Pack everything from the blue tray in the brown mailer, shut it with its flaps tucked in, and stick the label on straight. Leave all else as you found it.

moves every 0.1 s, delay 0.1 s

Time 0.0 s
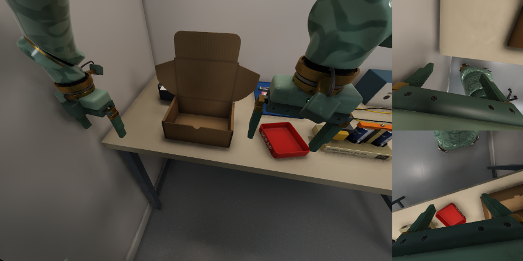C546 R541561300500600499404500529110e601506259 L432579326501600501596500470110e471481283

hold
R500497499 L500497499e504501500
R500491499e498491497 L500491499e512502499
R499483498501500500500e497483494 L500483499501500500500e515500499
R499477498e495476492 L500476499e515496497
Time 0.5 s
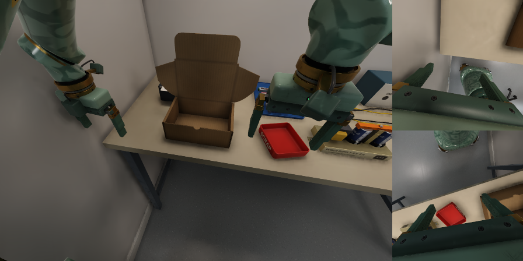C546 R541561301500600499404500529110e601506260 L432579327501600501596500470110e474483284

R499472498e494473491 L499472498e510490495
R500472499e494474492 L499473499e503485494
R500476500e495477493 L500477500e500483495
R500478499e495478494 L500478500e499483496
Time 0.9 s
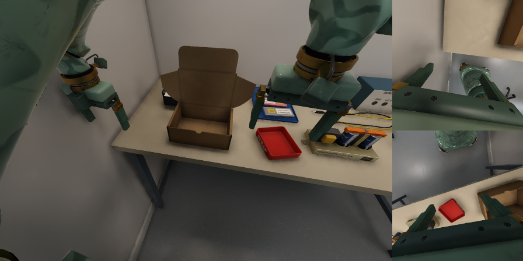C546 R542559306500600500404500529110e600505261 L433577332501600501595500470110e480489287

R500478499e495477494 L500478499e498482496
R500478499e495477494 L500478499e498482496
R500479500e495478495 L500479500e498483497
R500480501e495478495 L500480500e498483497
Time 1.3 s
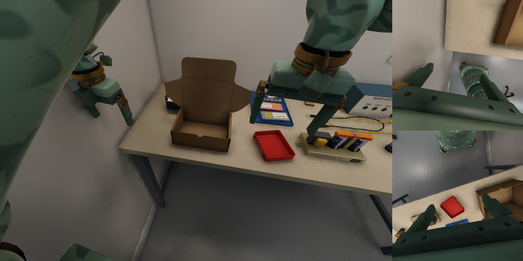C546 R544560310500600500404500529110e599505263 L435578337501600501596500470110e481491290

R500480501e495478495 L500481500e498484498
R500484500e495481496 L500484500e498485499
R500492500500500500500e497488498 L500491500e498491501
L500498500499500500500
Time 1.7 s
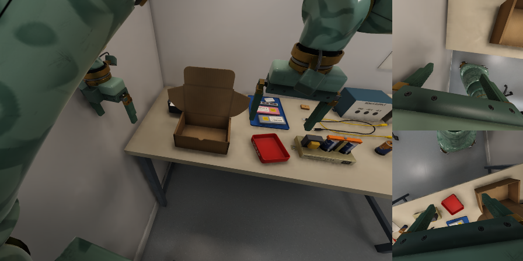C546 R545562315500600500404500529110e599505265 L436580341501600501596500470110e481493293

hold
hold
R500498499500500500500
R500498499
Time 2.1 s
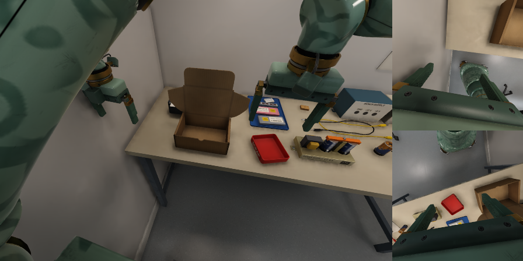C546 R545563315500600500404500529110e598505265 L436581341501600500596499470110e481493293

R506499498500506500500 L500499500
R518499494500518500500
R529499490500529500500
R536499488500534500500
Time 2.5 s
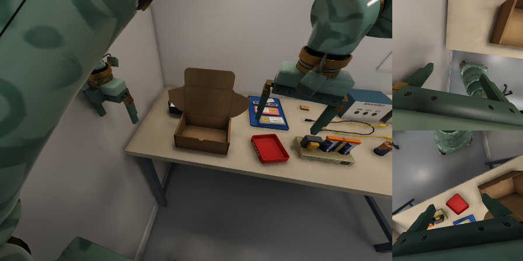C546 R550563313500600499411500546110e601505263 L436581341501600500596499470110e481493293

R537499488500536500500
R537499488500537500500
R538500488500537500500
R538500488500536500500
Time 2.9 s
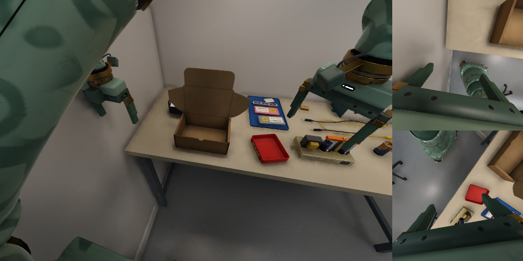C546 R567562308499600500448500585110e612507253 L436580341501600500596499470110e481493293

R538503489500536500500
R537508488499537500500
R537514488499537500500
R537520489500537500500
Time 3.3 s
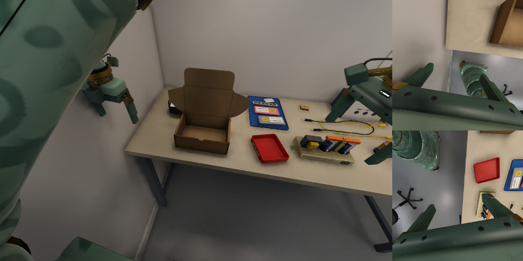C546 R583565303499600500500500600110e620511242 L436580341501600500596499470110e481493293

R538525489500536499500
R538527488500536499500
R537527488500537500500
R537527489500537500500
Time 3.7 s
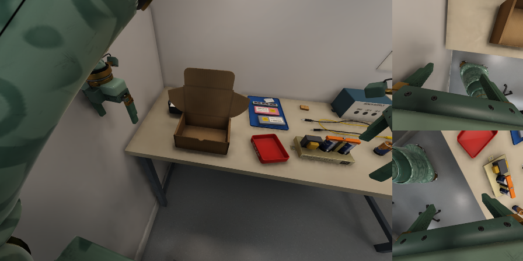C546 R600576298500600500553500585110e627519232 L436580341501600500596499470110e481493293

R536526489500535500500
R534524490500533500500
R526518492500526499500
R513509496500513499500
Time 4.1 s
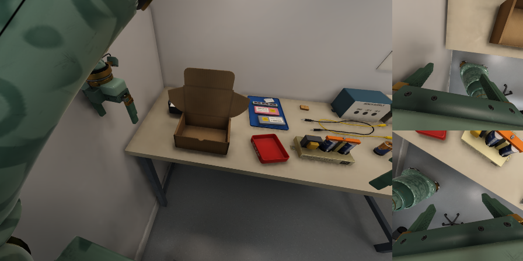C546 R615587294499600500588501548110e630527224 L436580341501600500596499470110e481493293

hold
hold
hold
hold
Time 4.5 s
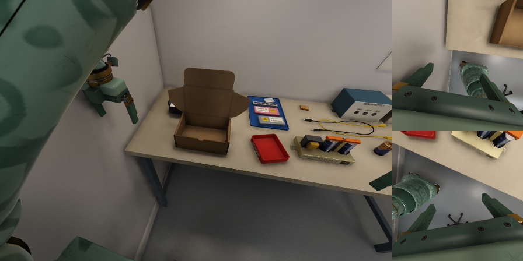C546 R617589293500600500591500542110e631528222 L436580341501600500596499470110e481493293

hold
R499498499
hold
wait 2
B500498503
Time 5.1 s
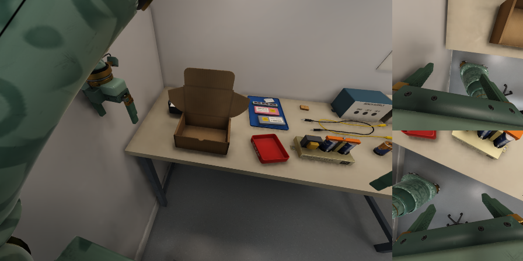C546 R617588293500600500591500542110e631528222 L436580341501600500596499470110e481493293

B501490513
B503478527
B506466542
B508457554
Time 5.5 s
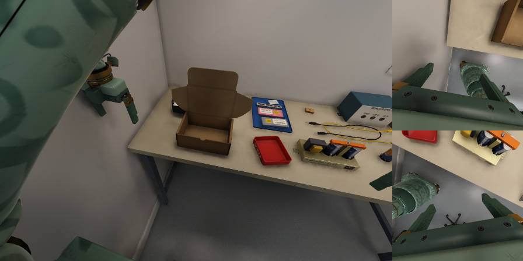C546 R617588293500600500591500542110e630528220 L436580341501600500595499470110e481493294

B509451562
B510448566
B510447567
B509450563
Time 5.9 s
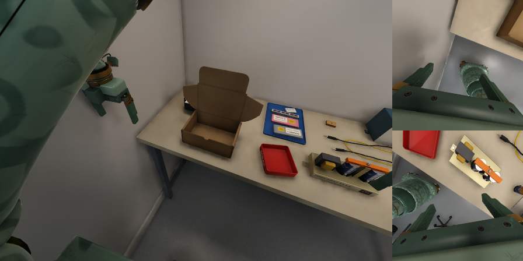C546 R617588293500600500591500542110e628528219 L436580341501600500596499470110e480493294

B508456556
B506464545
B504475532
B502487517
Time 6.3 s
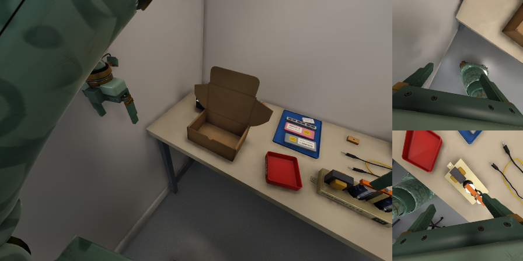C546 R616588293500600500591500542110e629528221 L436580341501600500596499470110e480493294

B501494509
B501491514
B502482528
B504472543
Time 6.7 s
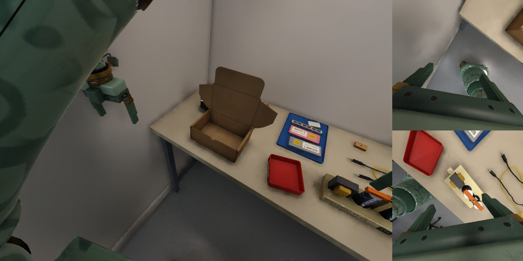C546 R617588293500600500591500542110e632528222 L437581341501600500596499470110e482493293

B506464555
B508458564
B508454570
B508453573
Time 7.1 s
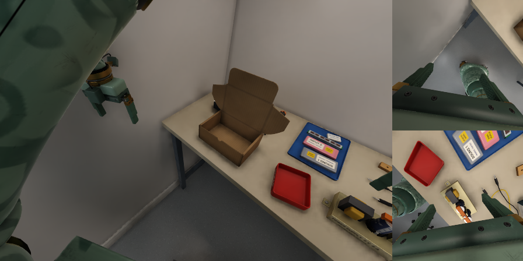C546 R617588293500600500591500542110e629528219 L436580341501600500596499470110e481493294

B509453573
B508455569
B507460562
B506467552
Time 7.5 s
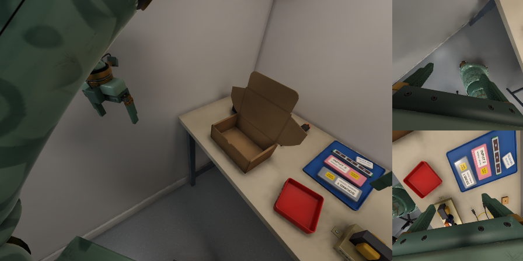C546 R617588293500600500591500542110e629528219 L436580341501600500596499470110e480493294

B504474540
B502483526
B501492512
hold
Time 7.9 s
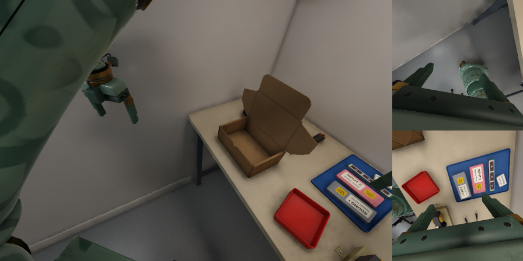C546 R616588293500600500591500542110e630528222 L436580341501600500596499470110e480493293

hold
hold
hold
R489514495500500500460
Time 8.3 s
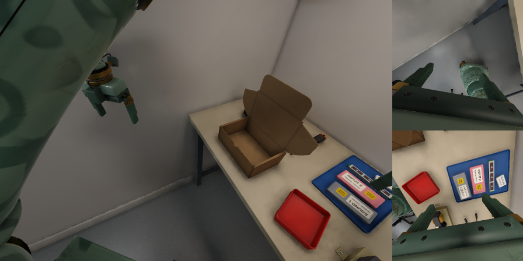C546 R617588293500600500591500542110e631528222 L436580341501600500596499470110e481493293

R479529491500499500460
R483539492500499500460
R496540498500499500484
R515533508
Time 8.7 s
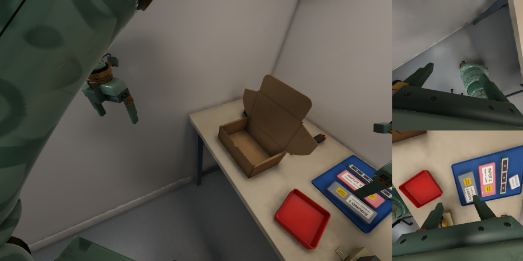C546 R611601291500600500590500543070e631532222 L436580341501600500596499470110e481493293

R532523515
R540518519
R542516519501500500500
R541515519
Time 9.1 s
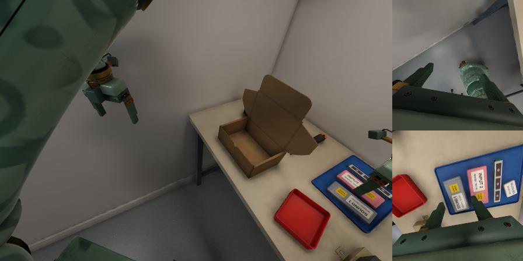C546 R624612297500600499590500544062e630536227 L436580341501600500596499470110e481493293

R538516518
R525520512
R512522506
R504514502
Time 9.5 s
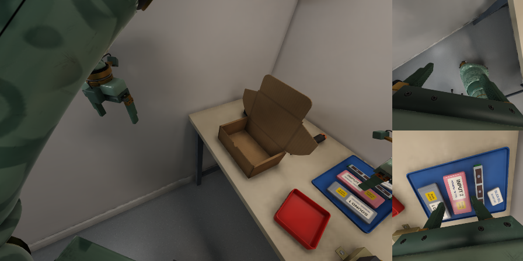C546 R637621303500600499590501544062e628540235 L436580341501600500596499470110e481493293

hold
hold
hold
hold
R500501500
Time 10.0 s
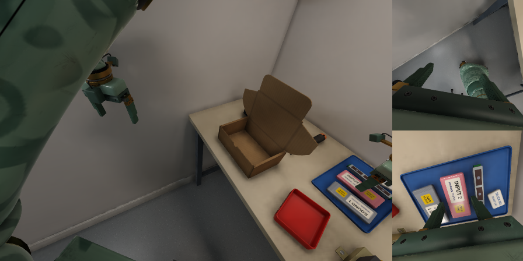C546 R638623303500600500590500544062e628542236 L436580341501600500596499470110e481493293

R500503499
R500505499
R500505499
R499505500500499500500
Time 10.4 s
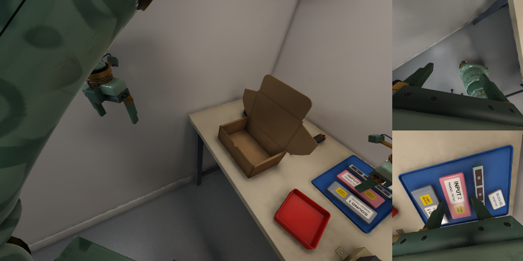C546 R638624303500600500590500544062e628543236 L436580341501600500596499470110e481493293

R499505500
R500505500
R500505500
R499505499
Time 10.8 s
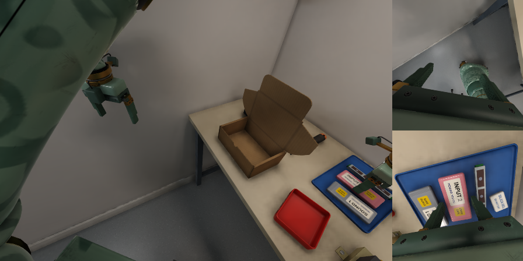C546 R638627303500600500590500544062e627544237 L436580341501600500596499470110e481493293

R500504499
R500504499
R500505500
R500505500
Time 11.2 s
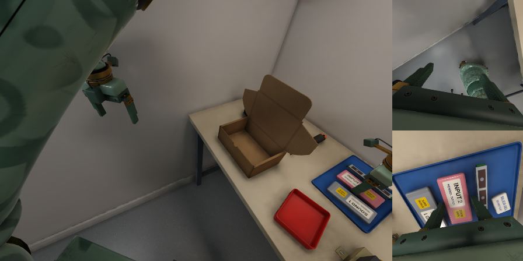C546 R638629303500600500590500544062e627545237 L436580341501600500596499470110e481493293

R500504500
R500504500
R500505499
R500505499
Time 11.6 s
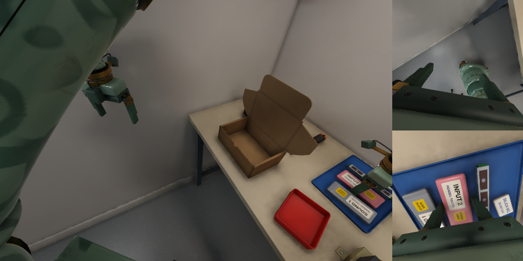C546 R638631303500600500590500544062e627546238 L436580341501600500596499470110e481493293

R500499500
hold
R500500500
hold
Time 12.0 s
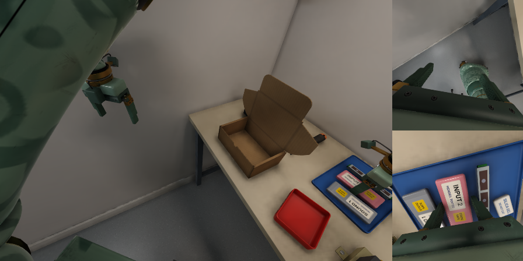C546 R638631303500600500590500544062e626546238 L436580341501600500596499470110e481493293

hold
hold
R500499499500500500490
hold
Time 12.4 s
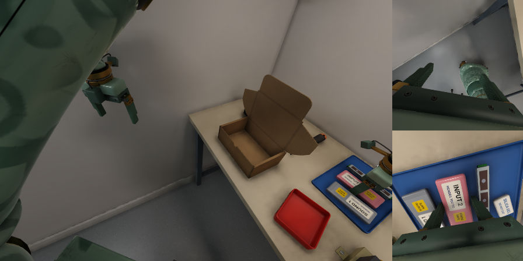C546 R638632303500600500590500544062e626546238 L436580341501600500596499470110e481493293

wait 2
R499499500500500500494
hold
R499495499
R498484499
R492475496
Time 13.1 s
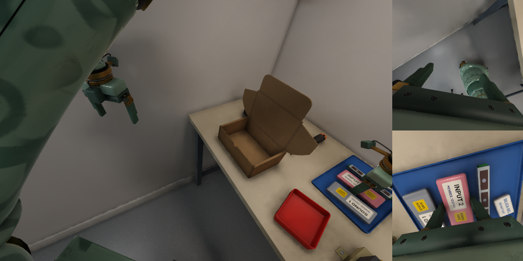C546 R637631303500600500590500544057e627546238 L436580341501600500596499470110e481493293

R478474489
R466477482
R458478479
R454478478
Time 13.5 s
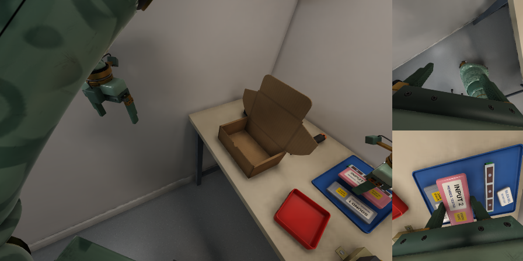C546 R629621299501600500590499544057e629540230 L436580341501600500596499470110e481493293

R453479478
R454479477
R454479477
R453479478
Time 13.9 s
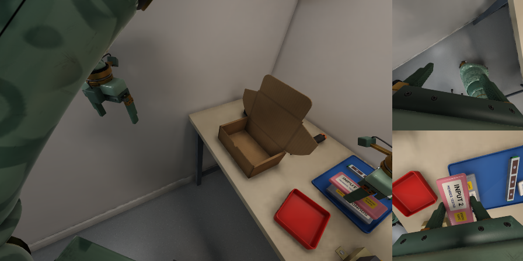C546 R610611290501600501590499544057e631537223 L436580341501600500596499470110e481493293

R452479479
R452480485
R453483500e494490528
R456487517
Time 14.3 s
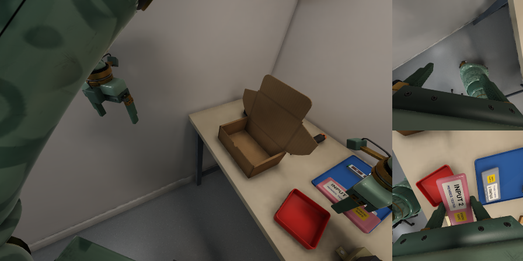C546 R590602282500600501590499544057e631535223 L436580341501600500596499470110e481493293

R462493533499501500500
R468497543
R471499547
R472499548
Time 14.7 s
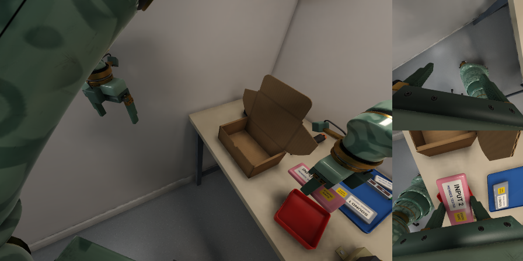C546 R573599295501600499590500543057e624532244 L436580341501600500596499470110e481493293

R472499548
R473499548501501500500
R473500548
R473501548
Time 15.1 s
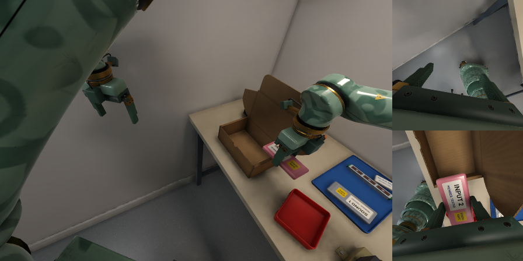C546 R561599315500600499590500543057e611532263 L436580341501600500596499470110e481493293

R476504547
R480508544
R484512540
R490512531
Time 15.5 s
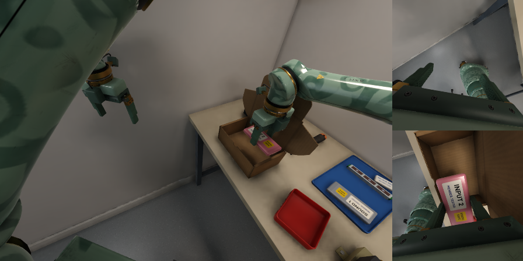C546 R551601335500600499591500542057e593534277 L436580341501600500596499470110e481493293

R496507516502500500500
hold
R501500500
hold
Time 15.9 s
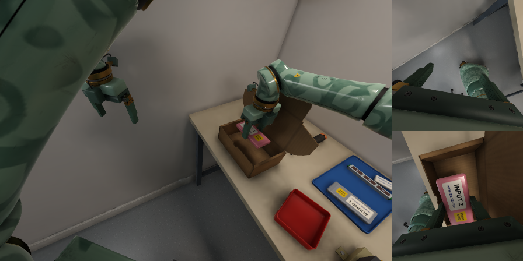C546 R548604343500600500591500542057e585537281 L436580341501600500596499470110e481493293

hold
hold
hold
hold
R501499500
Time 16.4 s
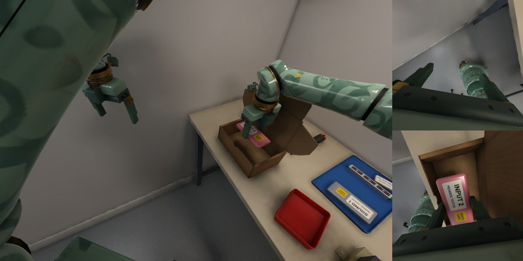C546 R548605343500600500591500542057e585537281 L436580341501600500596499470110e481493293

hold
hold
hold
R500516501
R501533503
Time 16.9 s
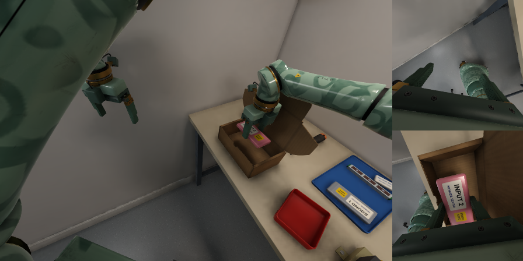C546 R548604343500600500591500542057e585537281 L436580341501600500596499470110e481493293

R501542504
R500541504
R500536503
R500529502
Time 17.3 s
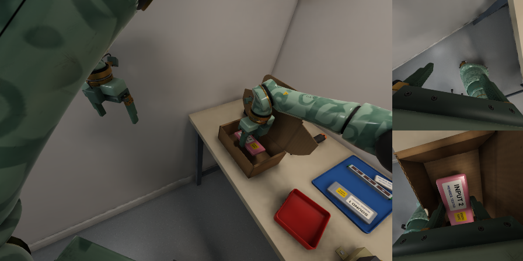C546 R549621344500600500591500542057e581547282 L436580341501600500596499470110e481493293

R501521501
R500514500
R500506500
R500501499500501500500
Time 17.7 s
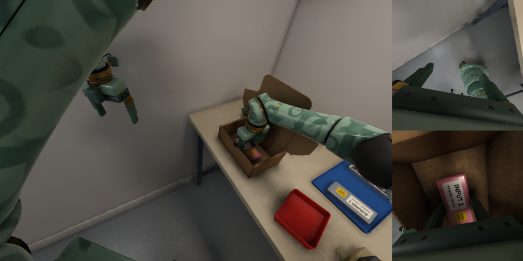C546 R549631345500600500591500542057e578553282 L436580341501600500596499470110e481493293

hold
hold
R500499500500500500510
hold
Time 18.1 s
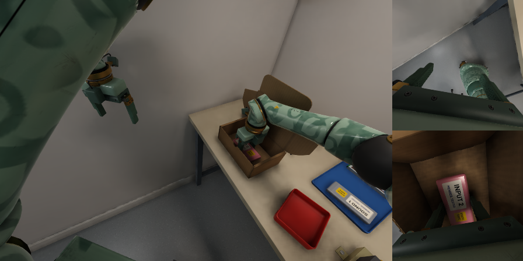C546 R549631345500600500591500542057e578553282 L436580341501600500596499470110e481493293

R499497499
R499486499
R500473499
R498459499
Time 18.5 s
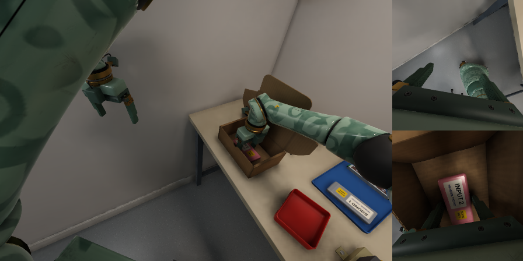C546 R549629345500600500591500542067e579552282 L436580341501600500596499470110e481493293

R497451496
R498448490
R501451482500499500500
R509468466499498500500
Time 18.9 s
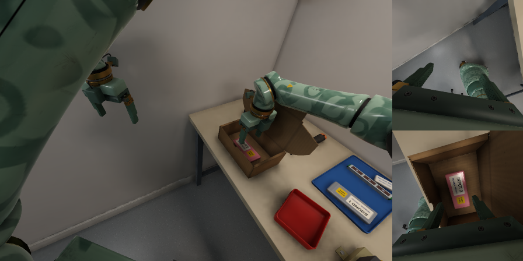C546 R548610344500600501591500542067e584540282 L436580341501600500596499470110e481493293

R516488451499498500500
R519499443499498500500
R520502442499498500500
R524503444499498500500
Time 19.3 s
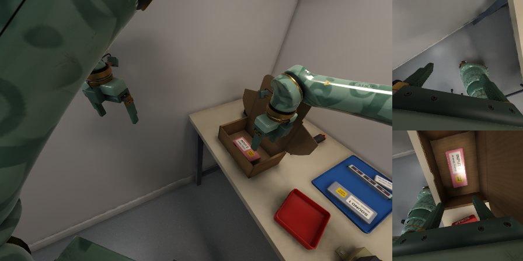C546 R553601326500600501590499544067e601533272 L436580341501600500596499470110e481493293

R529503448499498501500
R536503455499498501500
R542503462499498500500
R546503467499498500500
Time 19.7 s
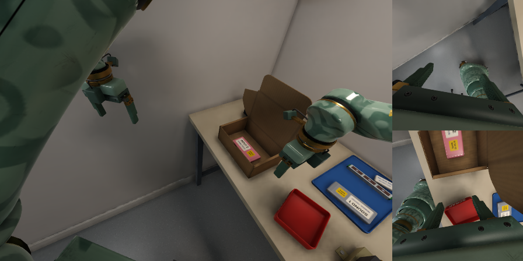C546 R566602304500600501588500547067e618533254 L436580341501600500596499470110e481493293

R548503469499498500500
R549503470499498500500
R549504472499498500500
R549508480
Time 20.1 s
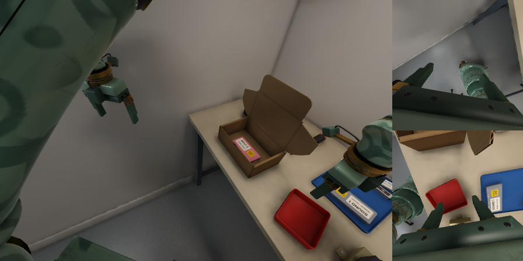C546 R586603291499600501587500549067e629533233 L436580341501600500596499470110e481493293

R549512490500499499500
R547518502
R544521512
R541523517
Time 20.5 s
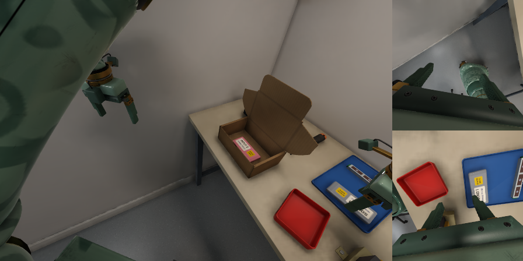C546 R607608286500600501586500551067e632536219 L436580341501600500596499470110e481493293

R537524517
R524525512
R511525506
R504516502
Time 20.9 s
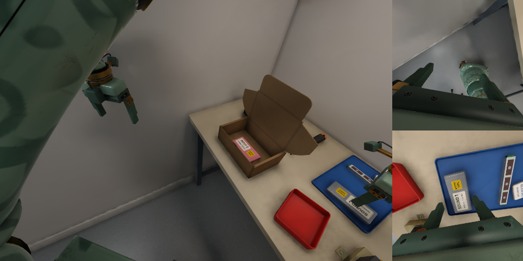C546 R622619292500600500586500551067e631539224 L436580341501600500596499470110e481493293

hold
hold
R499500500
R499501500500500500496
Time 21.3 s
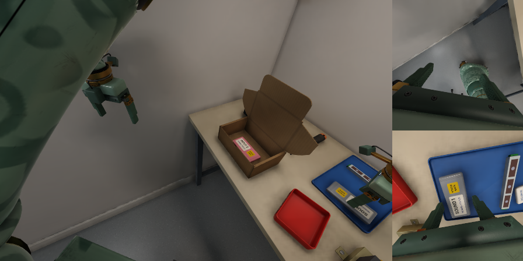C546 R623623293500600500586500551067e631541225 L436580341501600500596499470110e481493293

R499505499500499500500
R499509498
R499511499
R500512500
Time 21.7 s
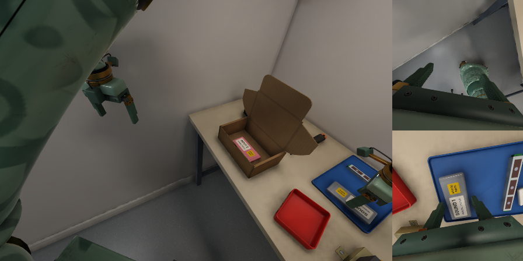C546 R623625292500600500586500552063e631542225 L436580341501600500596499470110e481493293

R500513499
R500512499
R500507500
R500502500
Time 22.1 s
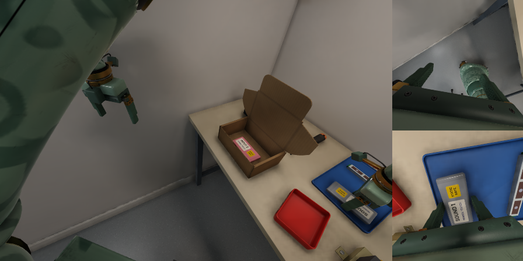C546 R623631292500600500586500552063e630544227 L436580341501600500596499470110e481493293

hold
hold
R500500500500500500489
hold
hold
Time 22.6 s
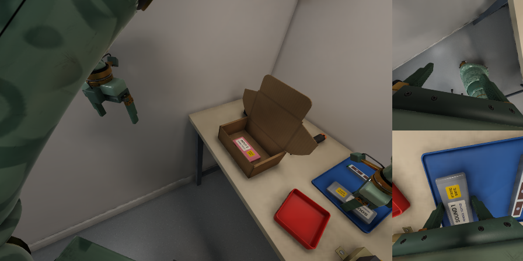C546 R623631292500600500586500552063e630544227 L436580341501600500596499470110e481493293

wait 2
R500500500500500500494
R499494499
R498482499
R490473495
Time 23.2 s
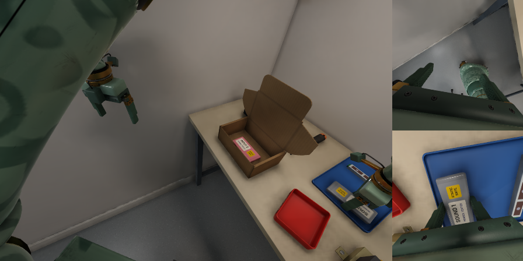C546 R623631292500600500586500552057e630544227 L436580341501600500596499470110e481493293

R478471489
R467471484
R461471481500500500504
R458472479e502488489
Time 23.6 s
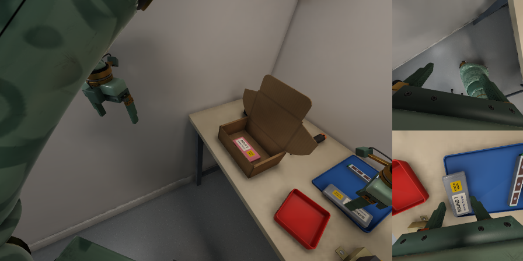C546 R614619288500600501586500552058e631540221 L436580341501600500596499470110e481493293

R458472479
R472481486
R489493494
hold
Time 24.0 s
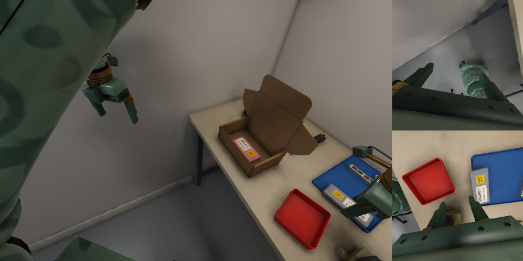C546 R599607281501600501586499552052e632536218 L436580341501600500596499470110e481493293

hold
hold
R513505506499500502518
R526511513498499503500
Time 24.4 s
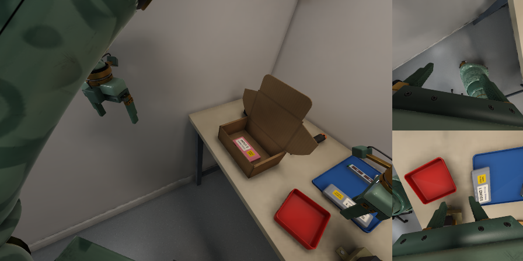C546 R598607281500600501586500552052e632536218 L436580341501600500596499470110e481493293

R533514517498499504500
R533515518498499505500
R530516516498499504500
R525519513499499503500
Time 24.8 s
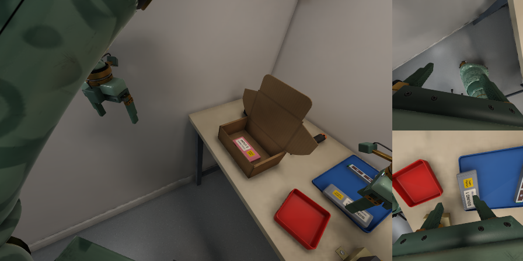C546 R611613287494600497585507553070e631537221 L436580341501600500596499470110e481493293

R514523507
R504525501
R499520499
R498515499500500500500
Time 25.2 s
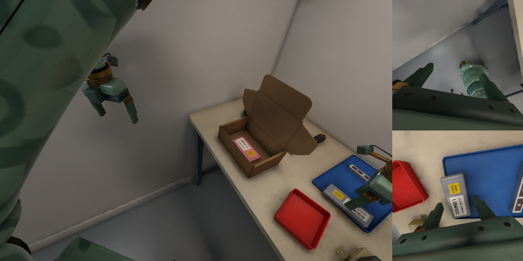C546 R618623291491599496584510553070e631541226 L436580341501600500596499470110e481493293

R498513499
R499511499
R499506500
hold
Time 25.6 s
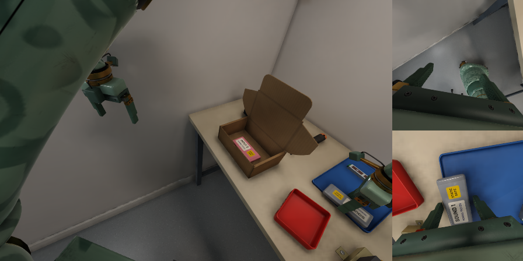C546 R617629290491599495584510553070e630543227 L436580341501600500596499470110e481493293

hold
R500500499
R500500499500500500480
hold
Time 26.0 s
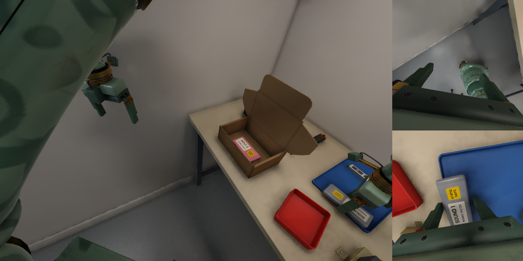C546 R617630290491599496584510553066e630543228 L436580341501600500596499470110e481493293

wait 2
R500499500500500500492
hold
R500497500
R499488499
R496478497
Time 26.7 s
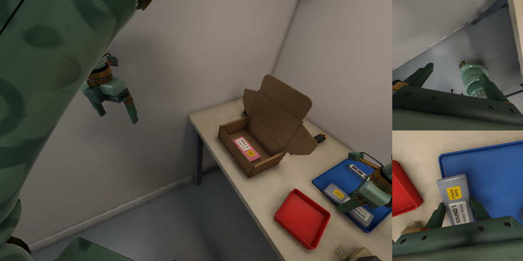C546 R617629290491599495584510553057e630543227 L436580341501600500596499470110e481493293

R485472493501500499500
R474471487501500498500
R466471483501500497500
R462472481501500497500
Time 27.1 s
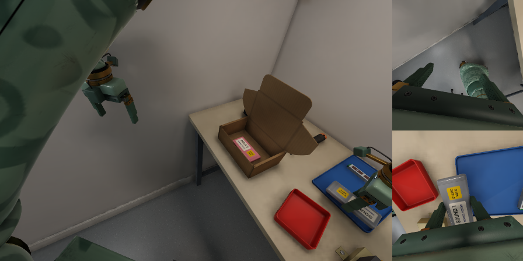C546 R609617287493600497584507553057e631540222 L436580341501600500596499470110e481493293

R460472481501501497500
R460471482500501497500e500489500
R458472487500501498500e498487511
R457475497501501498500
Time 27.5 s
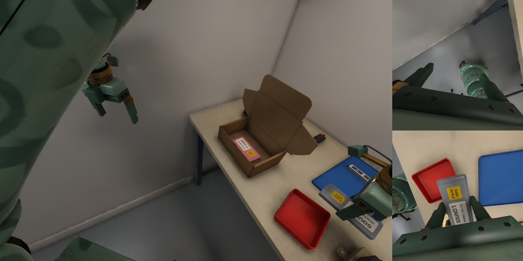C546 R592605280498600499585502552057e632536219 L436580341501600500596499470110e481493293

R460483515500501498500
R464490532500502499500
R468496541500503500500
R472498545
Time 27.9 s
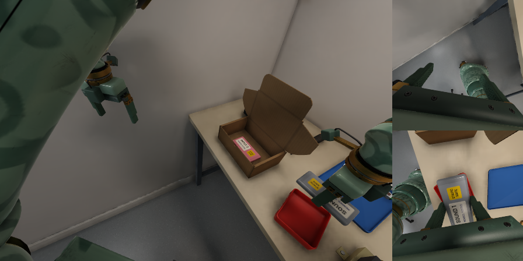C546 R576598288501600499587500550057e628531235 L436580341501600500596499470110e481493293

R473499546501502501500
R473500546501503501500
R473499547501503500500
R473499547501503500500
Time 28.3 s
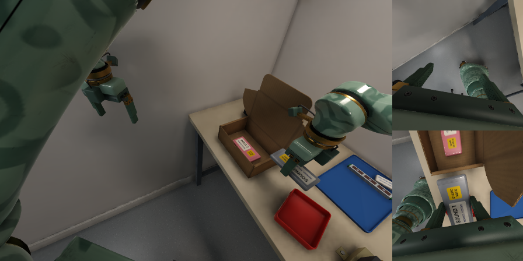C546 R564598307500600499588500547057e617531255 L436580341501600500596499470110e481493293

R473500547501503500500
R474501547501502500500
R477503545501502500500
R480506543
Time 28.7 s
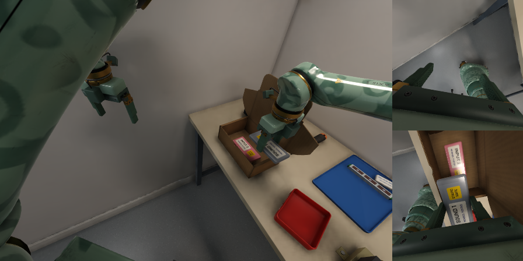C546 R553599327500600499590500543057e602532271 L436580341501600500596499470110e481493293

R484511540
R488513534
R494509520
R499503507
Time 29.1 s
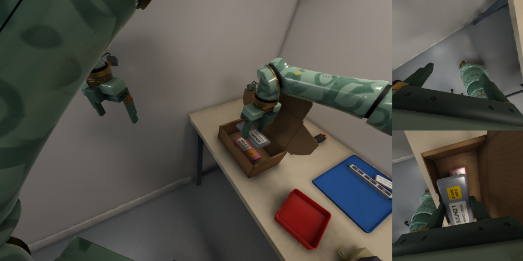C546 R547603342500600499591500542057e585535281 L436580341501600500596499470110e481493293

hold
hold
R501515501
R502529502
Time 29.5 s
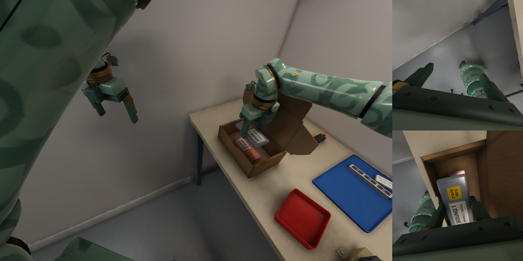C546 R547604343500600500590500543057e584536282 L436580341501600500596499470110e481493293

R503537502
R504536502
R503530501
R502522500
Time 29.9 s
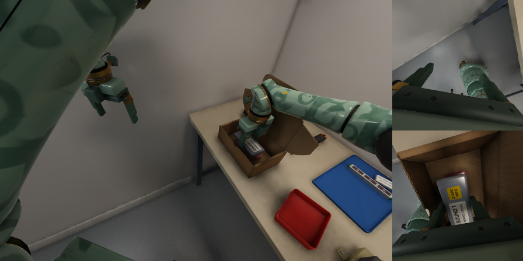C546 R548620344500600499590500543057e581545282 L436580341501600500596499470110e481493293

R501516500
R500512500
R500507499
hold
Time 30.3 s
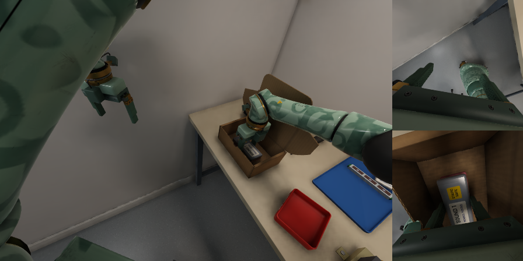C546 R548627344500600499590500543057e580550282 L436580341501600500596499470110e481493293

hold
hold
R500499500500500500510
hold
hold
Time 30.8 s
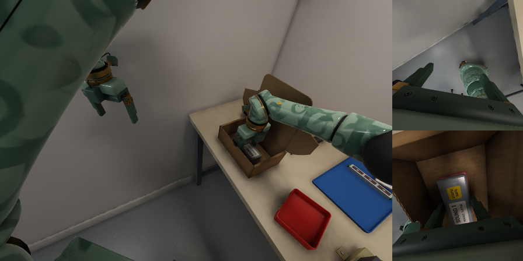C546 R548627344500600500590500543068e580550282 L436580341501600500596499470110e481493293

hold
R500492499
R500480499
R499467499
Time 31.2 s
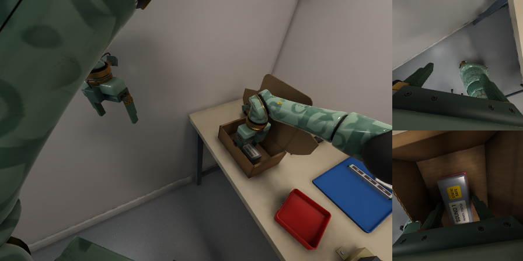C546 R548626344500600500590500543067e580549282 L436580341501600500596499470110e481493293

R497457498
R497454492500497500500
R499456482500491499500
R502467471499484497500
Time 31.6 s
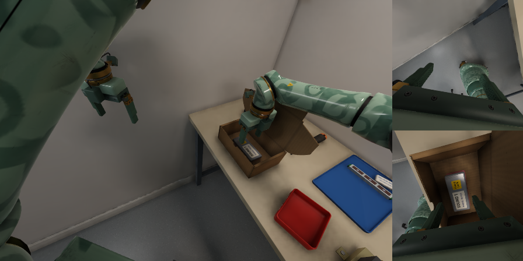C546 R548609343500600500590500544067e584539282 L436580341501600500596499470110e481493293

R506484462498477496500
R508497458498474495500
R509502456498473495500
R509502456498472496500
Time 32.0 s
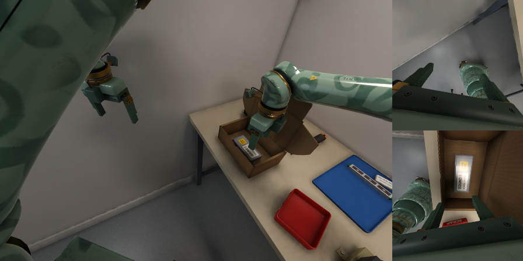C546 R550600329506600501572496569067e595530276 L436580341501600500596499470110e481493293

R509502456498472496500
R512503457498472495500
R517503460498472495500
R527502467498473496500
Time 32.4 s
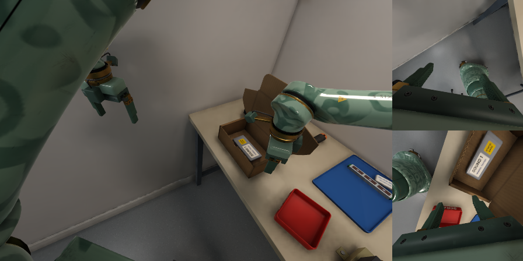C546 R554601311512599503538493592067e604525268 L436580341501600500596499470110e481493293

R539502476498475496500
R548502484499477496500
R552501488499479496500
R553501491499480497500
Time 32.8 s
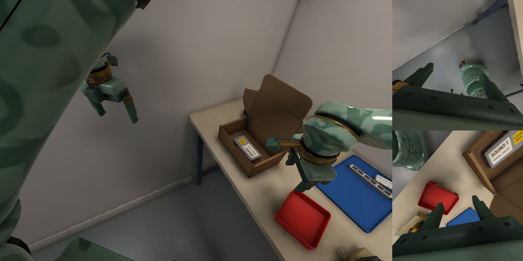C546 R570602300516598507501493600067e616522255 L436580341501600500596499470110e481493293

R553501491499481497500
R553501492499481496500
R552501492499480496500e518510459 Le501500500
R552501492499480496500e516514458
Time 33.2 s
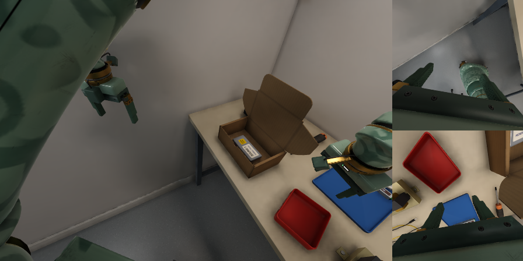C546 R593602296518598511471495596067e626522237 L436580341501600500596499470110e481493293

R553501492499480496500e512516459
R553501494500481496500e509515463
R553503496500483497500e505515471
R551506501500486497500e503512481
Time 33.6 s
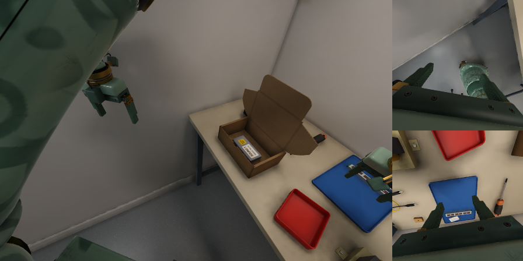C546 R616603293518597515444498583067e631529220 L436580341501600500595499470110e481493293

R548509508500491498500
R545511513500495498500
R542512518
R541514520
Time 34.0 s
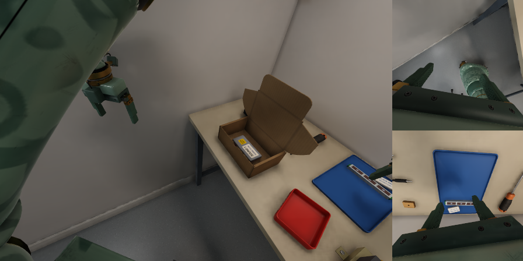C546 R637607295518597518432499574067e632532216 L436580341501600500596499470110e481493293

R541514521
R540514521
R539515520
R530517516
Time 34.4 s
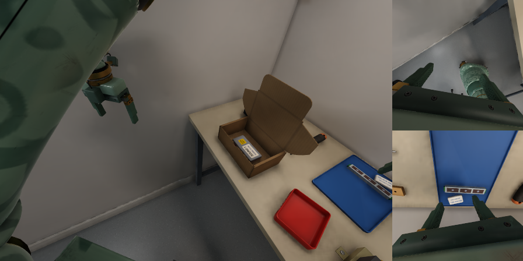C546 R655614303518597517432500573067e630535227 L436580341501600500596499470110e481493293

R516522510
R505519505
R500509502
hold
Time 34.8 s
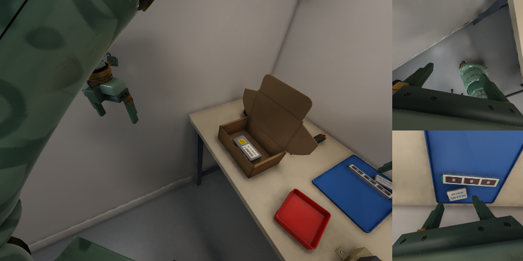C546 R664622308518597517432500573067e628541236 L436580341501600500596499470110e481493293

hold
R499500500
hold
R498500501
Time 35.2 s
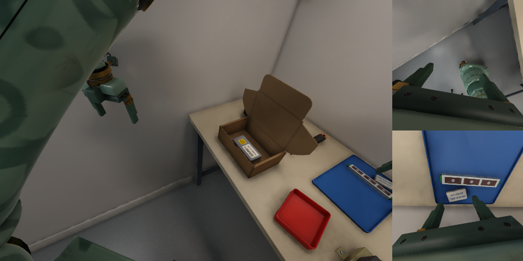C546 R664623308519597518432500573067e628541236 L436580341501600500596499470110e481493293

hold
hold
hold
R500504498
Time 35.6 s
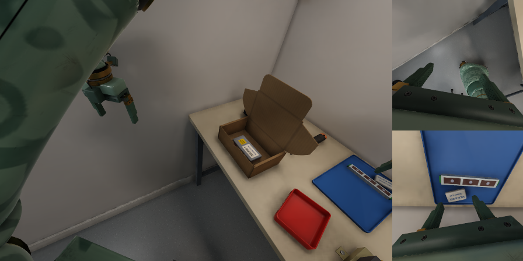C546 R663623308519597518432500573067e628541236 L436580341501600500596499470110e481493293

R499509498
R499511498500499500500
R500511499
R500512499
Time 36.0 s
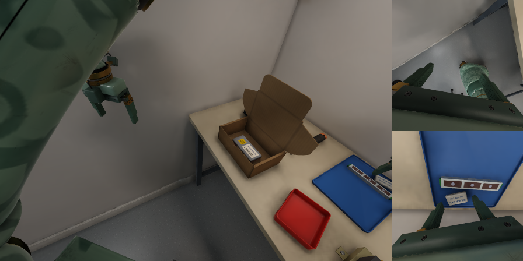C546 R663626308519597518432500573067e627542237 L436580341501600500596499470110e481493293

R500511500
R500507500
hold
hold
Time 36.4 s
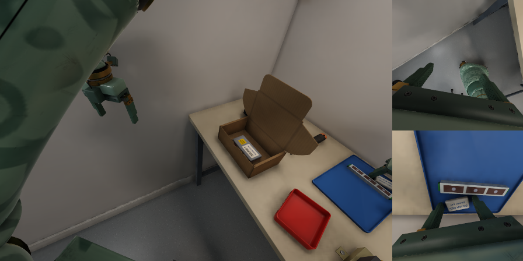C546 R663631307518597518431500573067e627545238 L436580341501600500596499470110e481493293

R499500499500500500476
hold
hold
R500500500
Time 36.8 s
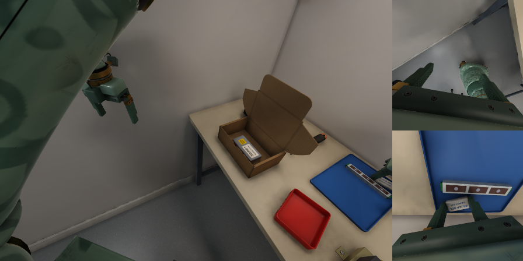C546 R663631307519597518431500573050e627545238 L436580341501600500596499470110e481493293

hold
hold
R500498500
R499488499
R495477497
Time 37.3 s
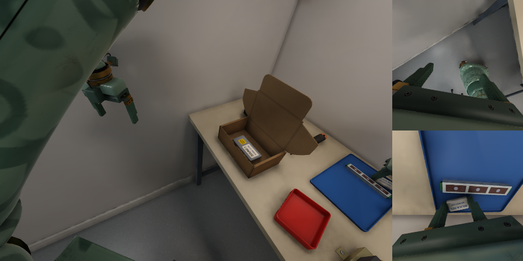C546 R663630307519597517431500573047e627545238 L436580341501600500596499470110e481493293

R481474490
R466476484500501500500
R458479479
R454480477
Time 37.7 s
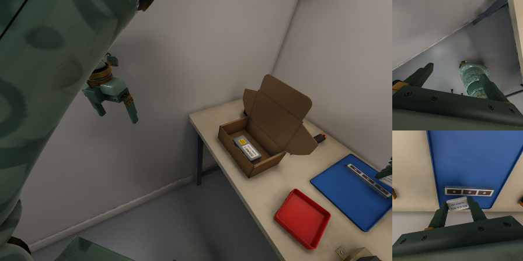C546 R653619303520596518432500573047e630538229 L436580341501600500596499470110e481493293

R452480477499501501500
R451480477
R451481477
R452481477500501501500
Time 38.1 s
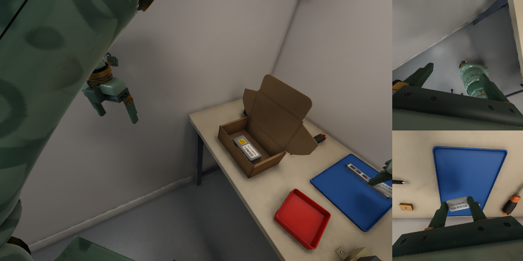C546 R633611293520596518433500574047e632534216 L436580341501600500596499470110e481493293

R452480477e500495489
R452480478499501500500e500493495
R450482486499502500500e499491509
R449485498499503500500e498488526
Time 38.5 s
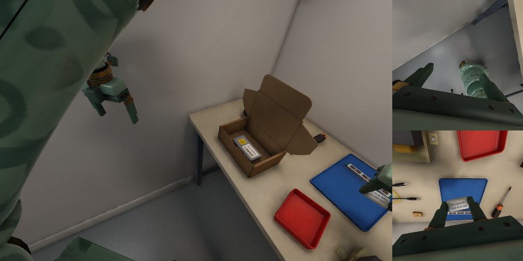C546 R612602285520596518434500575047e632532211 L436580341501600500596499470110e481493293

R453490516499504501500e493483547
R457496530499505501500e487485559
R460498538500505500500
R462499541500505500500
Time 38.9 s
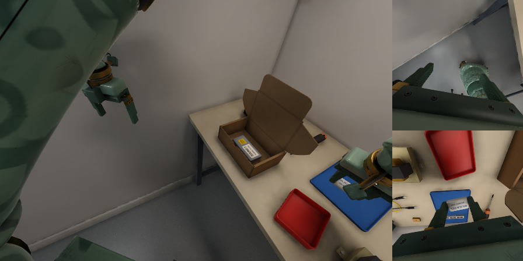C546 R593599293521597515439501579047e629527229 L436580341501600500596499470110e481494293

R463500542500505501500
R463499543501505501500
R463499542501505500500
R462499542501505500500
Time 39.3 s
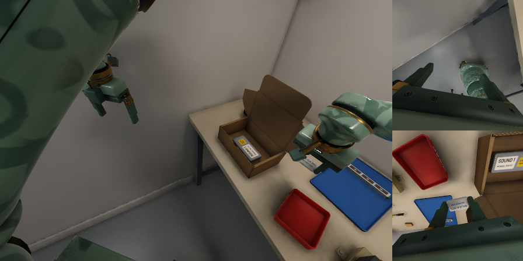C546 R577599311522597514446501584047e618525253 L436580341501600500596499470110e481493293

R462499542501505500500
R463500543501505500500
R463500543501505501500
R463500542501504501500
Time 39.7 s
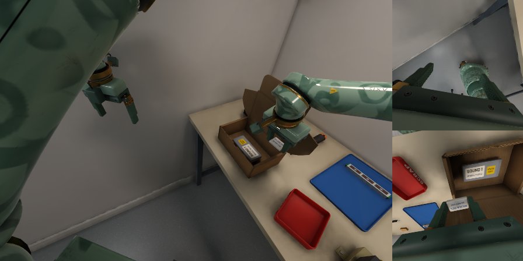C546 R561599329523597512453501588047e601526271 L436580341501600500596499470110e481493293

R466502542501504500500
R471506542501503500500
R478511540
R486514536
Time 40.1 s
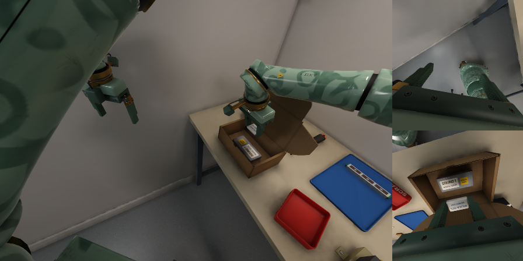C546 R548601347523597510457501591047e580530283 L436580341501600500596499470110e481493293

R493510522501500500500
hold
hold
hold
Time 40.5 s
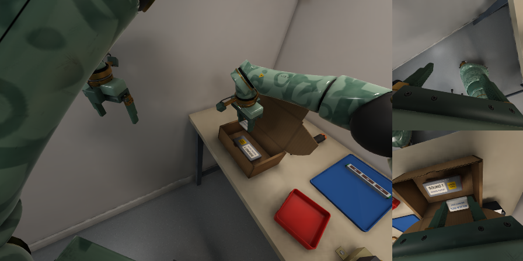C546 R545605354523597511458500591047e567536287 L436580341501600500596499470110e481493293

hold
hold
hold
R501499499
hold
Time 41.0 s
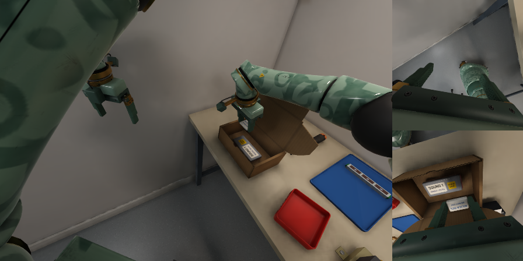C546 R545605354523597511458500591047e567536287 L436580341501600500596499470110e481493293

hold
hold
R500512500
R501525500
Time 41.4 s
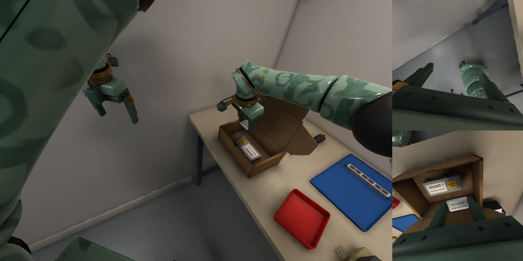C546 R545605354523597511458500591047e568536286 L436580341501600500596499470110e481493293

R502532500
R502531501
R502525500
R501517500
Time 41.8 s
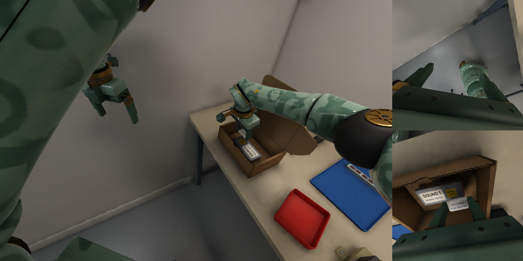C546 R546618355523597510458501591047e565543287 L436580341501600500596499470110e481493293

R500512500
R500509500
R500505499
hold
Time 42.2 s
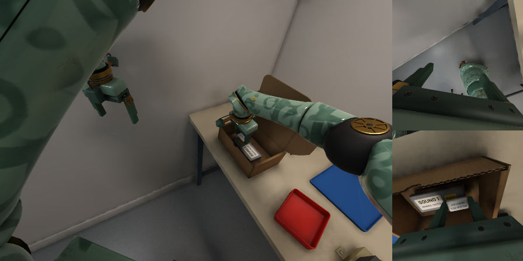C546 R546624355523597511457500591047e564548286 L436580341501600500596499470110e481493293

hold
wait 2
R500500500500500500514
hold
hold
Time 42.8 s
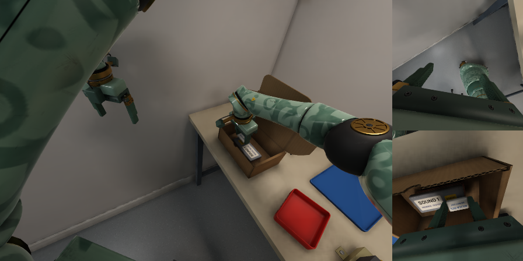C546 R546624355523597511458500591054e564548286 L436580341501600500596499470110e481493293

hold
R500497499
R500486499
R499473499
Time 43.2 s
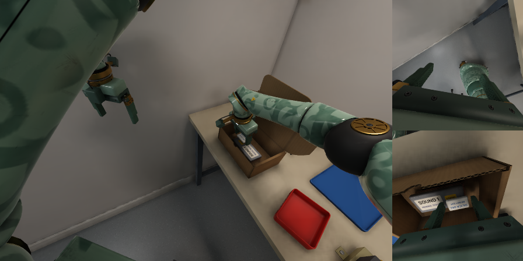C546 R546623355523597511457500590061e564548286 L436580341501600500596499470110e481493293

R497461497
R496454492500502500500
R499460480501509502500e526473495
R503473466501516503500
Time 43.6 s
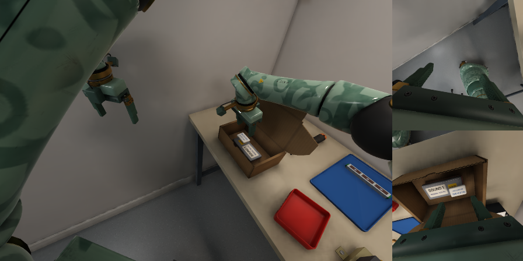C546 R545606353523597511460499592061e568537286 L436580341501600500596499470110e481493293

R508487458501521504500
R511497454501525505500
R515502451501527505500
R518502451501528505500
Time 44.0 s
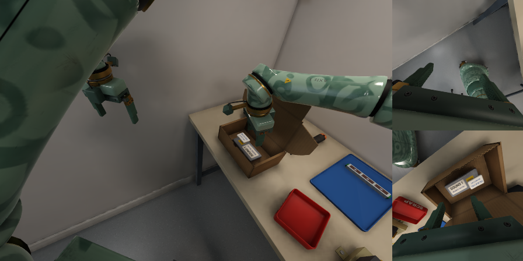C546 R549601335520598507491495600061e585531281 L436580341501600500596499470110e481493293

R520502451501528506500
R521503451500529506500
R521504451500529505500
R521504452501529505500e538514465
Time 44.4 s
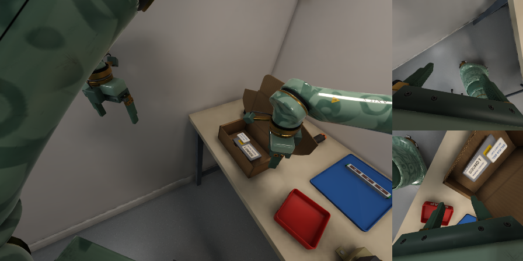C546 R557602314514599502533494594061e603533270 L436580341501600500596499470110e481493293

R523503453501528505500e537515460
R527503455501528505500
R536502466501525505500
R545502478500522504500
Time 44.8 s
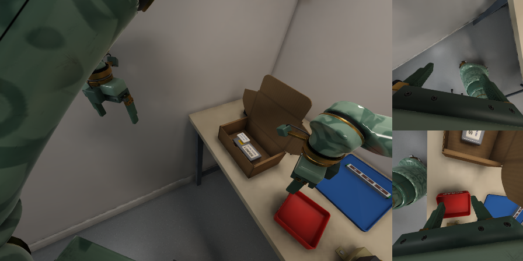C546 R568603296507600500568495573061e619538253 L436580341501600500596499470110e481493293

R551502490500518503500
R554501498500514503500
R554501501500512502500
R554502502501511501500
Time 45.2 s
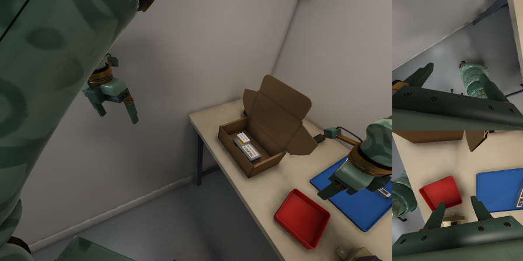C546 R591603292502600499584499554061e629539234 L436580341501600500596499470110e481493293

R552504506501509501500
R549506511501507501500
R546509516
R544511519
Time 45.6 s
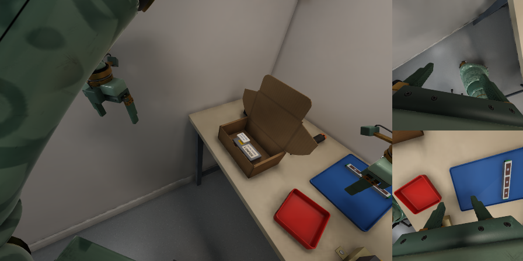C546 R613606295499600500590500543061e631540225 L436580341501600500596499470110e481493293

R543512521500500499500
R543512521
R542512522
R542512522
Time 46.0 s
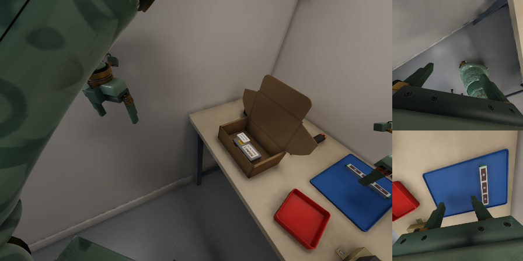C546 R632611304499600500591501542061e629542231 L436580341501600500596499470110e481493293

R541513521
R538514520
R525519514
R511523507
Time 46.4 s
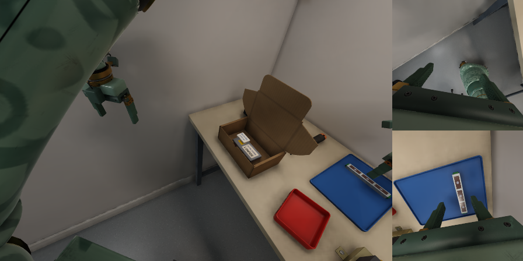C546 R649618312499600499591501542061e624545244 L436580341501600500596499470110e481493293

R503516503501500499500
hold
hold
hold
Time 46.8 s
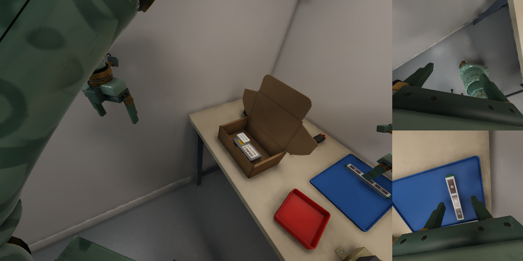C546 R650623313500600500591500542061e621549249 L436580341501600500596499470110e481493293

hold
hold
R498504499500500500474
R496508498500501500500
R496511498
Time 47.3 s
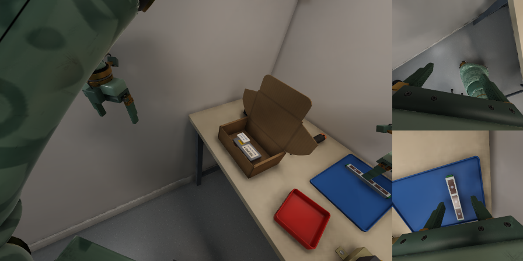C546 R650624313500600500591500542060e621550249 L436580341501600500596499470110e481493293

R498513499
R499514499
R499512500
R499507500
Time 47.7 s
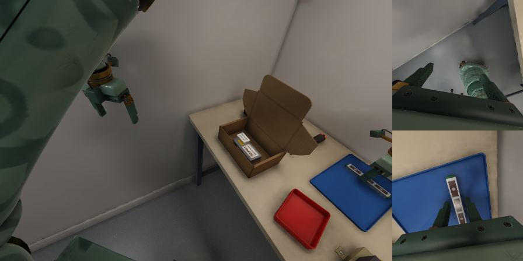C546 R649629312500600500591500541035e620552249 L436580341501600500596499470110e481493293

R500502500
hold
hold
R500499499500500500479
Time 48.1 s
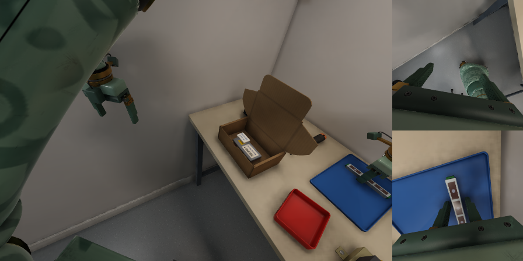C546 R649632312500600500591500542035e619554250 L436580341501600500596499470110e481493293

hold
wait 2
R500499500500500500493
R500499500500500500504
R499497500
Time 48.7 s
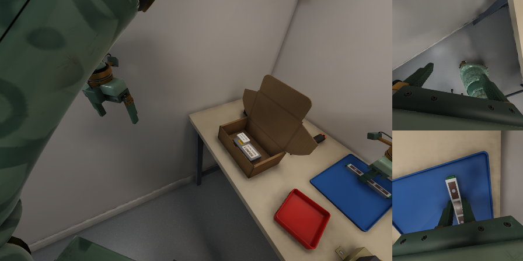C546 R649632312500600500591500542020e619554250 L436580341501600500596499470110e481493293

R498487499
R494477497
R481476490
R467479482
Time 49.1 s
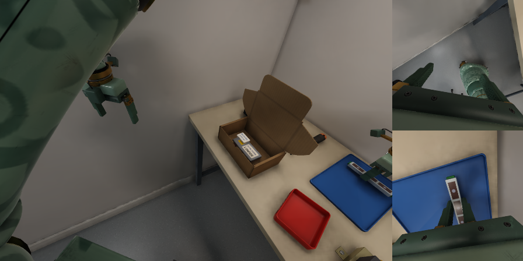C546 R648626312500600500591500542020e621551247 L436580341501600500596499470110e481493293

R457481477
R452482476
R451483476
R451483476
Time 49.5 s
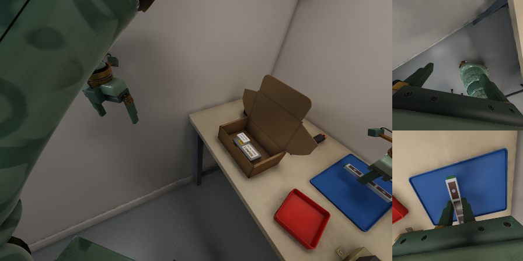C546 R631618304501600501591499542020e628545233 L436580341501600500596499470110e481493293

R451483476
R451483476
R452483476
R452483476
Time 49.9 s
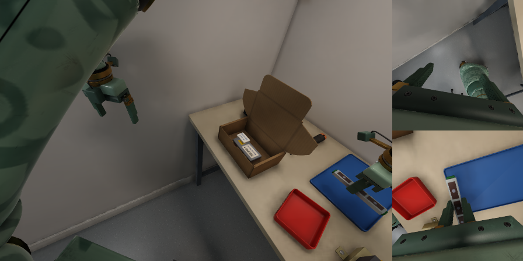C546 R611610294501600501591499541020e631542225 L436580341501600500596499470110e481493293

R451483476
R451483478
R450484486e495494521
R450486497
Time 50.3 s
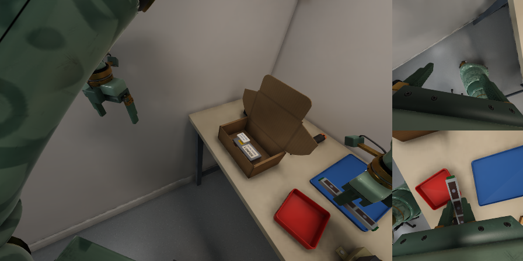C546 R590603284501600501591499541020e631541224 L436580341501600500596499470110e481493293

R454490516
R460495534499499500500
R466498544
R470499547
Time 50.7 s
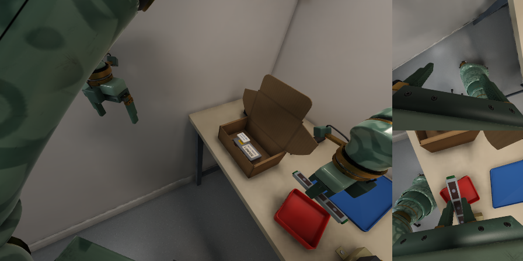C546 R570598290500600500591500542020e625539243 L436580341501600500596499470110e481493293

R471499547
R471499548
R470500549
R471500548
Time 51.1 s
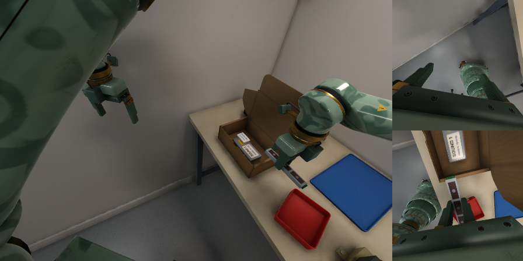C546 R558598310500600499591500542020e612539262 L436580341501600500596500470110e481493293

R474503547501499500500
R477506546
R482511542
R487513535
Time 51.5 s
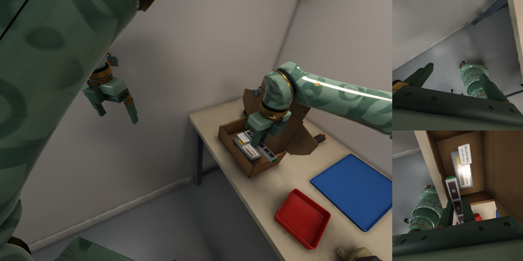C546 R546600330500600499590500543020e594539277 L436580341501600500596499470110e481493293

R494510521
hold
hold
hold
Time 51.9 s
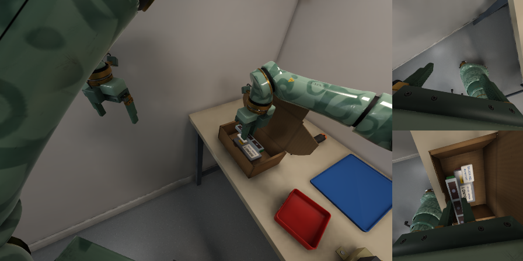C546 R543604340500600499590500543020e585542281 L436580341501600500596499470110e481493293

R498508508
R496517515501501500500
R498528512
R502534506
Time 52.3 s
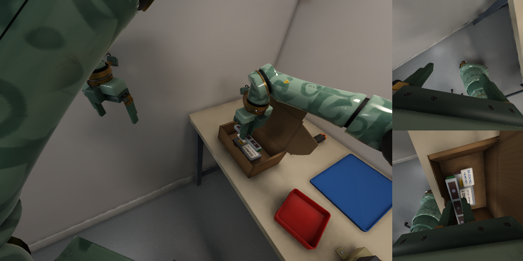C546 R542608343500600500591500542020e581544283 L436580341501600500596499470110e481493293

R503531502
R502523500
R501517500500500500500
R500512500
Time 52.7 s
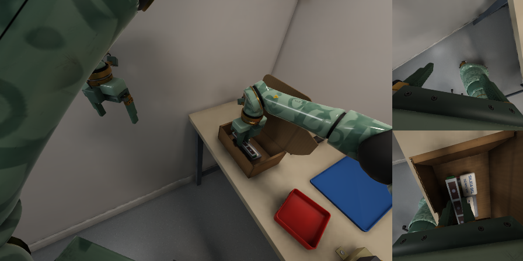C546 R543621344500600500591500542020e578551283 L436580341501600500596499470110e481493293

R500506499
hold
hold
R500501499
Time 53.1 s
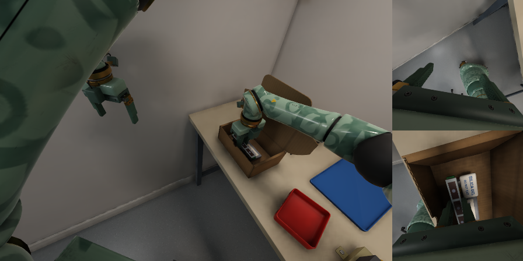C546 R543623345501600501591499542020e578552283 L436580341501600500596499470110e481493293

R501497498
R502497494
R503498490
R503501491
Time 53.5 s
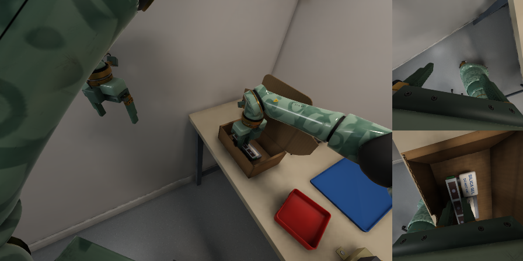C546 R543622343500600500591500542020e579552282 L436580341501600500596499470110e481493293

R502504495
R500505498
R500504500
hold
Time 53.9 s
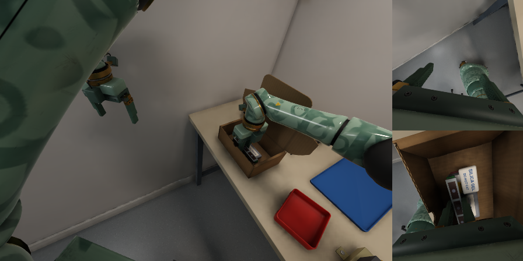C546 R544624341500600500591500542020e582553281 L436580341501600500596499470110e481493293

hold
hold
R500499499500500500510 L497498493497489499500
R500497499 L494496486494478497500
R499487499 L492495483493473496500
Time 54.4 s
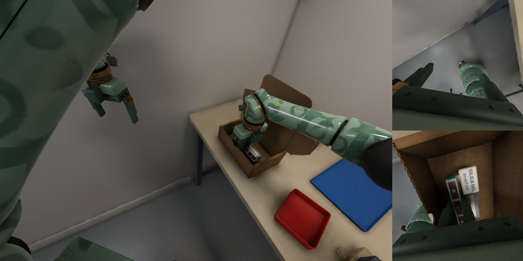C546 R544624342500600500591500542021e581553281 L436580341501600500596499472110e481493293

R499476499 L492495482492470496500e486492504
R498464498 L492495481492469496500
R495457496500499500500 L492495481492469496500
R486455491501496502500 L492494482492469496500
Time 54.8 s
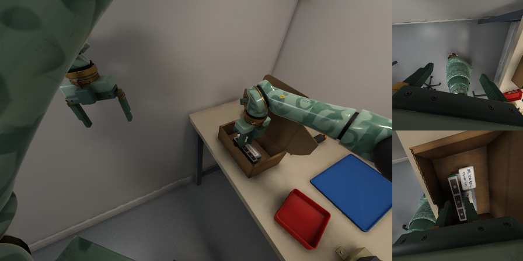C546 R544615341500600500591500542030e583548281 L432578333510599490598492520110e475490295

R477458486502493503500 L492494482491469495500
R467466478503489504500e506489498 L492494482491469495500
R458475472505484506500 L492495483492470496500e481490501
R454479469506482507500 L493495483492470496500
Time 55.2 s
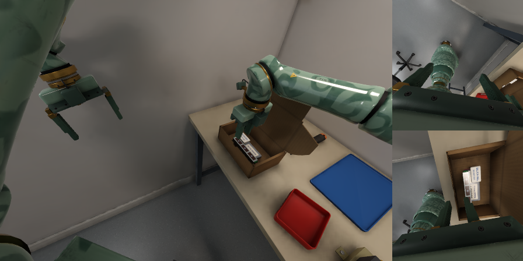C546 R534597336496600504586502551030e586539281 L429576325523596485577491563110e469488297

R453480469505482507500 L493494484492470496500
R453480469505482507500 L493494485492471496500
R452480469506482507500 L493495487493475497500
R452480468506482507500 L496497492496486498500
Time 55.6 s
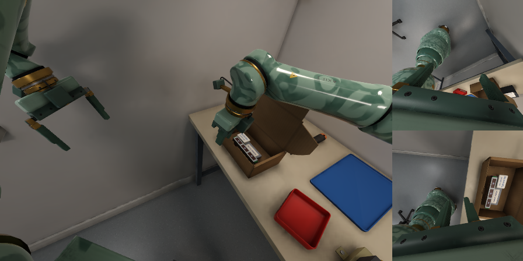C546 R514588323484598510569504572030e586538281 L426573319536593487541497591110e461484297

R453480468505482508500
R453480468505482508500 L501500500500500500500
R453481469505482507500 L501500500500500500500
R458482471505484506500
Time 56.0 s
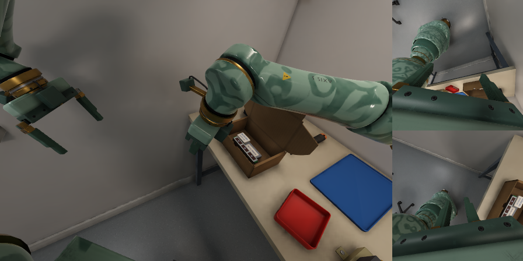C546 R494579309471595513547503588030e579537283 L425573317539591488529500596110e459483297

R465485476504487506500
R480491486502492504500
hold
hold
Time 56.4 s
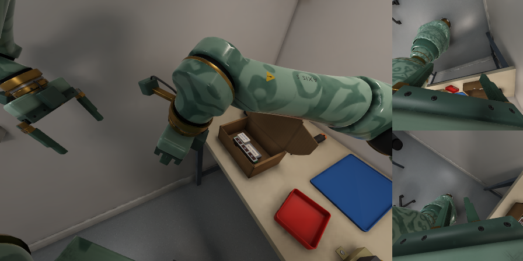C546 R480573300461592512529500596030e572536286 L425573317539591488529500596110e459483297

R500500500
hold
hold
B501500497
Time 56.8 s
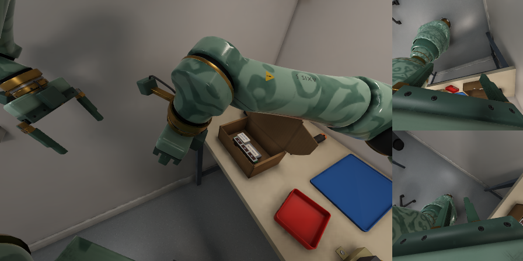C546 R479573300461591512529500596030e572536286 L425573317539591488529500596110e459483297

B502501490
B505503479
B508504468
B510505458
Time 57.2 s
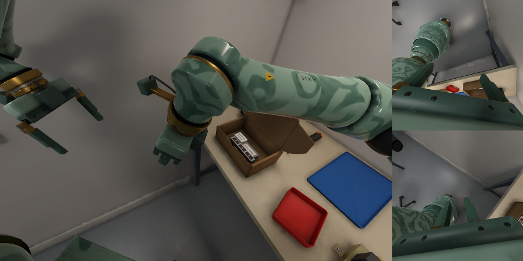C546 R479573300461591512529500596030e572536286 L425573317539591488529500596110e459483297

B512505449
B515506440
B516507433
L500500500 B517508428
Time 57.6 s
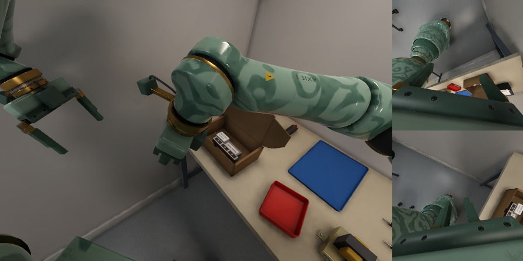C546 R479573300461591512529500596030e572536286 L425573317539591488529500596110e459483297

B519508424
B519508421
B519508420
B519508422
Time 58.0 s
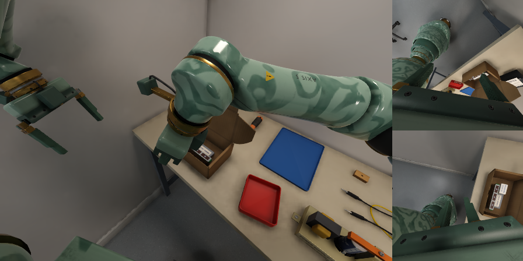C546 R479573300461591512529500596030e572536286 L425573317539591488529500596110e459483297

B519508424
B518508428
B516507434
B514506441
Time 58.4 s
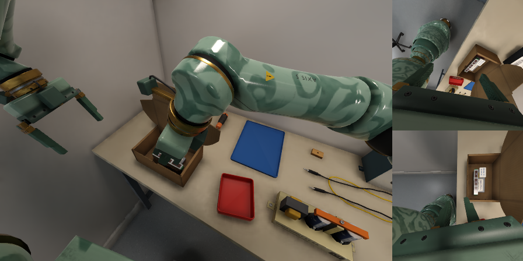C546 R479573300461591511529501596030e572536286 L425573317539591488529500596110e459483297

B512506449
B510505458
B507504469
B505502480
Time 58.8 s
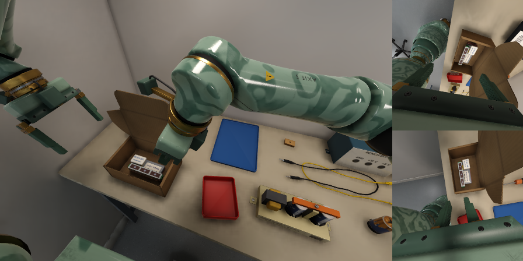C546 R479573300461591511529501596030e572536286 L425573317539591488529500596110e459483297

B502501490
hold
hold
hold
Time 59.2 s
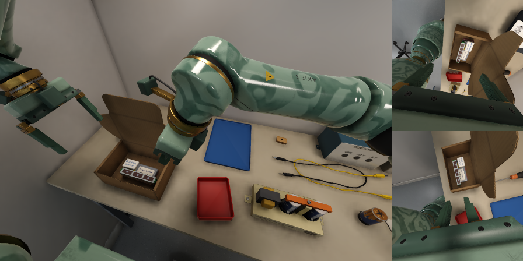C546 R479573300461591511529501596030e571536286 L425573317539591488529500596110e459483297

hold
R501498518501500503504 L489500515501500502460
R502497537502500507500 L477500531501501504460
R502497549503500509500 L477500544501501505460
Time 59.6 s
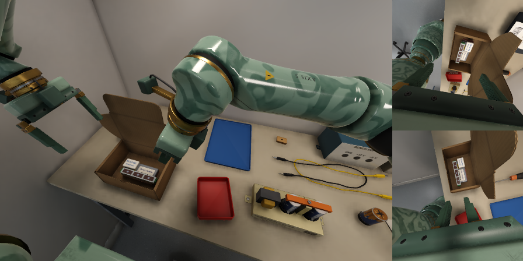C546 R479573303459591512529500596031e572536286 L423573319538592489529500596103e458484298

R501498551504501509500 L485500550501500504486
R497502543504501510500 L499500552501500503500
R491508532503500510500 L509500553e490514513
R486514520503500509500 L515500553e489515513
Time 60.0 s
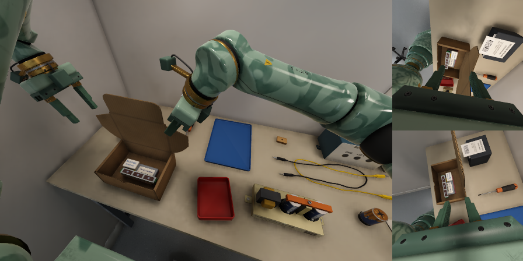C546 R480573323448584516530500595034e573542285 L417573339533594489530501595058e452490305

R483518512503501507500 L516502551e488518514
R482519507503501507500 L513512542e490523516
R482518505503500507500 L510523531e495528517
R482518504502500507500 L506534517501500500500e503530515
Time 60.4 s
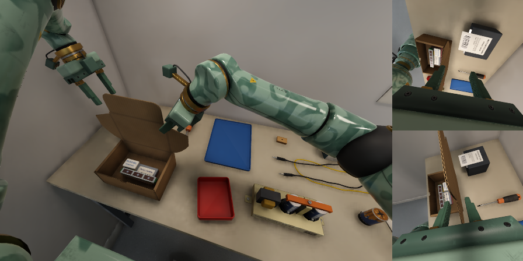C546 R473580330439577519531500595034e569552285 L423575360532594489530501595058e447498312

R484517504502500506500 L502540505e506527511
R490510502 L500541499
R497503500501500501500 L500537498
L500522499
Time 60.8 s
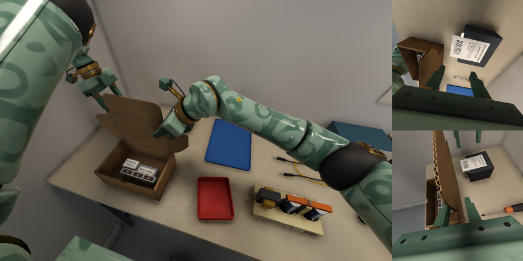C546 R467587331433571521530500595034e565559284 L424591364532594489530501595058e447510317

L500507499
hold
hold
hold
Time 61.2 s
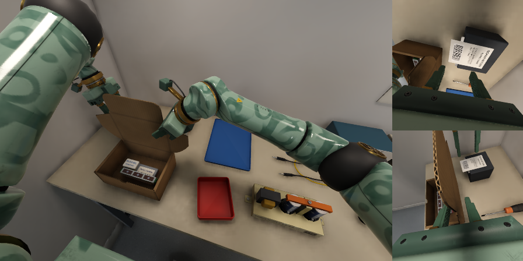C546 R467587331433571522530500595034e566559284 L424597364533594490530500595058e448514319

hold
hold
L500498499
hold
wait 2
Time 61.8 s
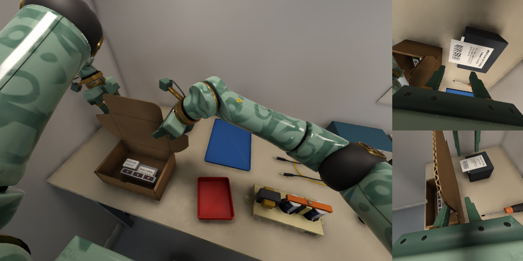C546 R467587331433571522530500595034e566559284 L424596364532594490530500595058e448513318

R500499500500500500466
hold
hold
hold
hold
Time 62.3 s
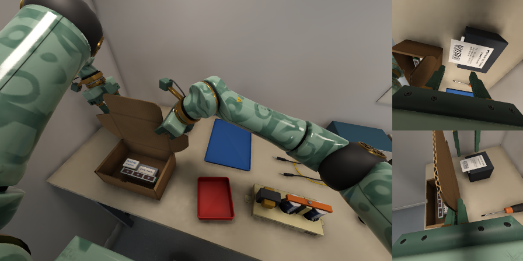C546 R467587331433571521530500595003e566559284 L424596364532594490530500595058e448513318

hold
L498499492
L493499478500500499500
R500500499 L493499468499500496500
L497499466498500493500
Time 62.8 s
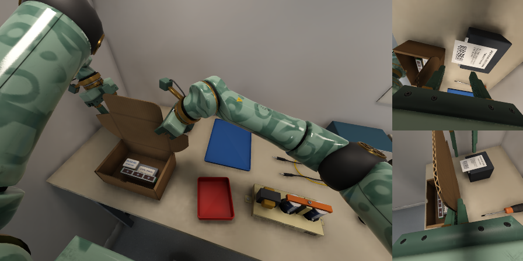C546 R467587331433571521530500595003e565559284 L423597360533594490530500595058e449512318

L503500469497500491500
L509500474496500489500
L515500479495500486500
L518500483494500484500
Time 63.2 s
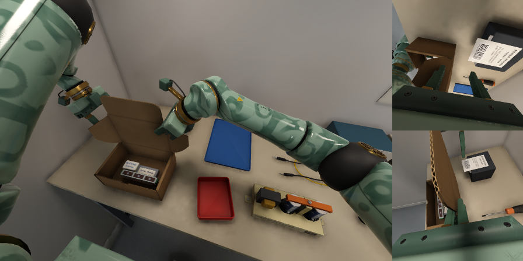C546 R467587331432571519528501596003e566559284 L424597347544589487530499595058e447508316

L519499488494500483500e483505503
L519499493494500484500e486509504
L520501496494500484500e488513505
L522502496495500484500e490514505
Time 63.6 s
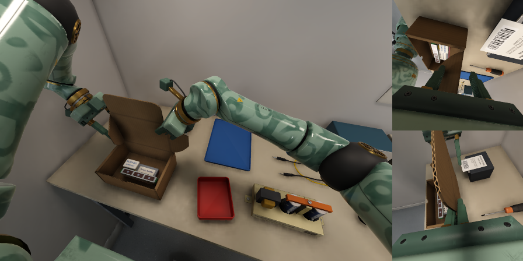C546 R467587331433571521530500595003e566559284 L431596342563575480530500595059e440509318

L517501497497500488500e494511504
L508500499498500494500
hold
L500500499
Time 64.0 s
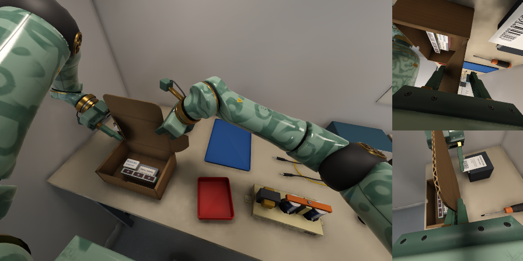C546 R467587332433571521530500595003e566559284 L438597341575562476531500595059e437514319

hold
hold
L500499500500500500460
L500499500500500500460
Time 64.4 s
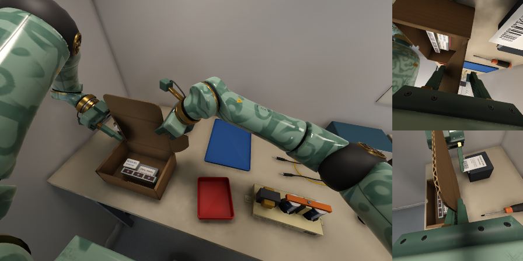C546 R467587332433571522530500595003e566559284 L438597341575561476531500595059e437514319

L500500500501499500460
L500500500501499500479
L500500500500500500500
hold
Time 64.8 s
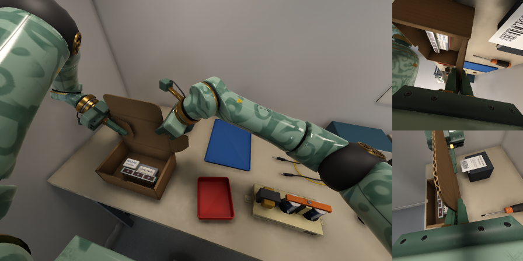C546 R467587332433571522530500595003e566559284 L438597342575562476530500595009e437514319

L500499499
hold
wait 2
R500500499500500500540
R500500499500500500540
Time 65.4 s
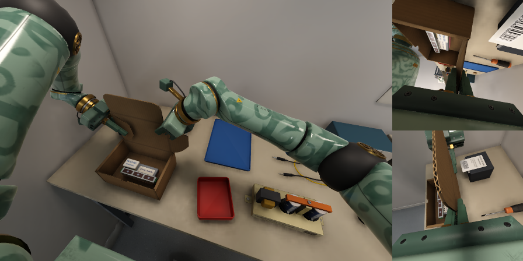C546 R467587332433571521530500595003e566559284 L438597341575562476531500595008e437514319

R500499500500500500540
R500499500500500500516
hold
hold
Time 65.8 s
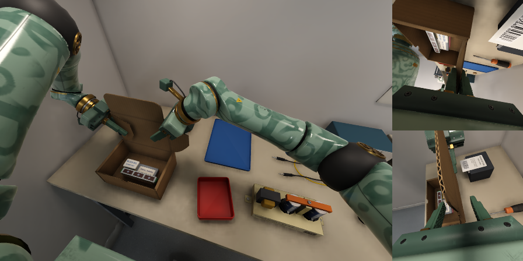C546 R467587332433571521530500595058e566559284 L438597341575562476530500595008e437514319

R506492497500500498500
R518480493499500494500
R528470492497500491500
R533466493496500489500
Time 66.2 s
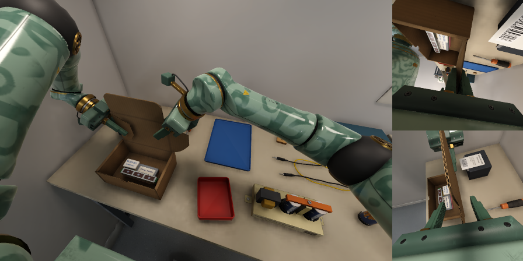C546 R472582330437575520530500595058e568556284 L438597341575562476530500595008e437514319

R533473504497500490500
R531485523498500494500
R526500533499500497500
R520513531
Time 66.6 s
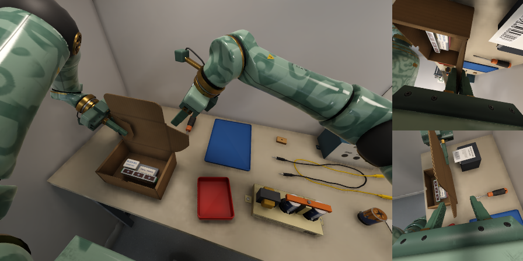C546 R485573336446582517530500595058e573543285 L438597341575562476530500595008e437514319

R513524521500500499500e496514500
R506532509
R501537501
R499538498
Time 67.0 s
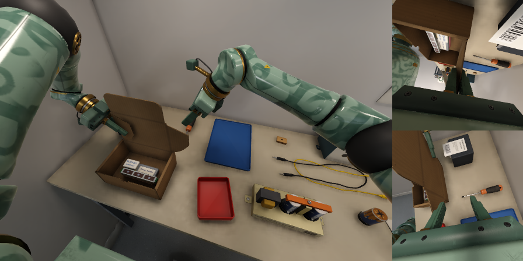C546 R490585343447583517530500595058e572547285 L438597341575561476530500595008e437514319

R497531491
R494521479
R490511471501500502500
R485504469501500504500
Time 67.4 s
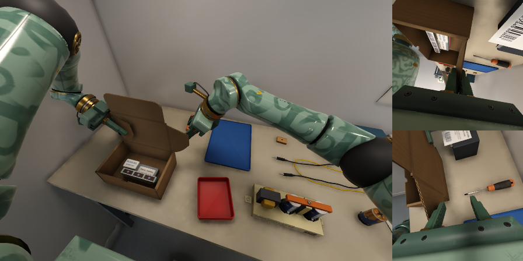C546 R488596337446583517530500595058e574555283 L438597341575561476530500595008e437514319

R478501473502500507500
R470501481503500510500
R467501491503499512500
R470500500503499513500
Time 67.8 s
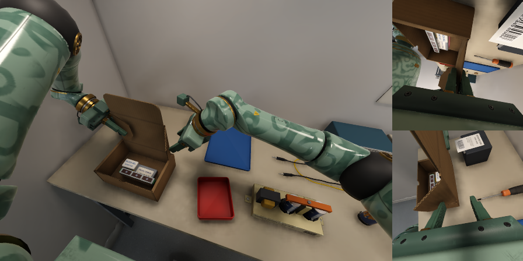C546 R478597328437575521531499595057e576562281 L438597341574562475532500595008e437514319

R473500507504500512500
R475501511504500510500
R481500509503500507500
R491500504
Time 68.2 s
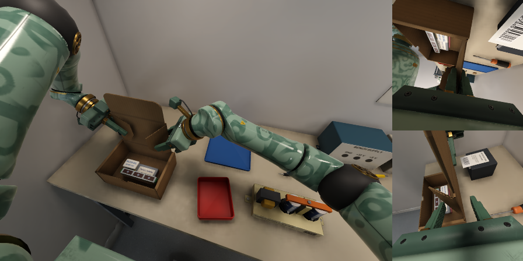C546 R467597331426563523530500595058e569570279 L438597341575562476530500595008e437514319

hold
hold
R500500500500500500460
R500500500500500500460
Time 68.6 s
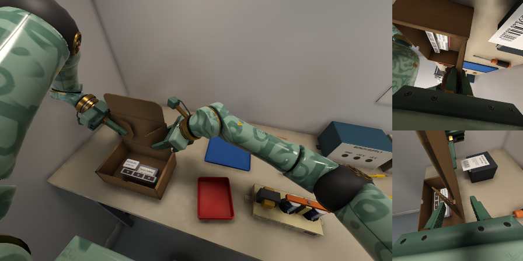C546 R466597331425562524530500595058e567571279 L438597341575562476530500595008e437514319

R500499500500501500460
R500499499500501500480
R500499499500500500500
hold
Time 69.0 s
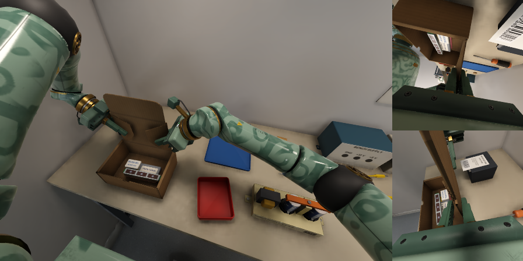C546 R466597331425562524531500595019e567571279 L438597341575561476531500595008e437514319

hold
hold
hold
hold
L500500499500499501540
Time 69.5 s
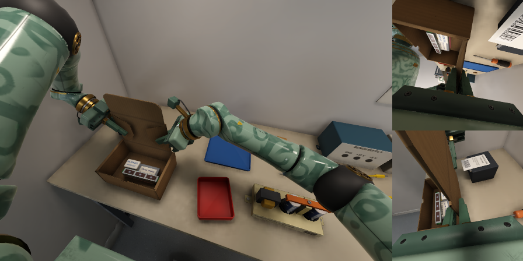C546 R466597331425562523529500596008e567571279 L438597341575561476531500595008e437514319

L500500499500499501540
L500499500499499500540
L501499500499500500520
L500500500500500500500
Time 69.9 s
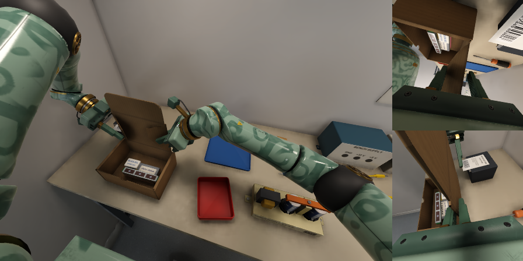C546 R466597332425562524530500595008e567571279 L438597342575561476530500595060e437514319

hold
L495495501502500504500e509497499
L486488504503500510500e518494498
L479482506505500515500e522488495
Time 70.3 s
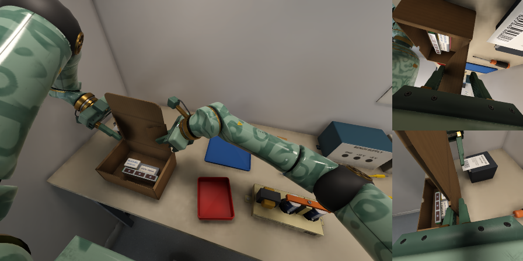C546 R466597331425562524530500595008e567571279 L436596342572565477531500595060e439514319

L476479508506500517500e521487494
L479475514504500517500e516487494
L487469523500500514500
R500500500 L500465528495500510500
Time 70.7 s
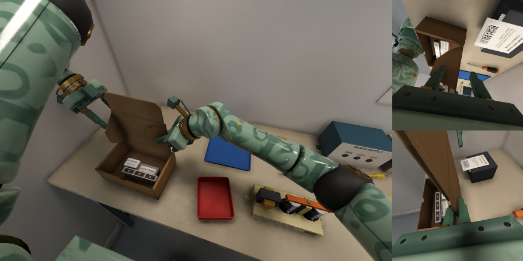C546 R466597331425562524530500595007e567571279 L427586347555582481530502595060e447509317

L515465529492500505500
L531470520491500502500
L543477502491500501500
L549483488492499501500e531489490
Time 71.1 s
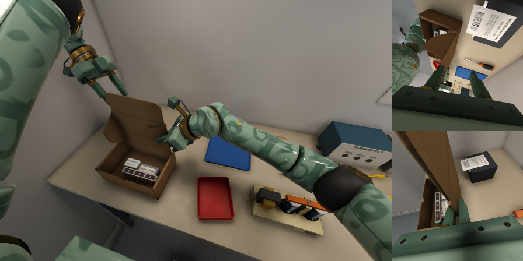C546 R466597331425562524530500595007e567571279 L436573357549583471530515594060e446504315

L547487480492499500500e534489487
L532491475493499500500e529490487
L510497470495500500500e520491489
L496504468495500500500
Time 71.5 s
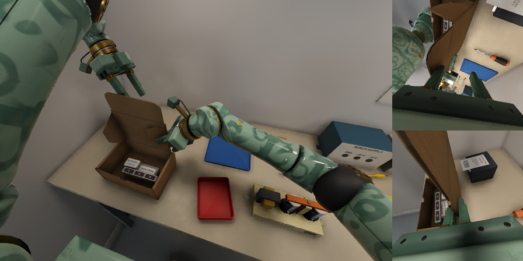C546 R465597331425562524530500595008e567571279 L452568348548580463529525592059e459500310

L491511469494500501500
L492518472493500502500
L494525476493500502500
L495523483495500501500
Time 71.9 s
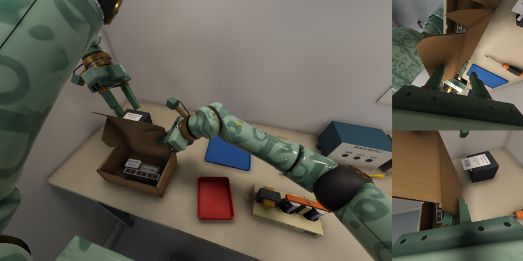C546 R465598331425562523529499596010e567571279 L449573337546577456528534590060e464499308

hold
hold
L500502498
hold
R500499500500500500500
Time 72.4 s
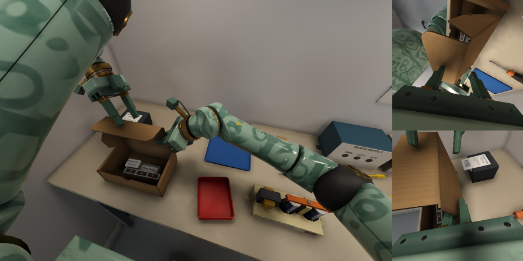C546 R465598331425562523529499596010e567571279 L448577334545576454528537589059e465503309

hold
R500499500
hold
R500500500500500500500
hold
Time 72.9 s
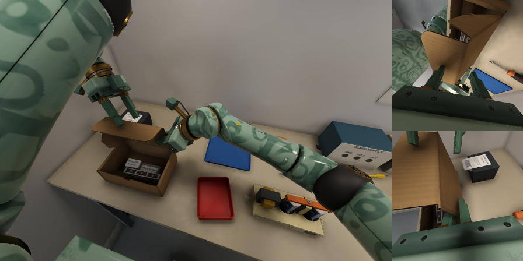C546 R465598331425562523528498596010e567571279 L448577334545576453528537588060e466503309

hold
hold
R500499500499501500540
hold
hold
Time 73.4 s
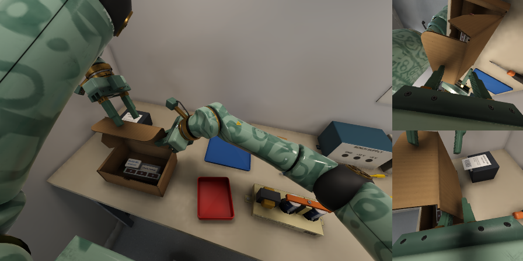C546 R465598331426563523528498596036e567571279 L448577333545576453528538588061e466503309

hold
R502498499499501500500
R512490497497503496500
R523481495495502489500
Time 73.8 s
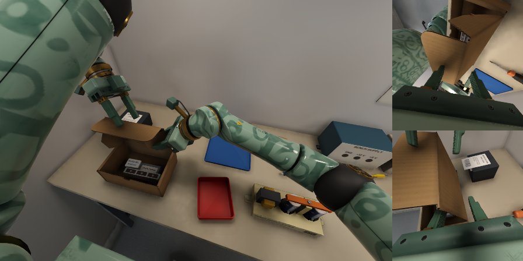C546 R466597331426564523529499596050e567571279 L448577333545576453528538588061e466503309

R529477492495501485500
R530478491495500486500 L499502499
R528487494498500495500 L498504495501500500500
R524496499501500503500 L497505491
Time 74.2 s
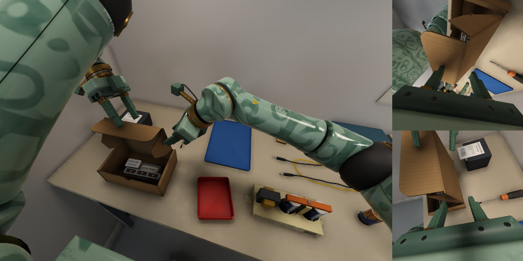C546 R478588328439577520531500595050e574557283 L448577333545576453528538588060e466503309

R514500500 L497506490501500501500
R504500500 L496506489
L496506488
L496505490501501501500
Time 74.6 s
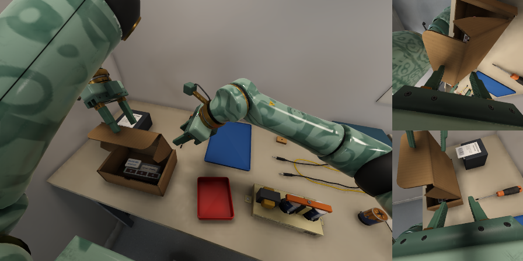C546 R483588328437574521531500595050e580559280 L446579328544576453528538588060e468504309

L497504494
hold
hold
R499501500500499501460
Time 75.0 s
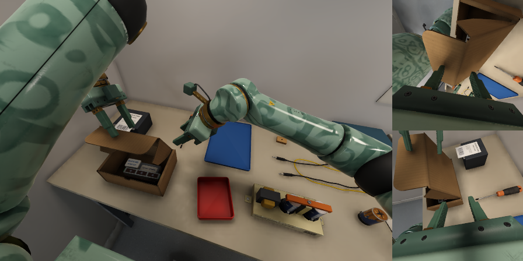C546 R483588328437574521531500595050e580558280 L446580326543577453528538588060e470505308

R499509504498496505460 L498503498502500499500
R499517508497494510470 L497505495505500499500
R499523511497493513500 L497506493506500499500
R497525512497492514500 L497506493506500499500
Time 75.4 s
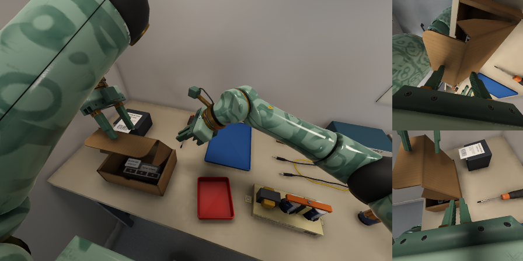C546 R483593330428568514524505597010e580563279 L445581324544578456528534590061e471505308

R491527512497493512500 L497506493505500499500
R485528511498495509500 L497506493506500499500
R479528509 L497506493506501499500
R476526507501499501500 L497506493506501499500
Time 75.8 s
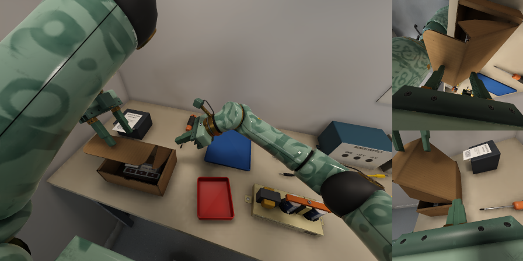C546 R479605335417556504514512598000e572573277 L444583321545581462529527592060e474506307

R476522505 L497507493506500499500
R478519502 L497507494506500499500
R481514497 L498509494507500499500
R485509493 L499512495509501498500
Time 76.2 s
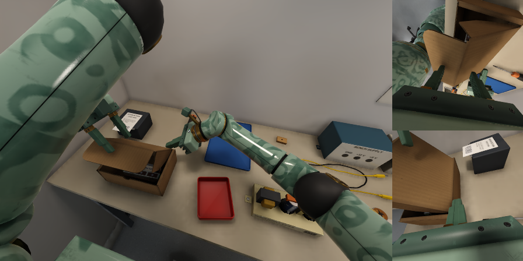C546 R469615337417556504513512598000e559576277 L443586318546583469529519594061e476507306

R491506493 L500516497513501497500
R494503495499500500500 L500520499515500496500
L500523500516499496500
L500523500516500495500
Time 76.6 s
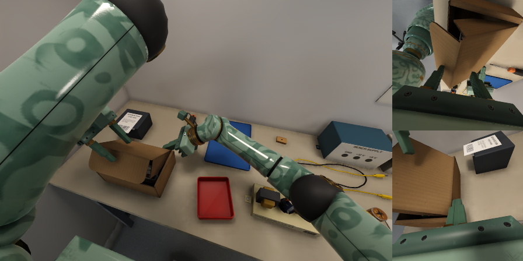C546 R466616336417556505514511598000e557577277 L442592317549585484531501595061e476510307

L500523499516500495500
L500523498516499495500
L499522498515499496500
L499519498514500496500
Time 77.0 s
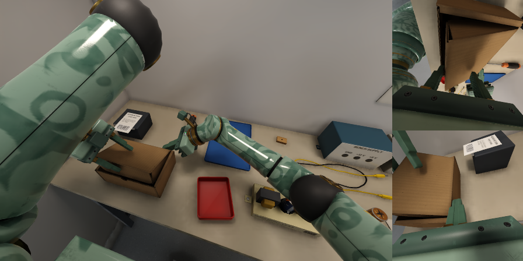C546 R466616336417556505514512598000e557577277 L442602315555584502529478593061e473515311

L500512499509500497500
R497501497
hold
hold
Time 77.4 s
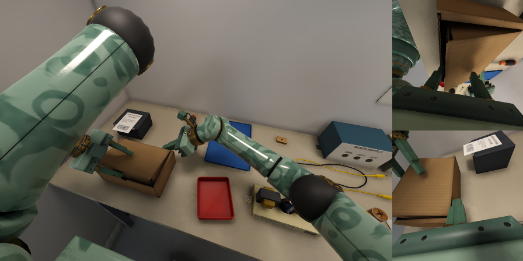C546 R466616335417556505514512598000e557577277 L442606314557582510529469591061e469518314

hold
hold
L500501499495500501523
L498502495489500503500
L498503493486500505500
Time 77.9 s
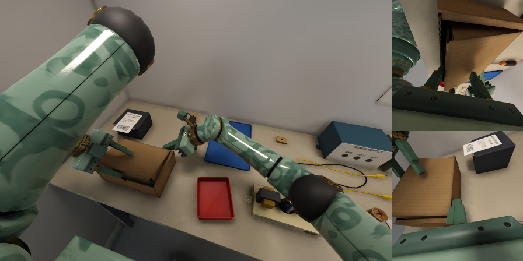C546 R466616335417556505514512598000e557578277 L442606314556582508529472591071e470518314

L498502492485500505500
L498503493486500505500
L498505496487500504500
L499508497487500504500
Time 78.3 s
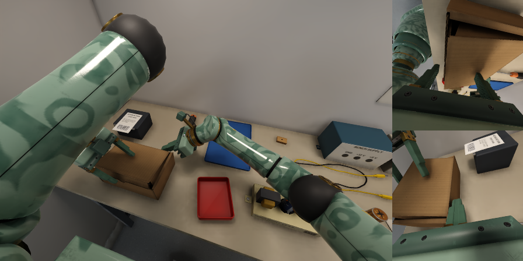C546 R466617335417556505514512598000e557578277 L441607311550586490530493595084e474520312

L499509498488500504500
L500509498491500503500
L500511498
hold
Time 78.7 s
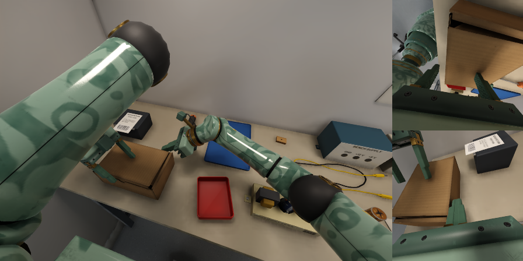C546 R466616335417556505514512598000e556578277 L440608312547586478531507595084e475522313

hold
L500507498
L500502498
L500496498496499502500
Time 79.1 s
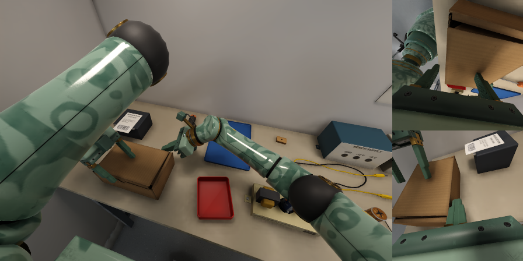C546 R466617335417556505514512598000e557578277 L440607312548585479531506595084e475522313

L500491498
L500492498
L500496499
hold
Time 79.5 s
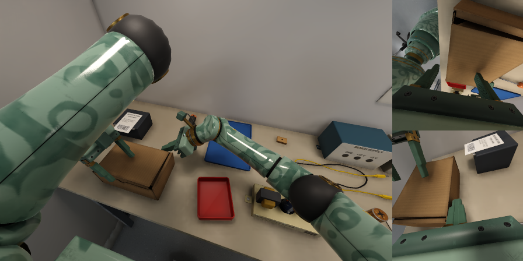C546 R466616335417556505514512598000e557578277 L441605311547585476530510595084e476520311

hold
R511491497
R522483494
R527480491501501499500
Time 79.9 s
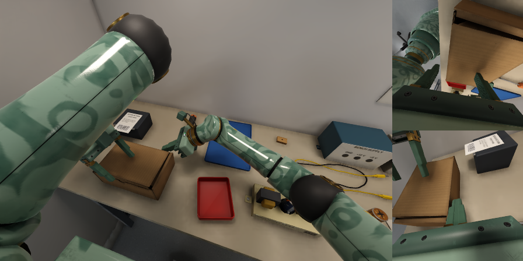C546 R467615334417556505514512598000e559577276 L441605311546585476530510595084e476520311

R525481487501503496500 L502500499501500500500
R520484480503506492500e535496494 L508499497506500498500
R513488472504508490500 L516498495511500496500
R504493466504508489500 L521498493514500496500
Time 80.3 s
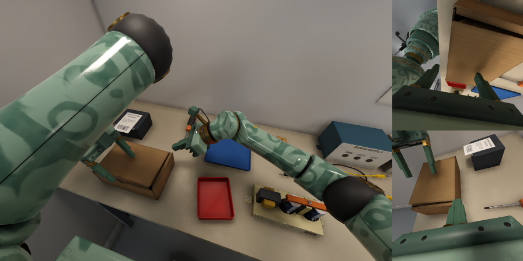C546 R478607329421561510519508598000e575575274 L442605310547585479530507595084e477519310

R496497463503507489500 L521500494514500496500
R487501463502505492500 L513505498509500497500
R480504465500502495500 L506508501504500498500
R477506466498500496500 L503507501
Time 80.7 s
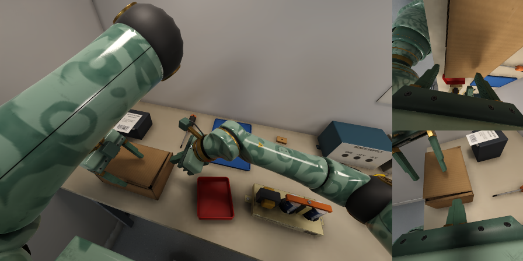C546 R477605314433571522530499595000e580573274 L450605309552585494530488595084e481517307

R478506468498500497500
R485510477499500498500
R492514487
R497510495
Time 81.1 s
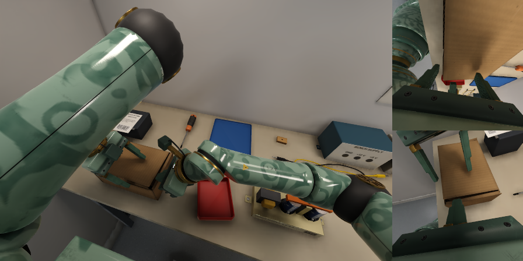C546 R468608302436574521531500595000e574575275 L451607309553585495530487595084e481518307

R499504498
hold
hold
hold
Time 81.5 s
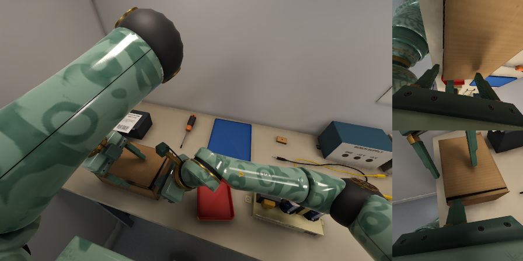C546 R467611300436574520530500595000e573577274 L451607309553585495530487595084e481518307

R500501500
R500503500
R500505500
R500505500
R500500500
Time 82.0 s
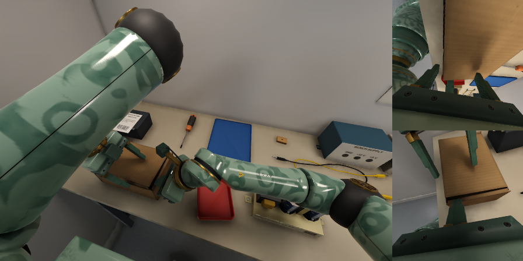C546 R467611300436574520530500595000e573577274 L451607309553585495530487595084e481518307

hold
hold
hold
hold
hold
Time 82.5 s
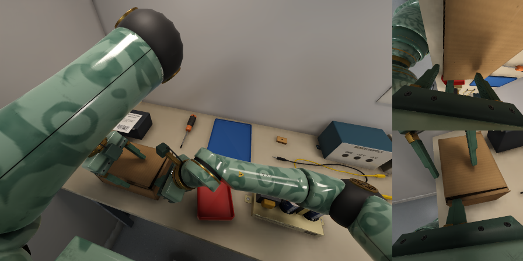C546 R467612300436574520530500595000e573577274 L451607309553585495530487595084e481518307

R500501500
R500502500
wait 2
L500500501
L501500502
L501499503
L501499504
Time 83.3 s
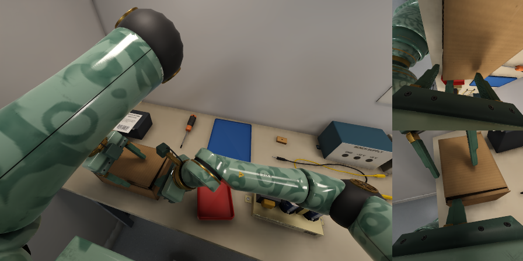C546 R467612300436574520530500595000e573577274 L451607309553585495530487595084e481518307

L501500504
L501500503
L501500503
hold
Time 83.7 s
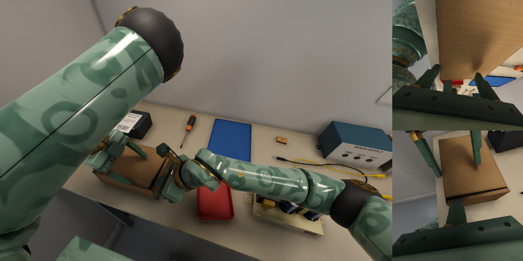C546 R467612300436574520530500595000e573577274 L451607311553585495530487595084e481517307

R500500500500500500500 L500500500
hold
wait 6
L500499500
L500498501499500501500
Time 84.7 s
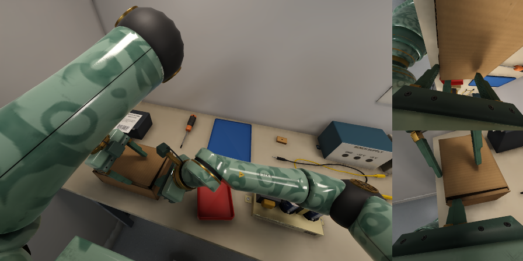C546 R467612300436574520530500595000e573577274 L452607311553585495530487595084e481517307

L500497502497500501500
L501495502495500502500
L501492502493499503500
L500491502491499503500
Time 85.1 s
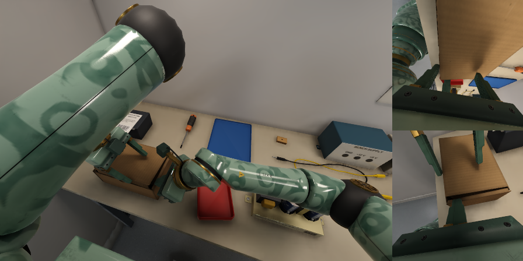C546 R467612300436574520530500595000e573577274 L452606312551585491530492595084e482517306

L500491502489500503500
L500490502489500503500
L501490503489500503500
L502491504489500503500
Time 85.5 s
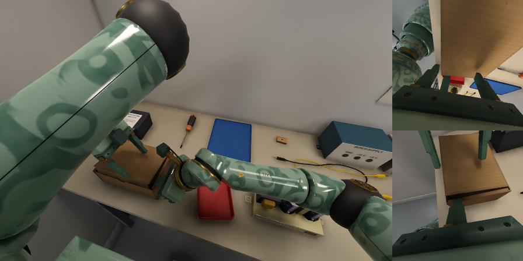C546 R467612300436574520530500595000e573577274 L452602313547586479529508595084e483514304

L501492505489500504500
L501492505489500504500
L502492506489500503500
L502492506490500503500
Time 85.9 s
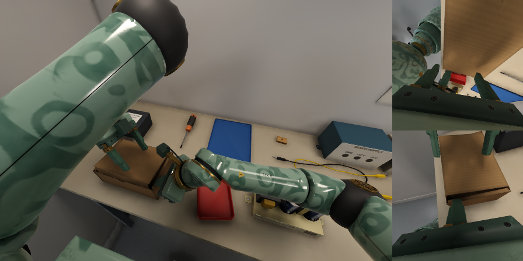C546 R467612300436574520530500595000e573577274 L453598315543583464529525592084e483513304

L501493505492500503500
L501496503495500501500
L501499501498500500500
L500500500
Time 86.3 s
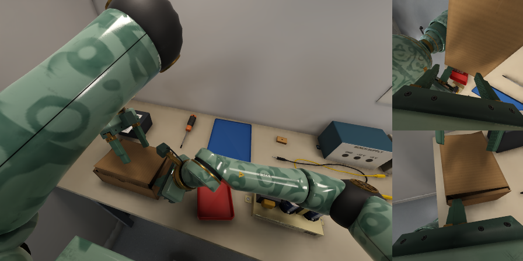C546 R467612300436574520530500595000e573577274 L453595317540580454527537589084e481513305

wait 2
R500502500
R500504500
R500506499
hold
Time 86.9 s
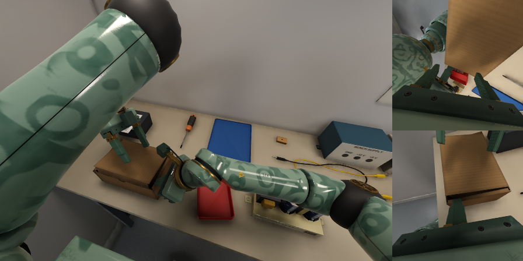C546 R467612301435573521530500595000e573578274 L453596317540579454528537589084e481513306

hold
R500506500
hold
hold
L500501495506500498500
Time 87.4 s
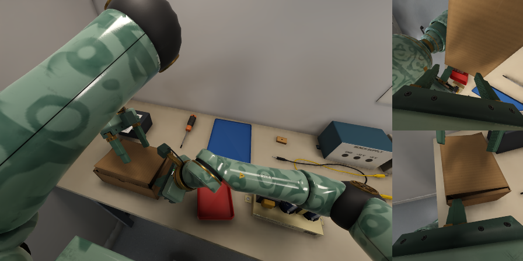C546 R467612301435573521530500595000e574578274 L453596317540579454528537589084e481513306

L500501491513500496500
L500501488516500495500e506490491
L500501488517500495500e502487492
L500501488517500495500e499488494
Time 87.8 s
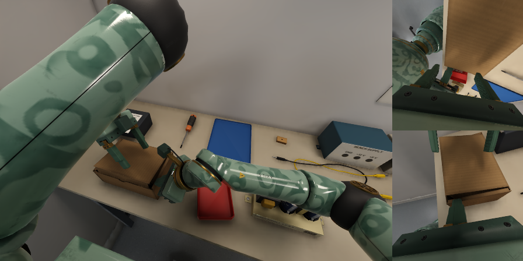C546 R467612301435573521530500595000e574578274 L453596314544584467529522593084e483510303

L500501487517500495500e498491496
L500501487517501494500e494489499
R500506500 L500502488516501494500e487488503
L501505491515500495500
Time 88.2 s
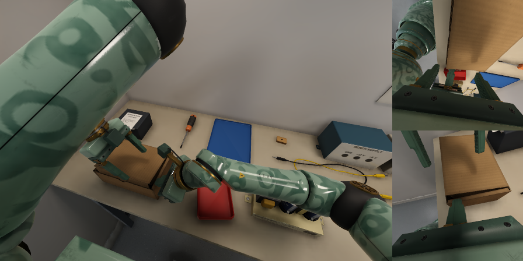C546 R467612301435573521530500595000e574578274 L453597309550586489530495595084e482506301

L501510495513500496500
L502516501507500498500
L502520506
L502515509500500500500
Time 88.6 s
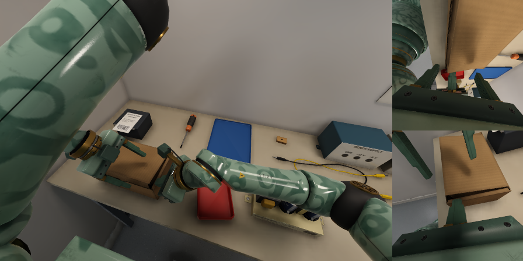C546 R467612301435573521530500595000e574578274 L454601306555583504529476593084e477506305

L503507509
L502502506
hold
hold
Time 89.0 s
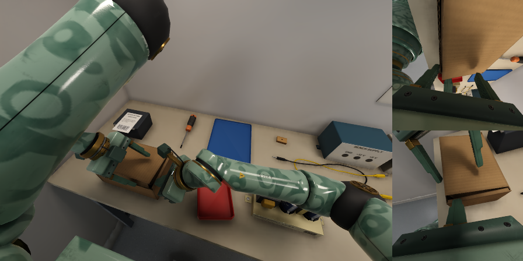C546 R467612301435573521530500595000e574578274 L455605310555583504529476593084e477509307

hold
hold
L499500500
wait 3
L500500501
L500501502
L500501503
hold
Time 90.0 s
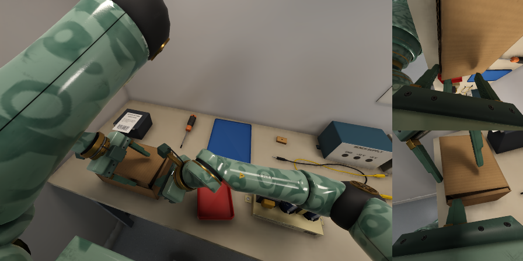C546 R467612301435573521530500595000e574578274 L455605310555583504529476593084e477509307

L500500502
L501499502499500501500
L501497503497500501500
L501496502496500501500
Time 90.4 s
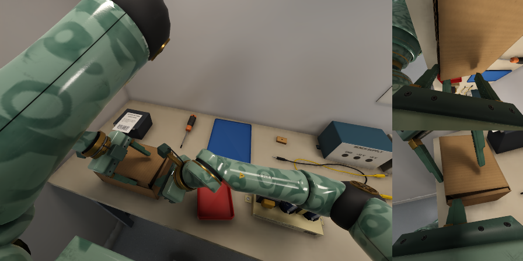C546 R467612301435573521530500595000e574578274 L455605311555584504529477593085e478509306

L500495502495500501500
L500493503493500502500
L500492503492500503500
L500493503492500503500
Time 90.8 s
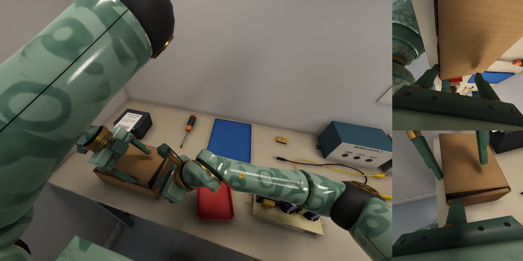C546 R467612301435573521530500595000e574578274 L456603311553585496529486595084e479508305

L500493503492500503500
L500492503492500503500
L501492503492500503500
L501492503491500502500
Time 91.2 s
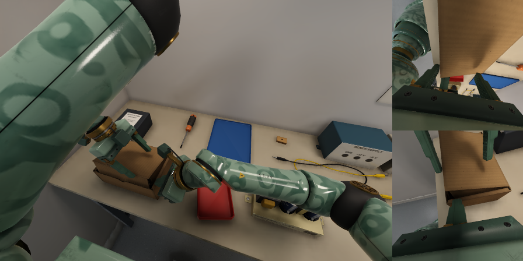C546 R467612301435573521530500595000e574578274 L456600313549586486530499595084e481506302

L501493503491500502500
L500493504491500503500
L500493504491500503500
L501493505491500503500
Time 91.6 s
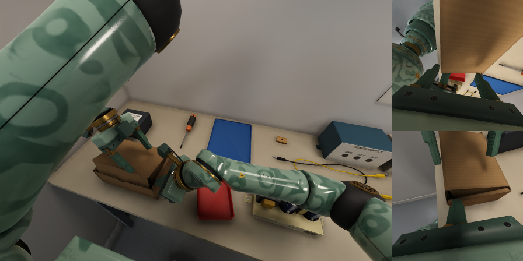C546 R467612301435573521530500595000e574578274 L456597314546585474530513595084e481505301

L502494506492500502500
L502495506493500502500
L501497505495500502500
hold
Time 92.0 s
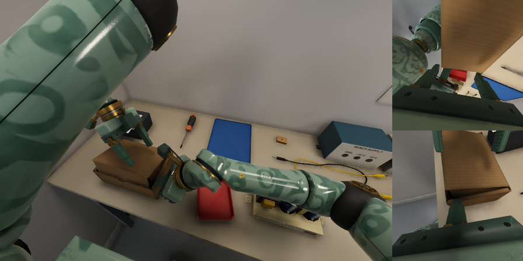C546 R467612301435573521530500595000e574578274 L457594316542583464529526592084e480504302

hold
hold
L498499496507500498500
L497498491513500495500
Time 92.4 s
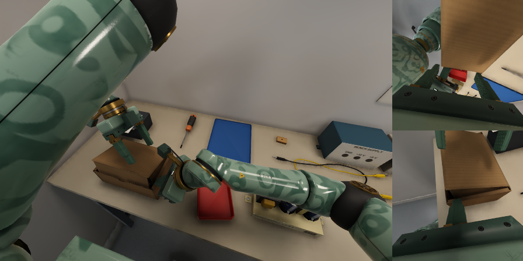C546 R467612301435573521530500595000e574578274 L457594317542583462529528592084e480505302

L497497488516500494500
L497498489517500494500e496487494
L497498489518500494500e489484496
L496498488517501494500e490485498
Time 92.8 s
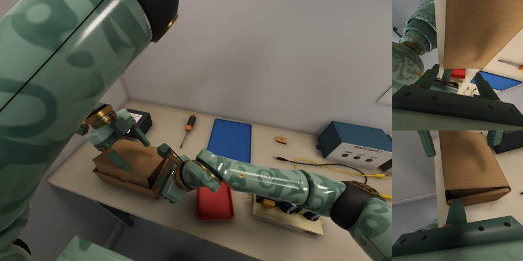C546 R467612301435573521530500595000e574578274 L456593313548586481530504595084e481500299

L497501489516501495500
L498507492514500495500
L499516497509500497500
L500524501
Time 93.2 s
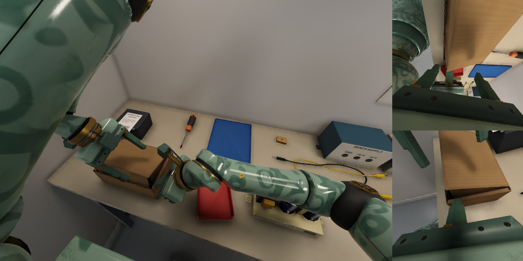C546 R467612301435573521530500595000e574578274 L455594308555583502529479593084e476497300

L501526504
L501523506500500500500
L501514508
L502505508
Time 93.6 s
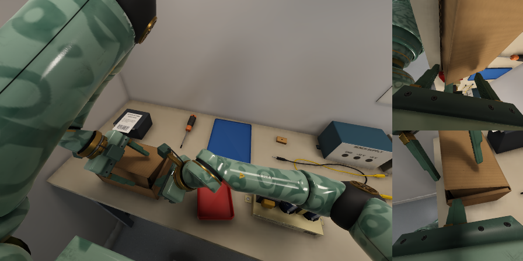C546 R467612301435573521530500595000e574578274 L455604309556583504529476592084e473505307

L502497508498500501500
L502492507496500502500
L502489507494500502500
L501487506492500503500
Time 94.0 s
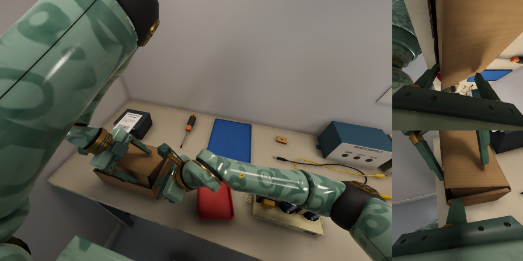C546 R467612301435573521530500595000e574578274 L456604312555584501530479593085e475505306

L502485508489500503500
L503483510487500504500
L503483512485500505500
L503483513485500505500
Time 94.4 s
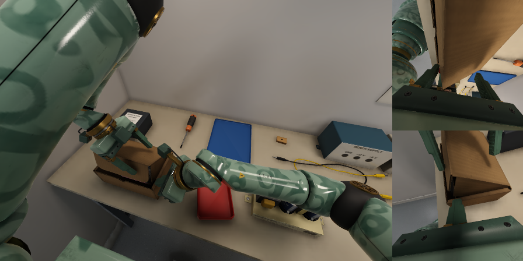C546 R467612301435573521530500595000e574578274 L457598315551585487530496595085e477501302

L503483515485500505500
L504484517485500506500
L504486518486500506500
R500506500 L504487518488500504500
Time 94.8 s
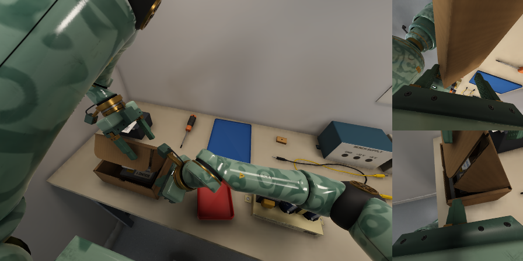C546 R467612301435573521530500595000e574578274 L459591321544583467530520593085e477499301

L504488519491500503500e493504507
L504489520493500503500
L505490520494500503500
L504490518496500502500
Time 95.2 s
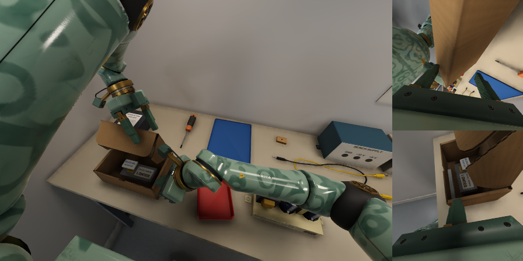C546 R467612301435573521530500595000e574578274 L461585328540580455528536589085e473500304

L498485511498500501500
L492478503
L489475499
L488474497
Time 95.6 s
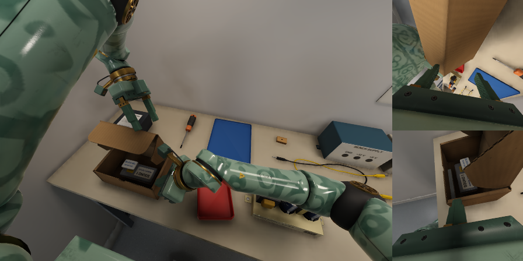C546 R467612301435573521530500595000e574578274 L461579333539578451527541587084e469498305

L488474497
L489476498
L494486499
L498495500
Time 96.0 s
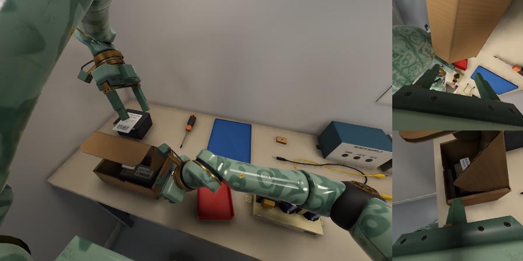C546 R467612301435573521530500595000e574578274 L456568332539579452528540587084e466492302

hold
hold
L490510490504500498500
L480519479508500497500e506500497
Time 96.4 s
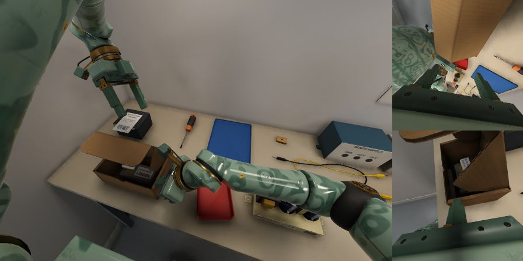C546 R467612301435573521530500595000e574578274 L456566332539578452528540587084e466491301

L477523475510500497500
L479525478510500497500
L486525487508500498500
L493524496505501499500
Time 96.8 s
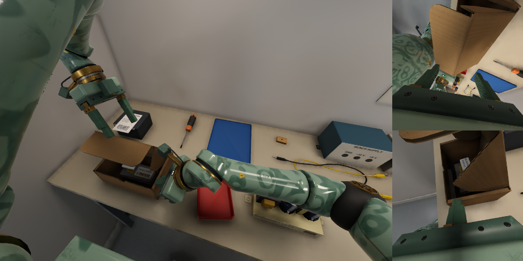C546 R467612301435573521530500595000e574578274 L447576323543582463529527592084e468492301

L499524502503501499500
L502522505
L503517510499500500500
L505511516497500501500
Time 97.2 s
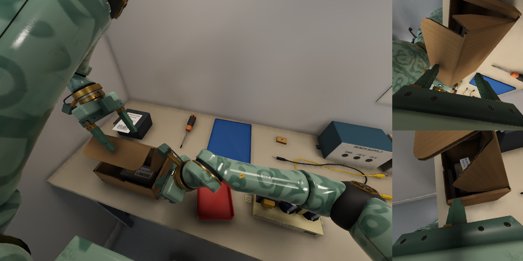C546 R467612301435573521530500595000e574578274 L445586322544583467530522593085e469498305

L506501520493500503500
L506493522490500504500
L506489524490499504500
L506489525492499503500
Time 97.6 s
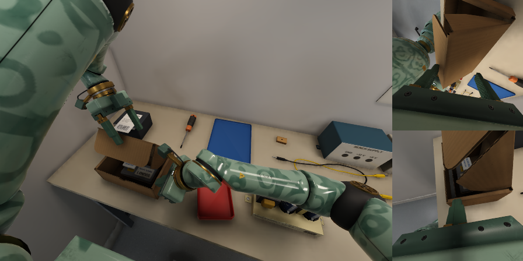C546 R467612301435573521530500595000e574578274 L448587330541581458529532590085e466502309

L507491527495500502500e492510508
R499506500 L507493528497500501500e494514509
L507496528498500501500e493517511
L507498528498501501500e490516510
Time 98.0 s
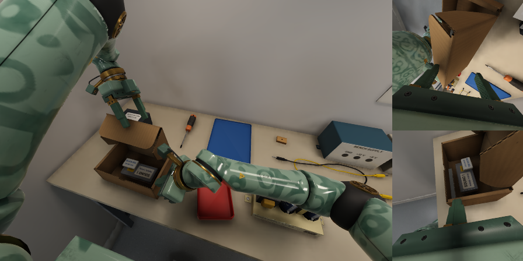C546 R467612301435573521530499595000e573578274 L451582340539577450527542586085e461505312

Re497500500 L507501527499501501500e490519510
Re499501500 L506504525499500501500e490522511
R500507499 L506505524499500501500e488523511
L506504522499500500500e486522509
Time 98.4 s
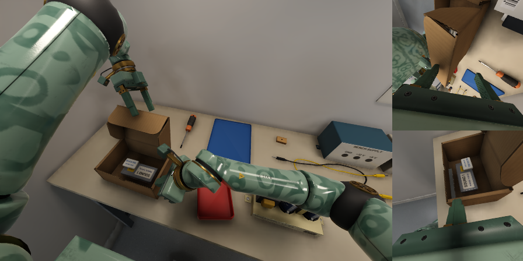C546 R467612301435573521530499595000e573578274 L455582351538576447526546585085e457514317

R500506500 L502494509e497507503
L497483496
L496476490
L495475490
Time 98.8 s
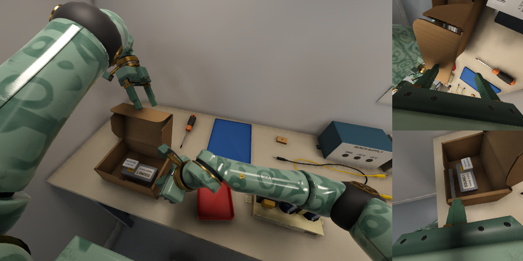C546 R467612300435573521530500595000e574578274 L456579355538575446526548584084e455516318

L493474489
L491473488
L490472488
L490475489
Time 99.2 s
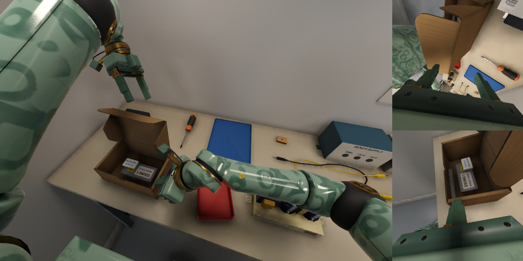C546 R467612301435573521530500595000e574578274 L454570351538575446526547584084e457506314

L494484493
hold
hold
hold
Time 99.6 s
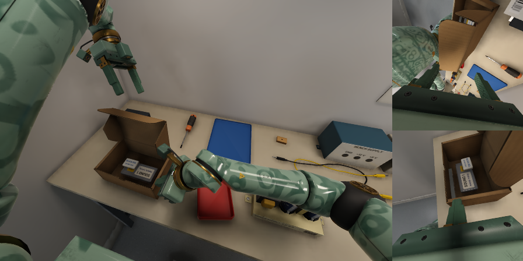C546 R467612301435573521530500595000e574578274 L451561347537576446527547584084e457501312

L494499487505508497460
L489498474511516493460
L487495468515520492460
L486496467516522491460
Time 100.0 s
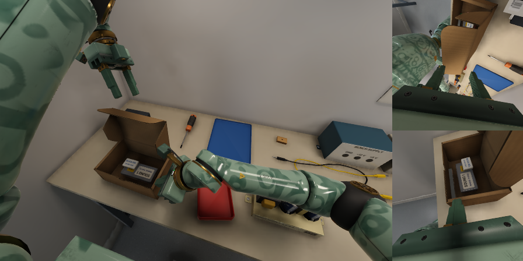C546 R467612300435573521530500595000e574578274 L448561342535578448538539584044e463499308

L485496466516523491467e529495481
L485497466516523491500e524494481
L485497466516523491500e519492482
L487497467516523491500e517492482
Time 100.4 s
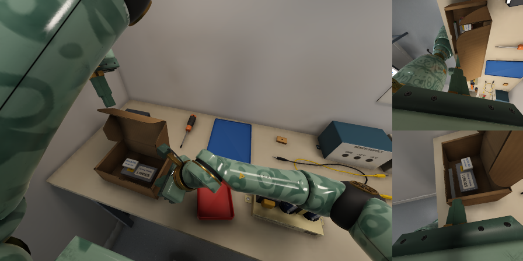C546 R467612301435573521530500595000e574578274 L442559327531586458567512573000e476497300

L488500469516523492500e507484481
L491505473516523492500e499477479
L494511479516523491500e496478482
L498517483516523491500e497486488
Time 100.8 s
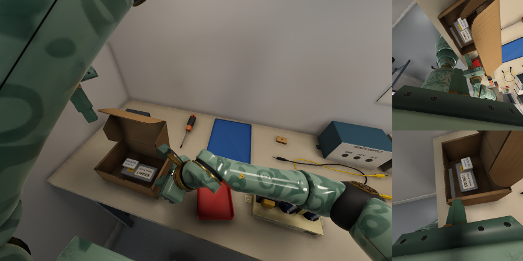C546 R467612301435573521530500595000e574578274 L437560314530591470588486546000e480491292

L501522488516523492500e498493494
L504524490516523492500e494492496
L505526492516523491500e492495502
L505527492516522492500e494501507
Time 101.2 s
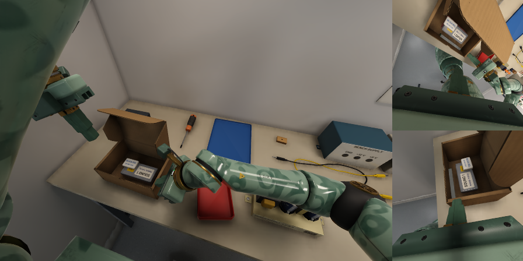C546 R467612301435573521530500595000e574578274 L438569308534592482594467509000e477486289

L507531493515521494500
L509536495513518497500e498511512
L509538498508512502500e501510509
L508537500504506506500e504512507
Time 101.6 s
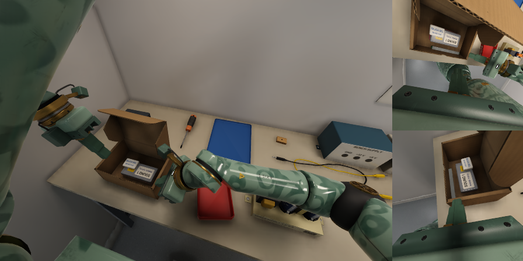C546 R467612301435573521530500595000e574578274 L441583305538592491588461473000e476489293

L509536502501502508500e505511506
L509537502500500508500e504511507
L509536503501499508500e506515507
L508533503501500508500e506513506
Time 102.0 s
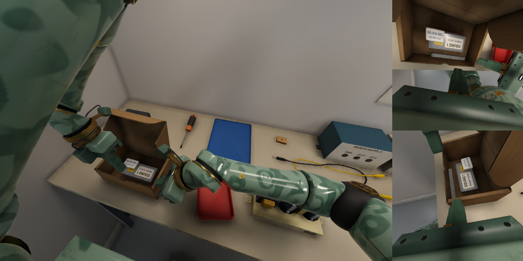C546 R467612301435573521530500595000e574578274 L445599306528596492590471468000e477494297

R500506499 L505519501500500505500e503506503
L501506500e501500501
hold
hold
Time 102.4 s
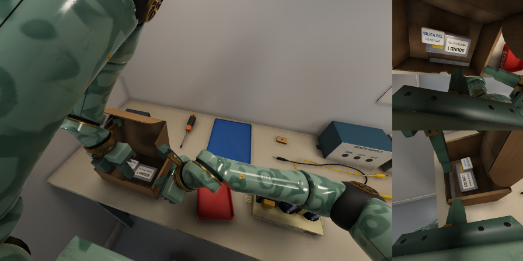C546 R467612301435573521530499595000e574578274 L447608306521597492592478468000e479497298

L500513501e503514508
L500526501e505528515
L499531500e506533516
L499528500e507531512
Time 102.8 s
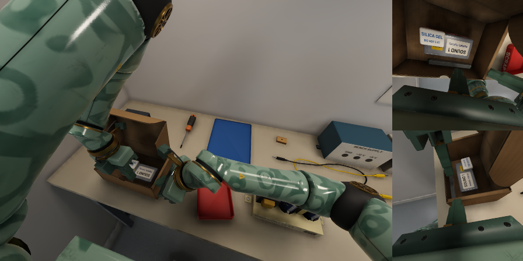C546 R467612301435573521530499595000e574578274 L447614306521597492592477468000e480503302

L500522500e506523508
L500515500e504517505
L500508500e502508502
Le500503501
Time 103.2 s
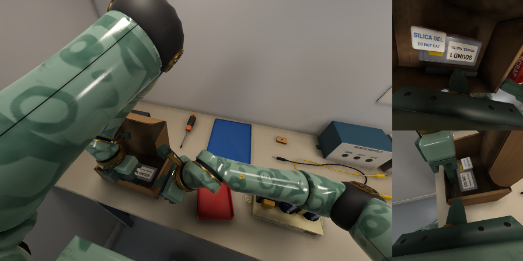C546 R467612301435573521530499595000e574578273 L447624306521597492592477468000e482514306

hold
hold
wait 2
L499501500
hold
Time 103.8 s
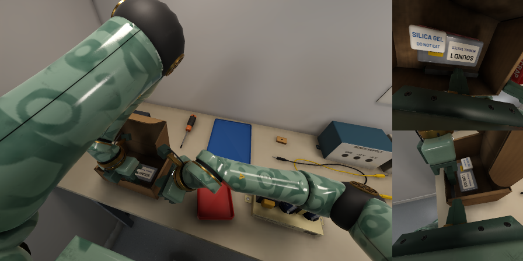C546 R467612301435573521530499595000e574578273 L447624306521597493592477468000e482515306

L500501500
L500502500
hold
L498502501
L495502503
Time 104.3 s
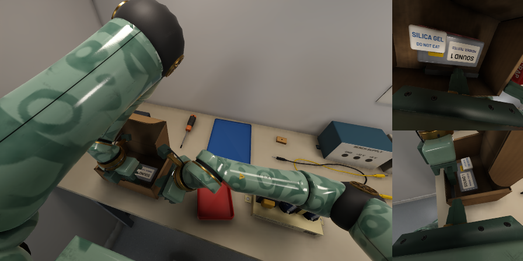C546 R467612301435573521530499595000e574578274 L447625306521597493592477468000e481515306

R499506500 L492502505
L491501505
L493501505
L495501506
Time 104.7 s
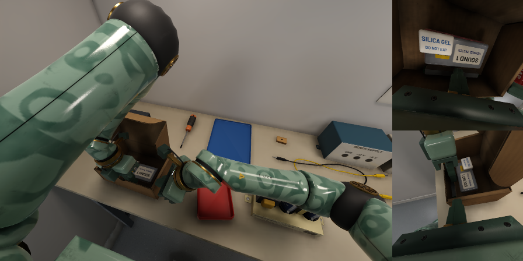C546 R467612301435573521530499595000e574578274 L444625308521597493592477468000e479516308

L498501508501500500500
L500501509502500500500
L501501509504500499500
L502501510505500499500
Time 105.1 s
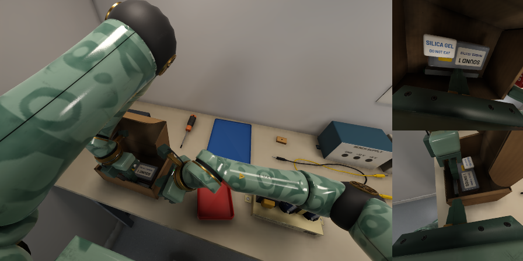C546 R467612301435573521530499595000e574578274 L444625311522597494592478468000e478516309

L503501510505500498500
L503501510506500498500
L503501508506500498500
L503501506505500498500
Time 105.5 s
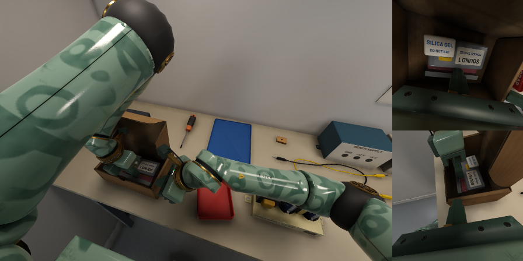C546 R467612301435573521530499595000e574578274 L445625315524597502592478466000e478515309

L502501504
L500501502
hold
hold
L497497493497500502500
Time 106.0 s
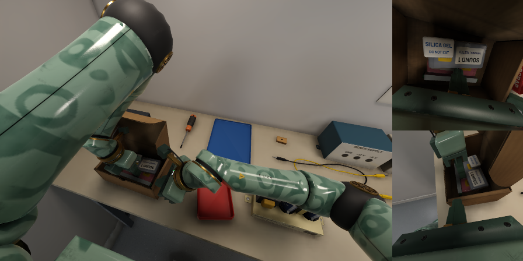C546 R467612301435573521530500595000e574578274 L446625316525597505591478465000e477515309

L495494485493500503500
L494496479491500505500
L494501479490500506500
L496507486493500504500
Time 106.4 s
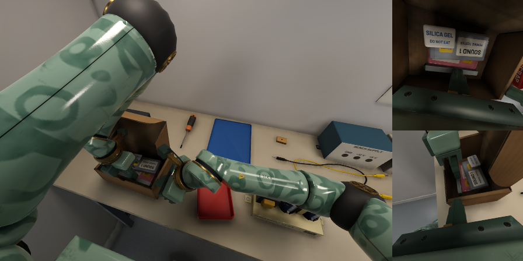C546 R467612301435573521530500595000e574578274 L444623311521598497592479467000e480515307

L498511495497500502500
L500510502500500500500
L501508506502500499500
L503504510505500498500
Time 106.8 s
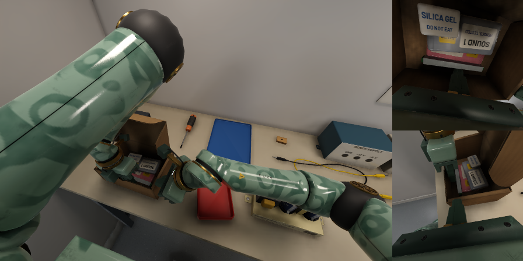C546 R467612301435573521530500595000e574578274 L443627308517598491593481468000e481518308

L504502513506500498500
L505500514506500498500
L505498513506500498500
L501492505504500498500
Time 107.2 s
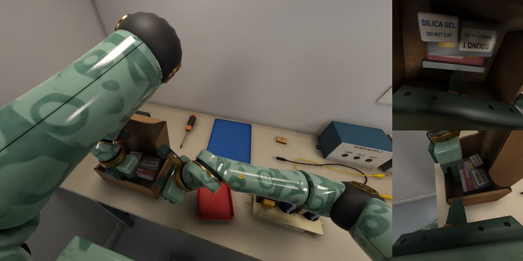C546 R467612301435573521530500595000e574578274 L445628313520598499592481467000e480519308

L497484496
L496472494500500498500
L496463496500500497500e495467490
L496461498500500497500e492465488
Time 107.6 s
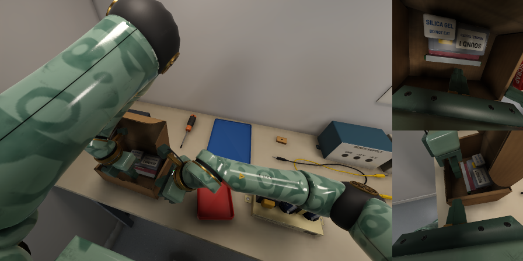C546 R467612301435573521530500595000e574578274 L444621313522597502592480466000e480513306

L497465498499501497500e493472488
L498479499499501498500
L499493500
hold
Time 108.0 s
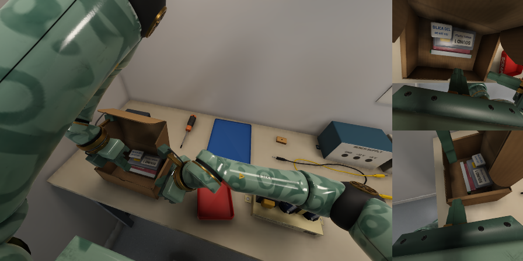C546 R467612301435573521530499595000e574578274 L443607312526597502591476465000e478501302

hold
hold
L496488495495492501540
L493477490490484501540
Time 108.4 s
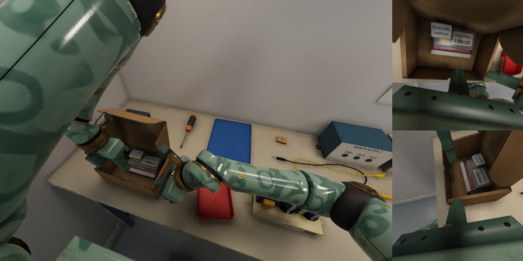C546 R467612301435573521530500595000e574578274 L443607312526597501591476467000e478501302

L491471488487480502540
L491469488486479503530
L492468491486478503500
L493469493486478502500
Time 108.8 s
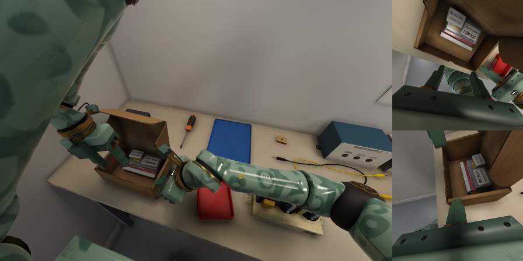C546 R467612301435573521530500595000e574578274 L440594307524597491597476500060e478493296

L494469496485478502500
L496469500485478502500
L498469503485478502500
L498469505485478502500
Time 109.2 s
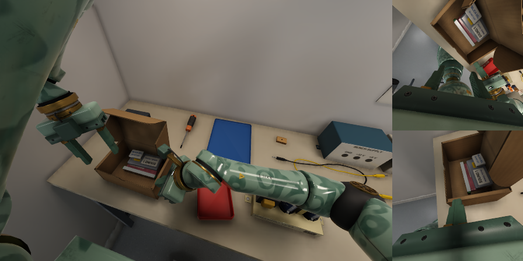C546 R467612301435573521530500595000e574578274 L438580306526594479592483536060e477487291

L498469506486479502500
L499469507486479502500
L501471510486478502500
L504474516486478502500e482491501
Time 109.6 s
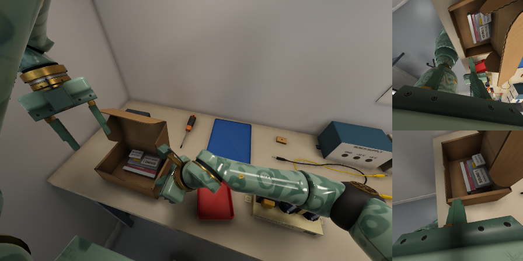C546 R467612301435573521530500595000e574578274 L437567308531590469575497566060e473483289

L508480526486478502500e478494507
L511486536486479502500e476500514
L515494546487480502500
L518502552489482502500e482518528
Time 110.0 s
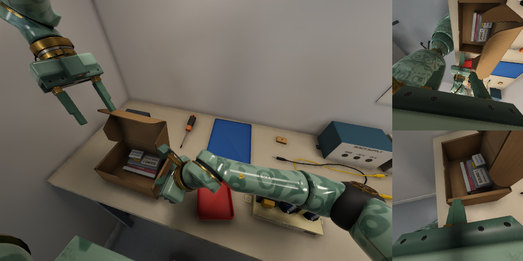C546 R467612301435573521530499595000e574578274 L441558321539584462551515585060e465481292

L518511549491486501500e491527530
R500507500 L516518542494489500500e497533530
L510523528495493500500e502532524
R500506500 L505526514496496501500e501525518
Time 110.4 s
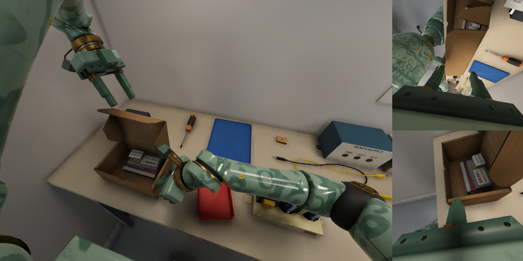C546 R467612300435573521530500595000e574578273 L448563340545579459533527590060e460491304

L501526501495498502500e502518511
L497522492495500502500e504515508
L495519486496500501500
L494517483497500501500
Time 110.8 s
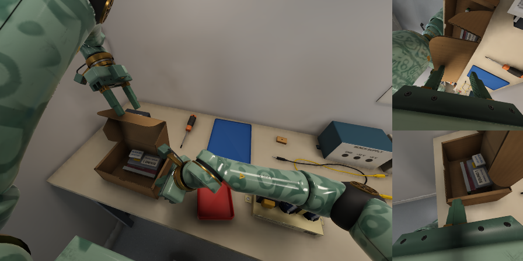C546 R467612301435573521530500595000e574578273 L448573339544577454531535588060e460500310

L493513480
L493510479500501501500
L493509480503501501500
L493509480505501500500
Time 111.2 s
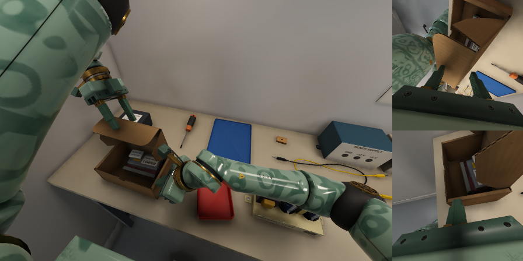C546 R467612301435573521530500595000e574578274 L445579330543577453531537588060e465503310

L494510481507500499500e511498494
L494511483510500499500e509497494
L494511484511501498500
L495510485510501498500
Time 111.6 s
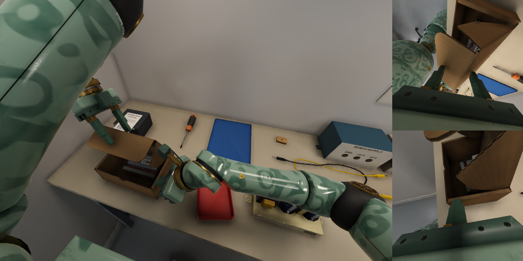C546 R467612301435573521530500595000e574578274 L442583322544582463531525592060e470502307

L497507491506501499500
L499503497
L500501500500500500500
hold
L500501500501500499500
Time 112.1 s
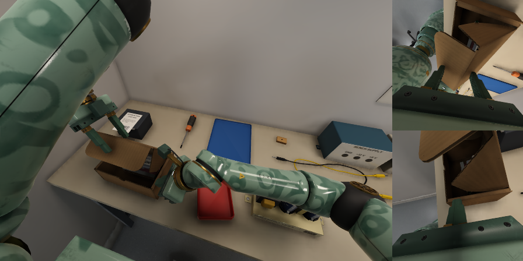C546 R467612301435573521530500595000e574578274 L441586319544584469532517593060e472503306

L500508500506500498500
L500515500510500497500
L500518499513500497500
L499518500514500496500
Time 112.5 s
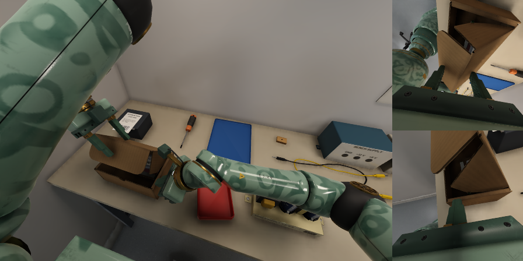C546 R467612301435573521530500595000e574578274 L441590319547585477533507594060e472504307

L499519499514500496500
L499520499513500496500
L499520498513500496500
L499520498513499495500
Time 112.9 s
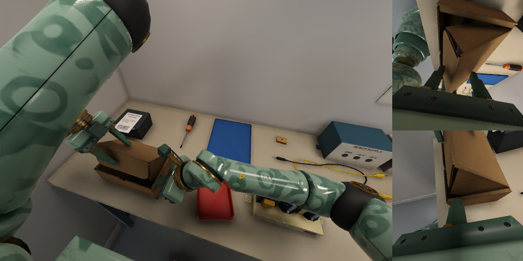C546 R467612301435573521530500595000e574578274 L441598318552585494533486593061e471508310

L499519498513500495500
L500517498511500496500
L500511499507500498500
L500505500502500499500
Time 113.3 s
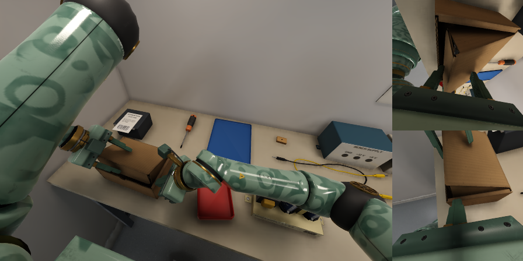C546 R467612301435573521530499595000e574578274 L440605317557582510531468589062e464512314

hold
hold
L500502497493500502523
L498503494487500504500
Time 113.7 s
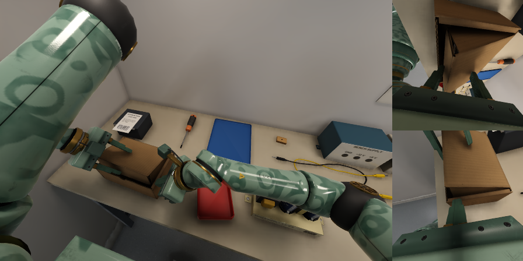C546 R467612301435573521530499595000e574578274 L440605316557581510531467589062e463513315

L498503492483500506500
L497502492483500506500
L498503494485500505500
L499505496486500504500
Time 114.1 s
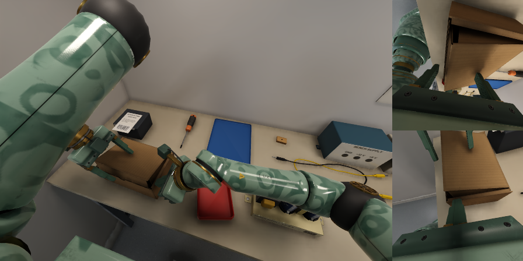C546 R467612301435573521530500595000e574578273 L439607313551586491532490594085e468515314

L499507497487500504500
L499509498488500504500
L500507499492501503500
hold
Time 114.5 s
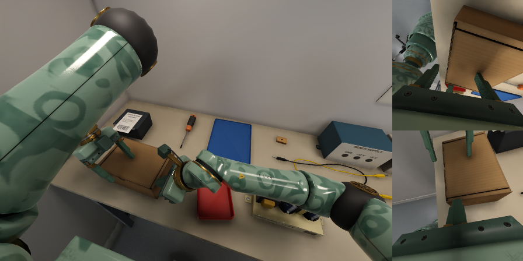C546 R467612301435573521530500595000e574578273 L439609313546585476532509594085e470518314

hold
hold
R500503499 L499500500500500500500
R504489498 L493488500503500500500
R511473499499502498500 L488474502508500500500
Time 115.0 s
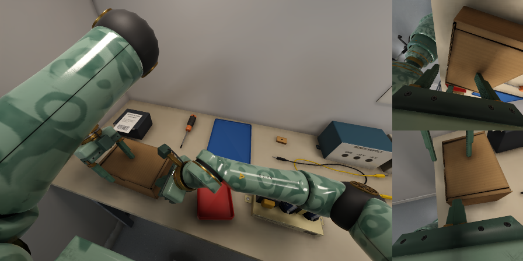C546 R467612300435573521530500595000e574578273 L438609312546586476533509594085e471519313

R525465506498507497500 L493468513516502498500
R539468514496512496500 L502470527523505496500
R548472521495517495500 L514477541527507495500
R553475526495520494500 L522483549530509494500
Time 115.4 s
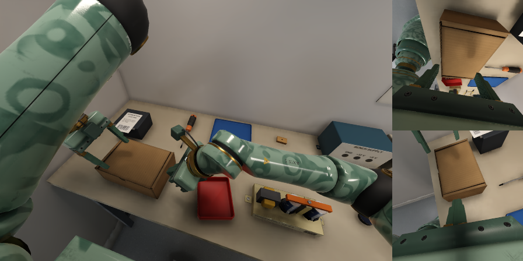C546 R480598305441577526542502591000e581570276 L437596321548587497537482591085e470509311

R556477527494521494500 L525485551532510493500
R557477527494521494500 L525484552533509493500
R557476527494521494500 L526483552533509493500
R557476527494521493500 L526483550532509493500
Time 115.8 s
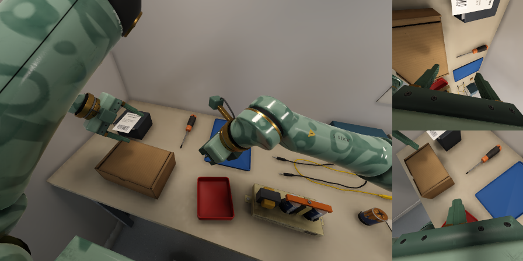C546 R501590315456583534565504576000e593558274 L446590340557578525544445571085e469502307

R557476526494521493500 L524485546530509493500
R556477525494521494500 L520486539526507494500
R551478523495519494500 L512491523516504496500
R543481519496516495500
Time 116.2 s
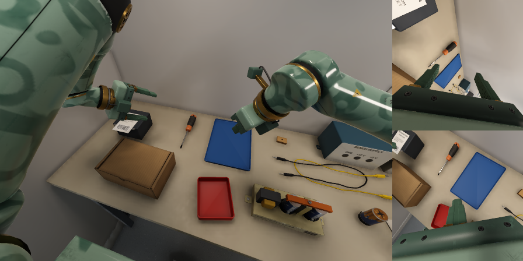C546 R528579327477590537587503549000e602546271 L457583361569555548544416532085e466502309

R526489511498509497500
R509496503
R501500500500501499500
L500500500
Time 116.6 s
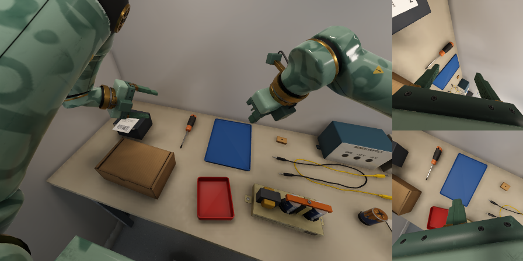C546 R537575331484592536592501539000e604540270 L458583362569553549544415530085e465502309

hold
B500500501
B496498509
B490495523
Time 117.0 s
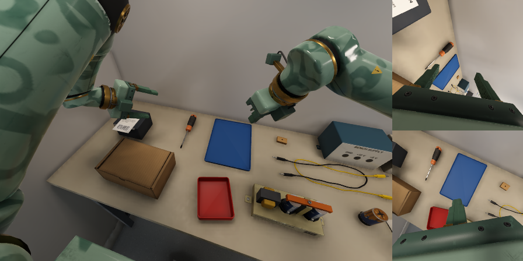C546 R537575331485592536592500539000e604539270 L458583362569553549544415530085e465502309

B484491539
B479487552
B475484562
B472483568
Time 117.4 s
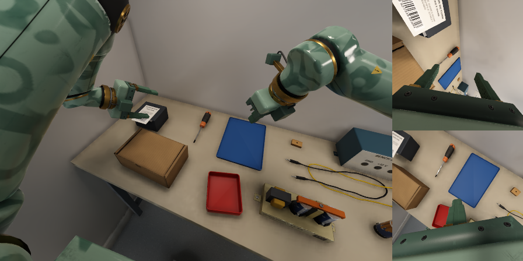C546 R537575331485592536592500539000e605539269 L458583362569553549544415531085e467502311

R500499499 B472483569
B473483566
B476485559
B481488548
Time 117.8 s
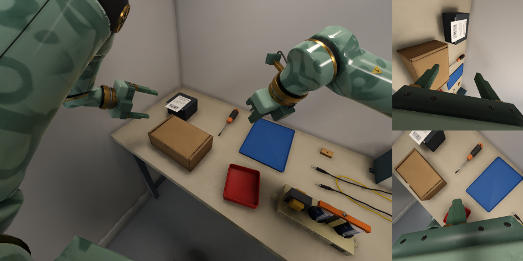C546 R537575331485592536592500539000e605539269 L458583362569553549544415530085e467502312

B487492534
B493496518
hold
hold
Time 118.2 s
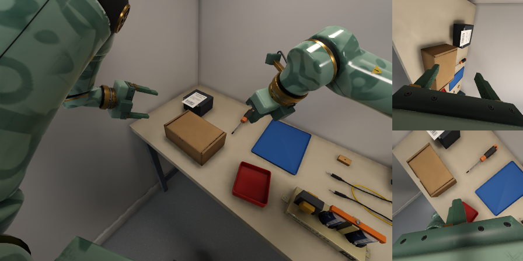C546 R537575331485592536592500539000e604539270 L458583362569553549544415530085e465502310

hold
hold
L501501501500500500460
L506511513502500498460
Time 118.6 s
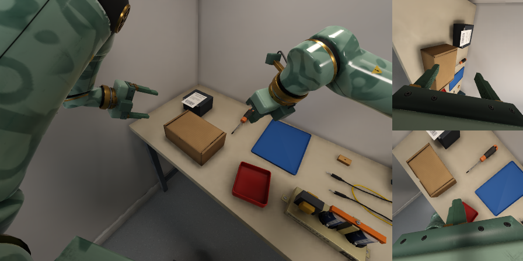C546 R537575331485592536592500539000e604539270 L458583362569553549544415530083e465502309

L511521526503500496466
L513527533504500494500e498537517
L514529535504500494500e506550515
L515530536505500494500e507554512
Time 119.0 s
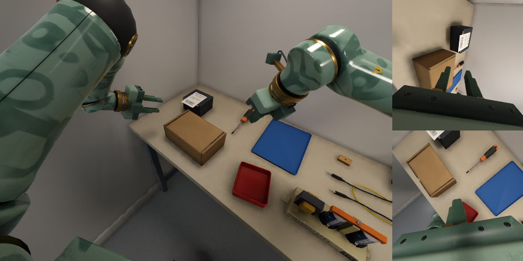C546 R537575331485592536592500539000e604539270 L463592373573547550538411527034e464511314

L516529536505500494500e503555509
L516530536505499494500e502558505
L517529536505499494500e499557501
L520524530505499494500e497550499
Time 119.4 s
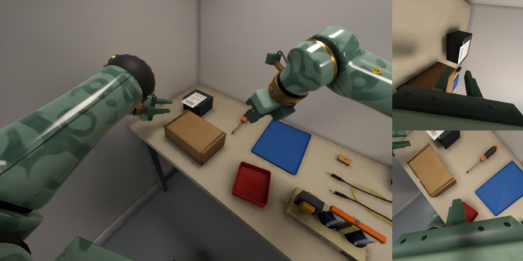C546 R537575331485592536592500539000e604540270 L469605389577537553530407521034e465536318

L522518524504499494500e497541496
L522511519504499495500e497530496
L521507515503499496500
L518503513
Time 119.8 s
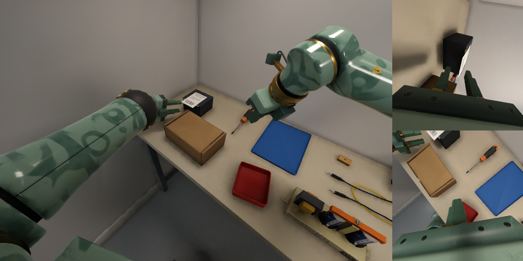C546 R537575331485592536592500539000e604539270 L479612399579527554523404516034e463553317

L516501512
L515500510501500500500
L513499509
L508500505
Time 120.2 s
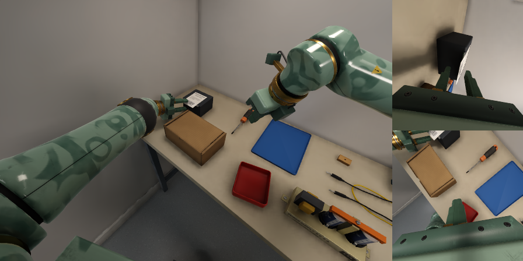C546 R537575331485592536592500539000e604539270 L485613403580526555521403515034e462558316

hold
L501499500
hold
hold
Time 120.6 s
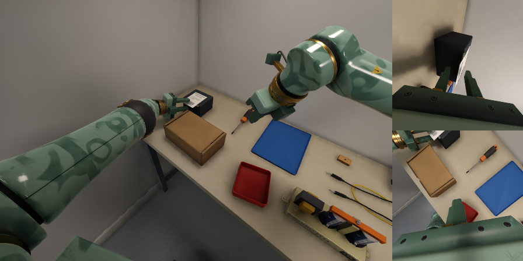C546 R537575331485592536592500539000e604539270 L487613405579526555521403515034e462559316

L499499499500500500466
hold
hold
hold
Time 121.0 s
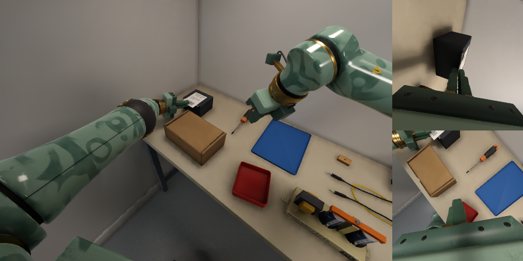C546 R537575331485592536592500539000e604540270 L487612405579525555521403514004e462559316

hold
hold
hold
hold
L499503498
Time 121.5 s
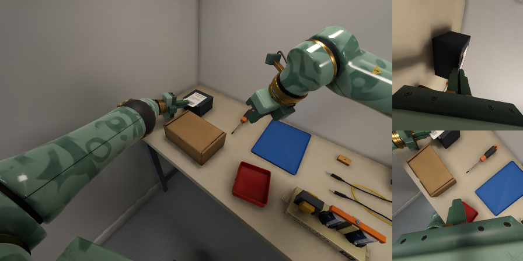C546 R537575331485592536592500539000e604540270 L487612405580524555520403514003e462559316

L495497493499500502500
L490489487
L485479481501501500500
L487468483503501497500
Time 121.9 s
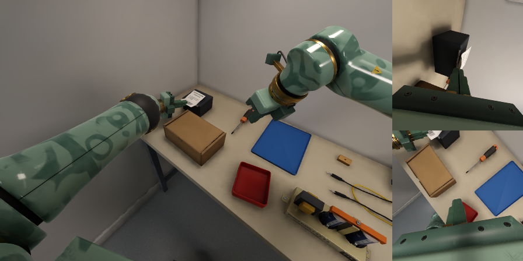C546 R537575331485592536592500539000e603539270 L484609402579525556520403514000e465555316

L492464482503502495500
L498461477504505493500
L507461463503512492500
L517463450501518493500
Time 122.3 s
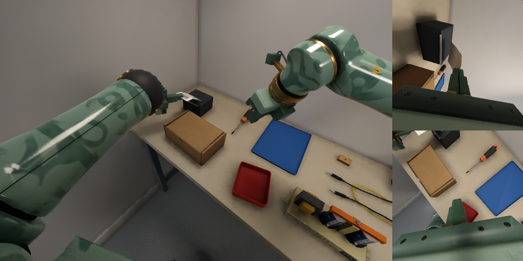C546 R537575331485592536592500539000e603539270 L482593393583515553512401508000e469542316

L523466444501521493500
L524468443501522493500
L521472447500521494500
L517476456500518495500
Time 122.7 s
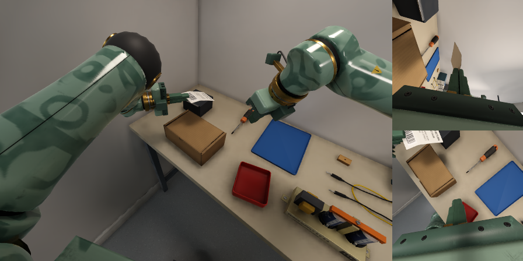C546 R537575331485592536592500539000e603539270 L491579370596505527504400504000e470526315

L510486473500511497500
L503495489500505499500
L500499498
hold
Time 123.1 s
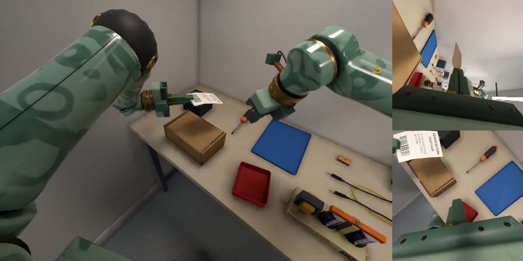C546 R537575331485592536592500539000e603539270 L495574361599502515502400504000e470519314

B500499501
B500495508
B500487522
B501477539
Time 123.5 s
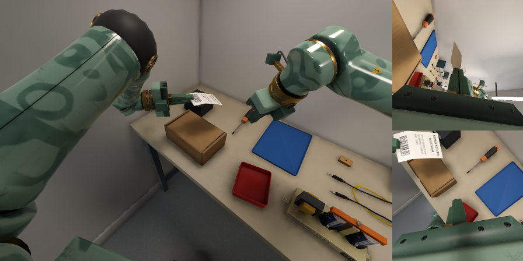C546 R537575331485592536592500539000e604539270 L495574361599502514502400504000e470519314

B501469552
B501463562
B502459568
B502458570
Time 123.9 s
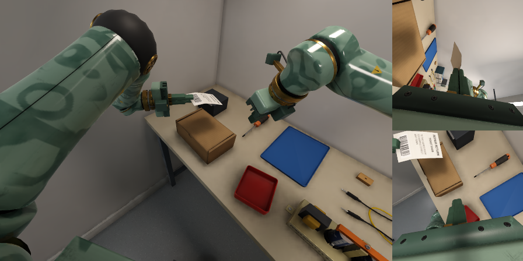C546 R537575331485592536592500539000e603539268 L495574361599502514502400504000e470519315

B502460567
B502464560
B501471549
B500479536
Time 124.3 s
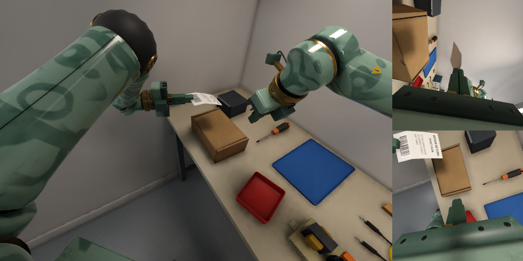C546 R537575331485592536592500539000e603539269 L495574361599502514502400504000e470519315

B500488521
hold
hold
hold
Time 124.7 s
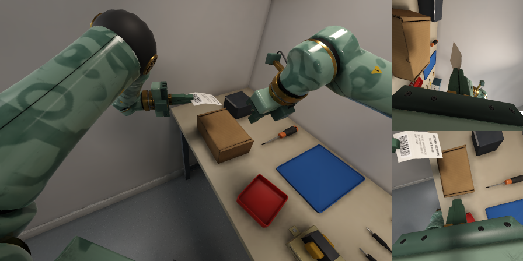C546 R537575331485592536592500539000e603539270 L495574361599502514502400504000e470519314

hold
hold
L513513497500500502500
R500501502 L525526496499501504500
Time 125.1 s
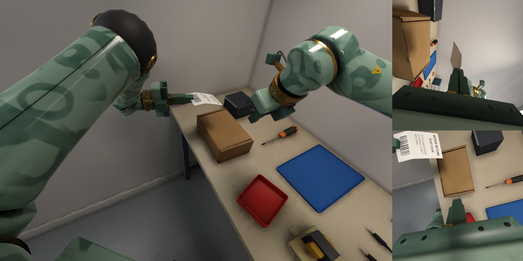C546 R537575331485592536592500539000e604539270 L495575361599503515502400504000e470519314

R500509512498500499500 L533533495499501506500
R500518524496500498500 L534535494499501507500
R499523532496501498500 L534536494499501506500
R499525535496501498500 L532535494499501505500
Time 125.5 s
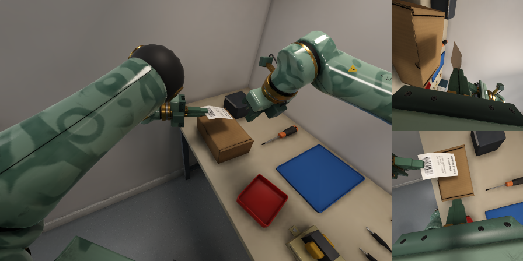C546 R537580338486594532592500539000e600540273 L509590358599512512511401506000e481529310

R500525535496501498500 L524530494499501504500e512519492
R500525535496501498500 L514524494500500503500e503512498
R499526532496501498500 L506521495
R499527528497500498500 L503519495
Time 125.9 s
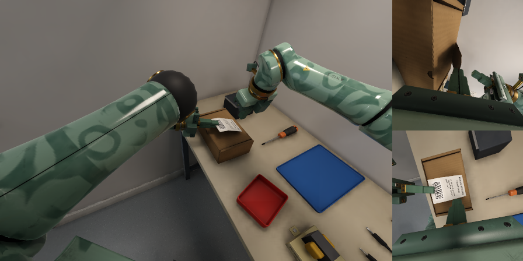C546 R537592353489596525593501537000e588543280 L519602356598516511516401506000e486538307

R500527518498500499500 L501512496
R500526509
R500525503
R500523501501500499500
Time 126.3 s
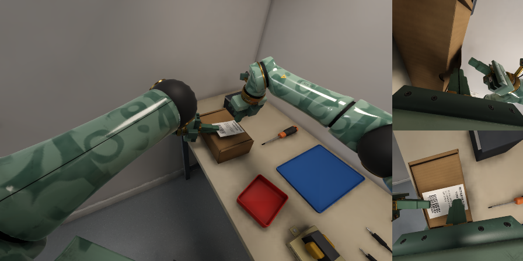C546 R537604360490597522593501537000e577548284 L519607355598517511516402506000e486542307

R499515500
hold
hold
R501499499
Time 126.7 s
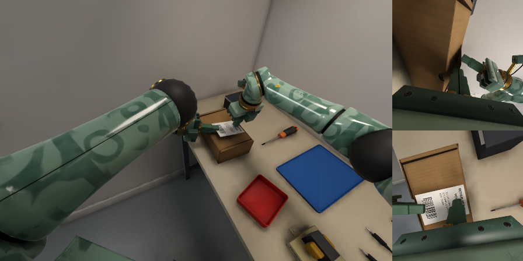C546 R537609360491597523593500537000e576551283 L519607355598517511516402506000e486542306

hold
L498500499
L496500499
L495499499
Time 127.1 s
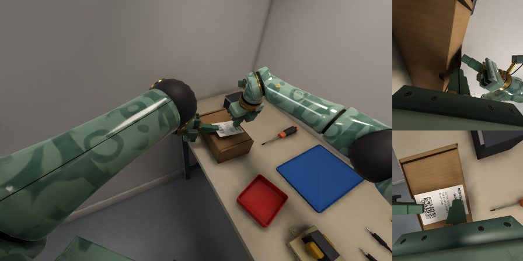C546 R537609360491597523593500537000e576551283 L519607355598517511516402506000e486542307

L496499499
R500502500
R500504500 L499500499
R500504499
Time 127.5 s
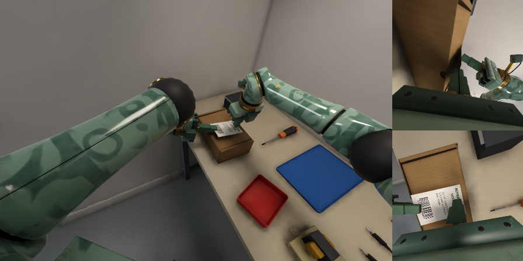C546 R537610360491597523593500537000e576551283 L517607355598517511516402506000e485541307

R500504499
R500505500 L500499499
R500505500
R500499500
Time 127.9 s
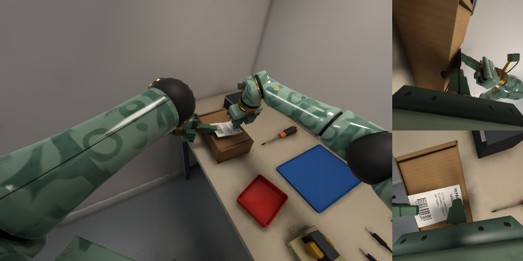C546 R537612360491597523593500537000e575553283 L517607355598517511516402506000e485541307

hold
hold
hold
hold
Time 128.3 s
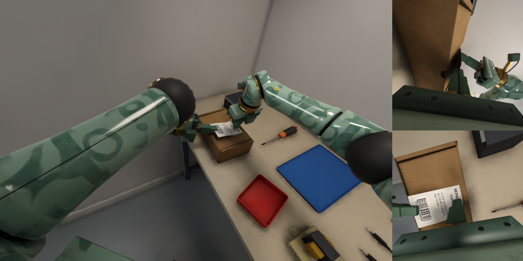C546 R537612360491597523593500537000e575552283 L517607355598517511516402506000e485541307

hold
R499501499
R499502499
R500502499
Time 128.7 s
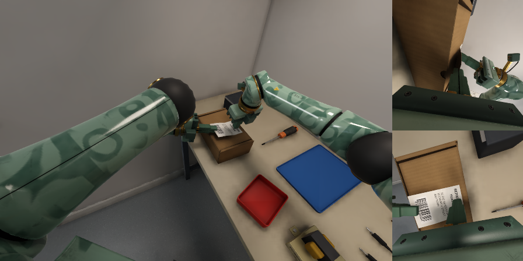C546 R537612360491597523593500537000e575553283 L517607355598517511516402506000e485541307

hold
hold
L500500500500500500512
hold
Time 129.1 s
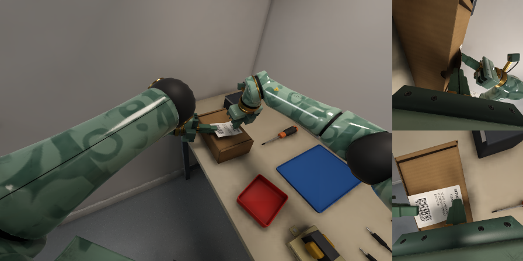C546 R537612360491597523593500537000e575553283 L517607355598517511516402506002e485541307

hold
hold
L495498499
L487496498
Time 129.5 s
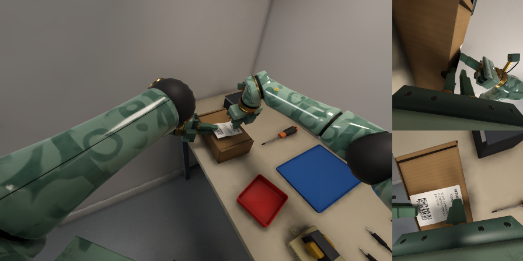C546 R537612360491597523593500537000e575553283 L517607355598517511516402506013e485542307

L480500495500501501500
L477508490501502504500
L481516487502503507500
L488521486502504508500
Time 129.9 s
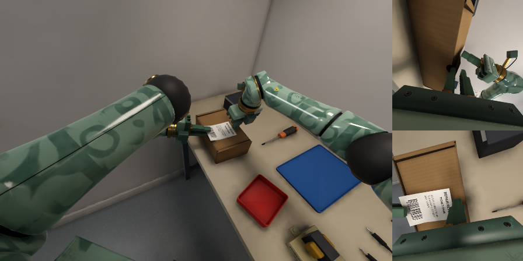C546 R537612360491597523593500537000e575553283 L510608352597520510520402505010e483541309

L496525487501504507500
L503527492
L506527493
R500501503 L500501502499500501505
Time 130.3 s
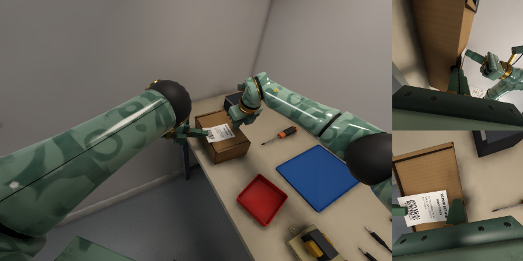C546 R537612361491597523593500537000e576553285 L509611352597522509522402499001e484543310

L499501502499500502500
hold
hold
hold
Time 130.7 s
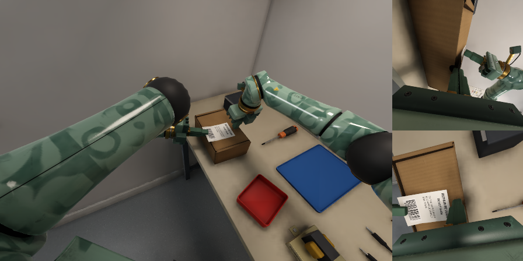C546 R537612360491597523593500537000e575553284 L509609352597521510521402499000e483542309

R501488500
R501478500
R499481500
L500502499
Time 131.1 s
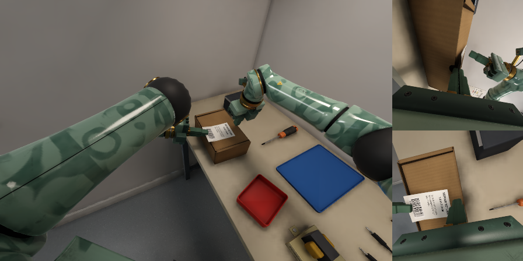C546 R537606360491597523593500537000e576550284 L509609352597522509522402499000e483542309

L501494499499500501500
L503485500498500500500
L509483503496500498495
R499500499 L514489505495499497500
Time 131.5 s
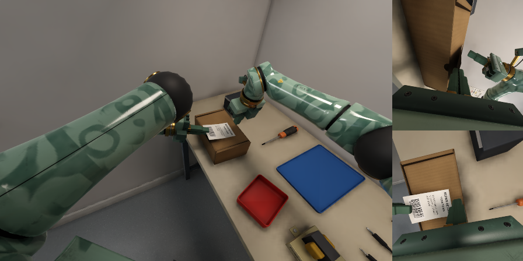C546 R537606360491597523593500537000e576549283 L510605352597522509522402501000e484539308

R495508498500501500500 L512502504496499498500
R491514496500502500500 L507511502498500499500
R493510497500502500500 L503510501
hold
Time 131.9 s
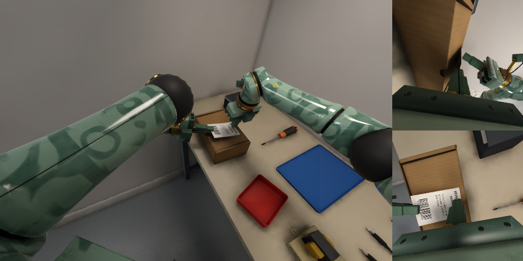C546 R534609359492597523593500536000e575551283 L514607353598519508519402507000e484540308

R500500499
hold
hold
R500501500 L500500499500498500500
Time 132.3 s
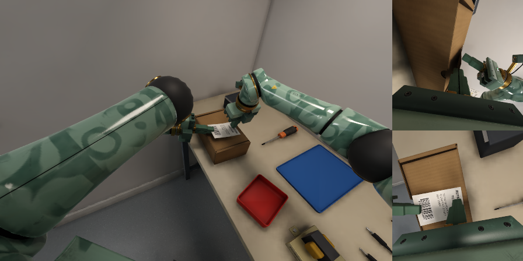C546 R534610359492597523594500535000e575551283 L514607354598519508519402507000e484541308

R500502499 L500500498500497500500
R500502499 L500499498500497500500
R500503500 L500499499500498500500
R500502500
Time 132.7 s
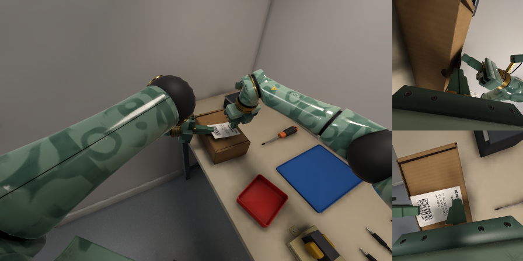C546 R534611359492597523594500535000e575552283 L514607353597519512519402507000e485540307

L500500499
hold
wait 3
R500501500
R500505500
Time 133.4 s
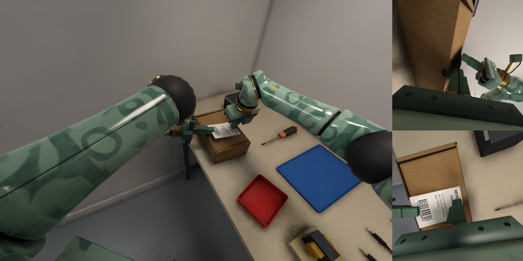C546 R534611359492597523594500535000e575552283 L514607353597519512519402507000e486540307

R499507500
R499507500
hold
L500500500500500500500
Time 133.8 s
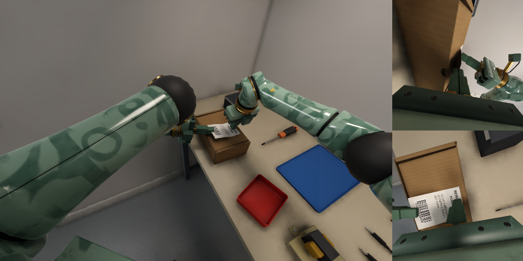C546 R534612359492597523594500535000e574553284 L514607353597519513519402507000e486540307

L500500500
L500500500
hold
L500500500500500500515
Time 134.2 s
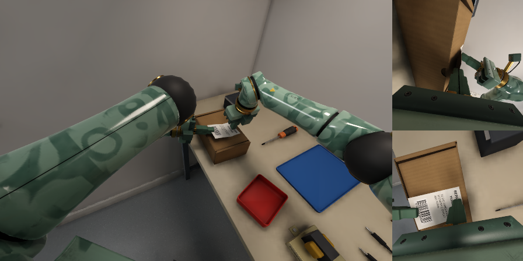C546 R534612359492597523594500535000e574553284 L514607353597519513519402507000e486540307

hold
hold
R500505500
hold
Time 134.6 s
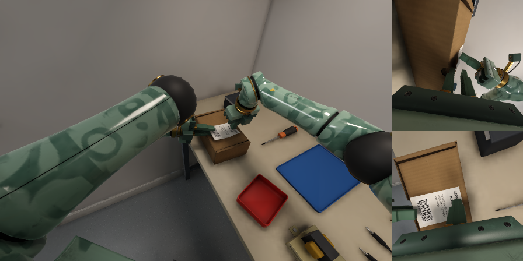C546 R534612359492597523594500535000e574553284 L514607353597519513519402507016e486540307

hold
hold
hold
L500500501
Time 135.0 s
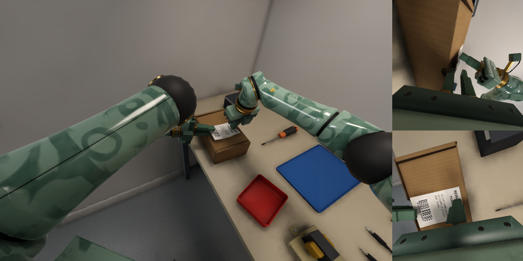C546 R534612359492597523594500535000e574553284 L514607353597519513519402507016e486540307

hold
hold
hold
L499500500
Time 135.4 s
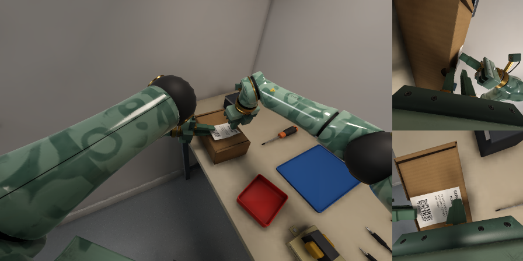C546 R534612359492597523594500535000e574553284 L514607353597519513519402507016e486540307

L497500499
L495500499
L495500498
L495499498
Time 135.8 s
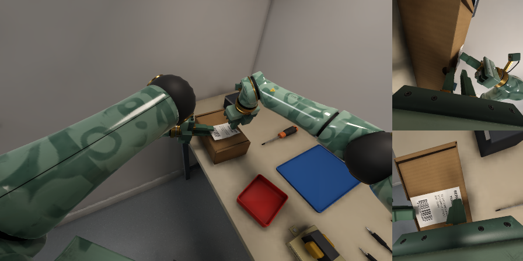C546 R534612359492597523594500535000e574553284 L513607353597519513519402507016e485540308

L495499498
L494500499
L494500499
L495499498
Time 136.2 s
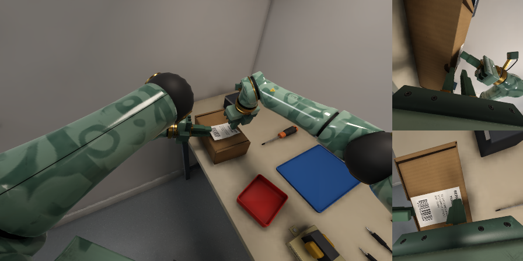C546 R534612359492597523594500535000e574553284 L511607352597519513519402507016e484539308

L496499498
L497500499
hold
hold
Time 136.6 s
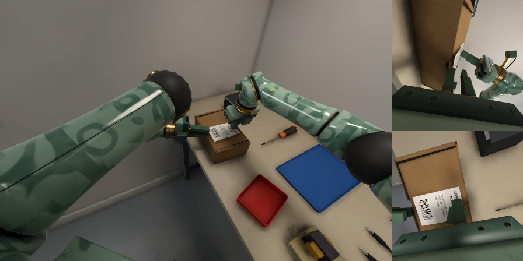C546 R534612359492597523594500535000e574553284 L509607351597519513519402507016e484539309

hold
L493499498
L486499495
L483505493501503502500
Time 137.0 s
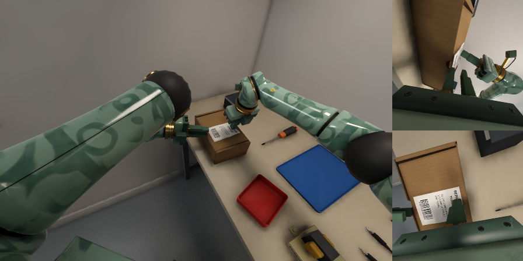C546 R534612359492597523594500535000e574553284 L508606351597519513519402507016e483539309

L486512492502505504500
L494519494502506506500
L502521498502506506500
R500504500 L508516501
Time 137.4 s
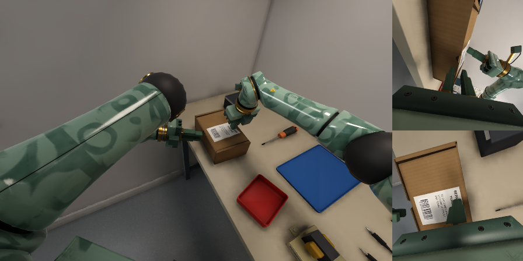C546 R535612359492597523594500535000e575553284 L502610348597523509523403504016e481541310

L510509503500501501500
L508504503
L505502502
hold
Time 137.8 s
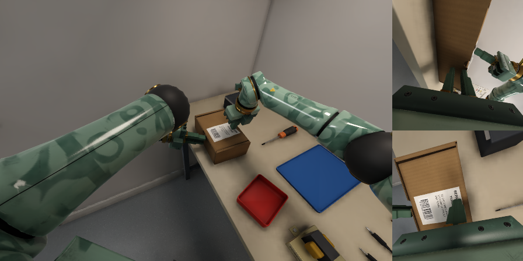C546 R534612359492597523594500535000e574553284 L506616348596527505527404502016e483546309

hold
R500505500
R501505500
R502505501
R498505499
R493505497
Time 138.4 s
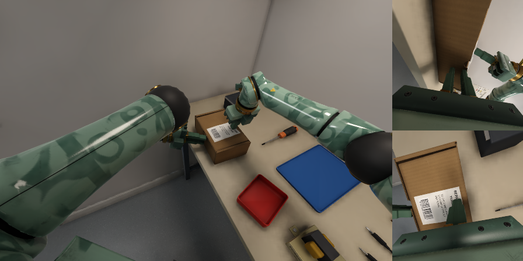C546 R535612360492597523594500535000e575553284 L506616349596527505527404502016e483546309

R486505494
R479505492
R476505491
R476505491
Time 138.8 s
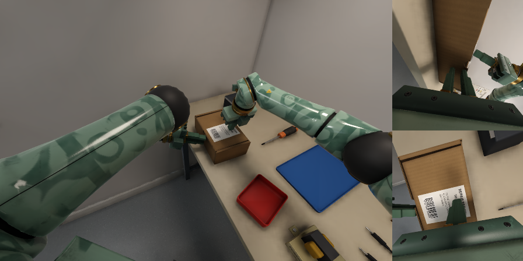C546 R531612358493597523594499535000e574553284 L506616349596527505527404502016e483546309

R476504490
R476504490
R477504491
R479504492
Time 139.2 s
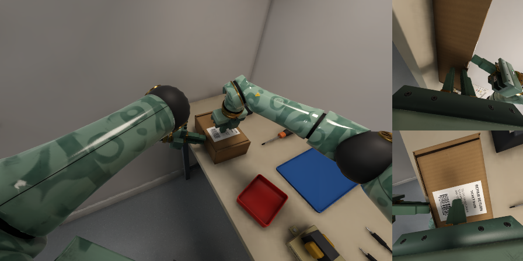C546 R522612354493597523594499535000e571553285 L506616349596527505527404502015e483546309

R482504493
R483504494
R487504495
R490503496
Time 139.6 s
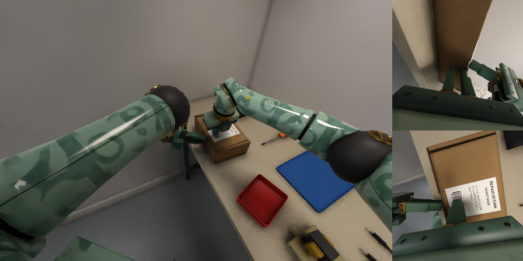C546 R515612352493597523594499535000e567553285 L506616349596527505527404502015e483546309

R494503497
hold
hold
hold
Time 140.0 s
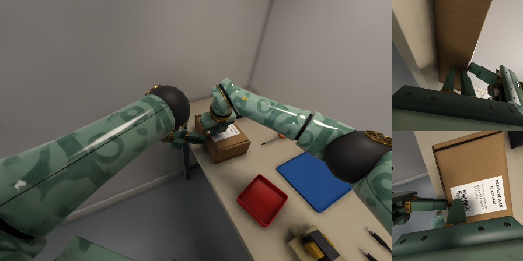C546 R513612351492597523594499535000e567553285 L506616349596527505527404502015e483546309

R499493499
R499485499
R500480500
R500481499
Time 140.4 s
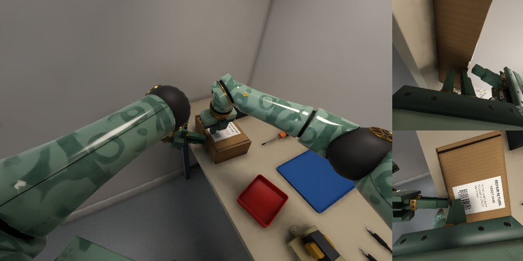C546 R512608351492597523594500535000e567552285 L506616349596527505527404502015e483546308

R500487499
L500500500
hold
R500500500
R501498498500500500540 L498499499500500500540
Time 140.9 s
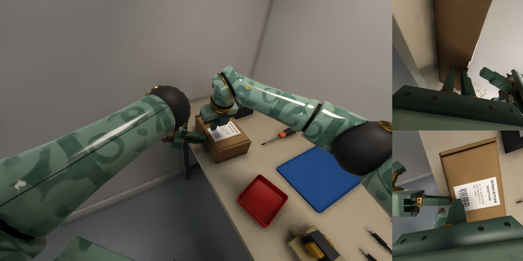C546 R513604351492597523594500535000e568549286 L506616349596527505527404502016e483546308

R505486489502500501540 L489495496500500500540
R509472480504500502540 L480489495500500501538
R513463473505500502530 L473483503500500503500
R514461471506500502500 L469479513500500505500
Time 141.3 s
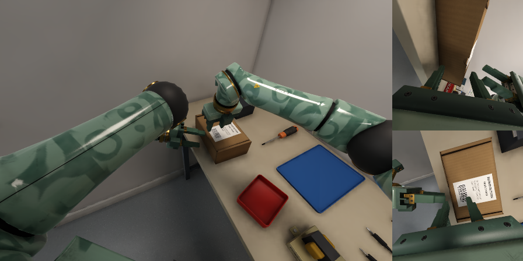C546 R514598346490596526594500535040e575546284 L502614348596528505528404502060e482544310

R513462472506499503500 L466477520500500506500
R512467475504499503500 L467476522500500506500
R507480485502500501500 L469477521499500506500
R502492495 L473480518499500506500
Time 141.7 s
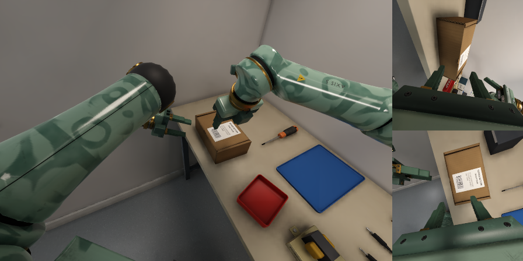C546 R520583335486593534593501536060e589540279 L488604355593536505535407502060e475536314

R500499499 L483488511
hold
hold
hold
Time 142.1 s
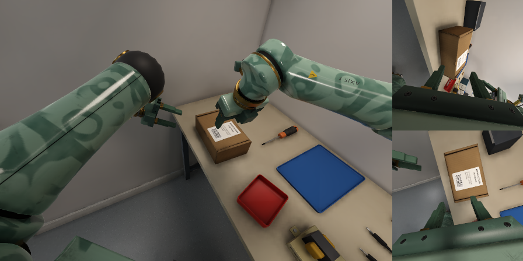C546 R521581334486593535594500535060e591539279 L480599360591541505540409503060e471533316

hold
hold
hold
hold
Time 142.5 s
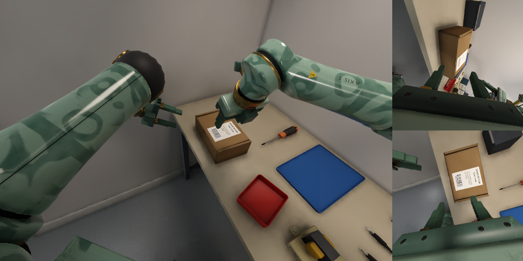C546 R521581334486593534593500535060e590539279 L480599360591540505540409503060e471533316

L500499499
hold
hold
L500500499
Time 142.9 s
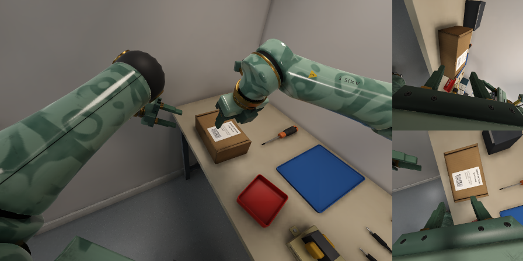C546 R521581334486593534593500535060e590539279 L480599360591540505540409503060e471533316

done
